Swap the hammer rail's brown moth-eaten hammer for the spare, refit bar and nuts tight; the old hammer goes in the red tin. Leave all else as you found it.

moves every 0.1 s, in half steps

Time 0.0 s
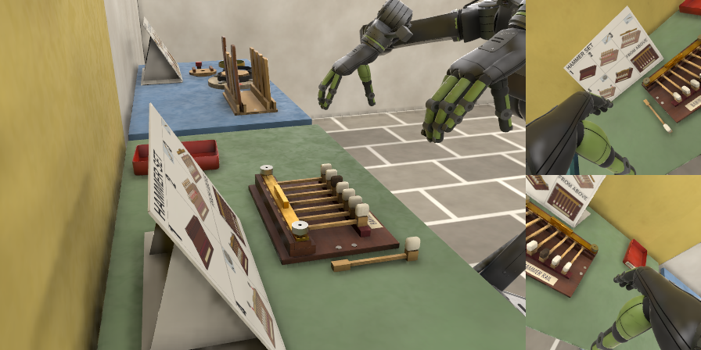C524 R544576528500600500401500486096t515488623i521606624m504606625r487607622l472604602e577549605 L567552411500600500599500516096t515512623i521394624m504394625r487393622l472396602e651543389

R501498502 L502498503
B503503501
B510511503
B520521506
B529531508
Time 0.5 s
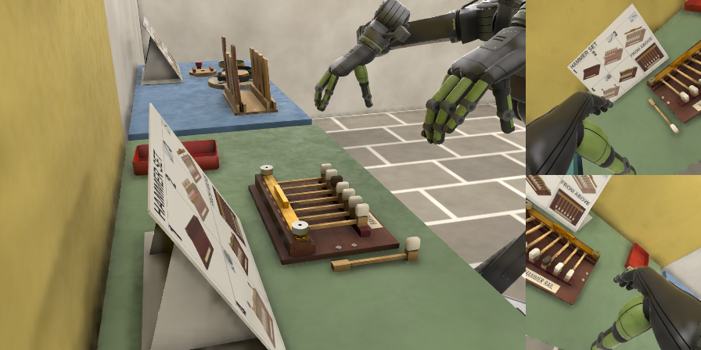C524 R540575521500600499401500484096t515488623i521606624m504606625r487607622l472604602e573549599 L564551404499600499599501517096t515512623i521394624m504394625r487393622l472396602e649543384

B535539510
B539543512
B540543512
B538541511
B534537510
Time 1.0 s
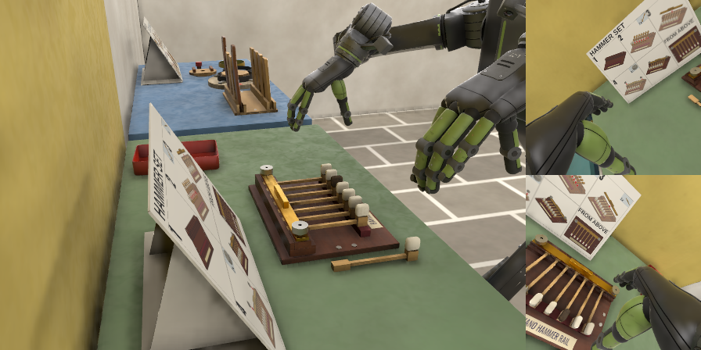C524 R522576488500600500402500480096t515488623i521606624m504606625r487607622l472604602e553549570 L551553372500600500598500521096t515512623i521394624m504394625r487393622l472396602e638543358

L506492508 B527530508
B519520506
B509509503
hold
hold
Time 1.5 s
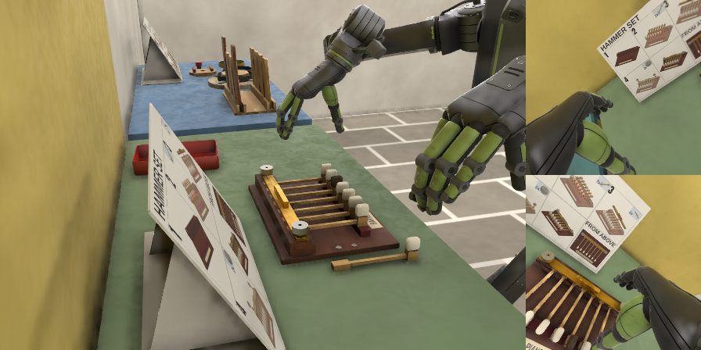C524 R517575478500600500402500479096t515488623i521606624m504606625r487607622l472604602e545549558 L548552363500600500597500522096t515512623i521394624m504394625r487393622l472396602e634543346

hold
R499500496
hold
hold
hold
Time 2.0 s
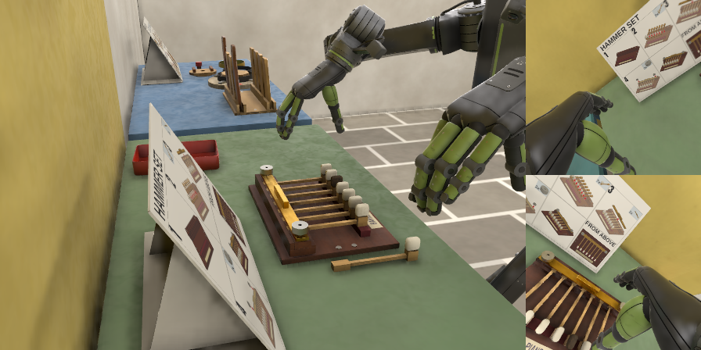C524 R517576478500600500402500479096t515488623i521606624m504606625r487607622l472604602e545549557 L548553362500600500597500523096t515512623i521394624m504394625r487393622l472396602e634543347

hold
hold
R488508514500514500500t500502501i500498501m500498500r500498500l500498501 L492506523500506500500t500498501i500502501m500502500r500502500l500502501
R473520524500528500500t500512501i500488501m500488500r500488500l500491505 L481516543500514500500t500489501i500512501m500512500r500512500l500509505
R468526530500534500500t500511501l500492504 L470524568500520500500r500512500
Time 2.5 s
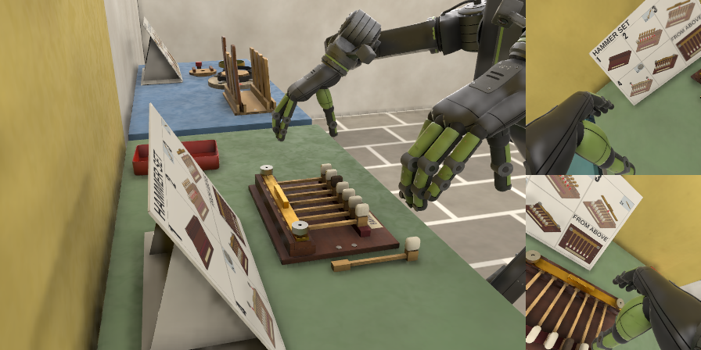C524 R514579481500600500400500492089t515495624i521598626m504599625r488599622l472599605e545550557 L545555368500600500599500516089t515505624i521402626m504401625r487400622l472401605e631544347

R465526534500536500500t500513500i500488500m500488500r500489500l501493503e501500502 L463528583500524500500t500487500i500512500m500512500r500512500l500507503
R465524534500536500500t500511500i500489500m500488500r500488500l501489503e499490506 L461532591500528500500t500488500i500511500m500512500r500512500l501511503
R466524531498536501500t500513500i500488500m500488500r500488500l500487502e497482502 L461534594498530501500t500487500i500512500m500512500r500512500l500512502
R466526531500536500500t500514500i500488500m500488500r500488500l499488501e495482496 L461534594498528501500t500486500i500512500m500512500r500512500l500512501
R466524531500536500500t500512500i500489500m500488500r500488500e495482496 L460532592500528500500t500488500i500511500m500512500r500512500
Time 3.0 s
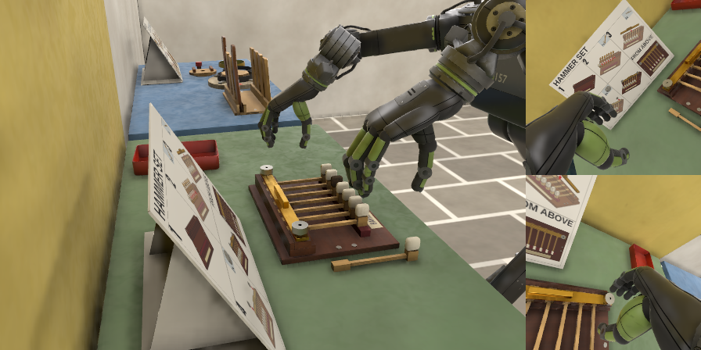C524 R504586490501600500404501526052t515514624i521580626m504581625r488582622l473579610e545547558 L534565393500600500599500490051t515486624i521420626m504419625r488419622l473420610e615552353

R466524531500536500500t500505500i500498500m500499500r500494500l500498499e495488493 L460534592501528502500t500495500i500502500m500501500r500506500
R466524531501536502500t501520497i500490499m500495499r500494500l500497499e496496491 L460534592501528502500t501480497i500510499m500505499r500505500l500504500
R466524531501536502500t500502500i500497500m500496500e494496485 L461534591500528500500t500498500i500503500m500504500
R469524529500534500500t501511498i500491499m500494499l500498500e494494485 L461534591500530500500t500491498i500508499m500505499
R478524521500528500500t499493501i500501500m500498500e495498486 L459536590501530502500t499507501i500499500m500502500r500501500
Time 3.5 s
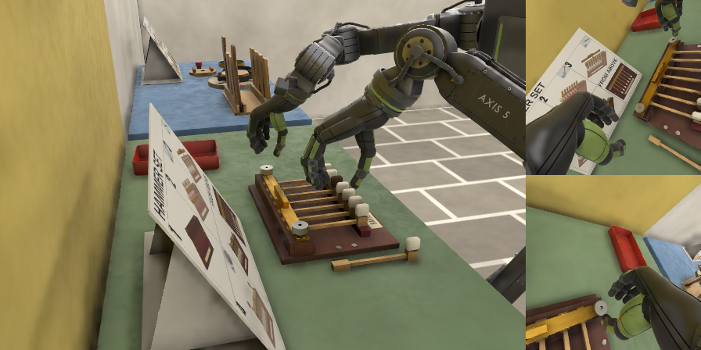C524 R494593498500600500418500557030t516527623i521570625m504573625r488574622l472576609e544545555 L522575418501600500593499462031t515474623i521429625m504426625r488425622l473424610e598559364

R489522513500520500500i500502500 L458542586501528502500
R496512505500512500500 L458550572498526501500
L459556553500524503500
Rt500499500 L466558529501522502500
L475556506501518502500
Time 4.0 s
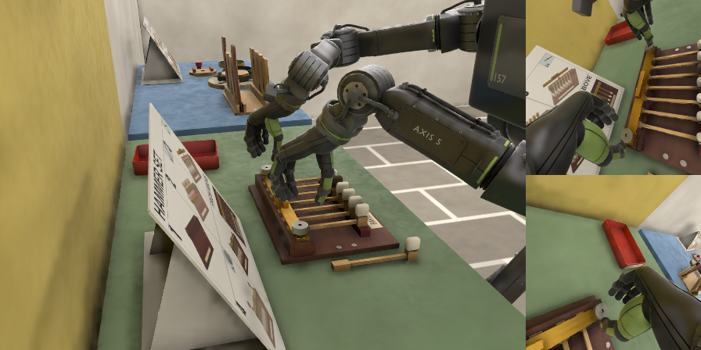C524 R493596499500600500422500563038t515520624i521573625m504574625r488574622l473576609e543546553 L510590432500600500581500442038t515479624i521427625m504426625r488426622l473424610e588565377

L485542496501512502500
L495528496500508500500
L500514497
hold
hold
R503498500
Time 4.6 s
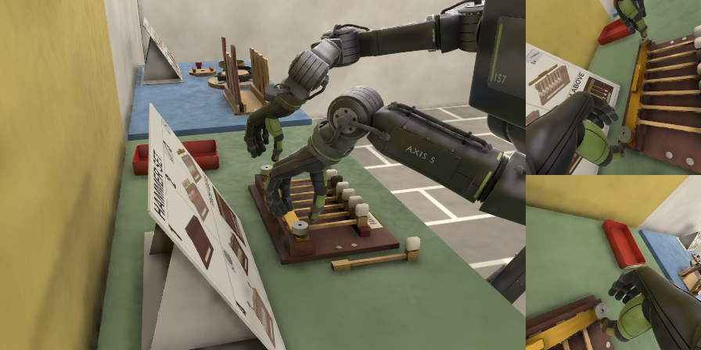C524 R493596499500600500422500562038t515520624i521573625m504574625r488574622l473576609e543546553 L508595431500600500578500438038t515479624i521427625m504426625r488426622l473424610e588567378

hold
hold
R503496500 L503496500
L503494500
R503496500
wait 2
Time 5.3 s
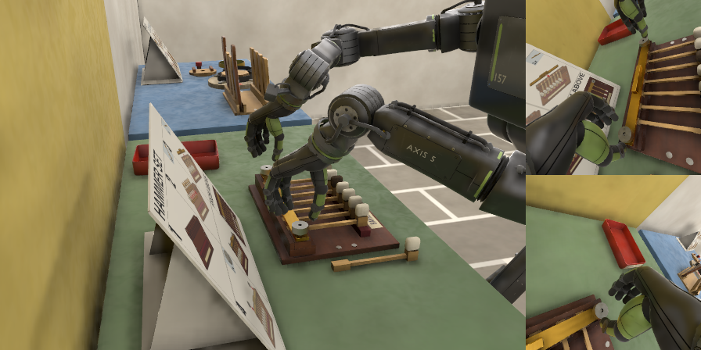C524 R493596499500600500422500562038t515520624i521573625m504574625r488574622l473576609e543546553 L509595431500600500578500438038t515479624i521427625m504426625r488426622l473424610e588567378

R503508500 L503508500
R503520498 L503520500501502502500
R503526498 L503528500
R503528498500500503500 L504528502
R503524498 L504522502
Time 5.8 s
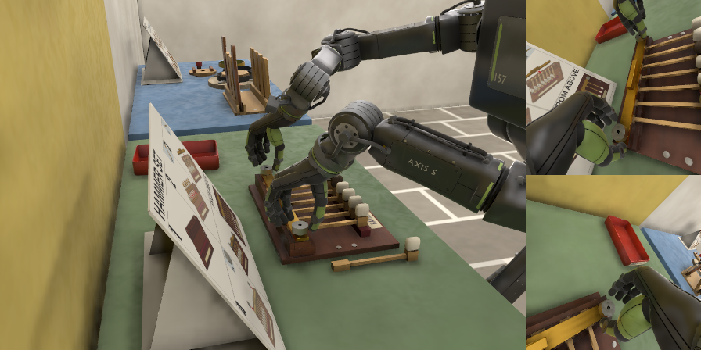C524 R493602498500600500422500562038t515520624i521573625m504574625r488574622l473576609e544548553 L509601432500600500578500437038t515479624i521427625m504426625r488426622l473424610e590570378

R503518498t500505500i500496500m500496500r500495500l500495500 L504516502t500495500i500504500m500504500r500505500l500503500
R503510500 L503510500
R503506500i500496500m500496500r500495500l500495500 L503506500i500504500m500504500r500505500
Rt500504500i500496500m500496500r500495500l500495500 Lt500496500i500504500m500504500r500505500l500504500
Rt500503500i500496500m500496500r500495500l500495500 Lt500496500i500504500m500504500r500505500
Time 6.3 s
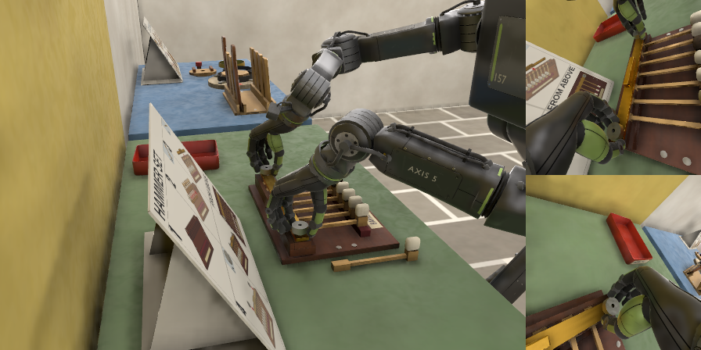C524 R493605498499600500422500562027t515526624i521568625m504568625r488567622l472569609e544550553 L509604432500600500578500437027t515474624i521432625m504432625r488433622l473429610e591571379

Rt500504500i500496500m500496500r500495500l500495500 Li500504500m500504500r500505500l500504500
Rt500499500i500501500m500496500r500494500l500495500 Lt500501500i500499500m500504500r500505500l500505500
Ri500501500m500496500r500495500l500495500 Lt501495499i500503499m500501500r500503500l500506500
R501498502500498500500t501511497i500494498m500498499r500498500l500498500 L502498499500498500500t502483495i500509497m500503498
R503498500500486500500t502522494i500488497m500496498 L500498500500486500500t502478493i499511497m500504498
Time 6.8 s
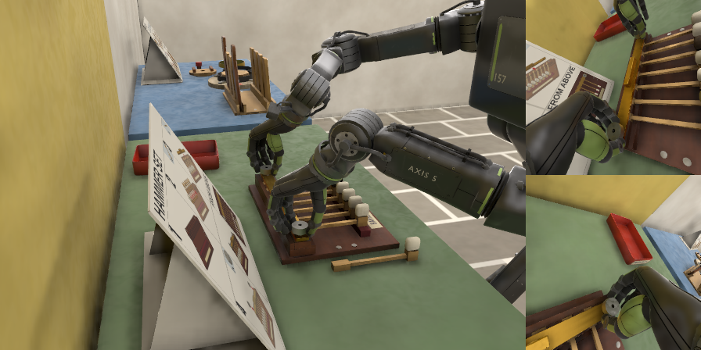C524 R493605498499600500421500561024t515527624i521566625m504565625r488560622l472562609e544550553 L509604432500600500579500439023t515472624i521434625m504434625r488438622l472436610e591571379

R502498499500470500500t502519495i500490498r500501500 L500496500500470500500
R502496499500454500500t501518495i499490498m500495498 L501496502498456501500t502479493i499512497m500505498
R501496502500442500500t501519494i499489497 L500498503498442501500t502477492i499514496m500506498
R501498502500426500500t501520493i499487496m501494497 L498498501500426500500
R503498500498414501500t502522493m501493498 L498498501500414500500t503474490i499515495m501507498
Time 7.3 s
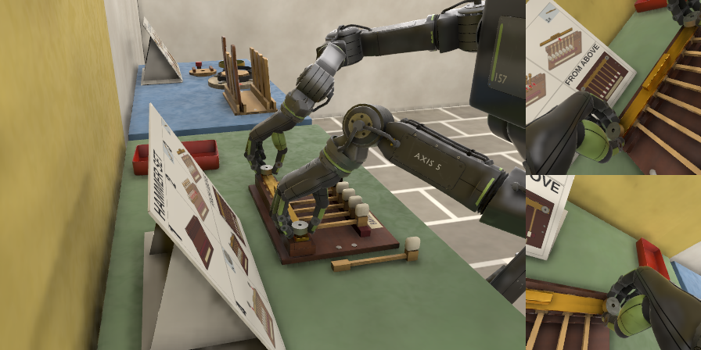C524 R494605498500600500401500511022t515529624i521566625m504565625r488561622l472563609e547547564 L509604432500600500599500488022t515471624i521434625m503434625r488438622l472436610e591575381

R503498500498408501500t502525491i499485495 L498498501500408500500t503473490e474514550
R503498500500408500500t502526490i499484495m501492497 L497496500498408501500t503472489i499516495m501508497r500501500l500501500
R502498499500420500500 L497496500498420501500
R502496499498436501500 L499496498500436500500
R502496499498464501500m500492497 L500496497499462498500
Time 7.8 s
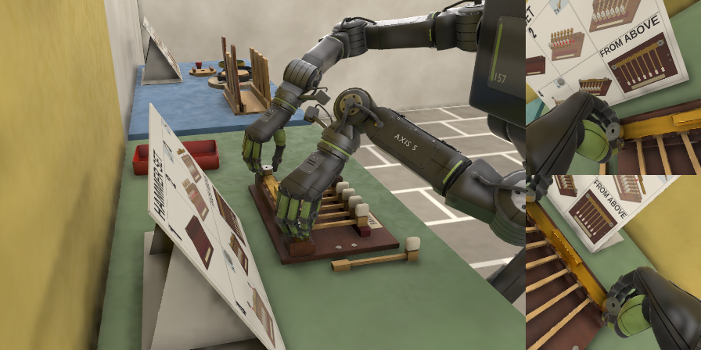C524 R494605499500600500418499443021t516530624i521566625m504565625r488561622l472563609e554543576 L508603432499600501583500556021t513471624i521435625m504434625r488439622l472437610e585578395

hold
R500496497500498500500
Lt506472489
L500496497500500500500
R496496498t500520493i499488496m501494498 L496496498t504478493i500512497m500506498
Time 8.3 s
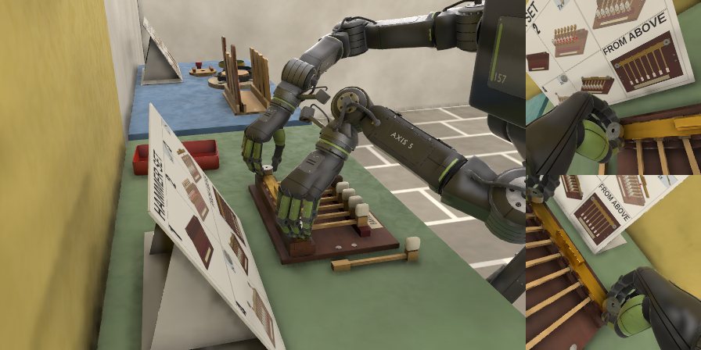C524 R494605499500600499419499441021t516529624i521566625m503565625r488561622l472563609e554543577 L508604432500600500581500558021t514471624i521435625m504434625r488439622l472437610e584578397

R474496498t500507498i500496499m500498499 L477496495t501492498i500504499m500502499
R450494499t500499500i500501500m500501500r500501500l500501500 L456496490t499501500i500499500m500499500r500499500l500499500
R440494491t499500500i500505501m499506501r500504500l500504500 L446496482t500500499i500493500m500495500r500496500l500496500
R451498476t499504499i500509501m500508501r500506500l500506500 L454500469t499497499i500491501m500492501r500494500l500494500
R479498461t502501499i500507500m500507500r500511500l500511500 L477500457t497496498i500493500m500493500r500489500l500487500
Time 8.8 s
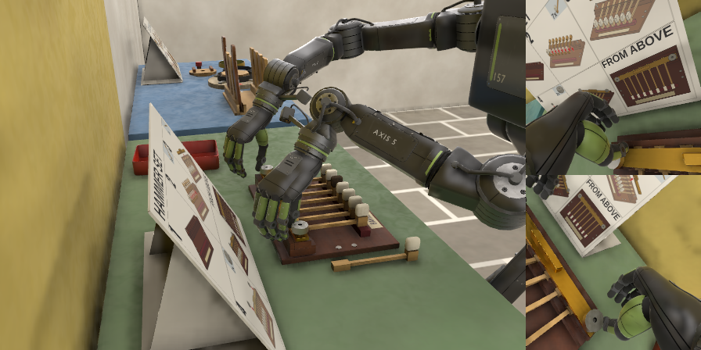C524 R483605497500600499419499441032t514523624i521570626m503569625r488566622l472568609e550544571 L498603429500600500581500559034t518479625i521431625m504430625r488434622l472433610e580575400

R507494458t502498499m501505500r500510500l500510500 L505498455i500495501m500496501r500490500l500490500
R532492470 L533496467e519504467
R547496484t503495500 L547498484t495503500e521508468
R548500505t504492501 L545500505t497506501
R539504524t503490502 L538500522
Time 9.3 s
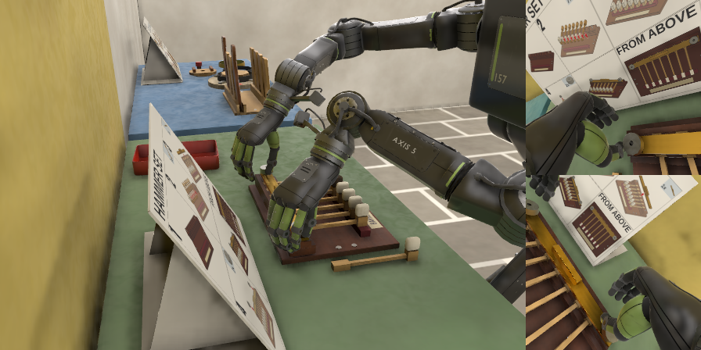C524 R491603491499600499419499441033t519525623i521573625m504573625r488574622l472576609e550543570 L506603424499600500581500559037t513479624i521427626m504427626r488426622l472424610e584576392

R518504536t500489502 L518498532t500504501
R498502538t498493501 L497500534t501502501
R478500528t497497500 L478500528t502500501
R466498514t497500500 L464498515t504498500
R464498494t497502500 L460496496t506494500
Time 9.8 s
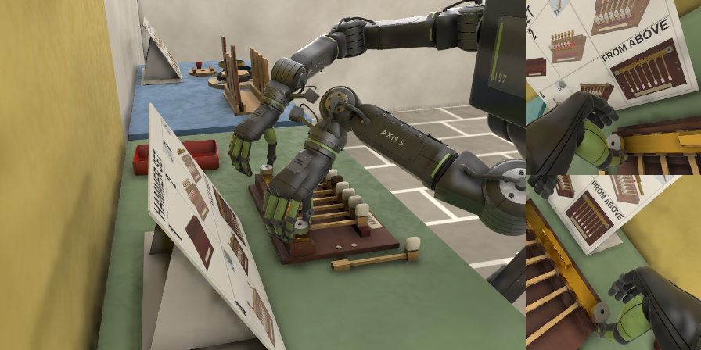C524 R487604499500600499419499442046t515513625i521573625m504573625r488574622l472576609e552543574 L502603431500600500582500558047t513489625i521427626m504427626r488426622l472424610e581576398

R468496479t497505500 L467498477t506489500
R486496466t499508500 L482498461t502487499
R506496459t502509500 L503498456t498487499
R527496466t505508500 L525498463t494491498
R545496478t509506500 L541500476t492497499
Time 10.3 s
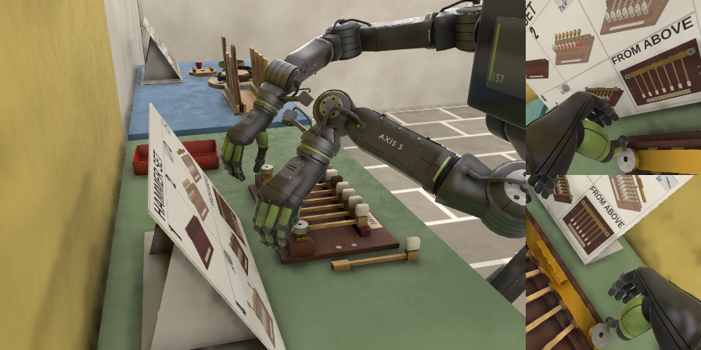C524 R485604492499600499419499441031t509528623i521573625m504573625r488574622l472576609e549544568 L501603424500600500581500558028t520470623i521427626m504427626r488426622l472424610e582575396

R552498497t510499501 L547500496t492503500
R545502519t508492502 L542500517t493508501
R523504535t504489502 L523500533t496511502
R500504542t500489502 L499498537t499510502
R479502532t497492501 L478498531t502508501e480486524
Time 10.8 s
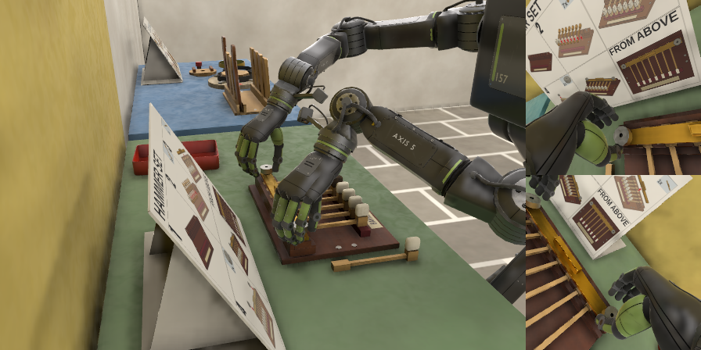C524 R492603496499600499419499441039t524519625i521573625m504573625r488574622l472576609e552543574 L507603429500600500581500558039t507481624i521427626m504427626r488426622l472424610e584577396

R463502521t493494500 L464500518t506505501
R460502502t492500499 L459500497t508499500
R463500482t491507499 L463500479t509492500
R481498467t494512499 L479498463t506486500
R506496459t499513499 L500498456t501484499
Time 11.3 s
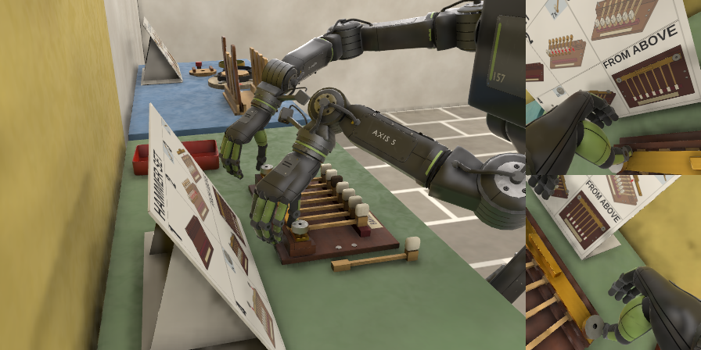C524 R483604495500600499419500442042t510516624i521573625m504573625r488574622l472576609e549544569 L498603428500600500581500558043t523485625i521427626m504427626r488426622l472424610e580574399

R530494466t502510499 L526496460t496487499
R544494479t506507500 L544498472t492491499
R551494496500500500500t510500501 L548498495t490500500
R546496516t509493502e514492527 L543500516t491507501
R524502534t506488503 L525500531t494511502
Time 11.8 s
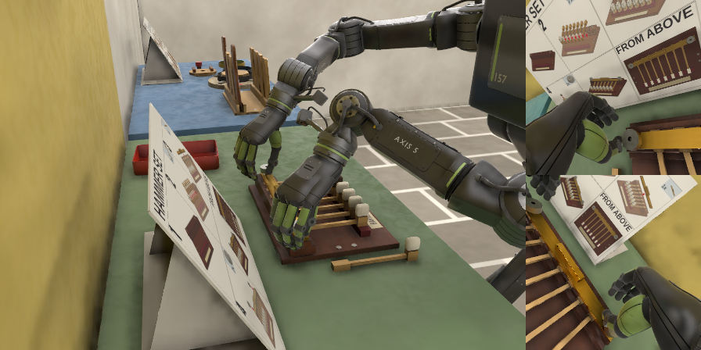C524 R492603492499600499419499441028t519530623i521573625m504573625r488574622l472576609e550543571 L507603425500600500581500559029t513471623i521427626m504427626r488426622l472424610e585577393

R500502542t501486503 L501500539t498512502
R478504535t497488502 L478500531t501509501
R461504525t493491501 L462500519t505506501
R456502504t491498500 L458498500t508500501
R464498484t491506499 L462500481t511493501
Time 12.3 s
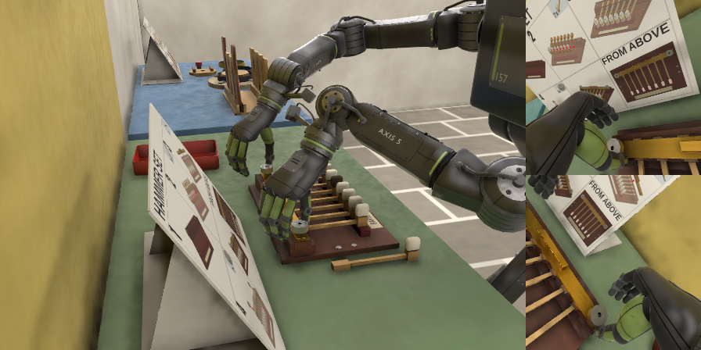C524 R485604498500600500419500442050t515508625i521573625m504573625r488574622l472576609e551543572 L501603431500600500582500558051t513493625i521427626m504427626r488426622l472424610e581575400

R482496468t495511499 L479498463t508486500e498486484
R504496460t499512499 L502498454t503484499
R526494464t503511499 L526498460t497486499m500499500
R544494479t506508500 L542498470t493489499
R551494493t511503501 L547500491t491498500
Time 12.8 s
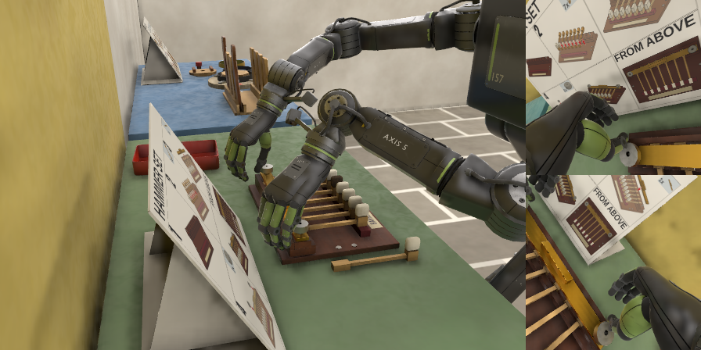C524 R487603491499600499419499441026t508532622i521573625m504573625r488574622l472576609e549543569 L503602423499600500581500559025t523466622i521427626m504426626r488426622l472424610e583575394

R548496513t512494502 L544502513t488507501
R527502535t509488503 L528502532t490513502
R506502543t504485503 L506500540t494516503
R496504532t499486502 L495500528t499514502
Rt494489501 L495500513t503510502
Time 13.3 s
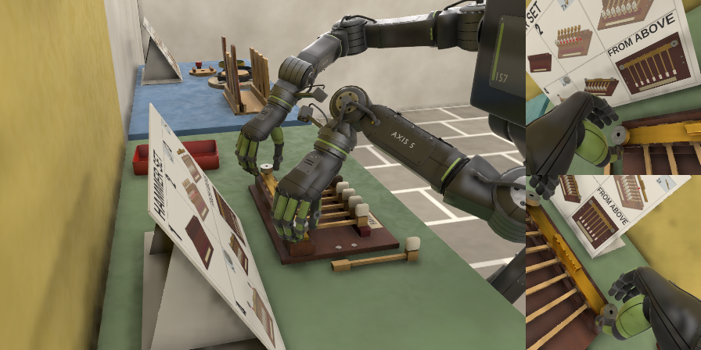C524 R492603497499600500419499441040t522518625i521573625m504573625r488574622l472576609e552542574 L507602430500600500581500558040t509482624i521427626m504426626r488426622l472424610e584577396

Rt493494500 Lt505505501
Rt495500500 Lt505502500
Rt497504499 Lt504500500
Rt498505499 Lt504498500
R503496498t499505499 L505498497t502497500
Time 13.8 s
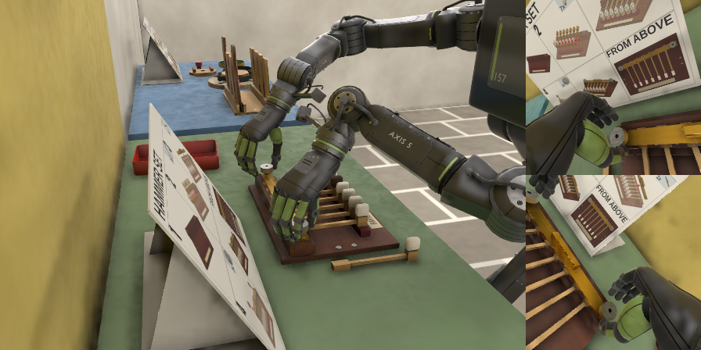C524 R492604498500600500419500441041t515517624i521573625m504573625r488574622l472576609e553542575 L507603430500600500581500558043t515485625i521427626m504426626r488426622l472424610e583577396

Rt500504500 L504498495t501496500
R502496496t500504500 Lt500495500
Rt500505500 L502498496
Lt500494499
Rt500506500 Lt499494499
R496496498 L494498499t499493499
R480496502t501506499 L478498503t499493499
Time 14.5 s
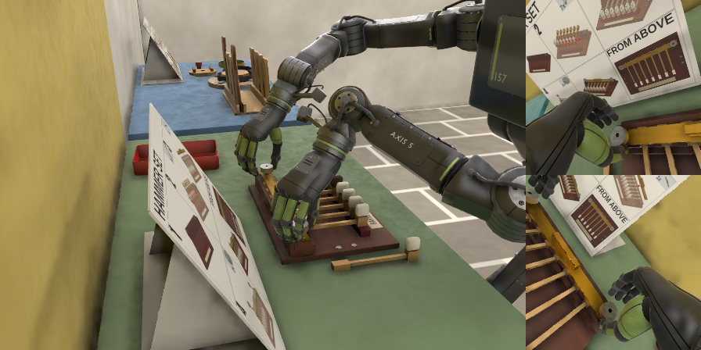C524 R492603498500600500419500441041t514518625i521573625m504573625r488574622l472576609e552542575 L507603430500600500581500558042t515483625i521427626m504426626r488426622l472424610e583577396

R465496503t501507499 L464496501
R459496490t500510498 L459496490t502489499
R467496474t501513498 L464496474t503483498
R487496460t503513498 L483498458t500479498
R512494458t505509499 L509498454t495482497
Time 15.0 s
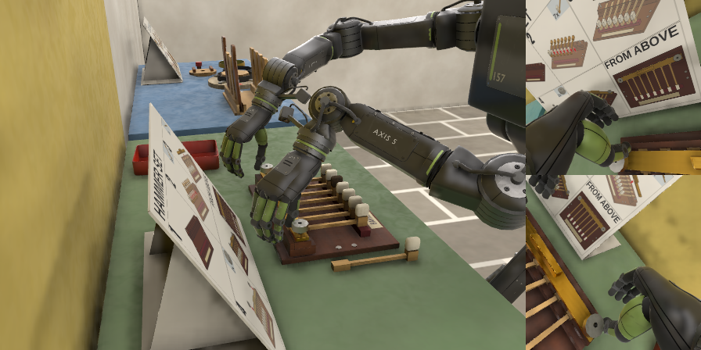C524 R483604495500600500419500441034t512524623i521573625m504573625r488574622l472576609e549543568 L498602427500600500581500558036t521477624i521427626m504426626r488426622l472424610e580574398

R534494469t505504500 L535498466t493491498
R545494490t502497501 L544494489t496500500e519510472
R541498513t499494501 L540496511t499508502e512508486
R528500526t499493501 L528498526t500510502e504508502
R510502535t497492501 L510498532e494502516
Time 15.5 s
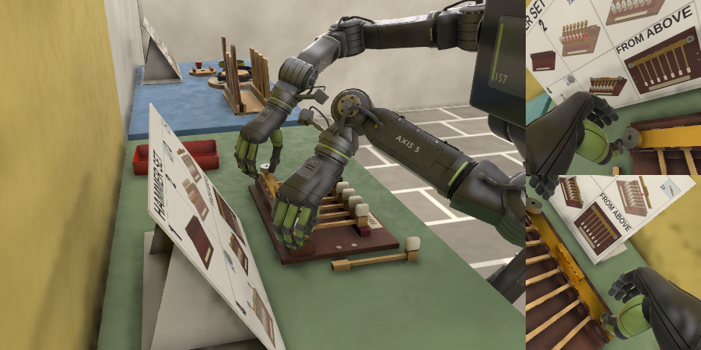C524 R492603492499600499419499441032t518526623i521573625m504573625r488574622l472576609e551543572 L507602425500600500581500558034t514475624i521427626m504426626r488426622l472424610e585577392

R491502536t496492501 L491498533t501505501
R472500527t494493501 L474498528t504504501
R459500514t493498500 L462498515
R457498494t493503499 L457498494t509495500
R467498477t495508499 L464498474t506489500
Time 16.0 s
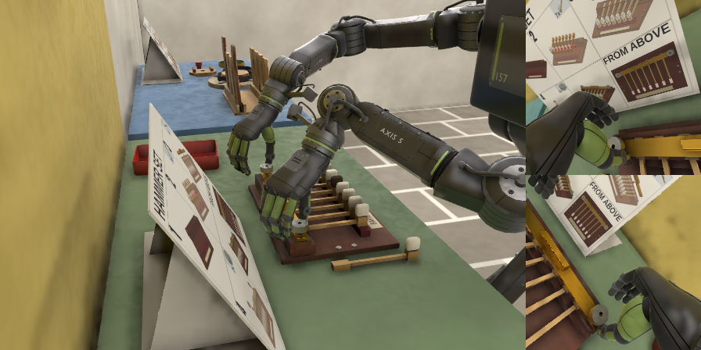C524 R486603498500600500419500442047t513512625i521573625m504573625r488574622l472576609e551543572 L501602431500600500582500558047t518489625i521427626m504426626r488426622l472424610e580574399

R488496462t499510499 L488500459t500488499
R513492459t502509500 L513498459t497492499
R532492470t505507500 L534498469t494497499
R546494485t508502501 L542498487t495501500
R546500506t509496502 L542498507t496504501
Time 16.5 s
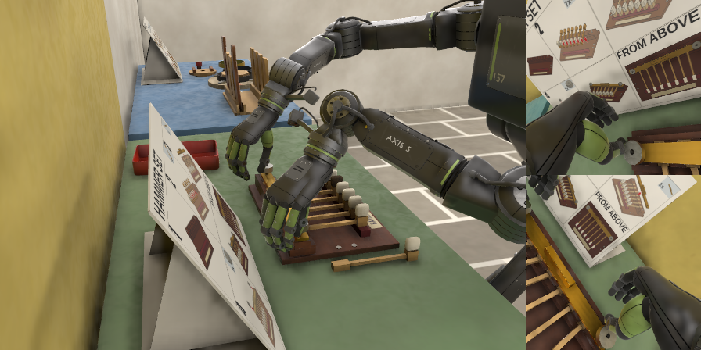C524 R488602490499600500419499441029t513529623i521573625m504573625r488574622l472576609e549543569 L504602422500600500581500558032t516474623i521427626m504426626r488426622l472424610e584576393

R533502526t504492502 L529498524t497505501
R511502536t501492501 L510498535t499504501
R500502534t498504500i500496500m500496500r500494500l500495500 L500498534t501496500i500507500m500506500r500505500l500503499
R506500523t497501499 L505498524t502499500
R514498510t497501499i500496500m500496500r500494500e506490513 L510498515i500507500m500506500r500505500l500504500
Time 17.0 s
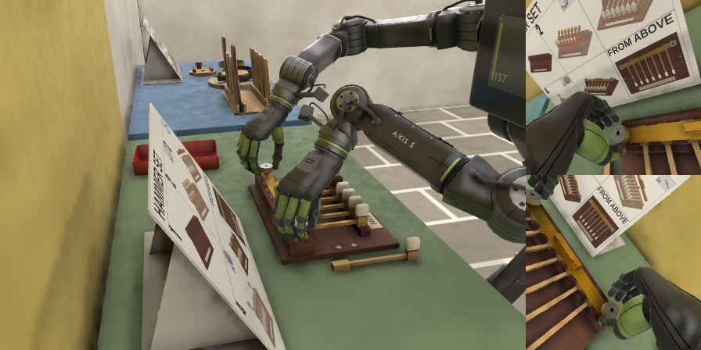C524 R493603498500600500419499441033t517523625i521570625m504570625r488570622l472573609e553542576 L508602430500600500581500558032t514478625i521432626m504431626r488429622l472427609e584577396

Ri500496500m500496500r500494500l501495500e502492506 Li500507500m500506500r500505500l500505500e499496498
R506496498i500496500m500496500r500494500l501495500 L504498499t501500500i500507500m500506500r500505500l500505500
Ri500496500m500496500r500494500l500495500 Li500502499m500506500r500505500l500505500
Ri500496500m500496500r500494500l500495500 Lm500506500r500505500l500505500
Ri500495500m500501500r500494500l500495500 Lm500506500r500505500l500505500
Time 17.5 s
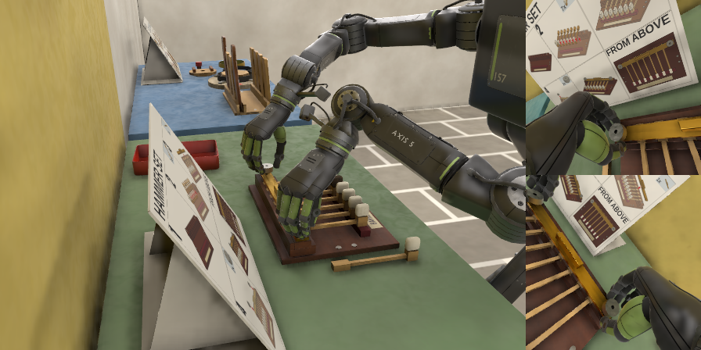C524 R494603498499600500419499441029t516521624i521565625m504566625r488561622l472566609e553541576 L508602431500600500581500558026t515478625i521435626m504439626r488436622l472434609e584577396

Rt500503500i500499500m500500499r500499500l500497500 L503496500t500497499i500503499m500501499r500507500l500508500
R504496499t500509499i499497499m500498499 L503494500t501490498i500507499m500502498
R503494500t501515498i499494498m500496499 L503492500t501485497i499510498m501503498
R503490500t501515497i499492498m500495499 L503490500t501487498i499509498
R503488500i500491498m500493499r500499500l500499500 L503490500t501490498
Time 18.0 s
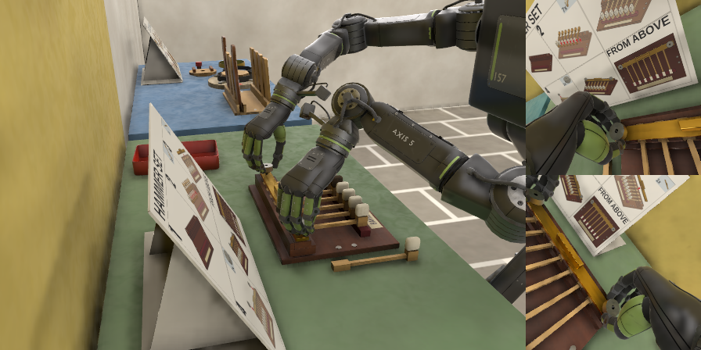C524 R494602498500600500419500441023t516528624i521564625m504566625r488560622l472563609e554541577 L508601431500600500581500558022t515474624i521435626m504439625r488443622l472441609e583577396

Rt500511497i500490497m500492498r500497500l500497500 Lm500504498
Lt501489497
Lt501490497
Rt500513496 Lt501490498
Rt500515496m501492497 Lm500503499
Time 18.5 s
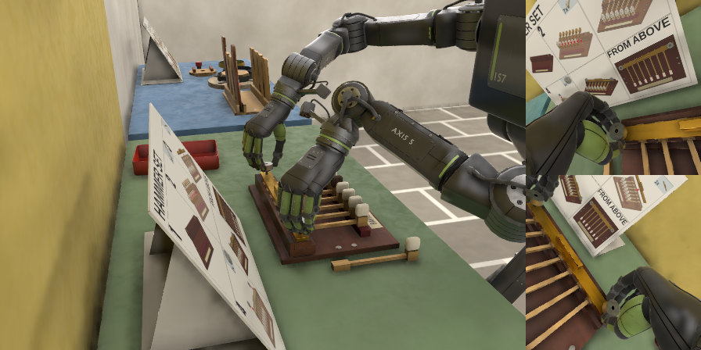C524 R494602498500600500419499441022t516527624i522563625m504565626r488557622l472560609e554541577 L508601431500600500581500558022t515474624i521435626m504440625r488443622l472441609e583576396

R503496500 L503494498
R502480503500506500500 L504480495500504500500
R501460512500512500500 L503462490500510500500
R495462535501520502500 L505464465501520502500
R491480560500530500500 L507482434500530500500
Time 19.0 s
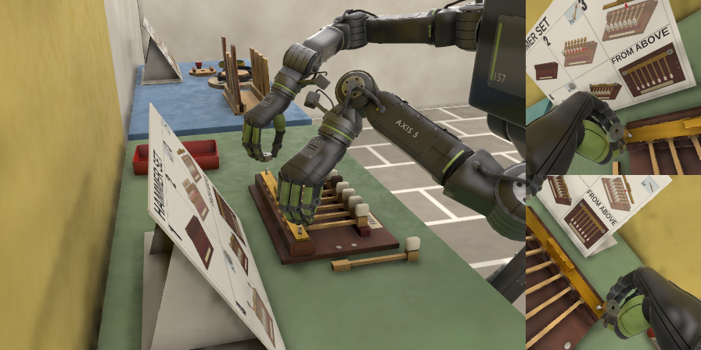C524 R493596502499600500414499449022t515527624i522563625m504565626r488557622l472560609e555539579 L509595428499600500586500551022t515475624i521436626m504440625r488443622l472441609e584574392

R489510567500536500500 L509512423500534500500t501488497i500510497
R489534557500536500500 L506538432500534500500t501486497i500511497
R492556537500532500500 L505556455500530500500t501484496m501504499
R496566518500526500500 L502564479501524502500
R501560504500516500500 L503560493501514502500t502482495i499514496m500507498r500503500l500503500
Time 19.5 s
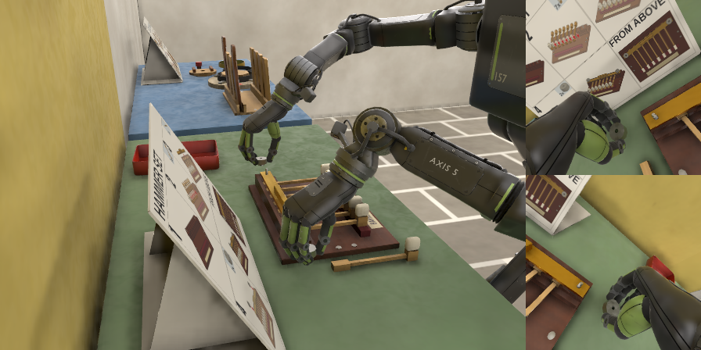C524 R491607515500600499403500477022t515527624i522563625m504565626r488557622l472560609e558543582 L510606413500600500597500524021t515474624i522436626m504440626r488443622l472441609e596577378

R503546500 L503546498m500507498e512510496
R502530499 L503528500500500500500
R502518499t501512497i499493498m500493497 L503516500t502485496i499512496m501504498
R502506499t501505499i500497499m500497499 L503508500t501494499i500505499m500502499r500499500l500499500
R503502500t500499500i500501500m500501500r500501500l500501500 L502504499t500501500i500499500m500499500r500498500l500498500
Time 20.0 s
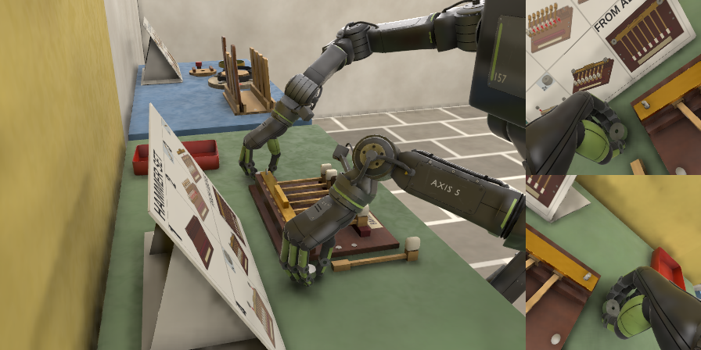C524 R490615515499600499402499479022t516527624i521563625m504565625r488557622l472560609e558547581 L510614413500600500597500522021t515475624i522436626m504441626r488446622l472444609e599579378

Rt500498500i500503500m500503500r500503500l500503500 Lt500502500i500497500m500497500r500496500l500496500
Rt500496500i500505500m500505500r500505500l500505500 Lt500504500i500495500m500495500r500494500l500494500
R502500499t500493500i500509500m500509500r500512500l500513500 Lt500509500i500489499m500487499r500487500l499484500
Rt500494500m500506500l500511500 Lt500506500i499492500m500488500l498485500
Rt500497500r500511500l500510500 Lt500501500i499496500m500492500r500489500l500489500
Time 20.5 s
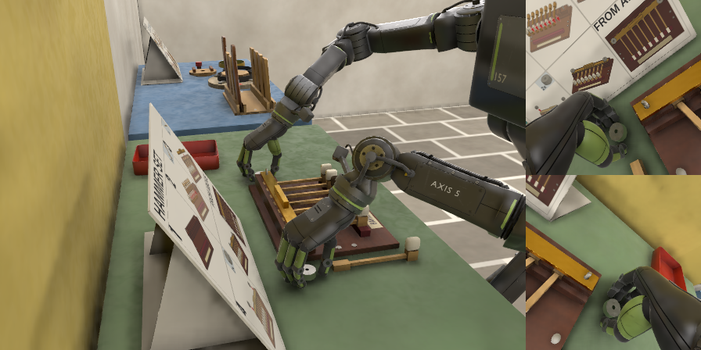C524 R490616515500600500402500479038t515520624i522572625m504574626r487568622l472571610e558547581 L510615413500600500597500523040t515483624i522426626m504429625r488434622l471430609e599579378

Ri499501500 Li499500500r500492500l501495500
Rt500501500
R501496502 L501498502
Lt500499500
L501498502
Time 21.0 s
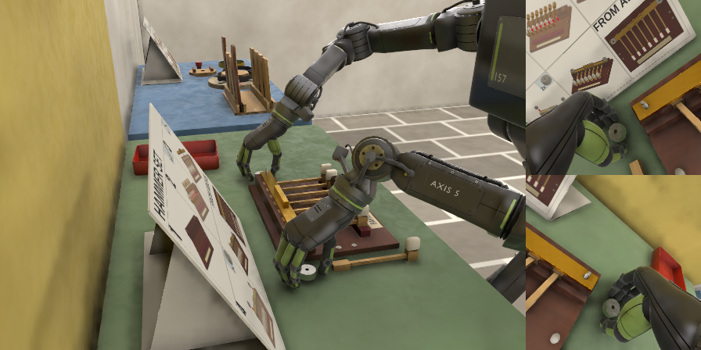C524 R490616515500600500402499479038t515520624i521573625m504574626r487574622l472576610e558547581 L510615414500600500597500523039t515480624i521426626m504427626r488426622l472425609e598579378

R502498499
hold
R502490499 L502490499500502500500t500509500i500491500m500491500r500491500l500490500
R502468499 L502470499500506500500t500521500i500479500m500479500r500482501l500480497
R503440498 L502454499500514500500t500528500i500473500m500472500r500478500l499476494
R504416499 L501448502500526500500i500480499r500482499l500483494
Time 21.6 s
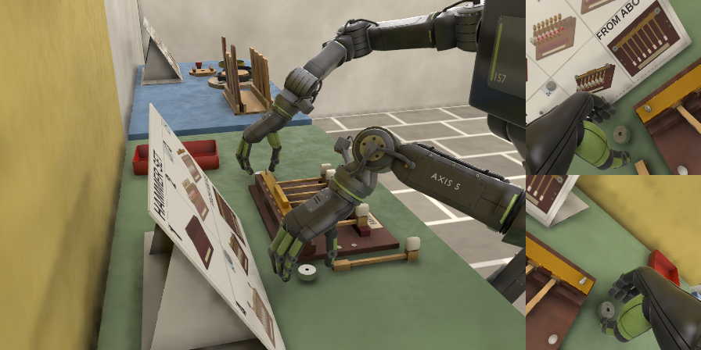C524 R490609515499600499402499480038t515520624i521573625m504574626r487574622l472576610e558544582 L510610414500600500599500517076t515498625i521406627m504408626r488410623l472406607e597577377

R513406494 L502448503500532500500r500487499
R528406478e497458502 L501450509501536502500
R546424460502502499500e491464494 L499454516501536502500
R564452445e485486482 L497458524502536499500
R576478434e480498475 L494464533502536499500
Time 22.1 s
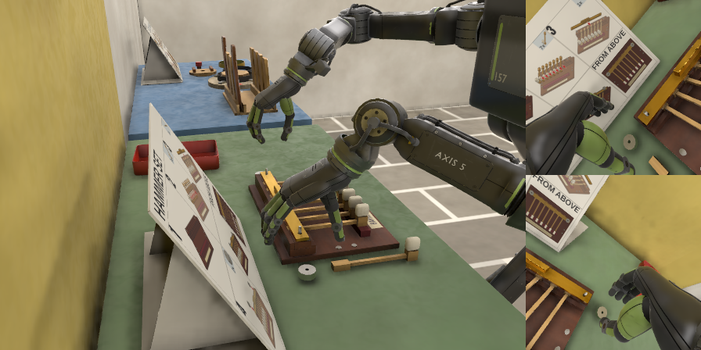C524 R500588507499600500402499481038t515520624i521573625m504574626r487574622l472576610e557536582 L509597417500600500599500484096t515509624i521399626m504397626r487397622l472398603e595570374

R581494431e475502469 L494474541500536500500
R582498432e471502459 L497484544500536500500
R582496432 L494488546500536500500
R577498436 L495494548500536500500
R566500444 L495496548501536502500
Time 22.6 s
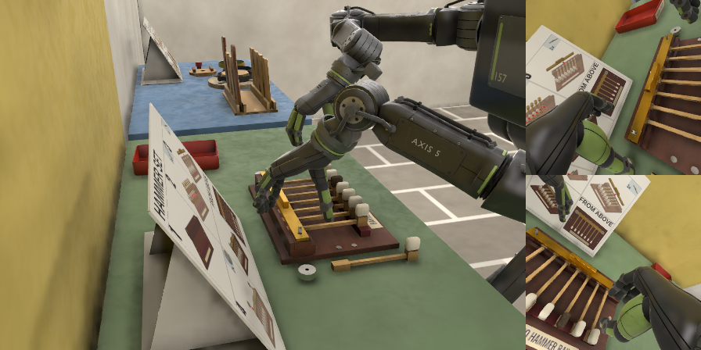C524 R521588489499600500402499481038t515520624i521573625m504574626r487574622l472576610e549537571 L507593430500600500587500451096t515509624i521399626m504397626r487397622l472398603e588567379

R555500454502500499500 L495498548501536502500
R543498464 L495498548500536500500
R530498476 L495498548500536500500
R515498490 L493498549500536500500
L493498549500536500500
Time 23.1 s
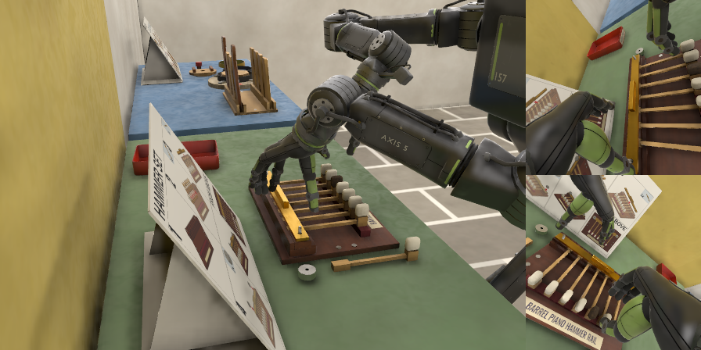C524 R531588480500600500402500481038t515520624i521573625m504574626r487574622l472576610e545538561 L505593443500600500565500424096t515509624i521399626m504397626r487397622l472398603e581565387

L496498550500536500500
L495496548501534502500
L495496548501534502500
L495498548500536500500
L495498548500536500500
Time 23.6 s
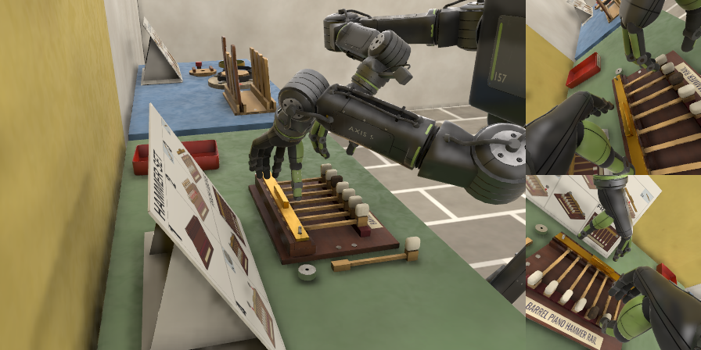C524 R531588480500600500402500481038t515520624i521573625m504574626r487574622l472576610e545538561 L502593456500600500536500407096t515509624i521399626m504397626r487397622l472398603e573561400

L496500542498530501500
L498504531498516501500
L498504518
L502502506
hold
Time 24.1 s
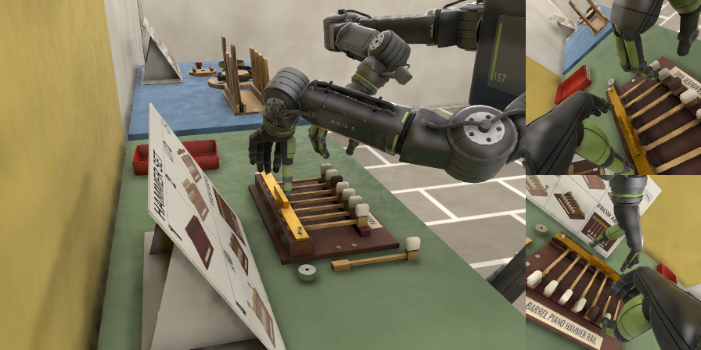C524 R531588481500600500402500481038t515520624i521573625m504574626r487574622l472576610e545538561 L501594464500600500522500403096t515509624i521399626m504397626r487397622l472398603e570559408

hold
L502498499
hold
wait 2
Rm500499500
Rt500498501i500504501m500497499
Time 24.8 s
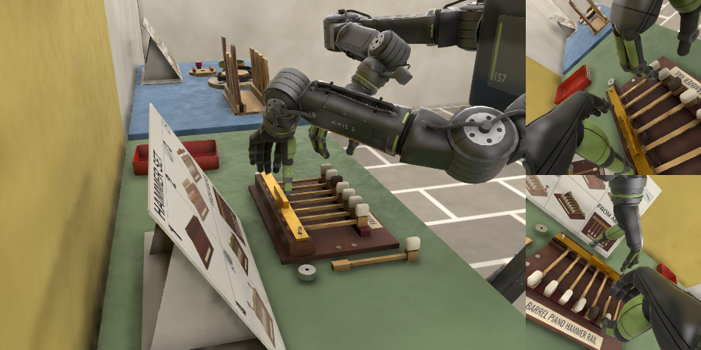C524 R531588481500600500402500481038t515520624i521573625m504573626r487574622l472576610e545538561 L501594464500600500523500403096t515509624i521399626m504397626r487397622l472398603e570559408

Rt499489502i498513502m500484490r500492497l501496499
Rt499478501i496524500m501475474r501476481l504480493
Rt500473499i495527498m502474459r502468461l507466475
Rt500478497i496519496m502486461r502476451l506470459
Rr502490467l503484462
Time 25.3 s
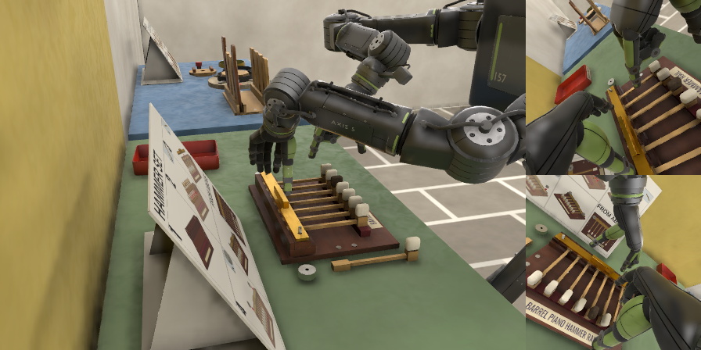C524 R531588481500600500402500481068t515491624i515604624m506543580r490540576l479539577e545538561 L501594464500600500523500403096t515509624i521399626m504397626r487397622l472398603e570559408

Ri499503499l501497475
Rm500500497l500500490
Rr500500498
Rr500500498l500500499
Rr500500498l500500499
Rr500500498 Ll501502501
Lm500504500
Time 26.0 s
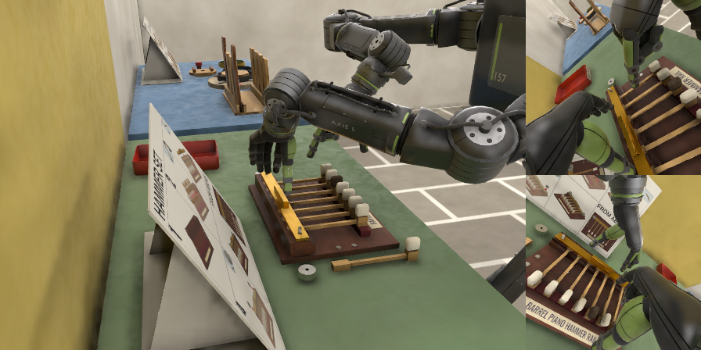C524 R531588481500600500402500481072t515488623i515606623m506544575r490540567l479539560e545538561 L501594464500600500523500403096t515509624i521399626m504397626r487397622l472399604e570559408

Lt500501500i498497499m500521495r500513501l501505503
Rr500501499 Lt500502499i496496498m501547479r500542490l502528505
Lt500503499i495496498m502552457r502561462l506555489
Lm502534457r503546446l506556461
Lm501513474r502520456l503532452
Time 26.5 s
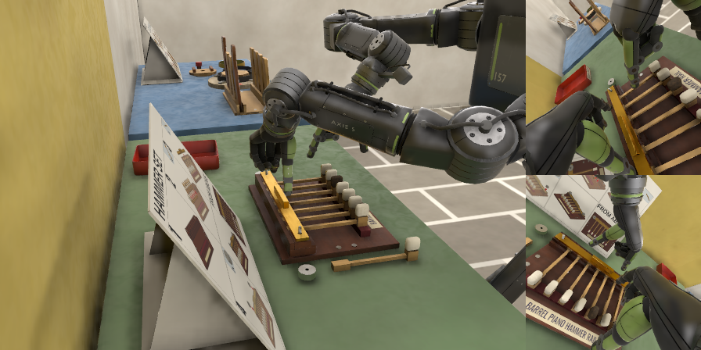C524 R531588481500600500402500481072t515488623i515606623m506544575r491540566l479539560e545538561 L501594464500600500523500403070t515512623i516398625m506455582r490460578l478461582e570559408

Ll500506468
Lm501501495l500499490
Li500496499r500500498l501500498
Ll501500498
hold
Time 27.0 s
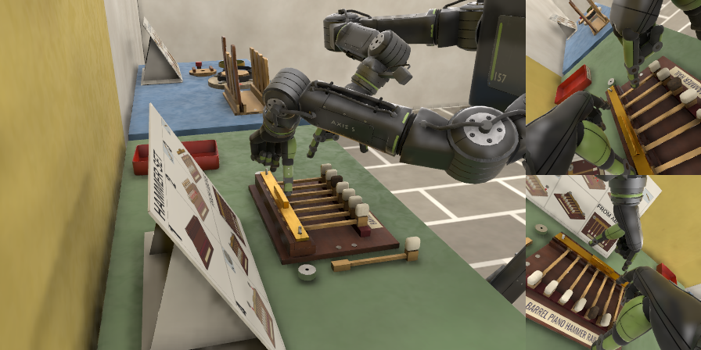C524 R531588481500600500402500481072t515488623i515606623m506544575r491540566l479539560e545538561 L501594464500600500523500403072t515512623i515395624m507456575r490460566l479461561e570559408

hold
hold
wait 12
L503508505t500497501i499503501
L503518508501502502500
L503526508i500502501
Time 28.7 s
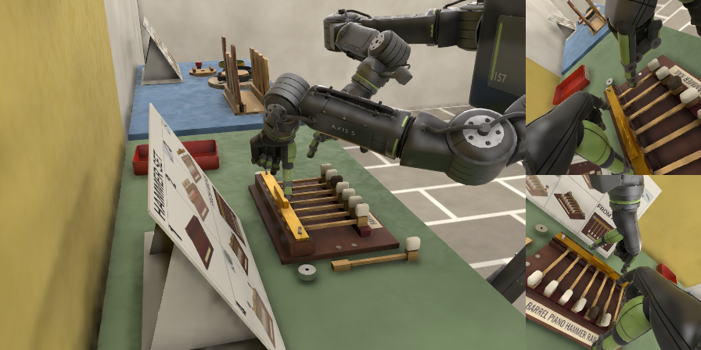C524 R531588481500600500402500481072t515488623i515606623m506544575r491540566l479539560e545538561 L501597465499600500522500402068t515510624i515397625m507456575r490460566l479461560e570560409

L501526504
L503524500
L503518498t500494501i500505501
L502512499i500505500
L502506499t500495500i500503500
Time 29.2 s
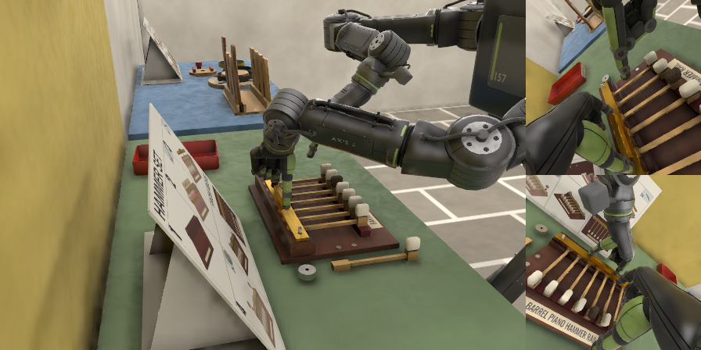C524 R531588481500600500402500481072t515488623i515606623m506544575r491540566l479539560e545538561 L501603466499600500522500402059t515505625i515406627m507456575r490460566l479461560e571562410

Li500498499
Lt500501500i500496498
Lt500502500i500496498
Lt500494501l500500499
Lt501481501i500508501m500500497r500500498l500500497
Lt500499500i500495498m499500500r500500501l500500499
L503498500t500497500i500496499r500500501
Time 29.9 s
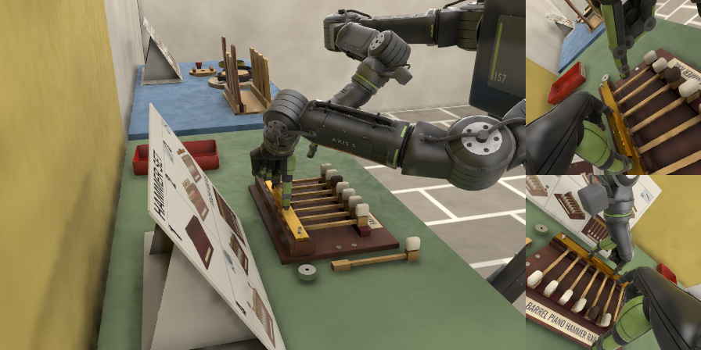C524 R531588481500600500402500481072t515488623i515606623m506544575r491540566l479539560e545538561 L501603466499600500522500402056t515502625i515407627m506456573r490460565l478461559e571563410

Lt500482501i500512501m500500499r500499499l501500499
Lt501465499i501528500m500500497r500500497l501499497
Lt502460498i502533499
Lt502460497i502531498m500500497r500500497l501500498
Lt503459497m500500497r500500497l500500498
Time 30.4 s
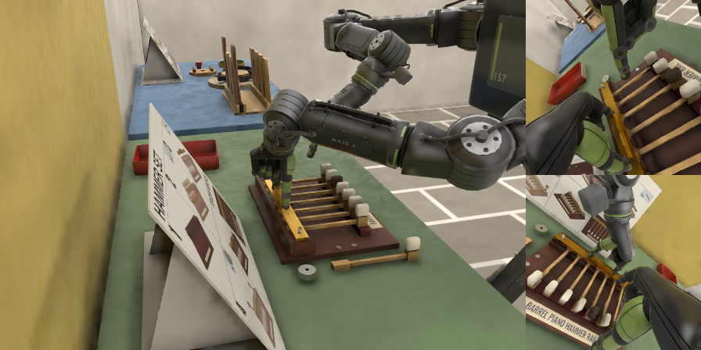C524 R531588481500600500402500481072t515488623i515606623m506544575r491540566l479539560e545538561 L501603466499600500522500402052t515501625i515412628m506456570r490460562l479460556e571563410

Lt502458497m500500497l500500498
Lt502460497m500500497r500500497l500500498
Li502531498m500500497l500499498
hold
Lt502462497m500500497r500499498l500499498
Lt501475500i501520500m500500499l500500499
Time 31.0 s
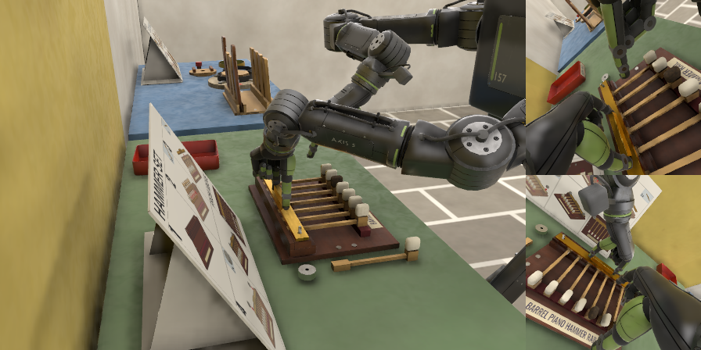C524 R531588480500600500402500481072t515488623i515606623m506544575r491540566l479539560e545538561 L501603465500600499522500402051t515499625i516411628m506456565r490459558l478459552e571563410

Lt500494501i500505501m500500501r500500501l500501500
Lt500501500i500498500l500501501
Lt500503500i500497499
Lt500507500i500494499m500500501l500500501
Lt500508499i500489497m500500504r500500502l501500503
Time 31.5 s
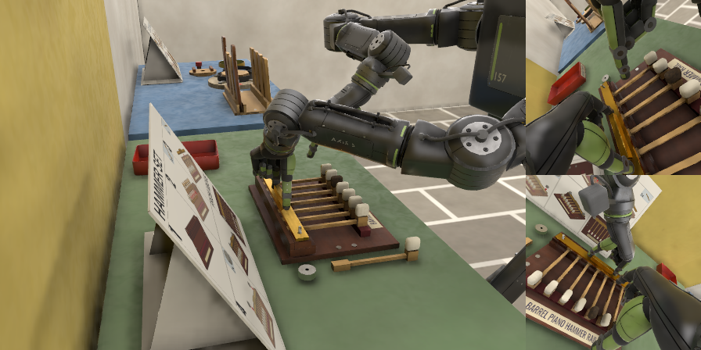C524 R531588481500600500402500481072t515488623i515606623m506544575r491540566l479539560e545538561 L501603466499600500522500402060t515507624i515407627m506456567r490460560l478460553e571563410

Lt501507498i500485496m500500506r500500504l501501504
Lt501503499i500491497m500500506l500500503
Lt500501500r500500504l500500503
Lm500500502r500500502l500500502
Li500499500r500500502
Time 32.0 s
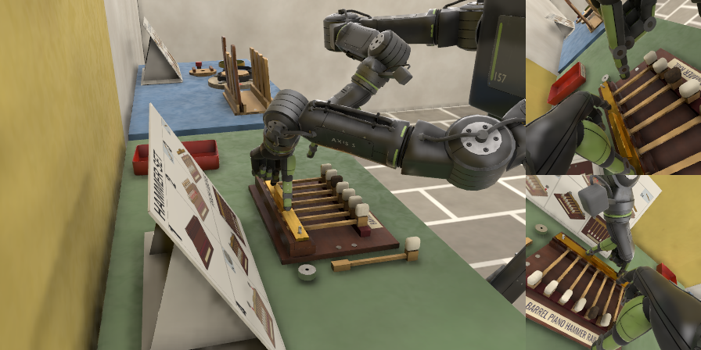C524 R531588481500600500402500481072t515488623i515606623m506544575r491540566l479539560e545538561 L501603466499600500522500402070t515511623i515396624m506456574r490460565l478461558e571563410

Ll500500501
Ll500500501
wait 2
L503498500
Lt500492501i500505501
hold
L503496500t500493501i500507501
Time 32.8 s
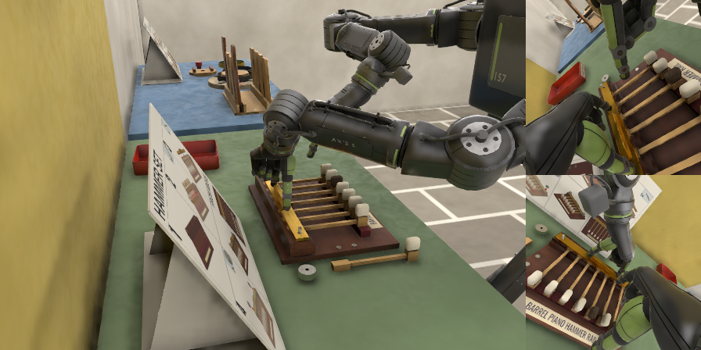C524 R531588481500600500402500481072t515488623i515606623m506544575r491540566l479539560e545538561 L501603466499600500522500402062t515505624i515400625m506456574r490460566l478461559e571563411

Li500506500
Lt500501500i500505500
Li500504500
Li499505500
Lt500499500i500505500
Li500505500
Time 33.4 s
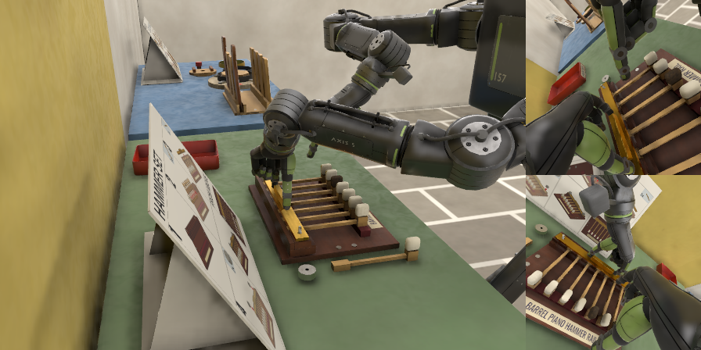C524 R531588481500600500402500481072t515488623i515606623m506544575r491540566l479539560e545538561 L501603466499600500522500402057t515506624i515411625m506456574r490460566l478461559e571563411

Li500505500
Li500505500
Lt500489501i500508500
Lt501474502i502522499m500500497r500500498l501500498
Lt501460499i503535494r500500497
Lt501459498i503537493m500500497l501499497
Lt501459497i503538492m500500497r500500497
Lt502459497m500500497r500500497l500500498
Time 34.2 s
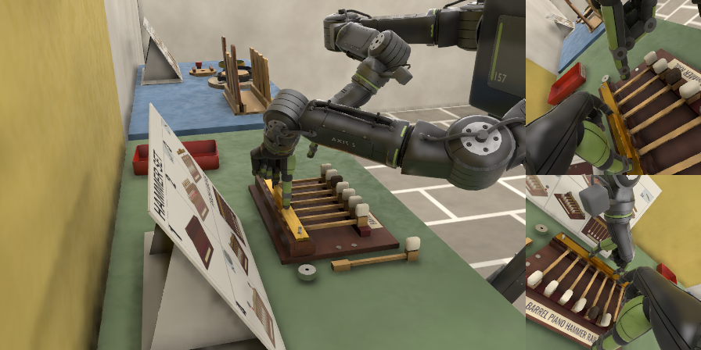C524 R531588481500600500402500481072t515488623i515606623m506544575r491540566l479539560e545538561 L501603466499600500522500402052t515502625i515414625m506456569r490460562l479460556e571563411

L502498499m500500497l500500498
Lm500500497r500500497l500500498
hold
Lm500500497r500499497l500499498
hold
Lt501464498i503535493m500499497l500499498
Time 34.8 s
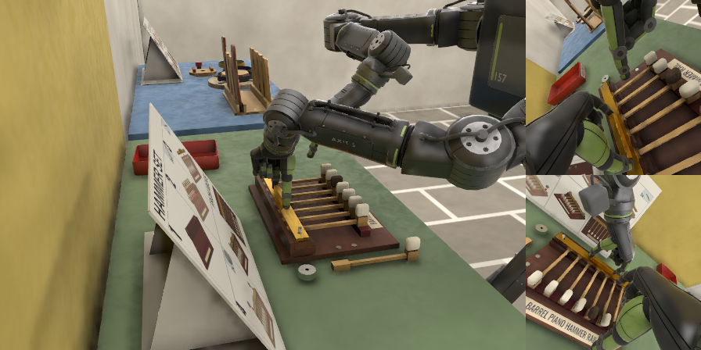C524 R531588481500600500402500481072t515488623i515606623m506544575r491540566l479539560e545538561 L501603466499600500522500402052t515502625i515414625m506456564r491459558l479459553e571563411

L502494499t501468499i503530495r499499499l500499498
L502490499t501472500i503527497r499499499
L502484499t501474500i503525497
L503478500t501476501i502524498r500499499
L503474500t500477501i501523498r500498499
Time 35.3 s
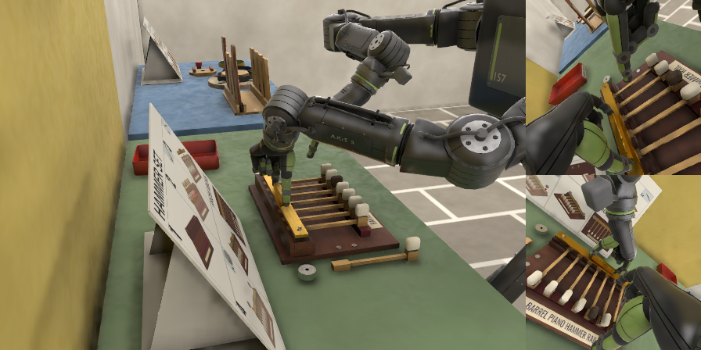C524 R531588481500600500402500481072t515488623i515606623m506544575r491540566l479539560e545538561 L501601466500600500522500402053t515502625i516413626m506455563r490458556l478458551e571562410

L503470500t500478501i501522498
L503470500i501521498
L503472500t500479501
L504474499
L504476499t501479501
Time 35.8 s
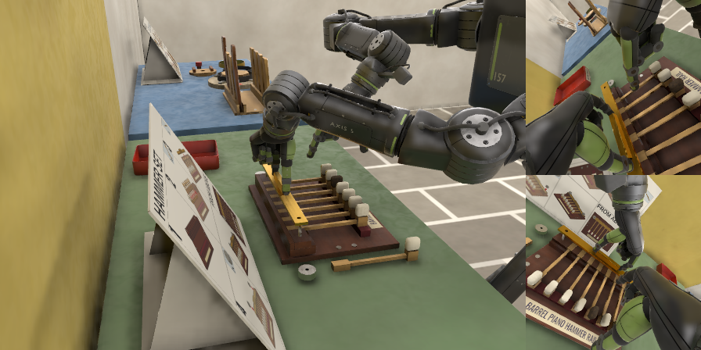C524 R531588481500600500402500481072t515488623i515606623m506544575r491540566l479539560e545538561 L501595466500600500522500402053t515502625i515413626m506455563r490457556l478458551e570560410

Li501520498
Lt501480501
hold
hold
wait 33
R503500498t500502501i500498501 L503490498
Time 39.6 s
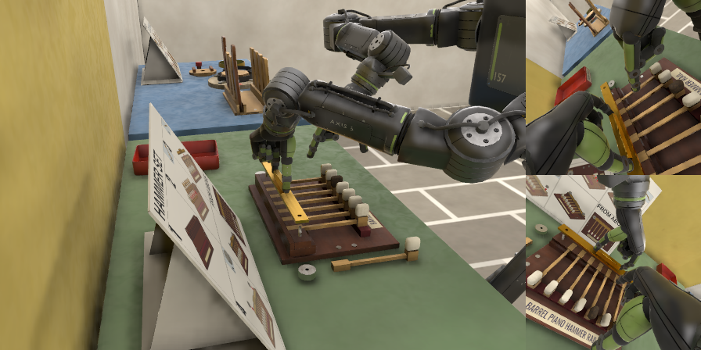C524 R531588481500600500402500481072t515488623i515606623m506544575r491540566l479539560e545538561 L501594466499600500522500402053t515503625i515413625m506455563r490457556l478458551e570559410

R504512499t500517502i500482502 L503474493
R503524500 L501456484e492474489
R503524500t500513500 L500458456
R504518499t500508499i500490499 L501470421
R503508498t500510500i500489500 L501482401
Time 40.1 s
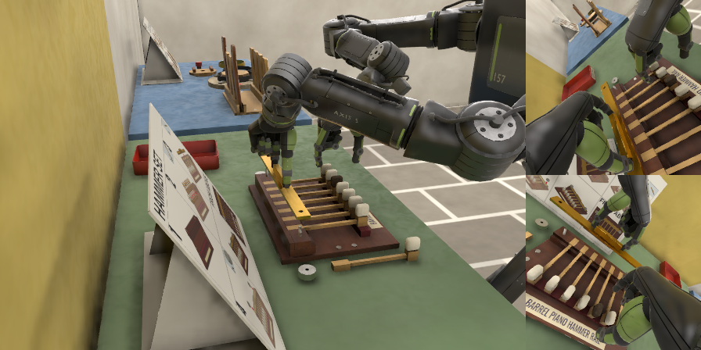C524 R531594481500600500402500481042t515507624i515584625m506544575r491540566l479539560e545541561 L501587454499600500522500402053t515502625i515413625m506455563r490457556l478458551e570556403

R503502498500498500500t500514500i500488500 L500490400502500499500
Rt500506500i500497500m500500499 L501496401
Ri500496500 L502496406
Rt500502500i500498500 L502494416
L500494431
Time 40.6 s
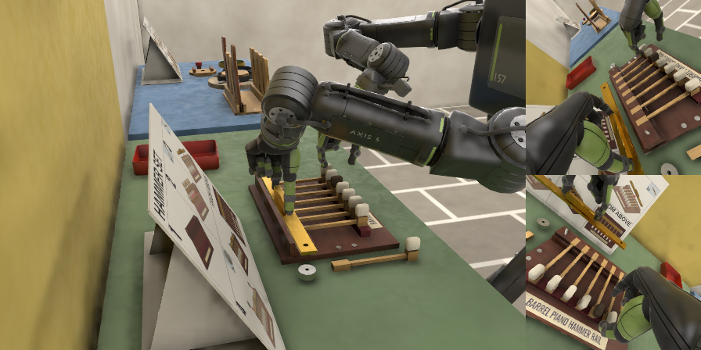C524 R531594481500600500402500480028t515516625i515575625m506544574r491540566l479539560e545541562 L500587429500600501522501402053t515503625i515413625m506455563r490457556l478458551e574555392

Rt500501500i500498500 L501494446
Rt501508499i501491499m500500499r500500499l500501499 L502494462
Rt500502500i500499500m500500501r499500500l500501500 L503494480
Ri500502500m500500501
Rr500500501 L503494500
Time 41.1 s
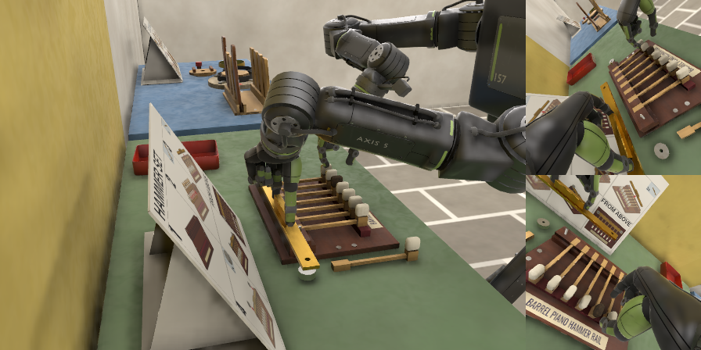C524 R531594481500600500402500480023t515520624i515573625m506544574r490540566l479540560e545541562 L500587422500600501522501402053t515502625i515413625m506455563r490457556l478458551e575553389

hold
Rt500499500l500499500
hold
hold
R501500502 L502494503
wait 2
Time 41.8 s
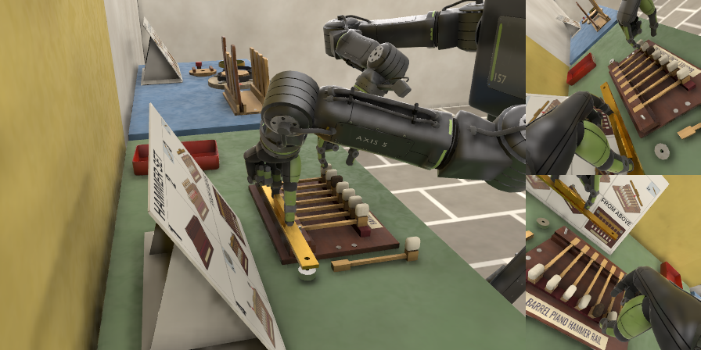C524 R531594481500600500402500480025t515519624i515574625m506544574r490540566l478539560e546541562 L500587422500600501522501402053t515502625i515413625m506455563r490457556l478458551e574553390

hold
R503510500
R503522500
R502530499498500501500
R502530499
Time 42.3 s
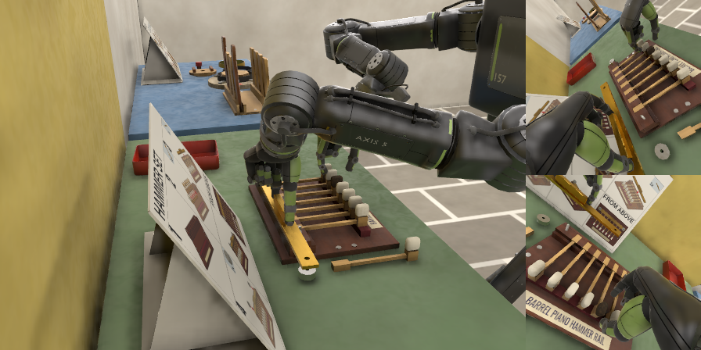C524 R531598481500600500402500480025t515519624i515574625m506544574r490540566l478539560e546543562 L500587422500600501522501402053t515502625i515413625m506455563r490457556l478458551e574553390

R504526499
R504520499t500506500i499495500
R503514500
R503506500i500495500
R502500499t500505500i500495500
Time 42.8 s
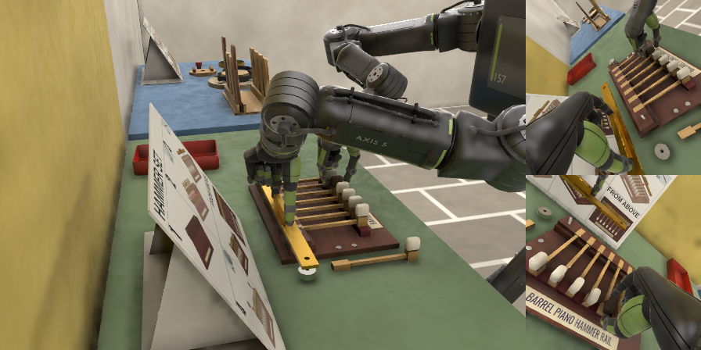C524 R531604481500600500402500480017t515525624i515570625m506543574r490540566l478539560e546547562 L500587422500600501522501402053t515502625i515413625m506455563r490457556l478458551e574553390

Rt500504500i500495500
R501498502t500504500i500495500
Rt500505500i500494500
R503498500t500503499i500496499
Rt500508498i501492498m500500498r500500498l501501498
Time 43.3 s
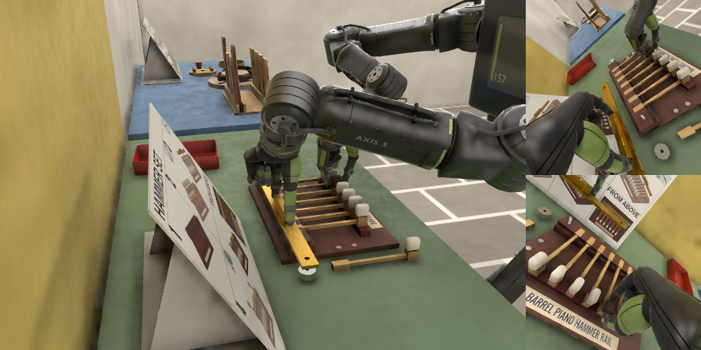C524 R531604481500600500402500480012t515528625i515566626m506544574r490540566l478539560e546547562 L500587422500600501522501402053t515502625i515413625m506455563r490457556l478458551e574553390

R503496500t501513496i502487496m500500497r500500497
R503490500t501515496i502486496m500500497l501501497
R503480500t501515496i502485496m500500497r500500497
R501472502m500500497r500500497l500500498
R501468502m500500497l500500498
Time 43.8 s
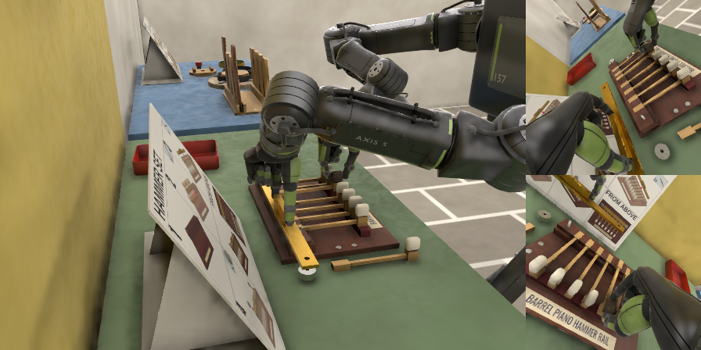C524 R531601481500600500402500480010t515529624i515565626m506544570r490540562l479540556e546545562 L500587422500600501522501402053t515502625i515413625m506455563r490457556l478458551e574553390

R503468500m500500497r500500497l500500498
R503478500
R503492500m500500497r500500497l500501498
hold
Rm500500497r500501498l500501498
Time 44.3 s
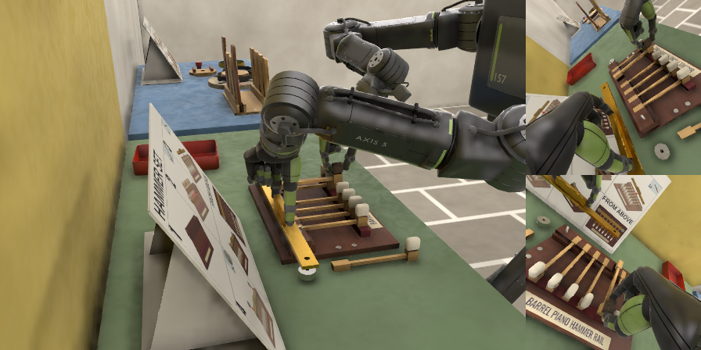C524 R531596481500600499402500480011t515529624i515564626m507544566r491540558l479541553e546543562 L500587422500600501522501402053t515502625i515413625m506455563r490457556l478458551e574553390

R501494502 Lt500481501
R496478505
R485462513501502502500t502515496m500501498r499501499l500501499
R460466533501506502500
R434484552500510500500
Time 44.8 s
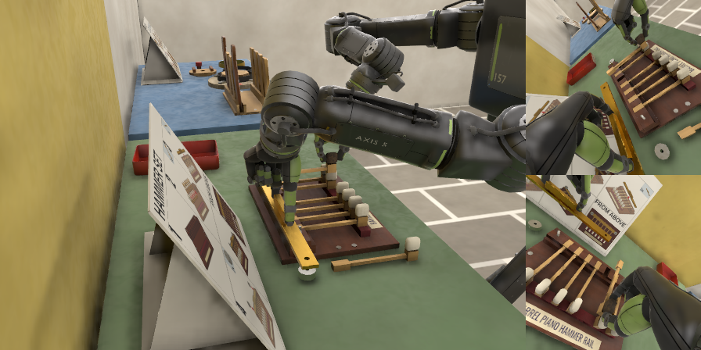C524 R526591484499600500402499482011t515529624i515565626m507545563r490542557l478542552e547539565 L500587422500600501522501402053t515503625i515413625m506455563r490457556l478458551e574553390

R420494564500510500500r500501499
R417496566500510500500 L504496502
R417496566500512500500
R417496563500512500500
R417498563498512501500
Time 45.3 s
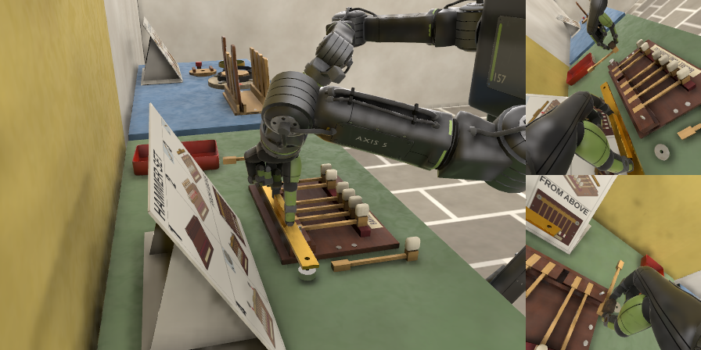C524 R503590502500600500400500492011t515529624i515565626m507545562r490542556l478542551e553537576 L500587422500600501522501402053t515503625i515413625m506455563r490457556l478458551e575553390

R417498563500512503500
R419498565501512502500
R419496565500510500500
R419496562500510500500
R419496562501512502500
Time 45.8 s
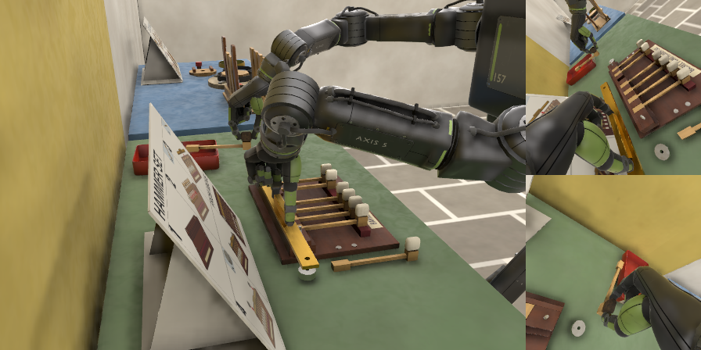C524 R480590520501600500400501503011t515529624i515565626m507545562r490542556l478542551e554537578 L500587422500600501522501402053t515503625i515413625m506455563r490457556l478458551e575553390

R419496562500512503500
R417496563500512503500
R421496561501512502500
R426498555501510502500
R437500547501508502500
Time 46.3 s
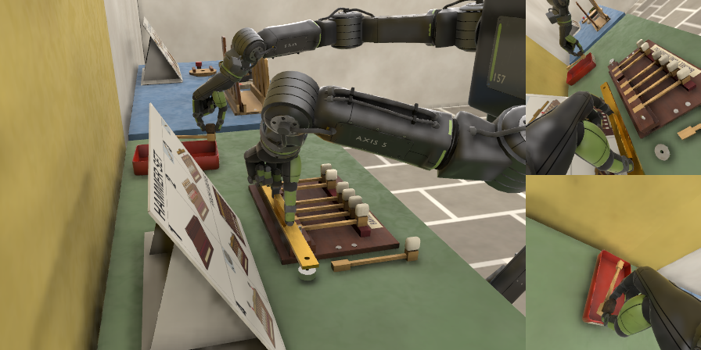C524 R457590537500600500401500513011t515529624i515565626m507545562r490542556l478542551e549538570 L500587422500600501522501402053t515503625i515413625m506455563r490457556l478458551e575553389

R452506536501506502500
R473512521
R489518508
R498512501
hold
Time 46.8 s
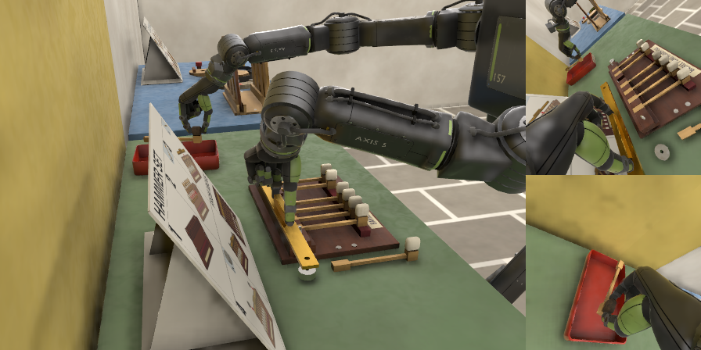C524 R449594543500600500401500516011t515529624i515565626m507545562r490542556l478542551e546540564 L500587422500600501522501402053t515503625i515413625m506455563r490457556l478458551e575553389

hold
R504496499500502500500
hold
R501504494
R496520491
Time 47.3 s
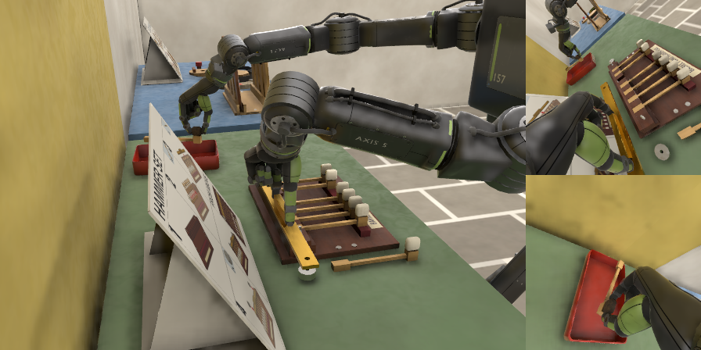C524 R449595543500600500401500517011t515529624i515565626m507545562r490542556l478542551e546540563 L500587422500600501522501402053t515503625i515413625m506455563r490457556l478458551e575553389

R495538489499498498500
R497548492
R499546496
R502540499
R504528499500500503500
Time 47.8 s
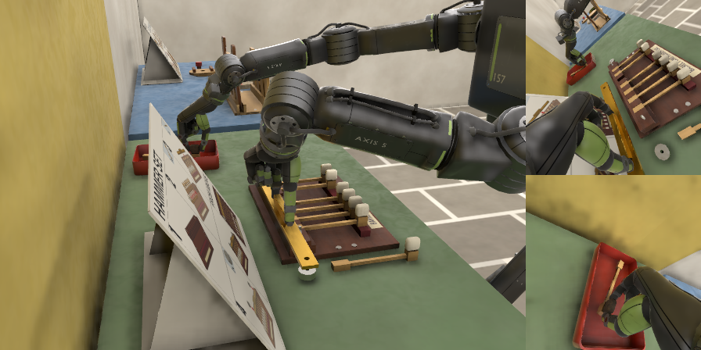C524 R447607541501600500401501516011t515529624i515565626m507545562r490542556l478542551e545546557 L500587422500600501522501402053t515503625i515413625m506455563r490457556l478458551e575553389

R506516501
R504506499t500508498i501493498
R504504499t500501500i500500501
R504502499t500498500i500502500
Rt500496500i500504500
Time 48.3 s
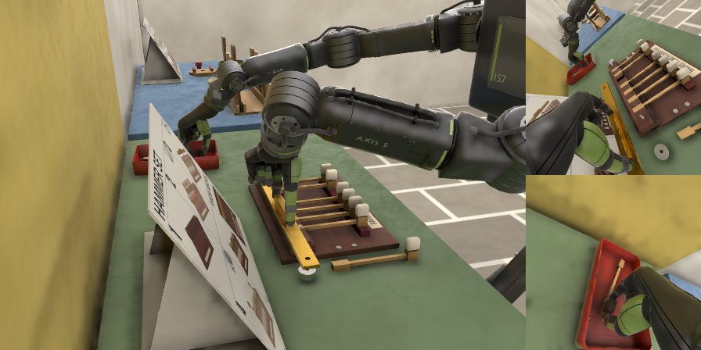C524 R447610541500600500401500516013t515528625i515567626m507545562r490542556l478542551e545547557 L500587422500600501522501402053t515503625i515413625m506455563r490457556l478458551e575553389

Rt500491500i500508499m500500502r500499502l500499501
R504494499m500499507r500497503l501498505
R506492498t500496500i500504500m500499508r500498506l500499503
R504490499m500499508r500499504l501498505
R504476499m500500505r500500503l500499504
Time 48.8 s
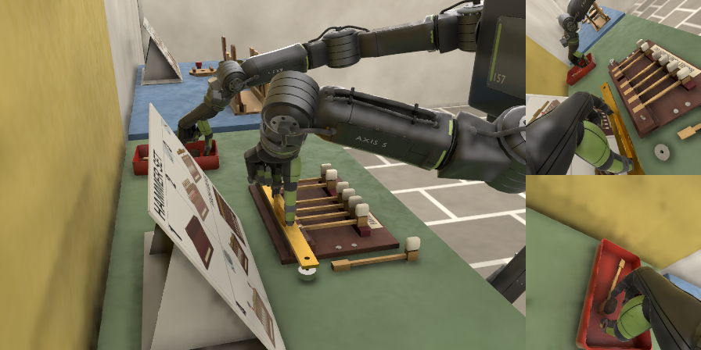C524 R447609541500600500401500516024t515520625i515574626m507544570r490540561l478540555e545547558 L500587422500600501522501402053t515503625i515413625m506455563r490457556l478458551e575553389

R504452499m500500503r500500502
R504436499r500500502
R504432499m500500501r500500502l501500501
R504446499r500500502l501500501
Rr500500502
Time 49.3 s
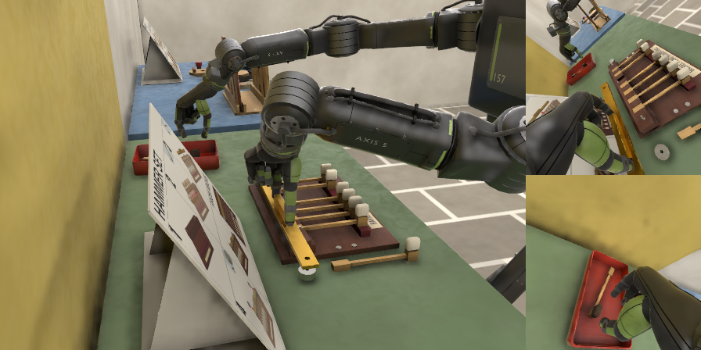C524 R447596541500600499401500516023t515520625i515574626m507543574r490540564l479539559e545541561 L500587422500600501522501402053t515503625i515413625m506455563r490457556l478458551e575553389

R503492498
hold
hold
hold
hold
R506496498
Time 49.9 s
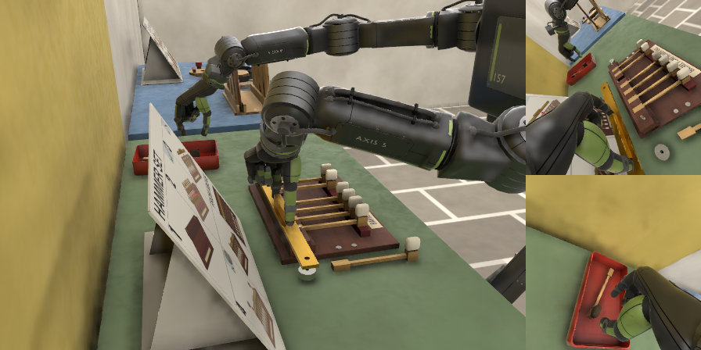C524 R447595541500600499401500516023t515520625i515574626m507543574r490540566l479539559e545540561 L500587422500600501522501402053t515503625i515413625m506455563r490457556l478458551e575553389

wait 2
R504496499
hold
R505494497t500499500i500501500
R517490486
R531486471500498500500
R551488451500496500500
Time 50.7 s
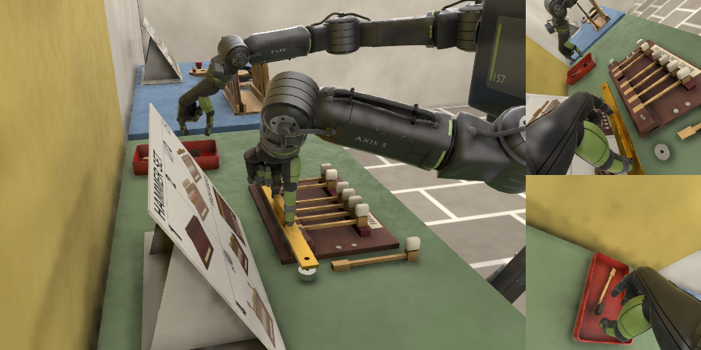C524 R450594538500600499401500516025t515520625i515575626m507544574r490540566l479539559e546539564 L500587422500600501522501402053t515503625i515413625m506455563r490457556l478458551e575553389

R567492435500494500500
R576494427502494499500
R576496424502492499500e506490513
R575498422500492500500
R575498422500492500500
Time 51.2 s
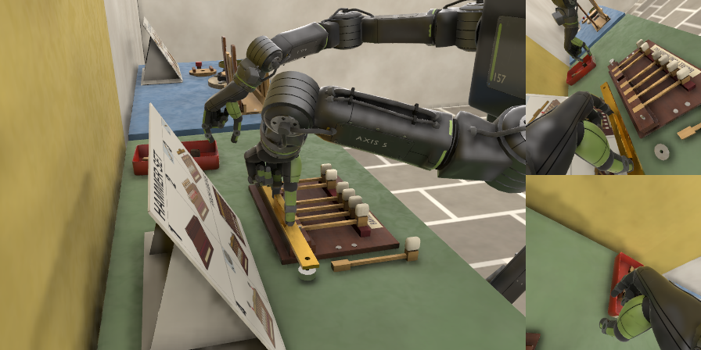C524 R469593519499600500400499509025t515519625i515575626m507544574r490540566l479539559e549537570 L500587422500600501522501402053t515503625i515413625m506455563r490457556l478458551e575553389

R576496424499492498500
R576496424499494498500
R575496422502494499500
R575498422502492499500
R574498425500492500500
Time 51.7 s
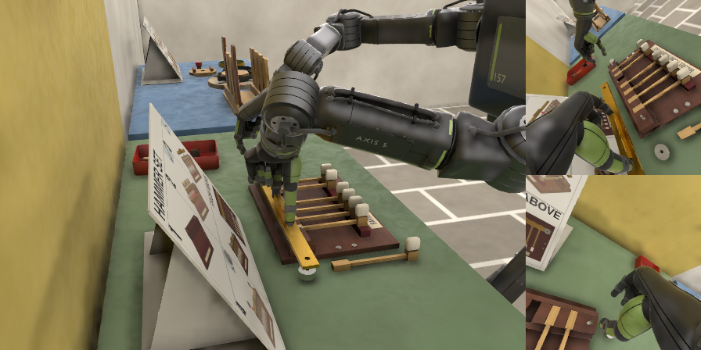C524 R490593498500600500400500503025t515519625i515575626m507544574r490540566l479539559e547538567 L500587422500600501522501402053t515503625i515413625m506455563r490457556l478458551e575553389

R574498425499492498500
R576498424499492498500
R576498424500492500500
R574498425502492499500
R574498425502492499500
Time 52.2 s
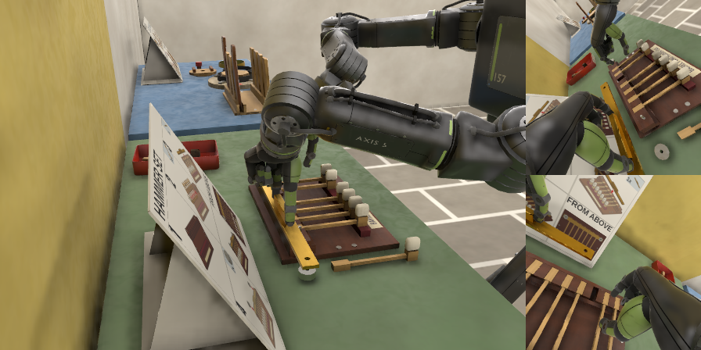C524 R510593477500600500400500495025t515519625i515575626m507544574r490540566l479539559e543539555 L500587422500600501522501402053t515503625i515413625m506455563r490457556l478458551e575553390

R574498425500494500500
R574498425500494500500
R576498424500492500500
R574498425499492498500 L503494500
R574496425499492498500
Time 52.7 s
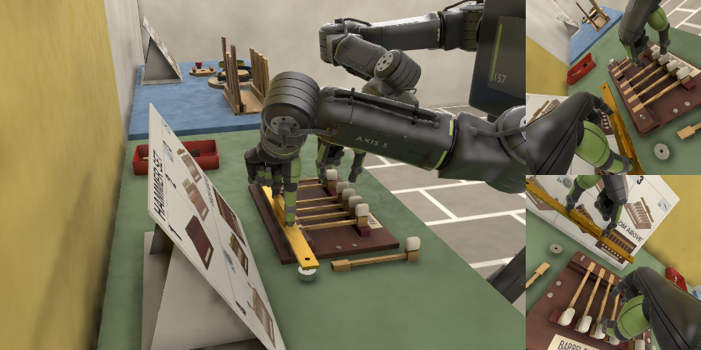C524 R530593456500600500401500488025t515519625i515575626m507544574r490540566l479539559e540540534 L500587422500600501522501402053t515503625i515413625m506455563r490457556l478458551e575553390

R574496425500492500500
R574498425500492500500
R574498428500494500500 Lt499482501i502521499
R571496430500494500500
R566498434500492500500
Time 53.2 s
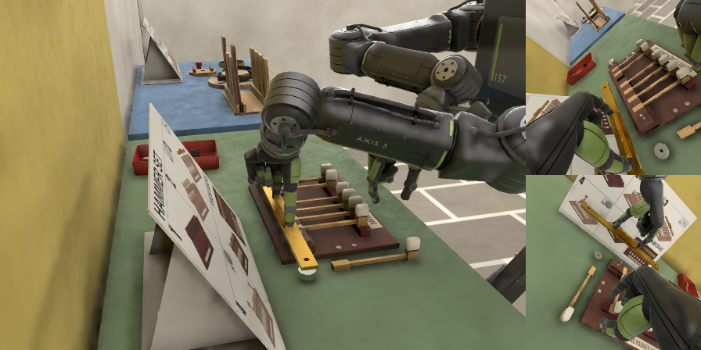C524 R550593435500600500402500482025t515519625i515575626m507544574r490540566l479539559e543541509 L500587422500600501522501402053t514503624i516414626m506455563r490457556l478458551e575553390

R553510450
R536522467499496498500
R518526485
R506524498 Lt502481501
R502514503498500501500
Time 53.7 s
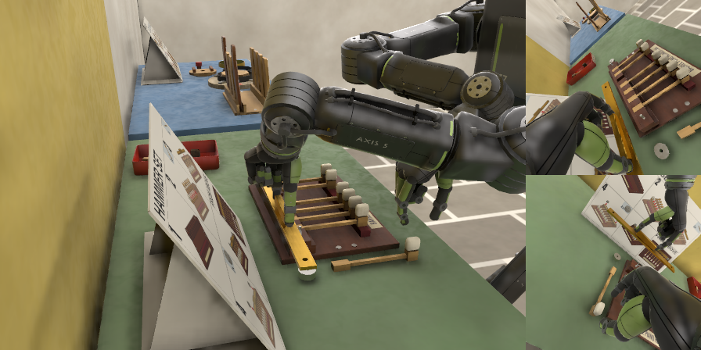C524 R558599427501600500402501478025t515519625i515575626m507544574r490540566l479539559e547544500 L500587422500600501522501402054t514503624i516414626m506455563r490457556l478458551e575553390

hold
hold
R501496502
hold
hold
R501498504
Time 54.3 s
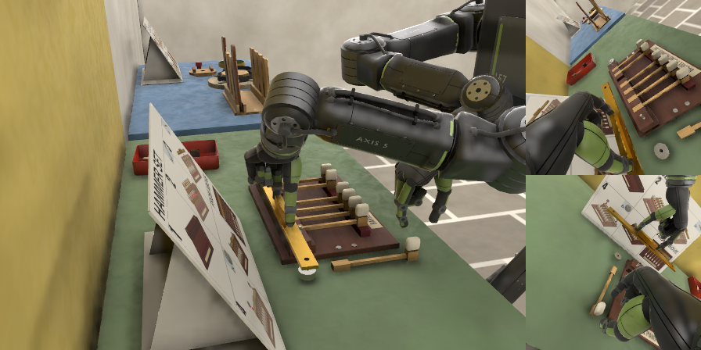C524 R558599427500600500402500479025t515519625i515575626m507544574r490540566l479539559e547545500 L500587422500600501522501402054t515503624i516414626m506455563r490457556l478458551e575553390

R499498506
R499498506
hold
hold
R501500502
R498512501500502500500e503518500
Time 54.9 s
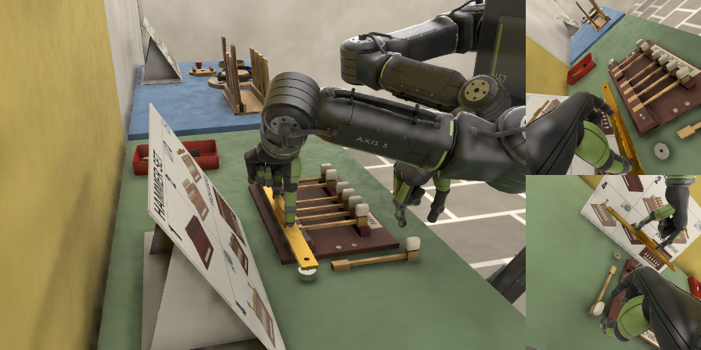C524 R557599427500600500402500479025t515519625i515575626m507544574r490540566l479539559e547545500 L500587422500600501522501402054t515503624i516414626m506455563r490457556l478458551e575553390

R497524500e507536500
R497532500500502500500e509536499
R498534501498502501500e507528500 Lt502481501i500520498
R501530502498502501500e507526500
R502524503t500506500i500493500e507526503
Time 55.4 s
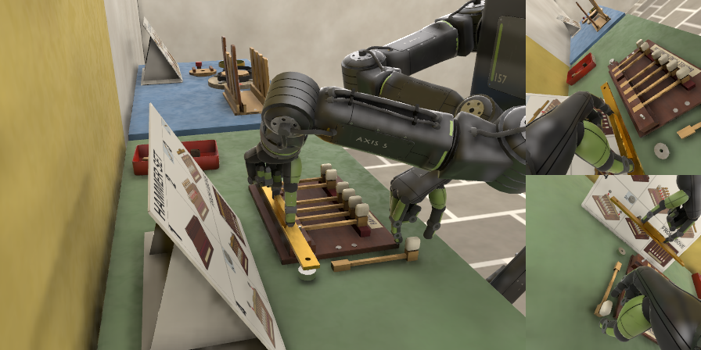C524 R556608427500600500402500481025t515519625i515575626m507544574r490540566l479539559e548553501 L500587422500600501522501402054t516503624i515414626m506455563r490457556l478458551e575553390

R502514503e503518505
R501506502i500493500
R501502502t500505500i500493500
Rt500504500i500493500
Rt500505500i501493500
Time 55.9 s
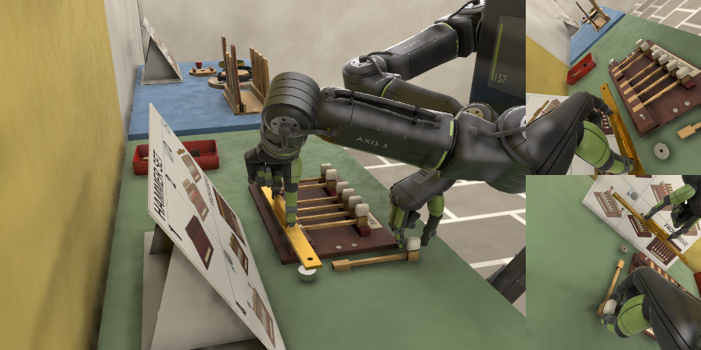C524 R556611427500600500402500481013t515527625i515565626m507544574r490540566l479539559e549555501 L500587422500600501522501402054t516503624i514414626m506455563r490457556l478458551e575553390

Rt500503499i501495498
Rt501509498i502490497m500500498r500501498l500500499 Lt499480501
Rt501514496i502485495m500500497r500500497l500500497
R501494502t501516495
R501490502t501516495i502485495m500500497r500500497
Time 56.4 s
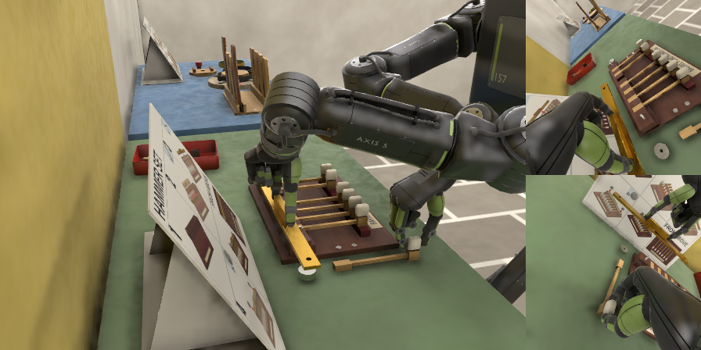C524 R556610427500600500402500481011t515527624i515563626m507544571r490540563l479539557e549555501 L500587422500600501522501402054t515503624i514414626m506455563r490457556l478458551e575553390

R502480503m500500497r500500497l501501498
R502472503m500500497l501501498
R501466502t502515496m500500497r500500497l501501498
R501468502m500500497l500500498
R504480502
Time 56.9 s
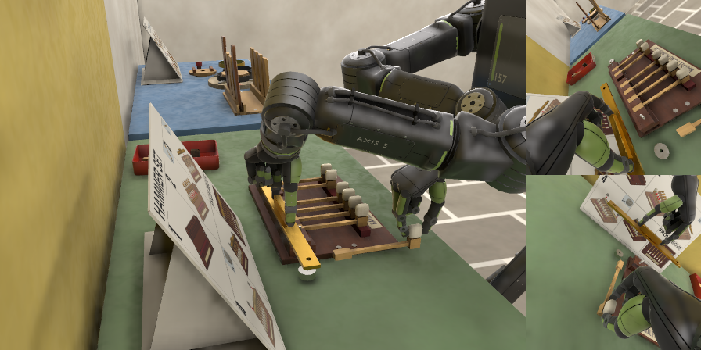C524 R556604427500600500402500481011t515528624i515563626m507544567r490540559l479540554e548552501 L500587422500600501522501402054t515503624i514414626m506455563r490457556l478458551e575553390

R502492503t501515496m500500497r500501498l500500498
hold
hold
R501474504m500501498r499501499l500501499
R498450511
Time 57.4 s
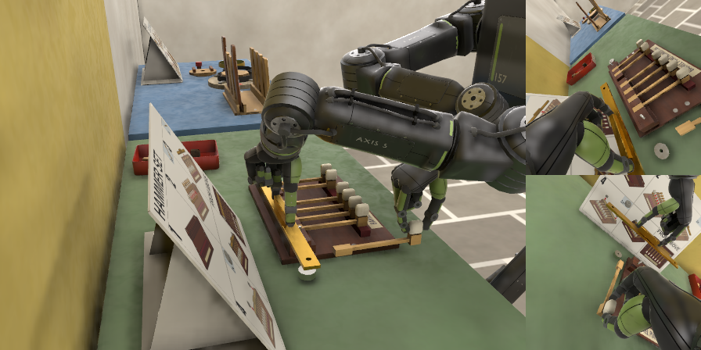C524 R556601427500600500402500481011t515527624i515563626m507544564r490541557l479541552e548550501 L500587422500600501522501402054t515503624i514414626m506455563r490457556l478458551e575553390

R488440538501498502500e479458532 Lt499481501i503520498
R476444566r500501499l500501499e466428563
R464464587e467428585
R459486598e474462605
R458498603e484490612
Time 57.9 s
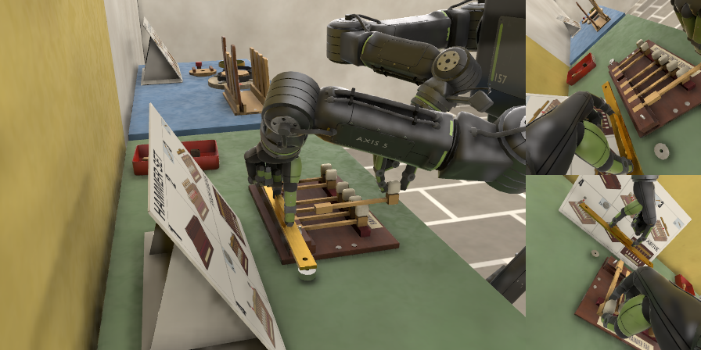C524 R548590445500600500402500480012t515528624i515563626m507545563r490542556l478542551e540536519 L500587422500600501522501402054t514503624i517414626m506455563r490457556l478458551e575553390

R458498603500498500500
R458498600
R460498599 Lt502480501i500519498
R461498597
R465502589
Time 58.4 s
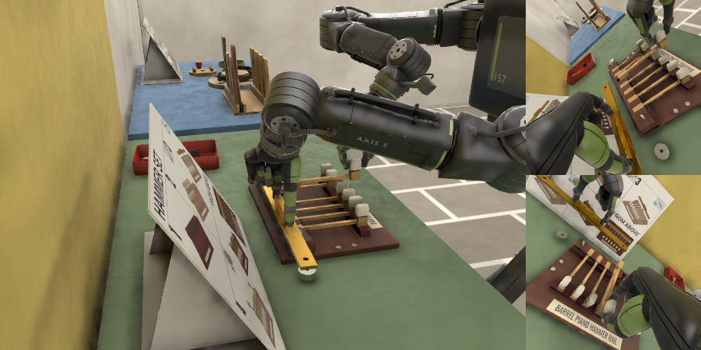C524 R537590472500600500402500479012t515528624i515563626m507545563r490542556l478542551e542534551 L500587422500600501522501402054t515503624i516414626m506455563r490457556l478458551e575553390

R475520562
R487536534
R496536512
R501526502
R503514498
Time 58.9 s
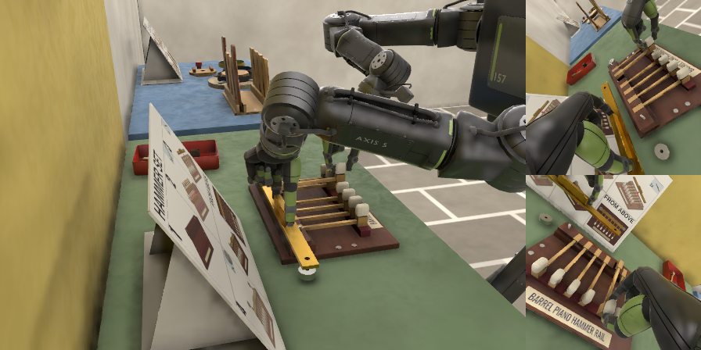C524 R533598481500600500402500479012t515528624i515563626m507545563r490542556l478542551e545538562 L500587422500600501522501402054t515503624i515414626m506455563r490457556l478458551e575553390

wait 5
R502498499
hold
hold
hold
R503500498
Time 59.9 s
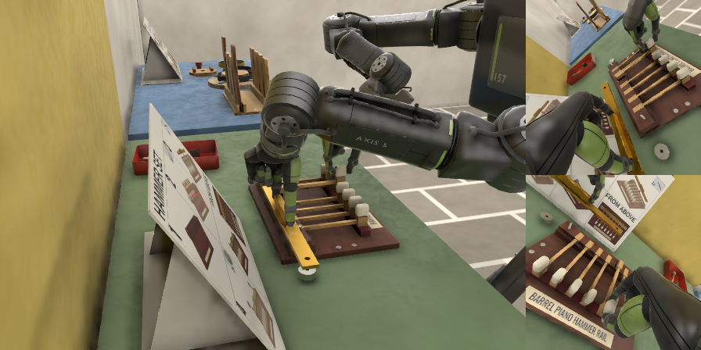C524 R533599481500600500402500479012t515528624i515563626m507545563r490542556l478542551e545539561 L500587422500600501522501402054t515503624i515414626m506455563r490457556l478458551e575553390

R502502496
R500502497
R502502499
R503506500
R503510500
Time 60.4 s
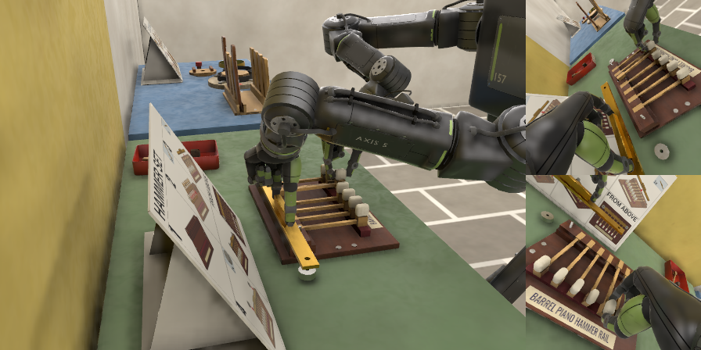C524 R533600480500600500402500479012t515527624i515563626m507545563r490542556l478542551e545539560 L500587422500600501522501402054t515503624i515414626m506455563r490457556l478458551e575553390

R503512500
R503512500
R501510502
R500508500
R497504500
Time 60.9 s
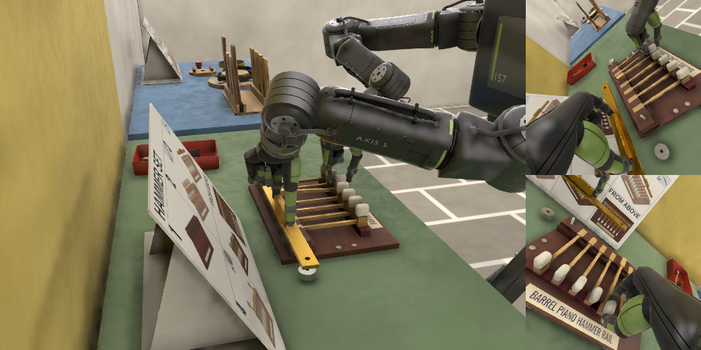C524 R532604480500600500402500479012t515526624i515562625m507545563r490542556l478542551e545541560 L500587422500600501522501402054t515503624i515414626m506455563r490457556l478458551e575553390

R494502499
R493502500
R494502499
R497500500
hold
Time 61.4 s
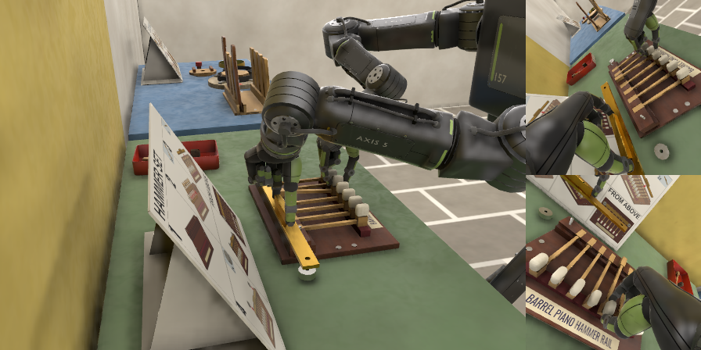C524 R530604480499600500402499479012t515526625i515562625m507545563r490542556l478542551e545542560 L500587422500600501522501402054t515503624i515414626m506455563r490457556l478458551e575553390

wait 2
R500502500
R497502500
Ri502488497r500501500 L503494500
R498500501
hold
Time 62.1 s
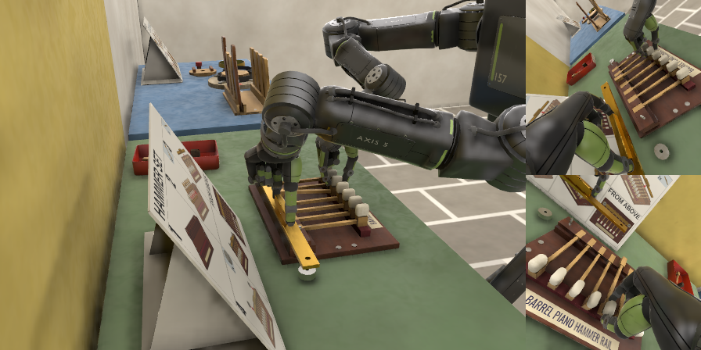C524 R530604480500600500402499479013t515526625i515562625m507545563r490543556l478542551e545541560 L500587422500600501522501402054t515503624i515414626m506455563r490457556l478458551e575553390

hold
hold
R506492501
R510482503
R513476505t502518495i502487496
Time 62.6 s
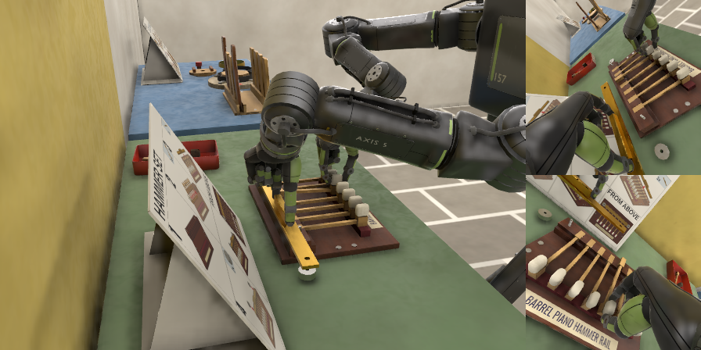C524 R530602480500600500402500479012t515526624i515562626m507545562r490543556l478542551e545541560 L500587422500600501522501402054t515503624i515414626m506455563r490457556l478458551e575553390

R515476504
R511478502
R508484501t501516496i502485495
hold
R503496500
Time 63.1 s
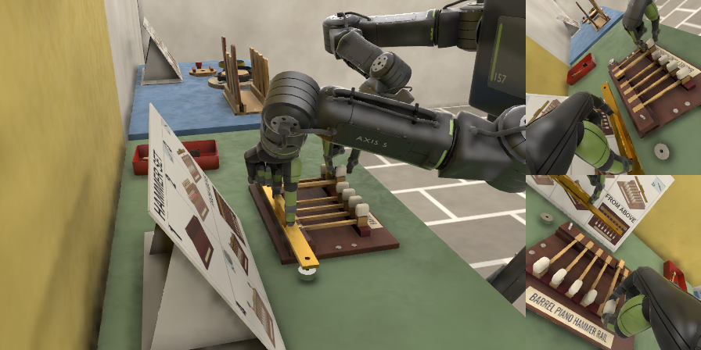C524 R533598481500600500402500479012t515527624i515563626m507545562r490543556l478542551e545539561 L500587422500600501522501402054t515503624i515414626m506455563r490457556l478458551e575553390

hold
hold
R502504499
R503508498500502500500
R504508499
R503506500
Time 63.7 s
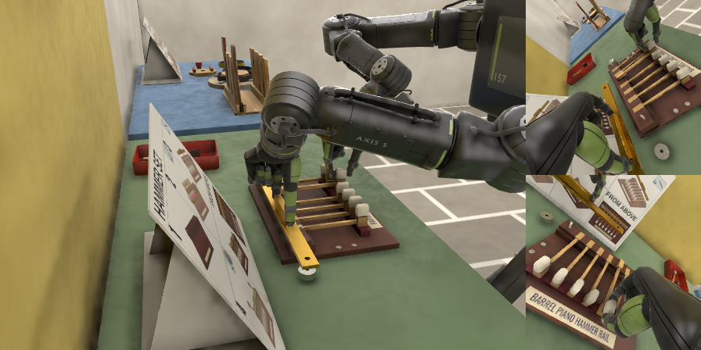C524 R533600480500600500402500480012t515527624i515563626m507545562r490543556l478542551e545540560 L500587422500600501522501402054t515503624i515414626m506455563r490457556l478458551e575553390

R501506502 Lt502480501
R503508500
R503510500
R503512500
R502508499
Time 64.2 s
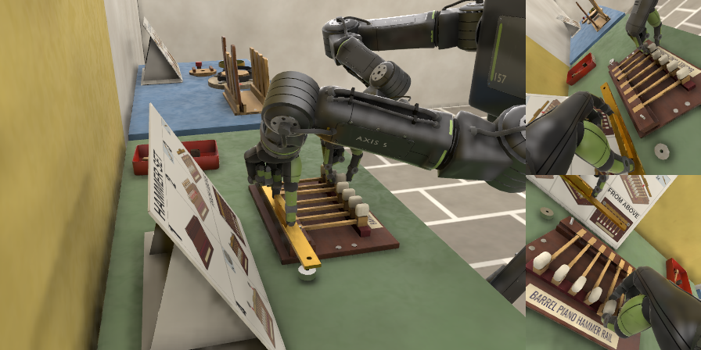C524 R533603480500600500402500480012t515527624i515563626m507545562r490543556l478542551e545541560 L500587422500600501522501402054t516503624i515414626m506455563r490457556l478458551e575553390

R500504500
R497502500
R494502499
R494500499
R494500499
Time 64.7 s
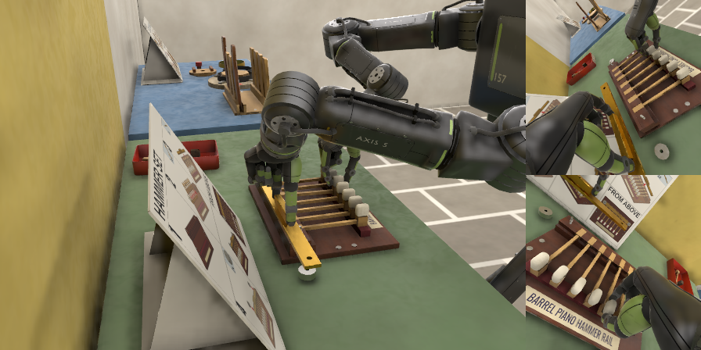C524 R531604480500600500402500480012t515527624i515563626m507545562r490543556l478542551e545542560 L500587422500600501522501402054t516503624i515414626m506455563r490457556l478458551e575553390

hold
Lt499480501
hold
hold
Rt501508498i501493498 L503498525
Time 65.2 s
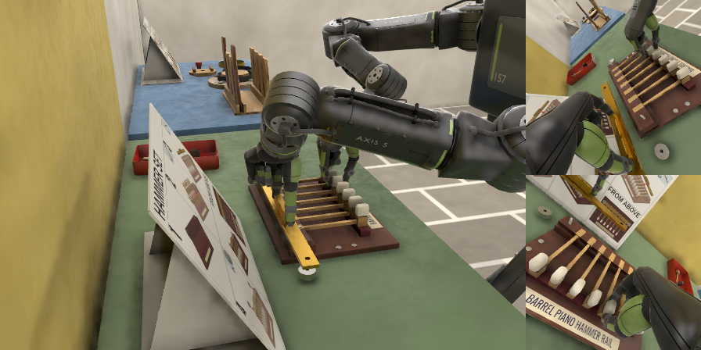C524 R531604480500600500402500480012t515527624i515563626m507545562r490543556l478542551e545542560 L500587422500600501522501402054t515503624i515414626m506455563r490457556l478458551e575553390

R500498500t500501500i500499500 L504504551
R501496502t500498500i500502500 L506508574e492510523
Rt500496500i500504500 L506510584e491510529
R503496500t500490499i500512499m500500502r500499502l500499501 L508510590e488512535
R503490500t500491500m500499507r500500504l501498505 L506512589e489512540
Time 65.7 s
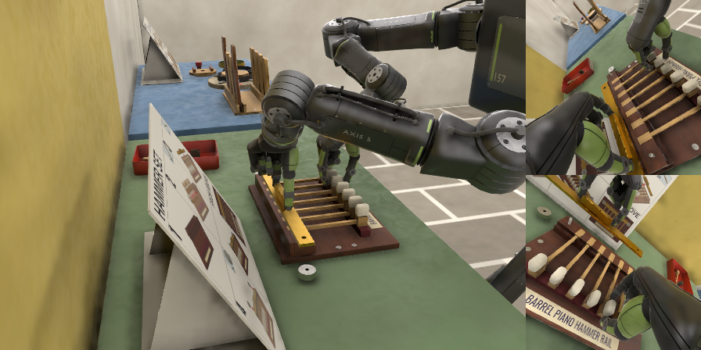C524 R531604480500600500402500480023t515520624i515571625m507545564r490542557l478541551e545542560 L501591444500600500522500402053t515503624i515414626m506455563r490457556l478458551e573557396

R503472500t500496500i500507500m499499508r500499504l500499503 L506510589e488510545
R501450502t500501500i500501500m499499507r500498506l501498505 L506510584e488506545
R489432513m499500505r500498505l500499504 L507508576
R476428529500502500500r500499504 L505508563
R457450550500504500500m500500502 L504506544
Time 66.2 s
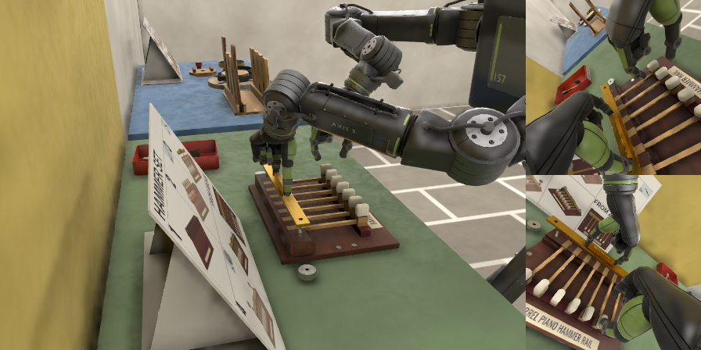C524 R526589484500600500402500481025t515519624i515575625m506544573r490540564l478539558e546534564 L501595464500600501522500402053t515503624i515414626m506455563r490457556l478458551e570559407

R443478568500504500500r500500502l501500502 L505508524
R434494576500504500500m500500501 L503502508
R434498576500504500500
R434498573500504500500
R438498571501504502500
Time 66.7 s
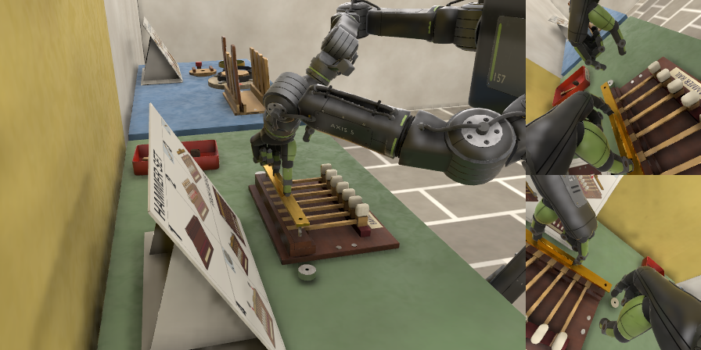C524 R508588505500600499401500485025t515519624i515575625m506543574r490540566l479539560e556533581 L501596466500600501522501402053t515503624i515414626m506455563r490457556l478458551e570560409

R445498564501504502500 L503494498
R452496553500504500500
R464496540
R476498529501502502500
R489498515 Lt502480501
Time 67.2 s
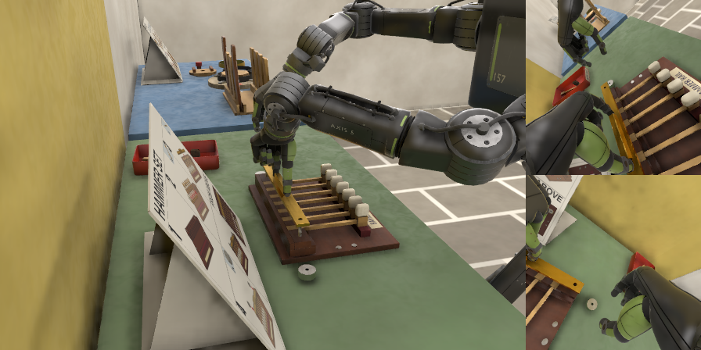C524 R497588518500600500401500487025t515519624i515575625m506543574r490540566l479539560e561533586 L501596466500600501522501402053t515503624i515414626m506455563r490457556l478458551e570560409

hold
hold
hold
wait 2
R505498497 L503494498
hold
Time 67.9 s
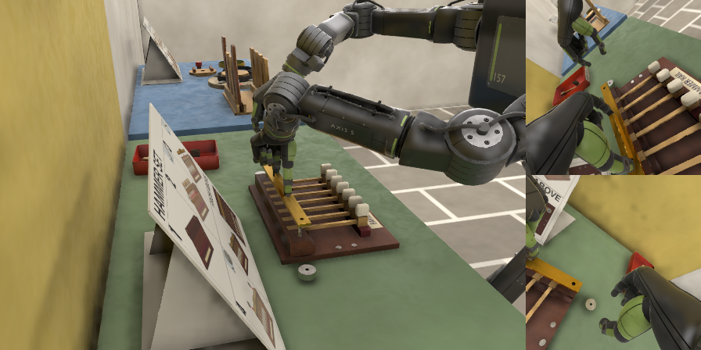C524 R497588518500600500401500487025t515519624i515575625m506543574r490540566l479539560e561533586 L501596466500600501522501402054t516503624i515414626m506455563r490457556l478458551e570560409

Lt500480501
R503496498
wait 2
Rt500497501i500504501m500500505r500499501
Rt500487502i501515502m499502520r500496511l500499504
Rt500477501i503524501m498522542r498511540l500500525
Rt500474498i503524498m498555545r497547554l497523545
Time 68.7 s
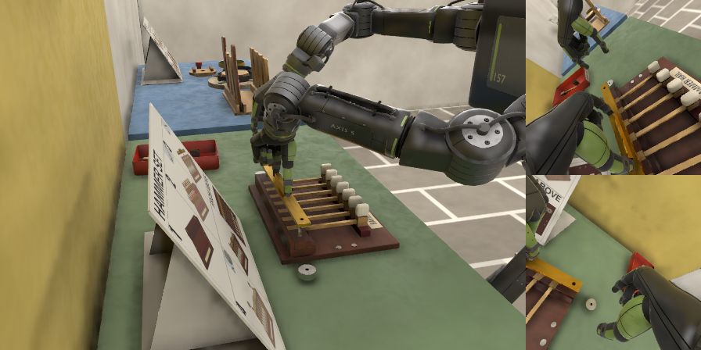C524 R497588518500600500401500487046t515507626i516590627m505546596r490537581l479537567e561533586 L501596466500600501522501402054t516503624i515414626m506455563r490457556l478458551e570560409

Rt500481497i502516497m499554530r497565541l491557540
Ri504508498m500540510r499549517l492563517
Ri503503499m500519500r500524500
Rr500512498l500517494 Lt499480501
Rm500504499
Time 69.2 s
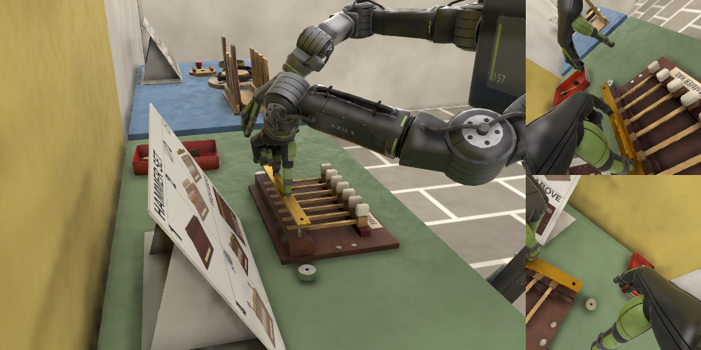C524 R497588518500600500401500487096t515488623i521604625m504606626r487602622l471602603e561533586 L501596466500600501522501402053t516503624i515414626m506455563r490457556l478458551e570560409

Rl501502499 L502496499
L500500497498502501500
L503500498
L503500498
L503502498
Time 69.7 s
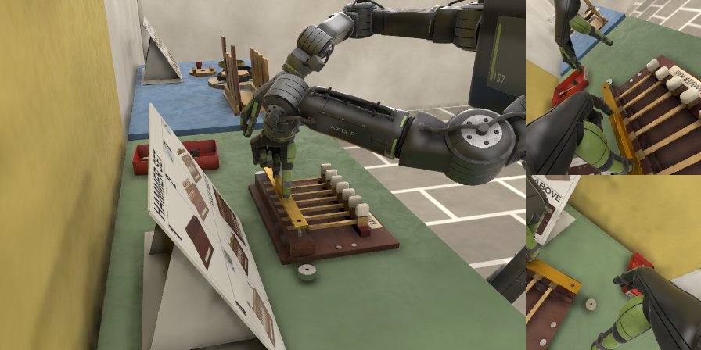C524 R497588518500600500401500487096t515488623i521603625m504607625r487607621l472604602e561533586 L501597466500600500521500402053t515503624i515414626m506455563r490457556l478458551e570560409

L503506498
L504506499
L504508499
L503512498
L503516498
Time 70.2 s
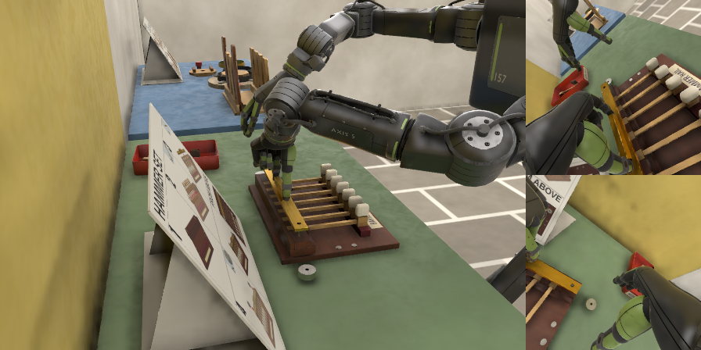C524 R497588518500600500401500488096t515488623i521603625m504607625r487607621l472604602e561533586 L501598466499600500521501402054t514503624i515414625m506455563r490457556l478458551e570561409

L503520498
L502514499
L503514498
L502494499500500500500
L502494499497500500500
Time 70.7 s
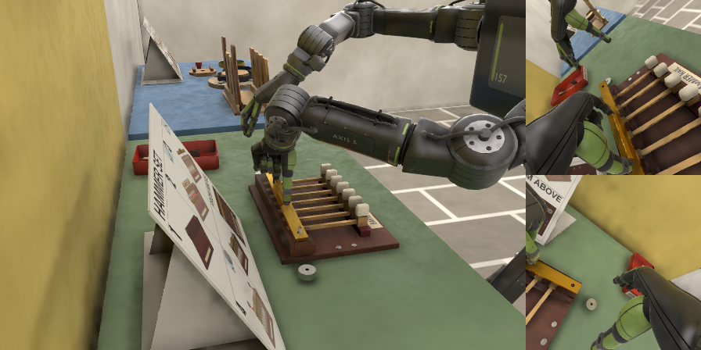C524 R497588517500600500401500487096t515488623i521603625m504607625r487607621l472604602e561533586 L501600466499600503521503402054t515504624i515415625m506455563r490457556l478458551e571562409

hold
hold
hold
hold
L503492498499500498500
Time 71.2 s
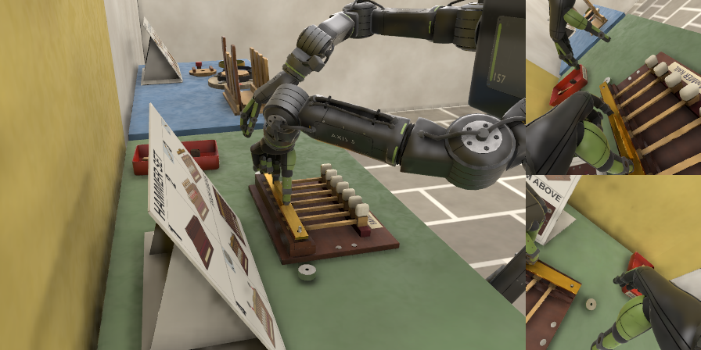C524 R497588518500600500401500487096t515488623i521603625m504607625r487607621l472604602e561533586 L501601466499600501521501402054t515504624i515414625m506455563r490457556l478458551e570562409

L503498498
L504502499497500500500
L506504498
L504504499
hold
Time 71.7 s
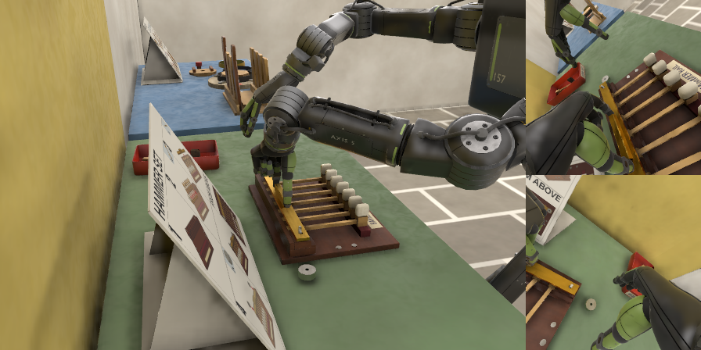C524 R497588518500600500401500488096t515488623i521603625m504607625r487607621l472604602e561533586 L501602466500600499521499402054t515504624i515414625m506455563r490457556l478458551e571562410

L504498499
hold
hold
R489512495500488500500t500504501i500497500m500495500r500495500l500497502 L503494498t501484502i501515500
R477526492500476500500t500511501i500489500m500488500r500488500l500491505 L503496498t500494501i500506500
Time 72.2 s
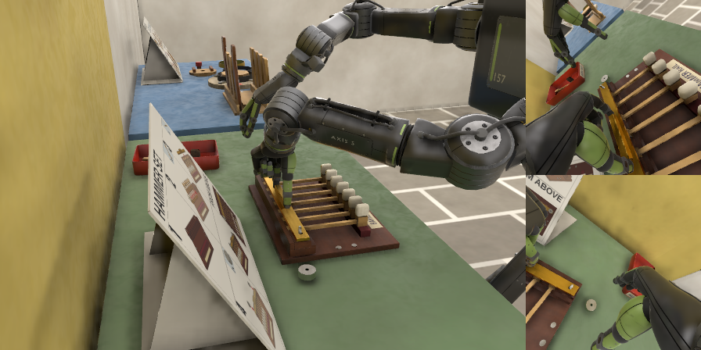C524 R496589517500600500401500484096t515489623i521602625m504606625r487606622l472603603e561533586 L501603466500600499521499402054t515503624i515414625m506455563r490457556l478458551e570562410

R476538490500468500500t500515501m500488500r500488500 Lt500501500i500499500
R479542491498466501500t500513500i500493499m500488500r500488500l500491504 Lt500503500i500498500
R487546495498466501500t500512500i500492499m500488500r500488500l501491503 L504492499t500505500i500496500
R492546496500470500500t500513500i500488500m500488500r500488500l501491502 L503488498t500509498i500483498m500501505r500501502l500501501
R498538497501480502500t500514500i500489500m500488500r500488500l500486501 L502470499500498500500t500506499i500485499m500502507r500502506l501502505
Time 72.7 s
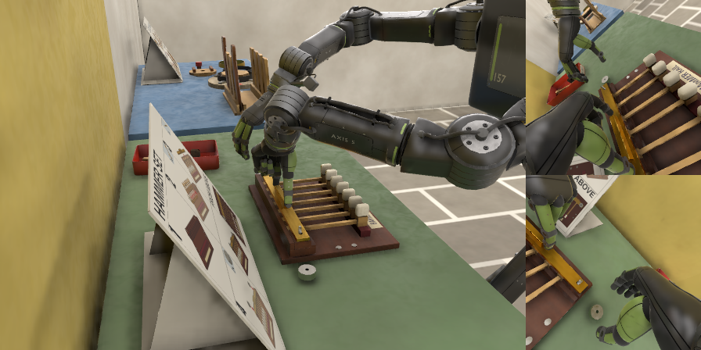C524 R490602516501600500411501455061t515509624i521585625m504585625r487586622l473588609e559538584 L501601466500600499521499402064t515510624i515407625m506455564r490457556l478458551e570562410

R502526499t500505500i500493500r500493500l500492500 L502452496502494499500t500501500i500491499m500502508r500502504l500502504
R503512498498498501500t500503500i500498500m500499500r500495500l500495500 L505448487502482499500t500497501m500500506r500502506l501502504
R503502498t500501500i500496500m500496500r500496500l500497500 L507456478500472500500m500499504r500501505l500501505
Rt500503500i500495500m500496500 L507472465500468500500m500499503r500501505
Rt500501500i500499500m500499500 L510484456500468500500r500500502
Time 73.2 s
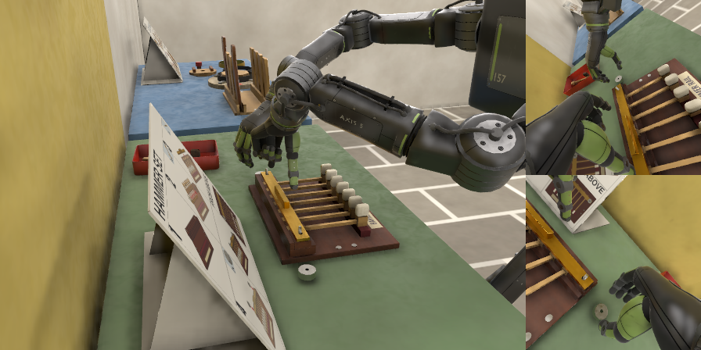C524 R490606516500600500412500452044t515517624i521576625m504577625r487576622l473577609e559539584 L502591462500600500539500408068t515510624i515398624m506456573r490460565l478461559e572561402

Rt500508499i500496499m500498499r500499500 L510492451500468500500r500500501
Rt500502500i500498500m500499500 L508494455500470500500t500499500
Rt500507499i500495500m500497500 L508496473500482500500
Rt500498500i500501500m500499500 L506498491500494500500
L502498499
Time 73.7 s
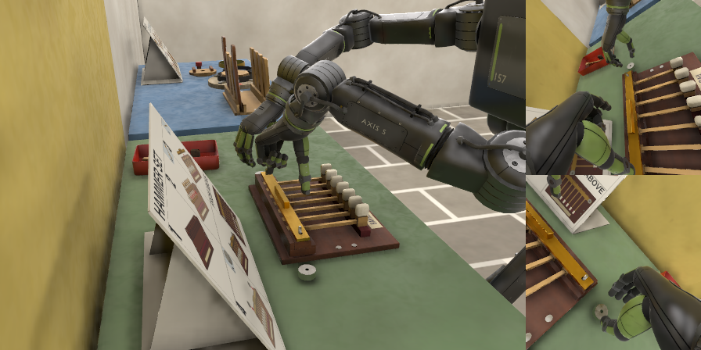C524 R490606515500600500412500452035t515523624i521572625m504574625r487575622l472577609e559539584 L504590453500600500557500418067t515509624i515398624m506456574r490460566l478461559e576563394

hold
hold
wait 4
Li501499500m500500502
Lt500501500i503498500m499498516r500501506l501500502
Lt500502500i505498500m498484537r499495532l502503517
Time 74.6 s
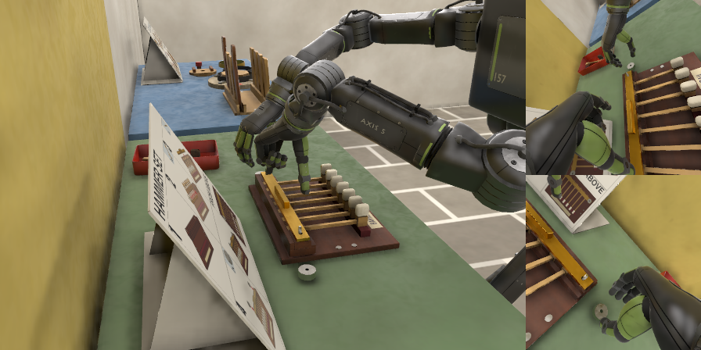C524 R490606516500600500412500452040t515520624i521575625m504574625r487575622l472577609e559539584 L504590453500600500557499418068t515509624i516396624m506457579r490460567l478461560e576563394

Lt500503500i505498500m498451547r497466553l499485542
Lm499442534r497444548l493451545
Lm500459513r499439523l492437526
Lm500478501r500467504l494452503
Lr500484498l499478494
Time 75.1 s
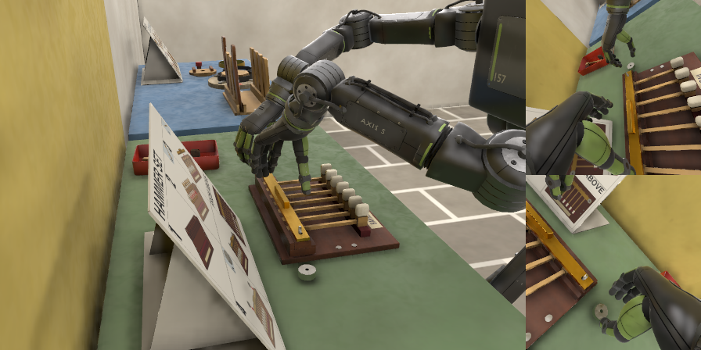C524 R490606516500600500412500452040t515520624i521575625m504574625r487575622l472577609e559539584 L504590453500600500557499418096t515512623i521394624m504399626r488400623l472405607e576563394

Lm500495500r500493499l500491495
Ri500499500m500499500r500499500l500499500 L503498498t500496501i500502501m500501500r500500499l501500500
R502506499t500503500 L505498487500490500500t500484501i500512501m500511499r500511500l500510505
R503518500t500500501i500500501r500499500 L508500473500476500500l500511505
R504526499503500500500t500504500i500499500 L506502464501466502500t500487500i500512500m500511500r500512500l500510504
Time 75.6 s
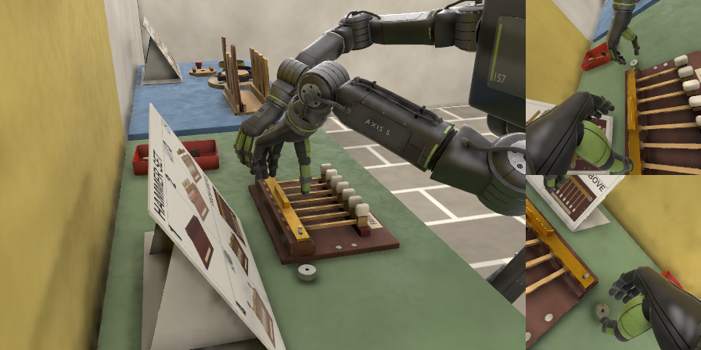C524 R490608516500600499412500452038t515521624i521574625m504573625r487574622l472576609e559540584 L504590450500600500564499423080t515499625i520405626m504403625r487404622l472407608e578564392

R504530499t500499500 L507502461501464502500t500489500i501511500m500512500r500511500l500511501e521506468
R503528498 L509500461500466500500t500486500i500512500m500512500r500511500l500512500
R502520499t500502500i500498500m500498500r500498500l500498500 L508500463500466500500t500487500i500512500m500512500r500512500l500510499
R503514500t500504500i500496500m500496500r500495500l500496500 L508502463500466500500t500496500i500511500m500512500r500511500l500503500
R503508500r500495500l500496500 L508502463500466500500t500498500i500505500m500505500r500505500l500502500
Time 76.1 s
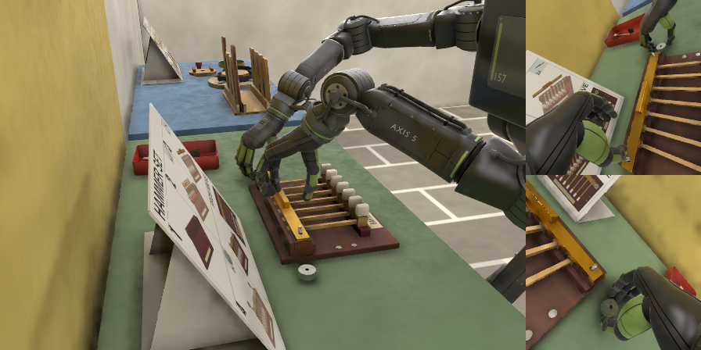C524 R491615516500600501412500452033t515523624i521571625m504572625r487572622l472574609e559543583 L506591440500600500586500448046t515483624i521422626m504420625r487421622l472422609e584566384

Rt500504500i500496500m500496500r500495500l500495500 L508502463500464500500t500498500i500504500m500505500r500504500
Rt500504500i500496500m500496500r500495500l500495500 L508500463500464500500m500500499
Rm500496500r500495500l500495500 L509500461500466500500t500500499m500501500
Rt500499500i500496500m500496500r500495500l500495500 L509502461500466500500t500497500i500503500m500501500
R502498499t500501500i501500500m500501500 L508502463500466500500t500499500i501500500m500500501
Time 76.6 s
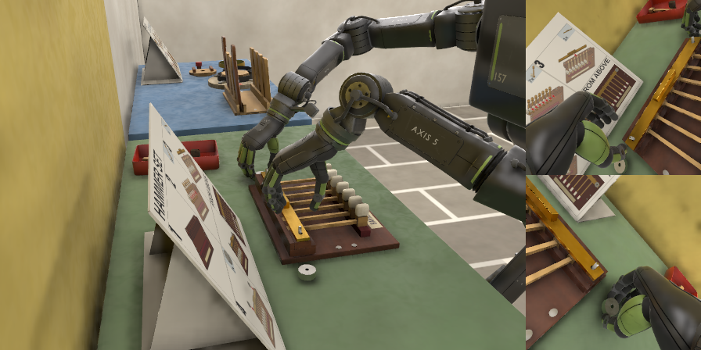C524 R491615516500600501412500452026t515526625i521567625m504566625r487564622l472567609e559543583 L507592430500600500598500480041t515481624i521426626m504424625r487425622l472423609e588568380

Rt500509498i500497499m500500499 L508502463500466500500t500497500i500502500
Rt501517496i500495499m500498499 L508502463500466500500t500501500i500499500m500501500
Rt501518495i500492498m500496499 L508502463497466500500
R502494499i500490498m500494499r500499500l500499500 L508506463497464500500
R502492499t502514496i499489497m500493498 L507510465500464500500i500499500
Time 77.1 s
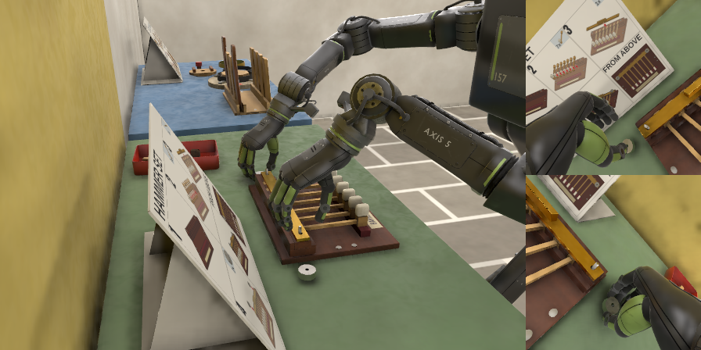C524 R491615516500600501412500452023t515530624i522567626m504568625r487562622l472565609e559543583 L509593420500600500599500513040t515481624i521426626m504425625r487425622l472423609e591570378

R502484499l500499500 L505518469500466500500
R502476499 L506524474500466500500
R502470499 L506528484500466500500e499510508
R503470500 L505532489500466500500
R503478500 L503532493498474501500
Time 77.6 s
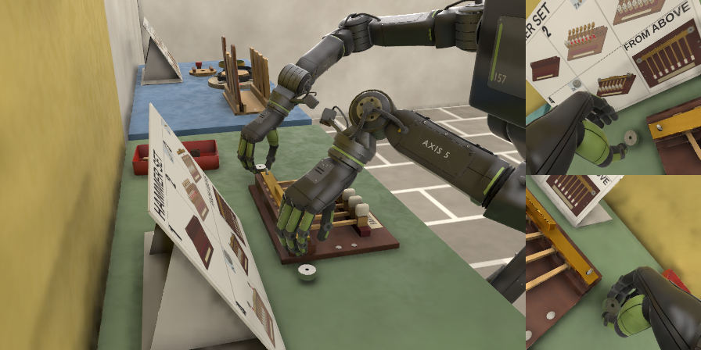C524 R491610516500600501412500452022t516530624i521567625m504567625r487562622l472564609e559541584 L510600414500600500590500545040t515481624i521426626m504425625r487425622l472423609e591573380

L503528498500486500500
L503516500
L502506499
R503498498
hold
Lt500499500i500501500m500501500r500501500l500501500
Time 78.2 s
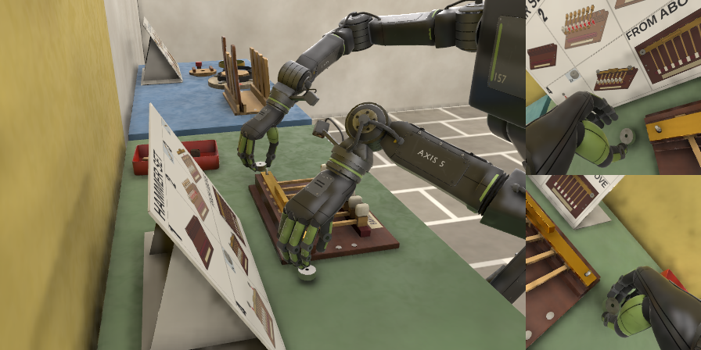C524 R491609516500600501412500452022t516530624i521567625m504567625r487562622l472564609e559541584 L510605414500600500587500550040t515481624i521426626m504425625r487425622l472423609e592575381

L503506500t500496500i500503500
L503518500t500499500i500501500m500501500
L504526499
L504530499
L504528502497500500500
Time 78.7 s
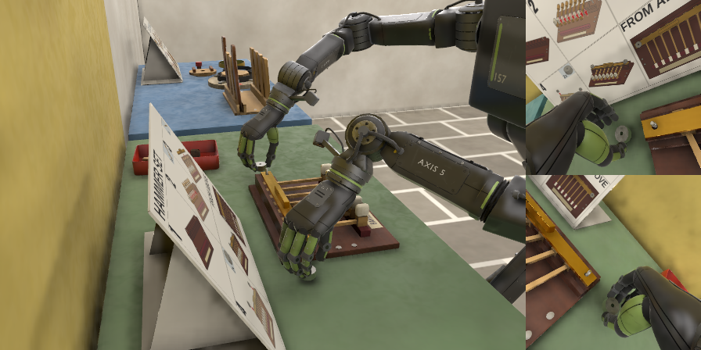C524 R491609516500600501412500452022t516530624i521567625m504567625r487562622l472564609e559541584 L510610414500600500587500550038t515479624i521427626m504426625r487426622l472424609e593578382

L504520502t500499500i500503500m500502500r500503500l500503500
L503512500t500496500i500506500m500505500r500506500l500506500
L502508499
L502504499t500496500i500506500m500505500r500506500l500505500
Lt500496500i500506500m500505500r500506500l500505500
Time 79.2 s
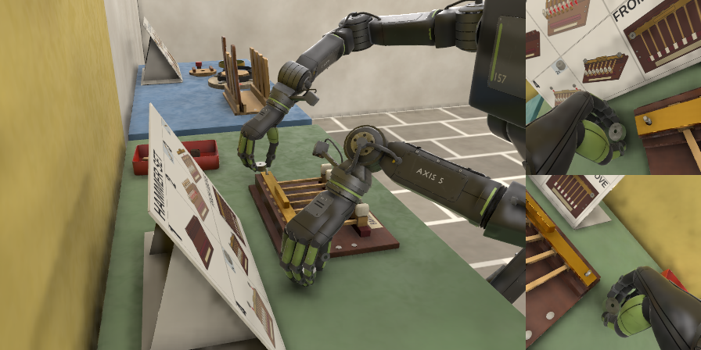C524 R491609516500600501412500452022t516530624i521567625m504567625r487562622l472564609e559541584 L510614414500600499587500550029t515476624i521433626m504431625r488432622l472430609e594579383

Li500506500m500505500r500506500l500505500
Lt500501500i500501500m500505500r500506500l500505500
Lm500505500r500506500l500505500
Lm500505500r500506500l500505500
Lt500494499i500505499m500500499r500503500l500504500
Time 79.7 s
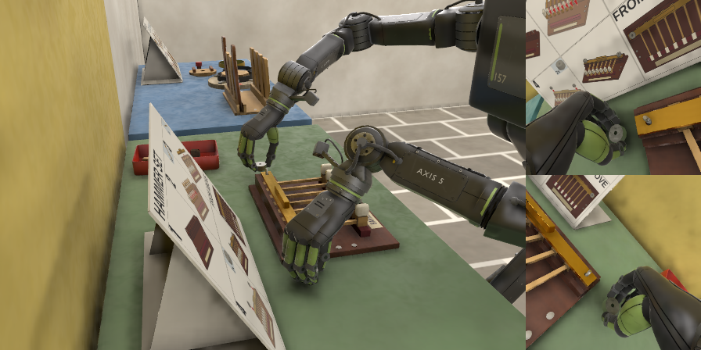C524 R491609516500600501412500452022t516530624i521567625m504567625r487562622l472564609e559541584 L510614414500600499587500550026t515477624i521435626m504438626r487442622l472438609e594579383

Lt501487498i500508498m500500499
L502496499t501482496i500510497m500502498
L502492499t501487497i499507498m500503499
L502484499i499508498
L502476499
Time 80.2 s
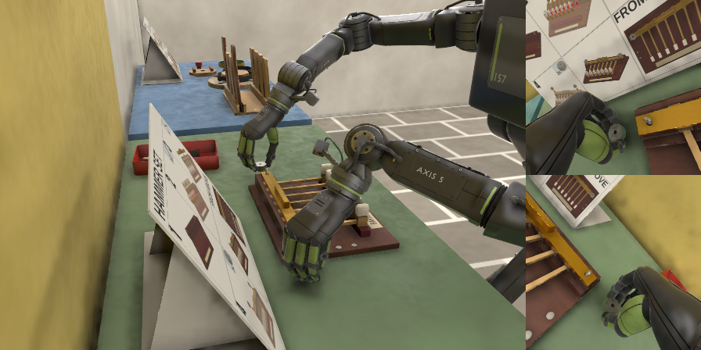C524 R491609516500600501412500452022t516530624i521567625m504567625r487562622l472564609e559541584 L510613414500600499587500550022t515474624i521436626m504437625r487443622l472440609e594579382

L502472499
L503470498m500504498
L503478500t501487497i499510497
Lt501485496i499511496m501505498
Rt500514496m501494498 Lt501484495i499512496
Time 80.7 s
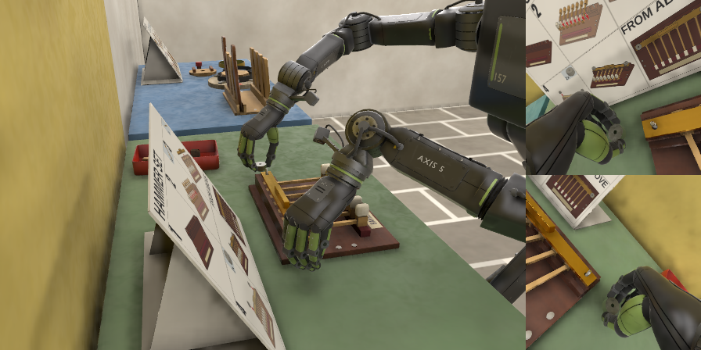C524 R491609516500600501412500452022t516530624i521567625m504567625r487562622l472564609e559541584 L510607414500600499587500550022t515474624i521436626m504437625r487443622l472440609e592577382

Lt501484496
Li500511497
hold
R502490499 L502492499
R502474499500498500500 L502474499
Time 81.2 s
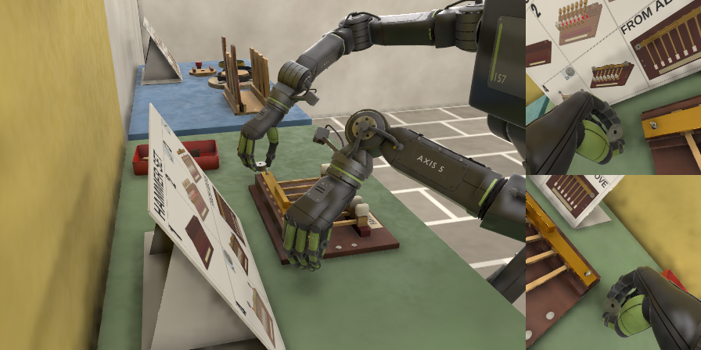C524 R491608516500600501412500452022t515529624i521567625m504567625r487562622l472564609e559541584 L510607414500600499587500550022t515474624i522436626m504437625r487443622l472440609e592577382

R504454492500494500500 L501454504501496502500
R507438475500492500500e494472495 L499438520503492500500e470474514
R512436458500490500500 L496438540503492500500
R514458441500490500500 L493458556500492500500
R517484437499490498500 L492484562500492500500
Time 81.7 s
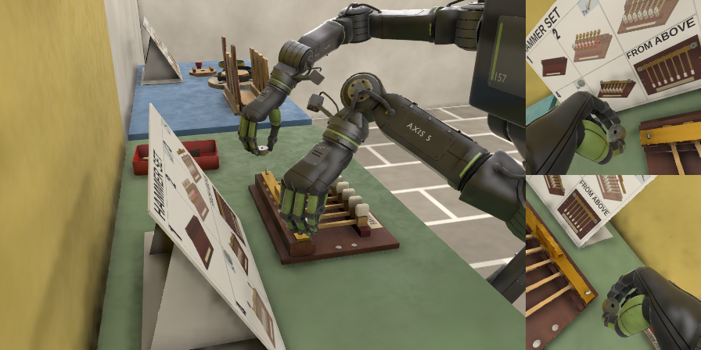C524 R492596508500600501416500446022t515529624i521567625m504567625r487562622l472564609e557535582 L509594422500600500584500555022t515474624i522437626m504437625r487443622l472440609e585572388

R514502444499492498500 L494502553500494500500
R512510458500494500500 L498510538500496500500
R508514477t502514496 L501514519
R504514492498498501500 L503514505
Lt503484496
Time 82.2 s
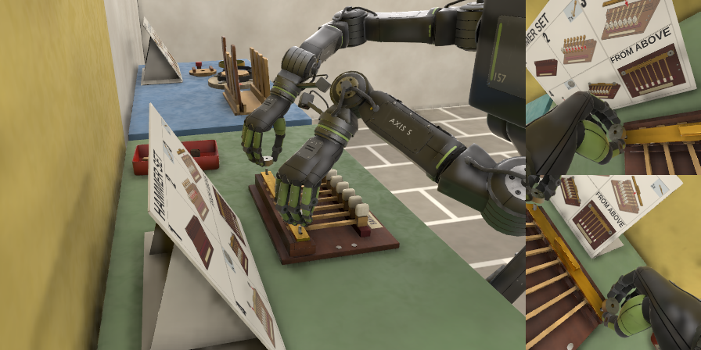C524 R494599498500600500419500441022t515529624i521567625m504567625r487562622l472564609e553537577 L508597431500600500582500558022t515474624i522437626m504437625r487443622l472440609e581573395

R503500500
L502498499
hold
hold
R502498499 L504500499500498500500
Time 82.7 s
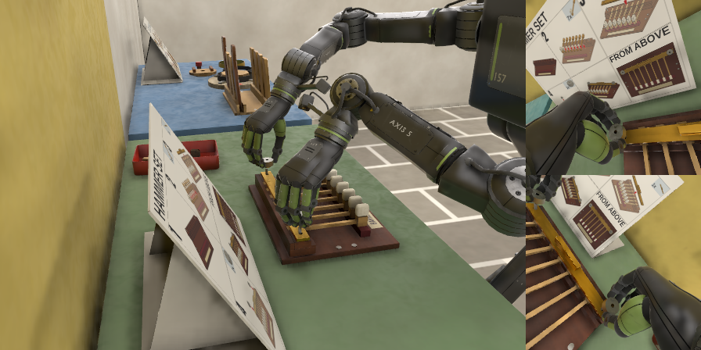C524 R494599499500600500419500441022t515529624i521567625m504567625r487562622l472564609e553537577 L508598431500600500582500558022t516474624i522436626m504437625r487443622l472440609e581573395

R502498499501502502500 L506504498
R502500499 L504504499500498500500
R503502498 L503504498
R503504498 L502504499
R503504498 L502506499
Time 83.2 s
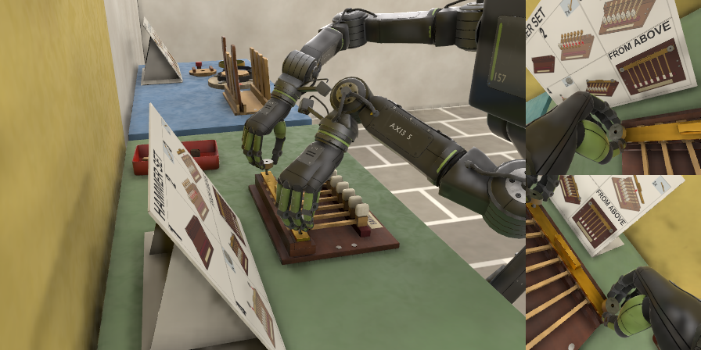C524 R494600499500600500419500442022t515529624i521567625m504567625r487562622l472564609e553538577 L508600431500600500581500559022t516474624i522436626m504437625r487443622l472440609e582574395

R502506499 L502506499
R502506499 L503506498
R503506498 L503506498
R503504498 L502504499
R502502499
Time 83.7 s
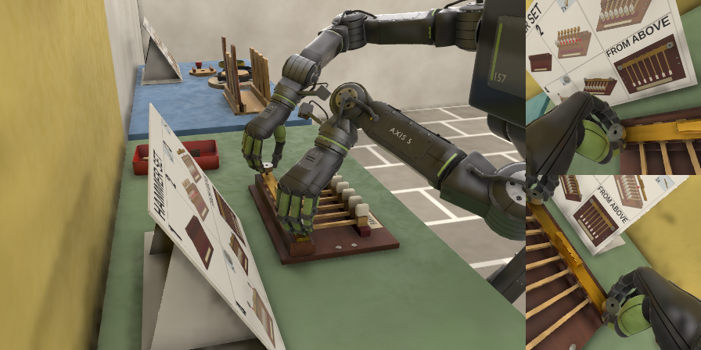C524 R494603498500600500419500442022t515529624i521567625m504567625r487562622l472564609e553539576 L508602431500600500581500559022t516474624i522436626m504437625r487443622l472440609e583575395

hold
hold
Lt500484496i499512496
hold
hold
R491498477t501507499i500495499m500497499 L497502475t501492498i499506498m500502499
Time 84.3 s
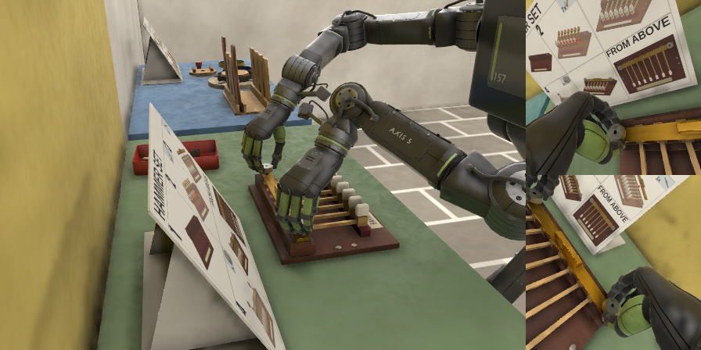C524 R494603499500600500419500442023t515529624i521567625m504567625r487562622l472564609e553539576 L508602431500600500581500559022t515474624i522437626m504437625r487443622l472440609e583575395

R479500456t500501500i500499500m500499500 L490502451t501500500i500499500m500500501
R470500450t501501500i500505501m500504501r500502500l500502500 L478502445t499500500i500496501m500496501r500498500l500498500e503486473
R461502462t500504499i500509501m500507501r500505500l500505500 L466504453t498498499i501493501m500494501r500495500l500495500
R455502488t497502498i500508500m500508500r500511500l500511500 L460502482t501498499i500489500m500490500r500487500l499487500
R463500517t496500498m500505500r500510500l500511500 L464498511t503499499r500489499l500489501
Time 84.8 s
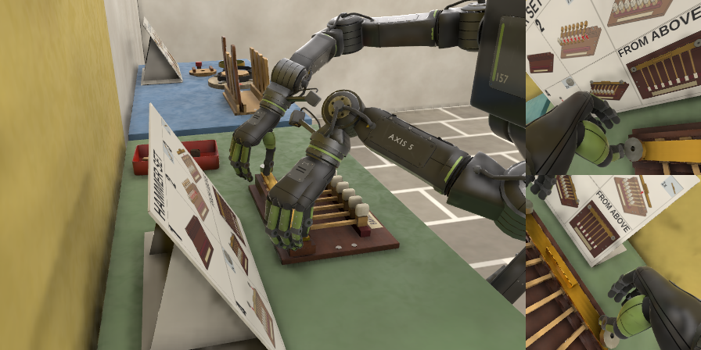C524 R486603490500600500419500442032t517523625i521571625m504571625r487567622l472569610e548540566 L502603422501600501581499559033t513480624i522432626m504432625r487437622l472435609e582573392

R484498536t497497499r500507500 L483494534i499495500r500489500l500489500
R502496545t497496500l501503500 L504494547t505502500l501494500
R522498541t496494500 L522496545r500496500
R536500531t497491501 L535500536t505513503l501499500
R543500509t500489501 L544504513t501518503
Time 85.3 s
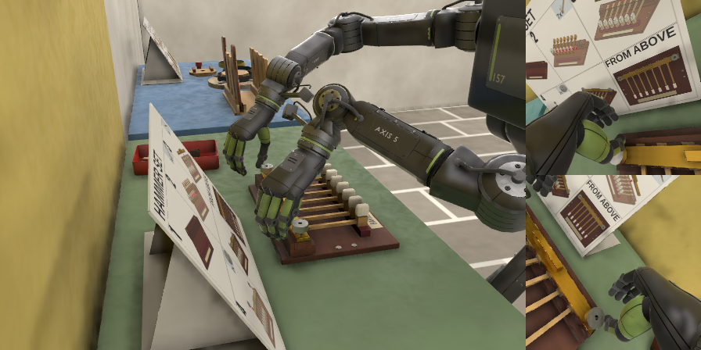C524 R486603499500600500418500442035t512523623i521573625m504573625r487574622l473576610e551540573 L501602431500600501581500559028t521470622i521427626m504427625r487426622l472424609e580573397

R537498486t502492501e501496502 L541504486t496518503
R520498466t502499501e488494484 L522500465t496511501
R503498456t502503501 L502500457t497499500
R485500462 L485500462500500500500t498493500
R470496472t503511500 L473496475
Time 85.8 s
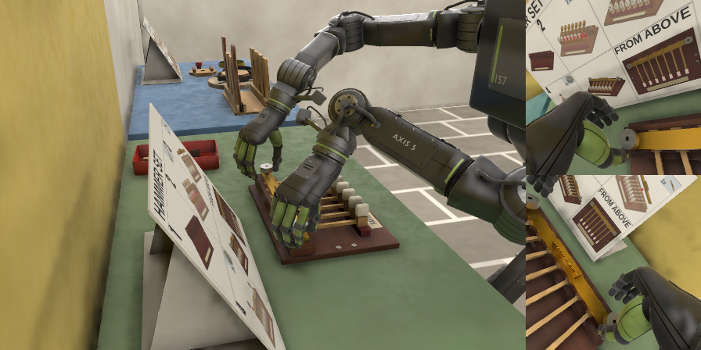C524 R491603492500600500419500442049t516510625i521573625m504573625r487574622l473576610e549539570 L506602424500600500581500559046t514488625i521427626m504427625r487426622l473424609e584575392

R464498494t500514499 L468498493t501491499e485480510
R464498515t497515499 L469498515t503491499
R478498535t494510498 L480498534t504492499
R496500547t494504499 L498498546t506496500
R517498544t494498500 L521498547
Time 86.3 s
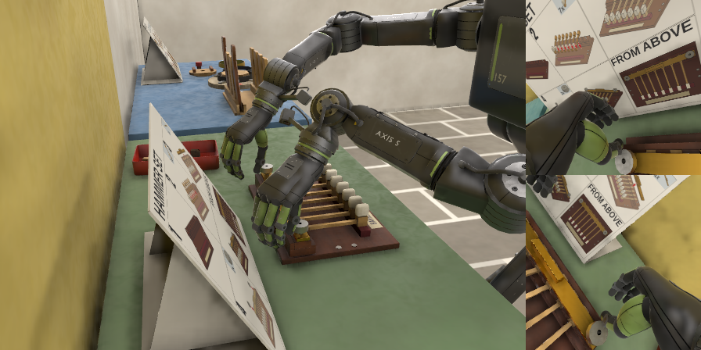C524 R484603495500600500419500442027t517531623i521573625m504573625r487574622l473576610e549539569 L499602426500600500581500559028t513470623i521427626m504427625r487426622l473424609e580572396

R533498533t495494501 L535500536t505508502
R541500510t497490502 L542502514t502514503
R540500487t500489502 L542504490t497518503
R523498464t503491501 L527504466t494515502
R506498454t505495501 L508502453t491510500
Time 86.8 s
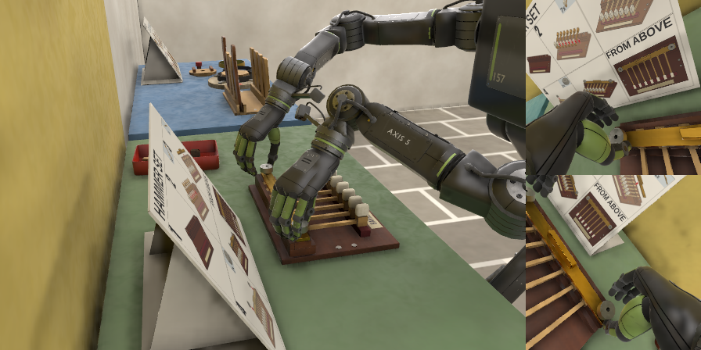C524 R491604497500600500418500442041t509518624i521573625m504573625r487574622l473576610e551539573 L507602429499600500581500559041t522483625i521427626m504427625r487426622l473424609e583575394

R486496456t507500500 L488502455t491503500
R470496468t508507500 L472502468t493497499
R463498489t505513499 L467500491t497494500
R464498515t499514499 L470498516t499493500
R478498535t495511499 L483496534t502493500
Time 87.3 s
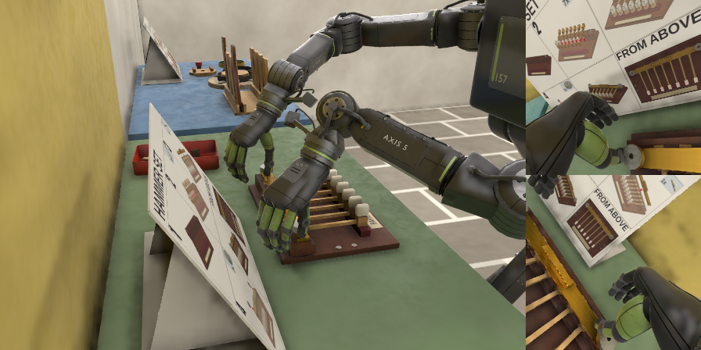C524 R485604490500600500419500442039t523519624i521573625m504573625r487574622l473576610e547540566 L500603423500600501581500559042t508484624i521427626m504427625r487426622l473424609e582573394

R495498548t492507499 L500496544t506494500
R515498546t491500500 L518496546t509499500
R530500535t492494501 L533498540t510506501e502506506
R539502514t496488503 L543502519t508515503
R540502491t499486503 L544504493t503522505
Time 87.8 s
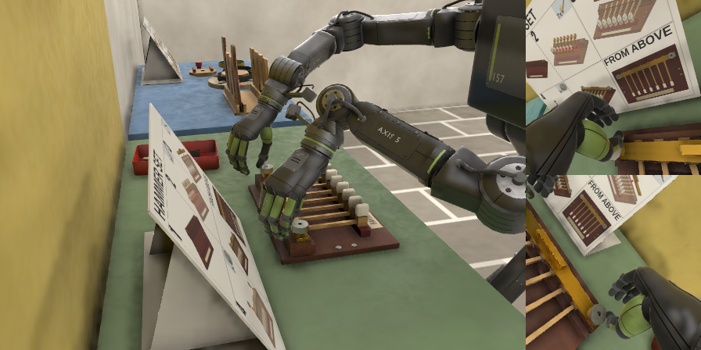C524 R488603499499600500418499442029t510530622i521573625m504573625r487574622l473576610e552539574 L503602431499600501581501559023t522465621i521427626m504427625r487426622l473424609e581573397

R529500468t503487502 L533506467t496523504
R511498453t505491501 L513504452t492516502
R488496455t507497501 L489502454t491507500
R470498468t508504501 L472502468t493499500
R461498491500500500500t505511500 L467500491t496494499
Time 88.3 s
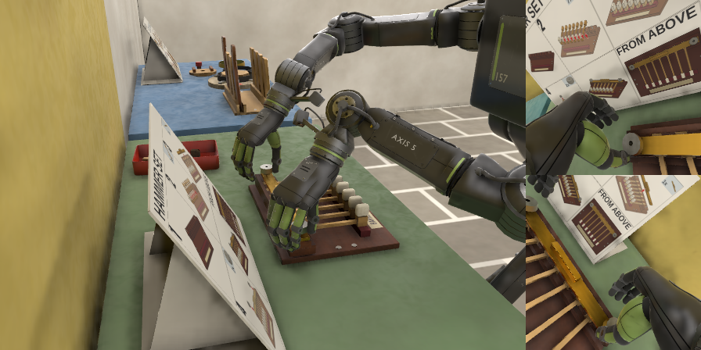C524 R489604491500600500419500442051t517507625i521573625m504573625r487574622l473576610e548540568 L504603422500600500581500559050t513492625i521427626m504427625r487426622l473424609e584574392

R463498514t500514499 L469498515t499492499
R478496535t496513499 L483498534t502491499
R492496547t492511499 L499496547t508492500
R512498548t490503500 L517496549t512496501
R529502538t489495500 L533498543t514504502
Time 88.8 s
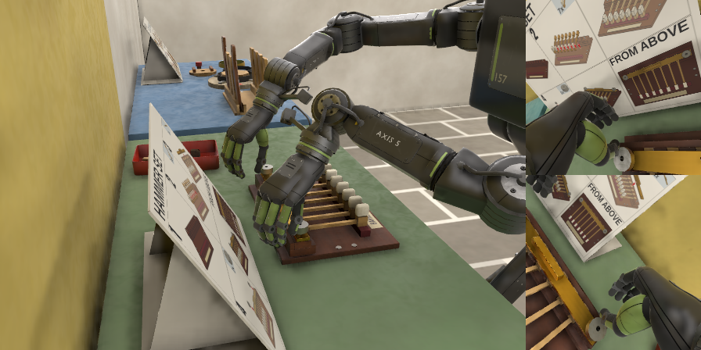C524 R485603496500600500419500442024t520535622i521573625m504573625r487574622l473576610e549539570 L500602427500600500581500559025t508467621i521427626m504427625r487426622l473424609e580573397

R540502518t490487502 L543502526t513513504
R542502497t495482503 L545504505t507522505
R530502491t500481503 L534506493t499526506
R514498488t505487502 L518506487t495522503
Rt505496501 Lt494508501
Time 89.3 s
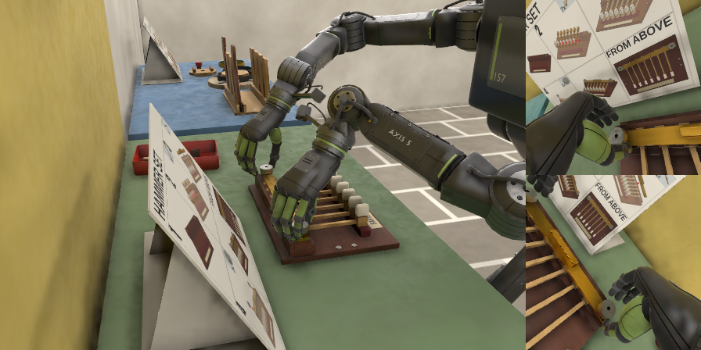C524 R492604498500600500419500442041t510517624i521573625m504573625r487574622l473576610e552540574 L507602430499600500581500559044t521486626i521427626m504427625r487426622l473424609e583575395

Rt504502500 Lt494496499
Rt503505500 Lt495492499
Rt502505500 Lt497492499
R501496502t502506500 L504498502e496494498
R500496503 L503498500t499495500
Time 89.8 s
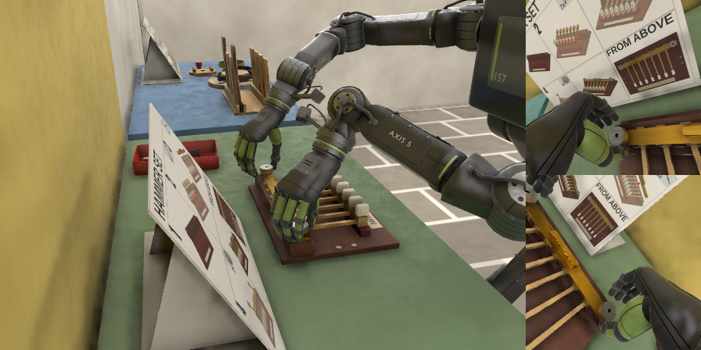C524 R491604498500600500419500442041t515517625i521573625m504573625r487574622l473576610e552540574 L507603430500600500581500559040t515482625i521427626m504427625r487426622l473424609e583575395

Rt501506499 Lt500496499
Lt500496499
Rt499506499 Lt500495499
hold
R501498487t499506499 L499498488
R500498468t499507499 L499498471t500495499
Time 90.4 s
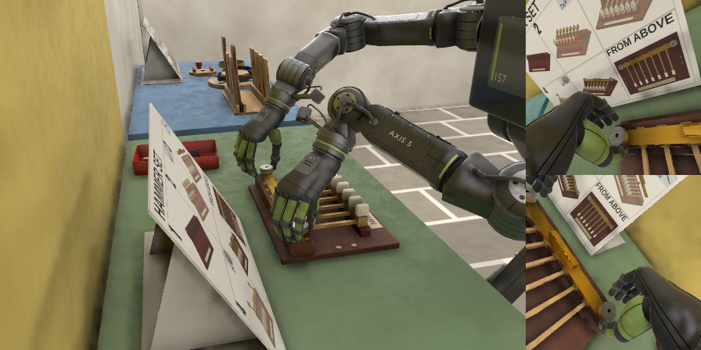C524 R491604497500600501419500442042t514516625i521573625m504573625r487574622l473576610e552540574 L507603429500600500581500559041t516483625i521427626m504427625r487426622l473424609e583575394

R491498460 L491498460t500493499
R478498459t502512499 L478498459t499491499
R467498474t502517498 L465498475t501488499
R460498499t498522498 L461498501t504489499
R467500526t494516497 L473498524t504493500
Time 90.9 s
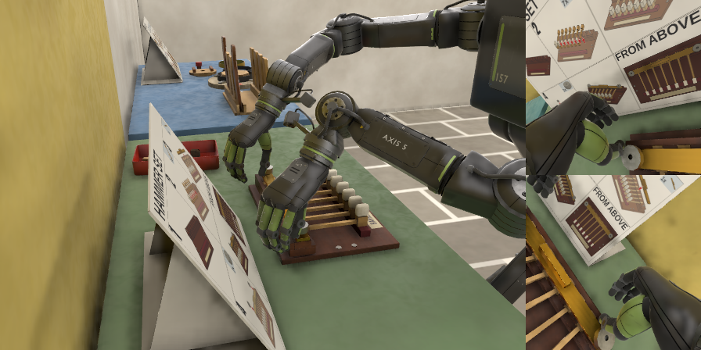C524 R484604491500600501419501442031t517527623i521573625m504573625r487574622l473576610e548540566 L500603423500600501581499559032t514474623i521427626m504427625r487426622l473424609e582573394

R488498542t495507499 L492498540t503498500
R513496542t499495501 L513496542t502501501
R528494532t500490502 L530496535t502506501
R535496512 L539500517t500509502
R536498492t501493501 L539502492t498512502
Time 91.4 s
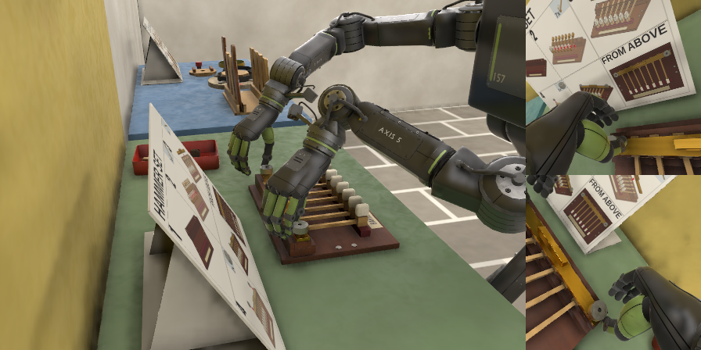C524 R488604500500600500419500442036t513522624i521573625m504573625r487574622l473576610e552540574 L504603432499600500581500559031t520473624i521427626m504427625r487426622l473424609e580574398

R529500472t502496500 L531502468t496511501
R518498453t503497500e484498474 L520502449t493508500e519500462
R501498446e478498462 L500502444t492503499e511492467
R474496452t506505500e475502454 L474500452t493497499
R461498479t503510500e482500468 L463500479t497495499
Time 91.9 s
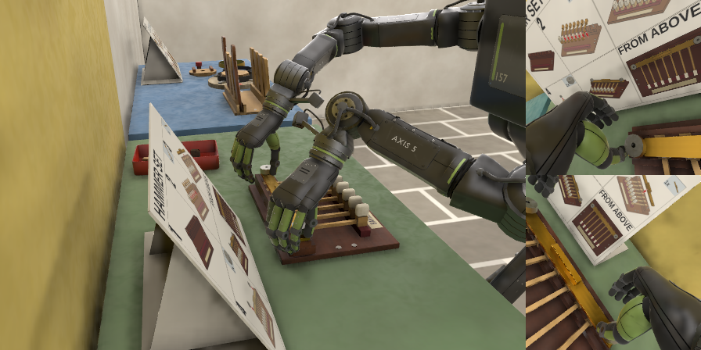C524 R488604489500600500419500442043t518515624i521573625m504573625r487574622l473576610e548540567 L503603421500600500581500559042t513484624i521427626m504427625r487426622l473424609e584574391

R463498514t500510500 L469498515t501496500
R477498541t498506500 L482498537
R485494555t495503500 L488492552t506498501
R504498554t494498500 L504496558t508502502e487494534
R530502545t494494501 L531498551t509509502
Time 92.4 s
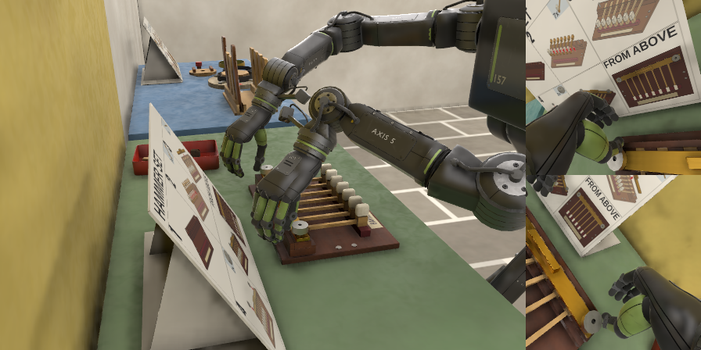C524 R484604499500600501419500442032t516526624i521573625m504573625r487574622l473576610e549539571 L499603431500600501581500559030t516472624i521427626m504427625r487426622l473424609e579572398

R540500518t497493501 L545502522t505513502
R534498486t499496500 L537502483t501506501
R523496459 L523498457t498501500
R516498447t501499500 L516500450
R502496447t505502500 L500500451t495495499
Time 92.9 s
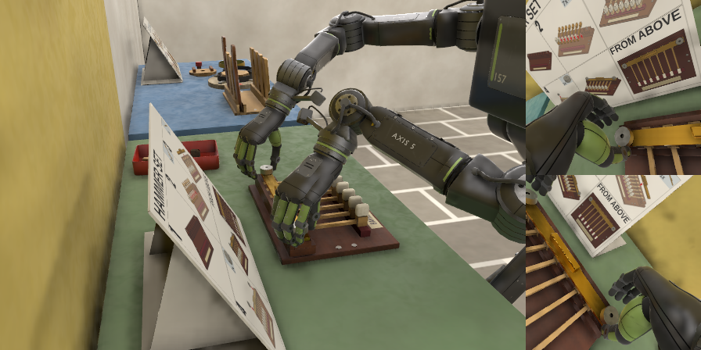C524 R492604494500600501419501442047t510511625i521573625m504573625r487574622l473576610e550539572 L507603426500600500581500559044t517486625i521427626m504427625r487426622l473424609e584575393

R478496455t508508500 L474498457t495492499
R461496479t505513499 L463498479t498491499
R462498512t500514499 L468498513
R476498539t498508499 L478496538t501500500
R487496554 L488494552
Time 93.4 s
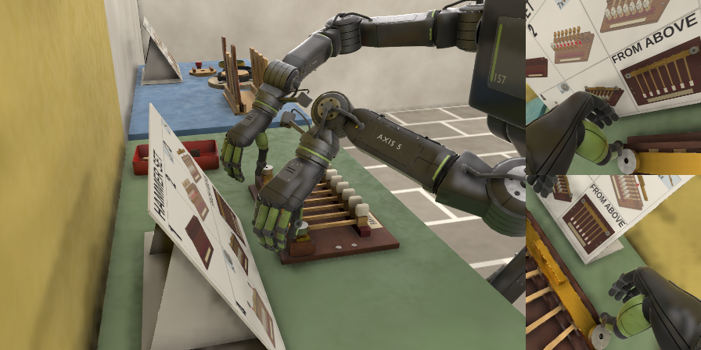C524 R484604493500600500419500442030t519528623i521573625m504573625r487574622l473576610e548540567 L499603425500600500581500559031t511473623i521427626m504427625r487426622l473424609e581573395

R504498554t496499500 L507496554t505506501
R528500544t496495501 L532500546t506510502e499506513
R540498516t498494501 L544502520t503513502
R533494484t499495501 L536498485
R523496459t500496500 L524500458t499501500
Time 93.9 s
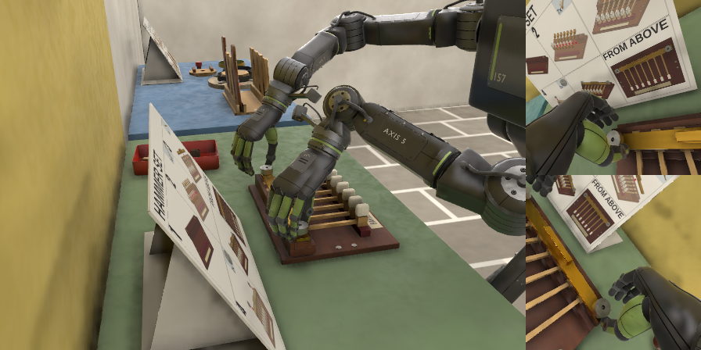C524 R490604499500600500419500442037t512521624i521573625m504573625r487574622l473576610e552539574 L506603431500600500581500559041t517483625i521427626m504427625r487426622l473424609e581574396

R516498447t501498500 L516500450t498498500
R502498447 L500500451t496494499
R480496451t511507501 L476498459t496492499
R468496469t516514501 L463498479t499491499
R468494493t520525501 L468498510t501493499
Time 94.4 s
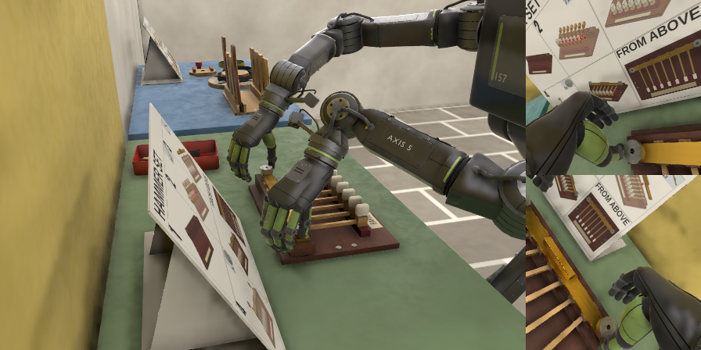C524 R487605493501600502419502442062t506496623i521573625m504573625r487574622l473576610e548540567 L502603423500600500581500559037t511479624i521427626m504427625r487426622l473424609e583574392

R472494512t520534500 L477498533t502495500
R475496527t516540498 L483500549t505499500
R490496531t510544496 L498502553t510503502
R514494530t505545493 L526504548t511509502e498508514
R529492509t502541492 L543504523t508513503
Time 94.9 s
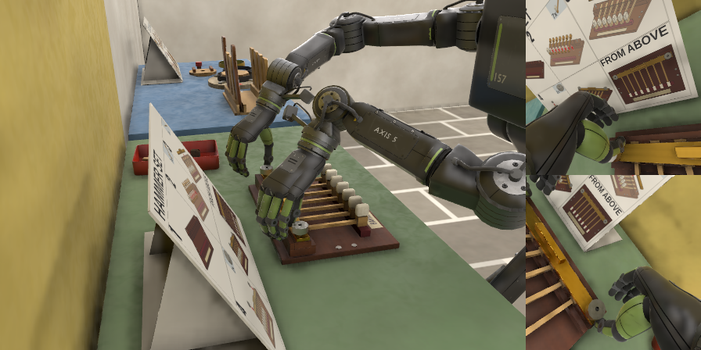C524 R487605502501600501419501442033t521525623i521573625m504573625r487574622l473576610e551540573 L502603433500600500581500559032t518474624i521427626m504427625r487426622l473424609e579573399

R528492480t500531491 L540500487t503512502
R522490465t502517494 L524496471t498504501
Rt506509497 Lt496501500
R510488476t510505499 L506498491t493498499
Rt512502500 Lt491497499
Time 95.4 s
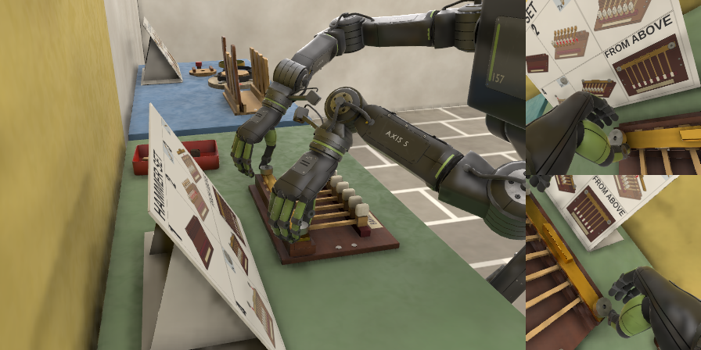C524 R489605500500600501418501442022t510536621i521573625m504573625r487574622l473576610e552540574 L506603430500600500581500559041t518484625i521427626m504427625r487426622l473424609e582575395

Rt514500500 Lt493495499
Rt515498501 Lt494494499
Rt517497501 Lt494494499
Rt518497501 Lt494493499
Rt518499500 Lt495492499
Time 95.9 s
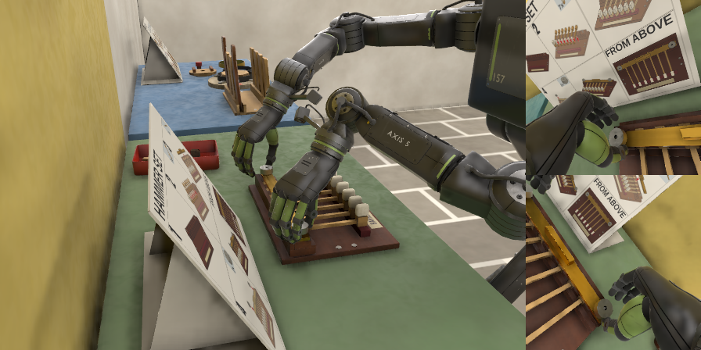C524 R490605499500600501419501442037t514521624i521573625m504573625r487574622l473576610e552540574 L506603430500600500581500559041t515483625i521427626m504427625r487426622l473424609e583575395

Rt517503499
Rt515505499 Lt495492498
Lt495491498
Rt511508498
Rt507509498 Lt496490498
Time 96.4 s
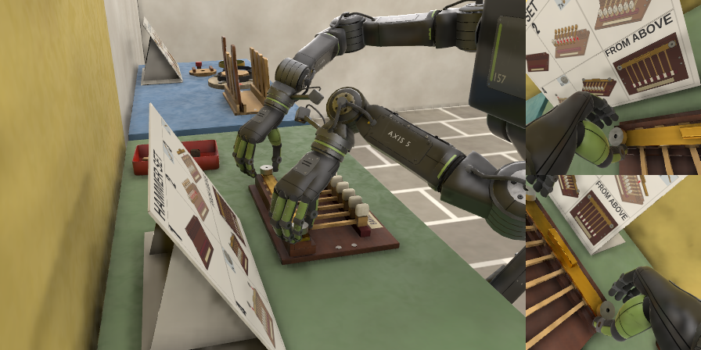C524 R491605498500600501419501441041t527517624i521573625m504573625r487574622l473576610e551540573 L506603430500600501581500559040t515482624i521427626m504427625r487426622l473424609e583575395

R497496500t504510498 L503498476
R491498509t498509499 L506498454t496490498
R490498517t495509499 L491498450t497489498
R486494522t492509499 L469498466t501493499
R486482522t490509500 L463498497t503504502
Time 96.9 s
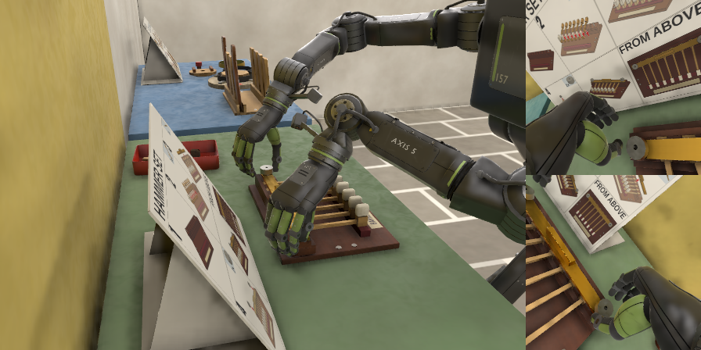C524 R490604500501600501419501441039t531519624i521573625m504573625r487574622l473576610e552540575 L503603421500600501581500559030t511472623i521427626m504427625r487426622l473424609e584574391

R488466518t487509500 L471496525t504507502
R503462500t488510499 L481496543
R519472489t492503499 L491498550t505505501
R527486486t495495500 L514500551t507508502
R524496488t499493501 L539502541t507512502e503510508
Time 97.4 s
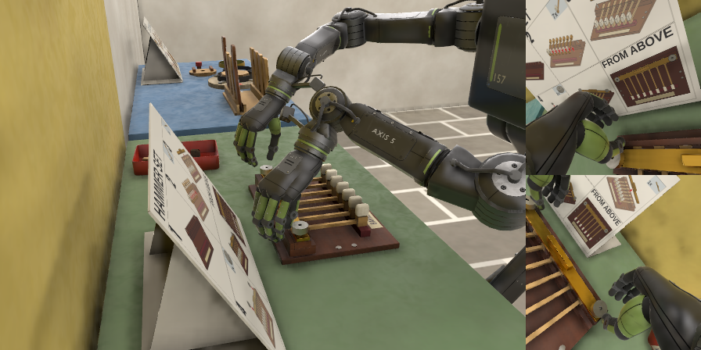C524 R492598500500600500419500442033t514525623i521573625m504573625r487574622l473576610e553537577 L500603432500600501581500559032t517475624i521427626m504427625r487426622l473424609e579573399

R517508493t500494501 L544502510t502514502
R509518496 L533498477t500505500
R502520496 L518500473t498499500
R500516497
R500512497 Lt497495499
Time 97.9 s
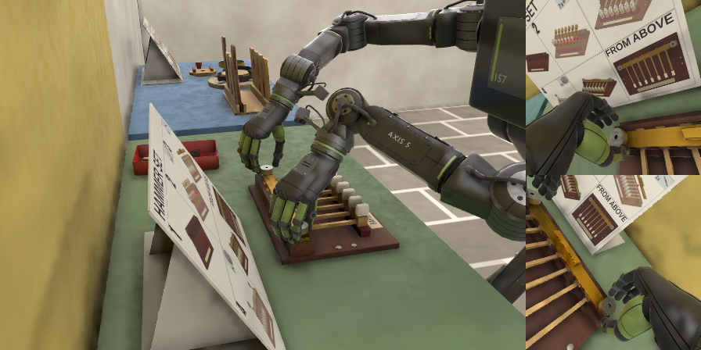C524 R493603499500600500419500442037t515521624i521573625m504573625r487574622l473576610e553539576 L506603430500600501581500559042t517484625i521427626m504427625r487426622l473424609e582575395

R502508499 L500496497t497494499
Lt497493499
Lt497493499
Lt496492499
hold
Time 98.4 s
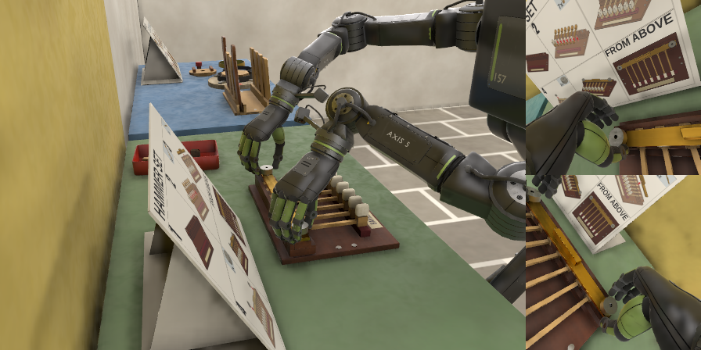C524 R493604499500600500419500442037t515521624i521573625m504573625r487574622l473576610e553540576 L506603430500600501581500559041t516483625i521427626m504427625r487426622l473424609e582575395

Lt496491499
hold
R502498496 Lt496490499
R504498495 Lt497490498
Lt497490498
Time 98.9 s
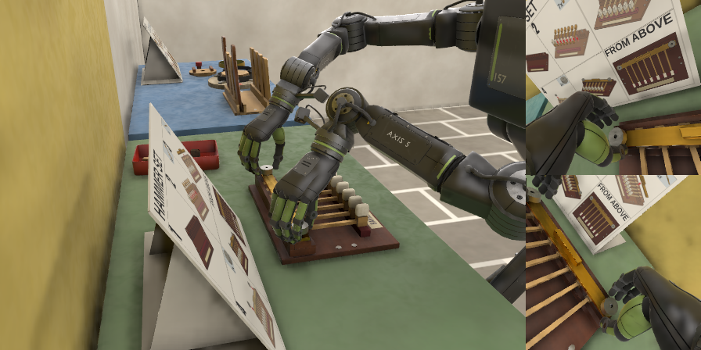C524 R494604499500600500419500442037t515521624i521573625m504573625r487574622l473576610e553540576 L506603430500600501581500559040t515482625i521427626m504427625r487426622l473424609e582575395

Lt497489498
Lt497489498
hold
Lt498488498
hold
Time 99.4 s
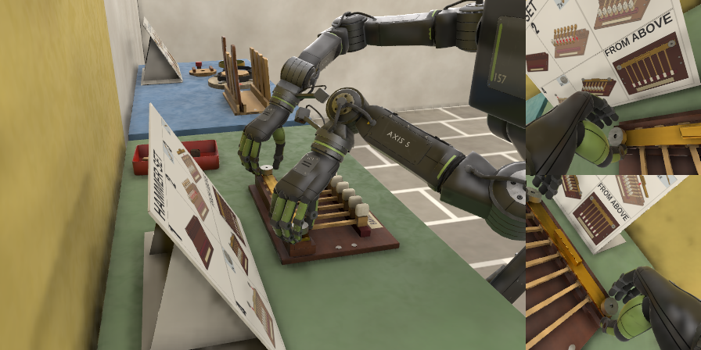C524 R494604499500600500419500442037t515521624i521573625m504573625r487574622l473576610e553540576 L506604430500600501581500559040t514482625i521427626m504427625r487426622l473424609e582575395

Lt499487498
R500498497t500505500i500496500m500495500r500495500l500497500 L502496496t500495499i500507500m500505500r500505500l500504500
R502500496 L511498505t501497500
R503502498500498500500t500505500i500496500m500495500r500495500l500497500 L515498511t501499500i500507500m500505500r500505500l500504500
Rt500504500i500496500m500495500r500495500l500496500 L511498509i500507500m500505500r500505500l500504500
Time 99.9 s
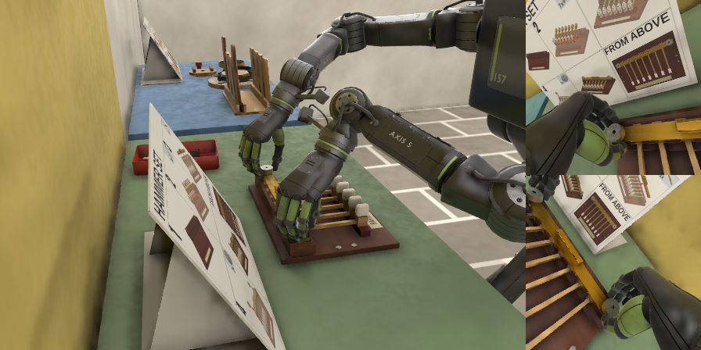C524 R494605498500600500419500441028t515525624i521569625m504568625r487568622l473573610e553540576 L508604432500600500581500559031t515479624i521434626m504432625r487431621l473428609e583576395

Rt500499500i500496500m500495500r500495500l500496500 Li500507500m500505500r500505500l500505500
Ri500496500m500495500r500495500l500496500 Li500502499m500505500r500505500l500505500
Ri500501500m500497500r500495500l500495500 Lt500495499i500506498m500501499r500508500l500509500
Rt501509498i500497499m500498499l500493500 Lt501486497i499510497m500503498
R504498499500506500500t502520495i500492498m500496498 L506498501500506500500t502478494i499514495m500505497
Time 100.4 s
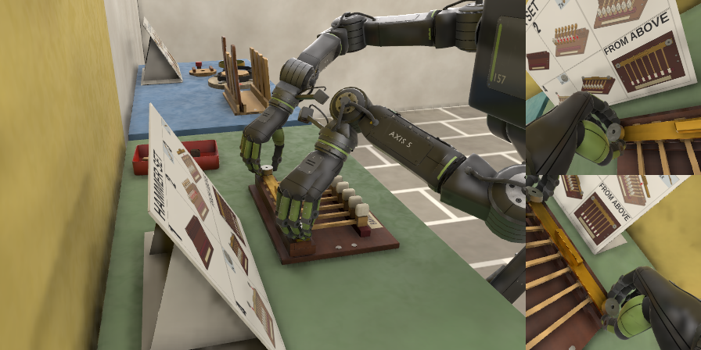C524 R493605498500600500419500441024t515526624i521566625m504564626r487561622l473565610e553540576 L508604432500600500581500559023t515474623i521436626m504435625r487441622l472439610e583576395

R504498499500520500500t502522494i500490497 L507498503500520500500t502477493i499516494m500506497
R502496499500534500500t502517496i500492498m500495498e493496490 L506498501500534500500i499518494m500508497r500501500l500502500
R500496497500548500500i499491498m500494498r500499500l500499500 L504498502502548499500t501481494
R500496497501560502500 L504498502502560499500
R500496497501566502500t502518495i499490497m500493497 L504498502500568500500t501481494
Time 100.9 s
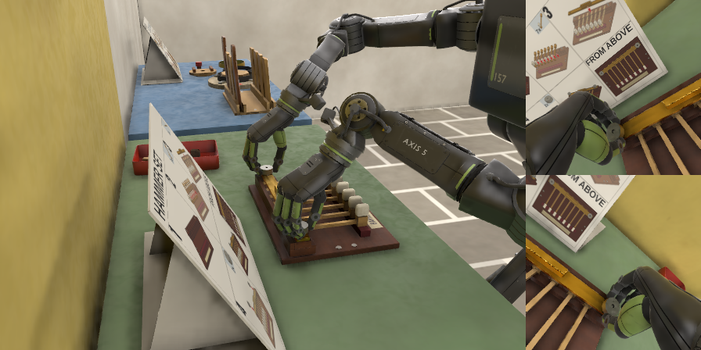C524 R494605498500600500402500479022t514528624i521566625m504564625r487560622l473562610e551541572 L508604432500600500598500522021t516472623i521436626m504435625r487442622l472441609e587575388

R499496498500568500500t503520494i499489497 L506498501501570502500e521482453
R500496500500570500500t504523492i499488496m501492497 L506496501503570500500
R500494500500568500500t504524492i499488496 L506496501502568499500
R500494500500566500500t505524492 L504496502500566500500
R503494500500562500500 L505496504501562502500t498480494m501507498
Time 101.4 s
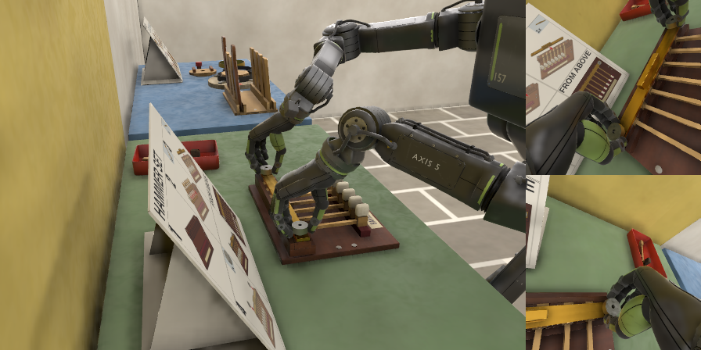C524 R493605498500600499409500540022t510528624i521565625m505565626r487560622l473562610e545544560 L508604432500600499592500461021t520472623i520435626m504437625r487442622l472441609e591570378

R503494500502556499500 L505496504503556500500
R503494500502544499500t511524492m500490496 L506496505502546499500t493480494i501520493m501505498
R503494500501522502500 L507496507502526499500t489481494i502519494
Rt515524492
R503494500500502500500 L509496509t485481493
Rt517524492 Lt484481493i502520493m500503499
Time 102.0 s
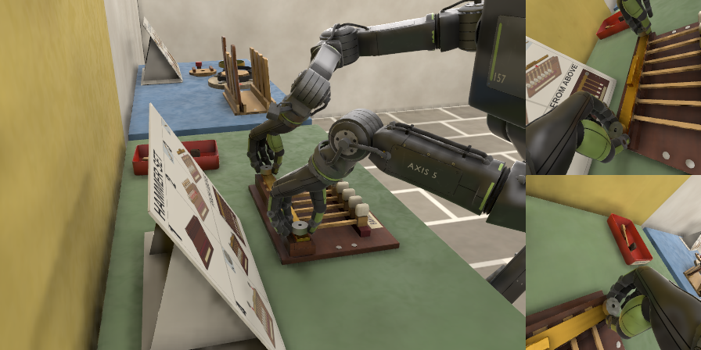C524 R493605498500600500421499562021t508529623i521564625m504565626r487560622l473562610e543545553 L508603431499600500580500440020t525471623i518433627m504438624r487442622l472441609e590568377

L509496509502506499500t483481493
Rt510515496i499493498m500494498 Lt491489497i502513497m500502499
R502494503t495503499i500499500m500499500 Lt502498500i501503500m500501500
Rt493498500i500502500m500501500r500502500l500502500 L507494510t509501500i500499500m500499500r500498500l500498500
R502494503t494496500i500504500m500503500r500504500l500504500 Lt507503500i499497500m500497500r500496500l500496500
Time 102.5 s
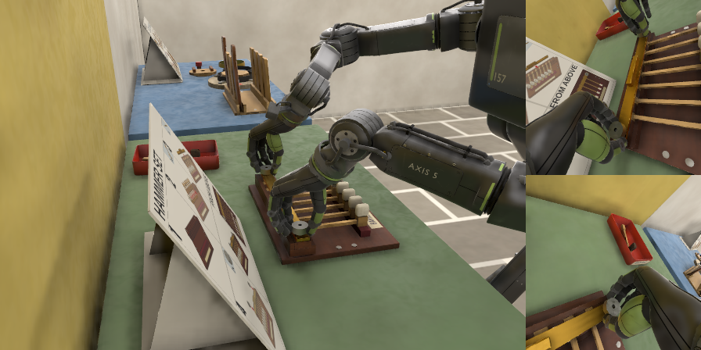C524 R493604498500600500422500562024t512527624i522566625m504567626r487560622l473562610e543545552 L508603431499600500579501439024t521473624i518432627m504437625r487442622l472441609e591568377

R502494503t497492499i500508500m500507499r500512500l500510500 Lt503507500i500491499m501492500r500488500l501491500
R501494502t502480499i500520500m500518499r500517500l500518500 L503494505t496520500i501481498m501482499r500477500l500477500
R503488500t505484500i500515500m500515499l500517500 L501484502t493516501i502485499m501481499l500481500
R502468499500498500500t505490501r500514500l501512499 L500466497500498500500t493510500i502492499m500486500r500485500l500486499
R503452500500492500500l500507499 L502452499500492500500m499495500l500493499
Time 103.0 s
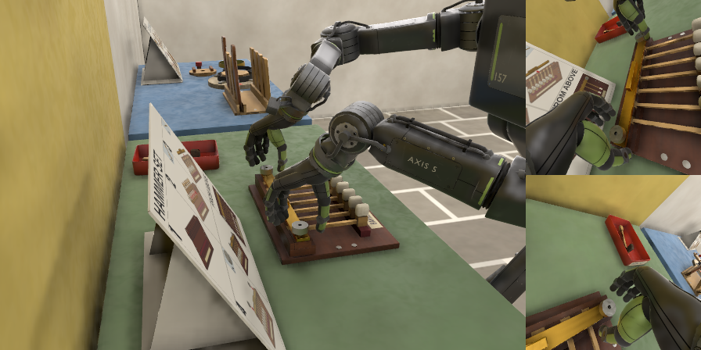C524 R493600498500600500422500562060t513509624i522584625m504584625r487579622l473583610e543543553 L509600432500600501579500438060t518490625i520414626m505416625r487418622l472418610e590567377

R507446503500480500500t502500500 L506446498500480500500t497500500i501501500
R510446507500468500500 L512446496500470500500l500497500
R516450513500464500500 L519448496500466500500m500501500
R523454518500466500500 L527454493500464500500
R529460524500466500500 L533460491500464500500
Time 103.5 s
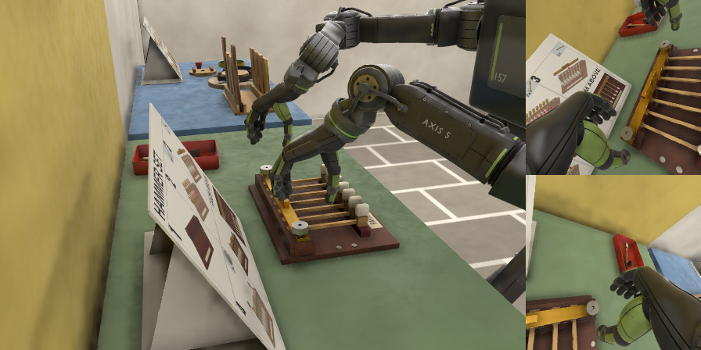C524 R496587501500600500408500539060t514509624i522584625m504584625r487585622l472586609e546536563 L513586431500600501592501462060t515490625i521415626m504415625r487415622l472413609e590563374

R534466527500464500500 L539466489500466500500
R537472528500464500500 L545472488499466498500
R538476529500466500500 L548478488499464498500
R539478531500466500500 L548480488500464500500
R539480531500464500500 L548480488500466500500
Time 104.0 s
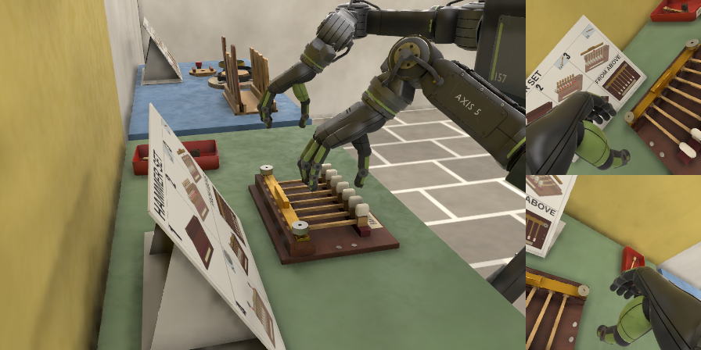C524 R506580509499600500400499506061t514509624i522584625m504584625r487585622l472586609e555533580 L524579428499600500600501495060t515490625i521415626m504416625r487415622l472413609e593562371

R539480531499464498500 L548478485499466498500e501488492
R538480529499468498500 L545478488499468498500
R533482526500472500500 L539482489500472497500
R524486517500480500500 L529488492502480499500e498488497
R512492506500490500500 L514494495500490500500e498486494
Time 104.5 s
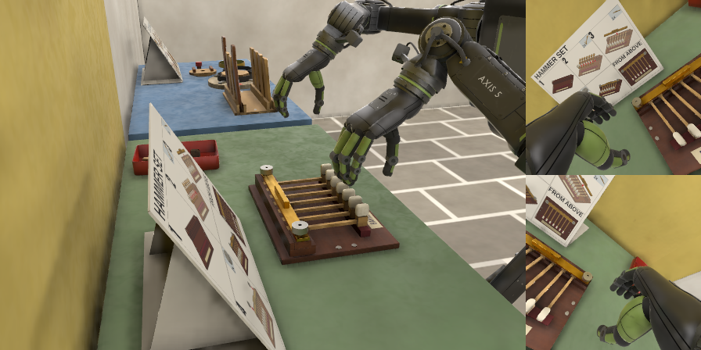C524 R515576516499600500402499478061t514509624i522584625m504584625r487585622l472586609e568532593 L535575425499600501598501522060t515490625i521415626m504416625r487415622l472413609e593559369

hold
hold
R502498499 L502498499
hold
R503498500
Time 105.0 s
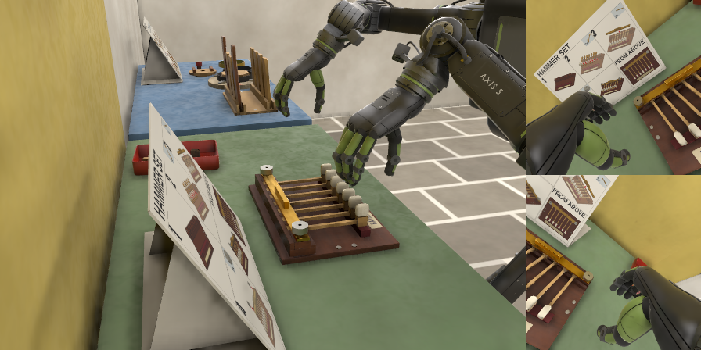C524 R515575516500600500403499477061t514509624i522584625m504584625r487585622l472586609e568532593 L535575425499600500597500523060t515490625i521415626m504416625r487415622l472413609e593559369

R504498502 L503498498
hold
hold
hold
hold
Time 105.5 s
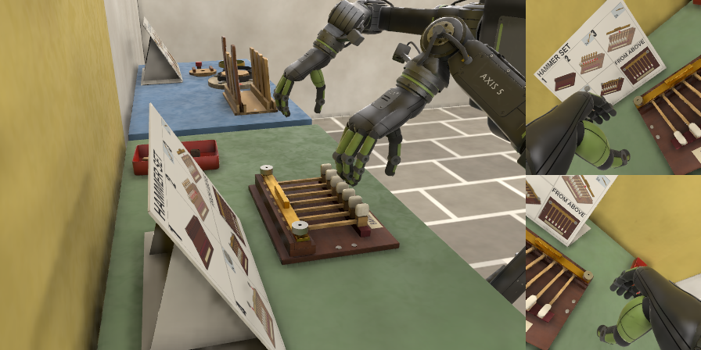C524 R515575516500600500403499477061t514509624i522584625m504584625r487585622l472586609e568532593 L536575425499600500597500523060t515490625i521415626m504416625r487415622l472413609e593559369

hold
hold
hold
hold
hold
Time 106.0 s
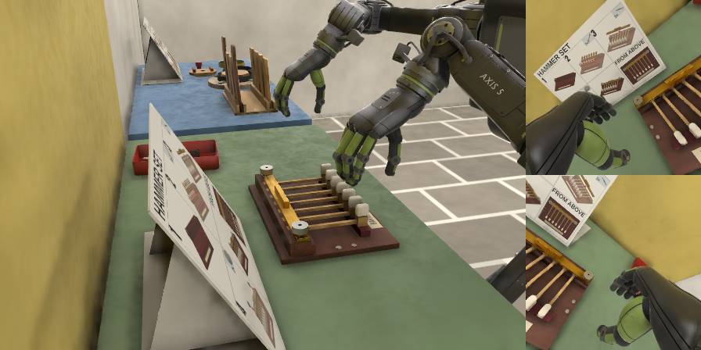C524 R515575516500600500403499477061t514509624i522584625m504584625r487585622l472586609e568532593 L536575425500600500597500523060t515490625i521415626m504416625r487415622l472413609e593559369

done
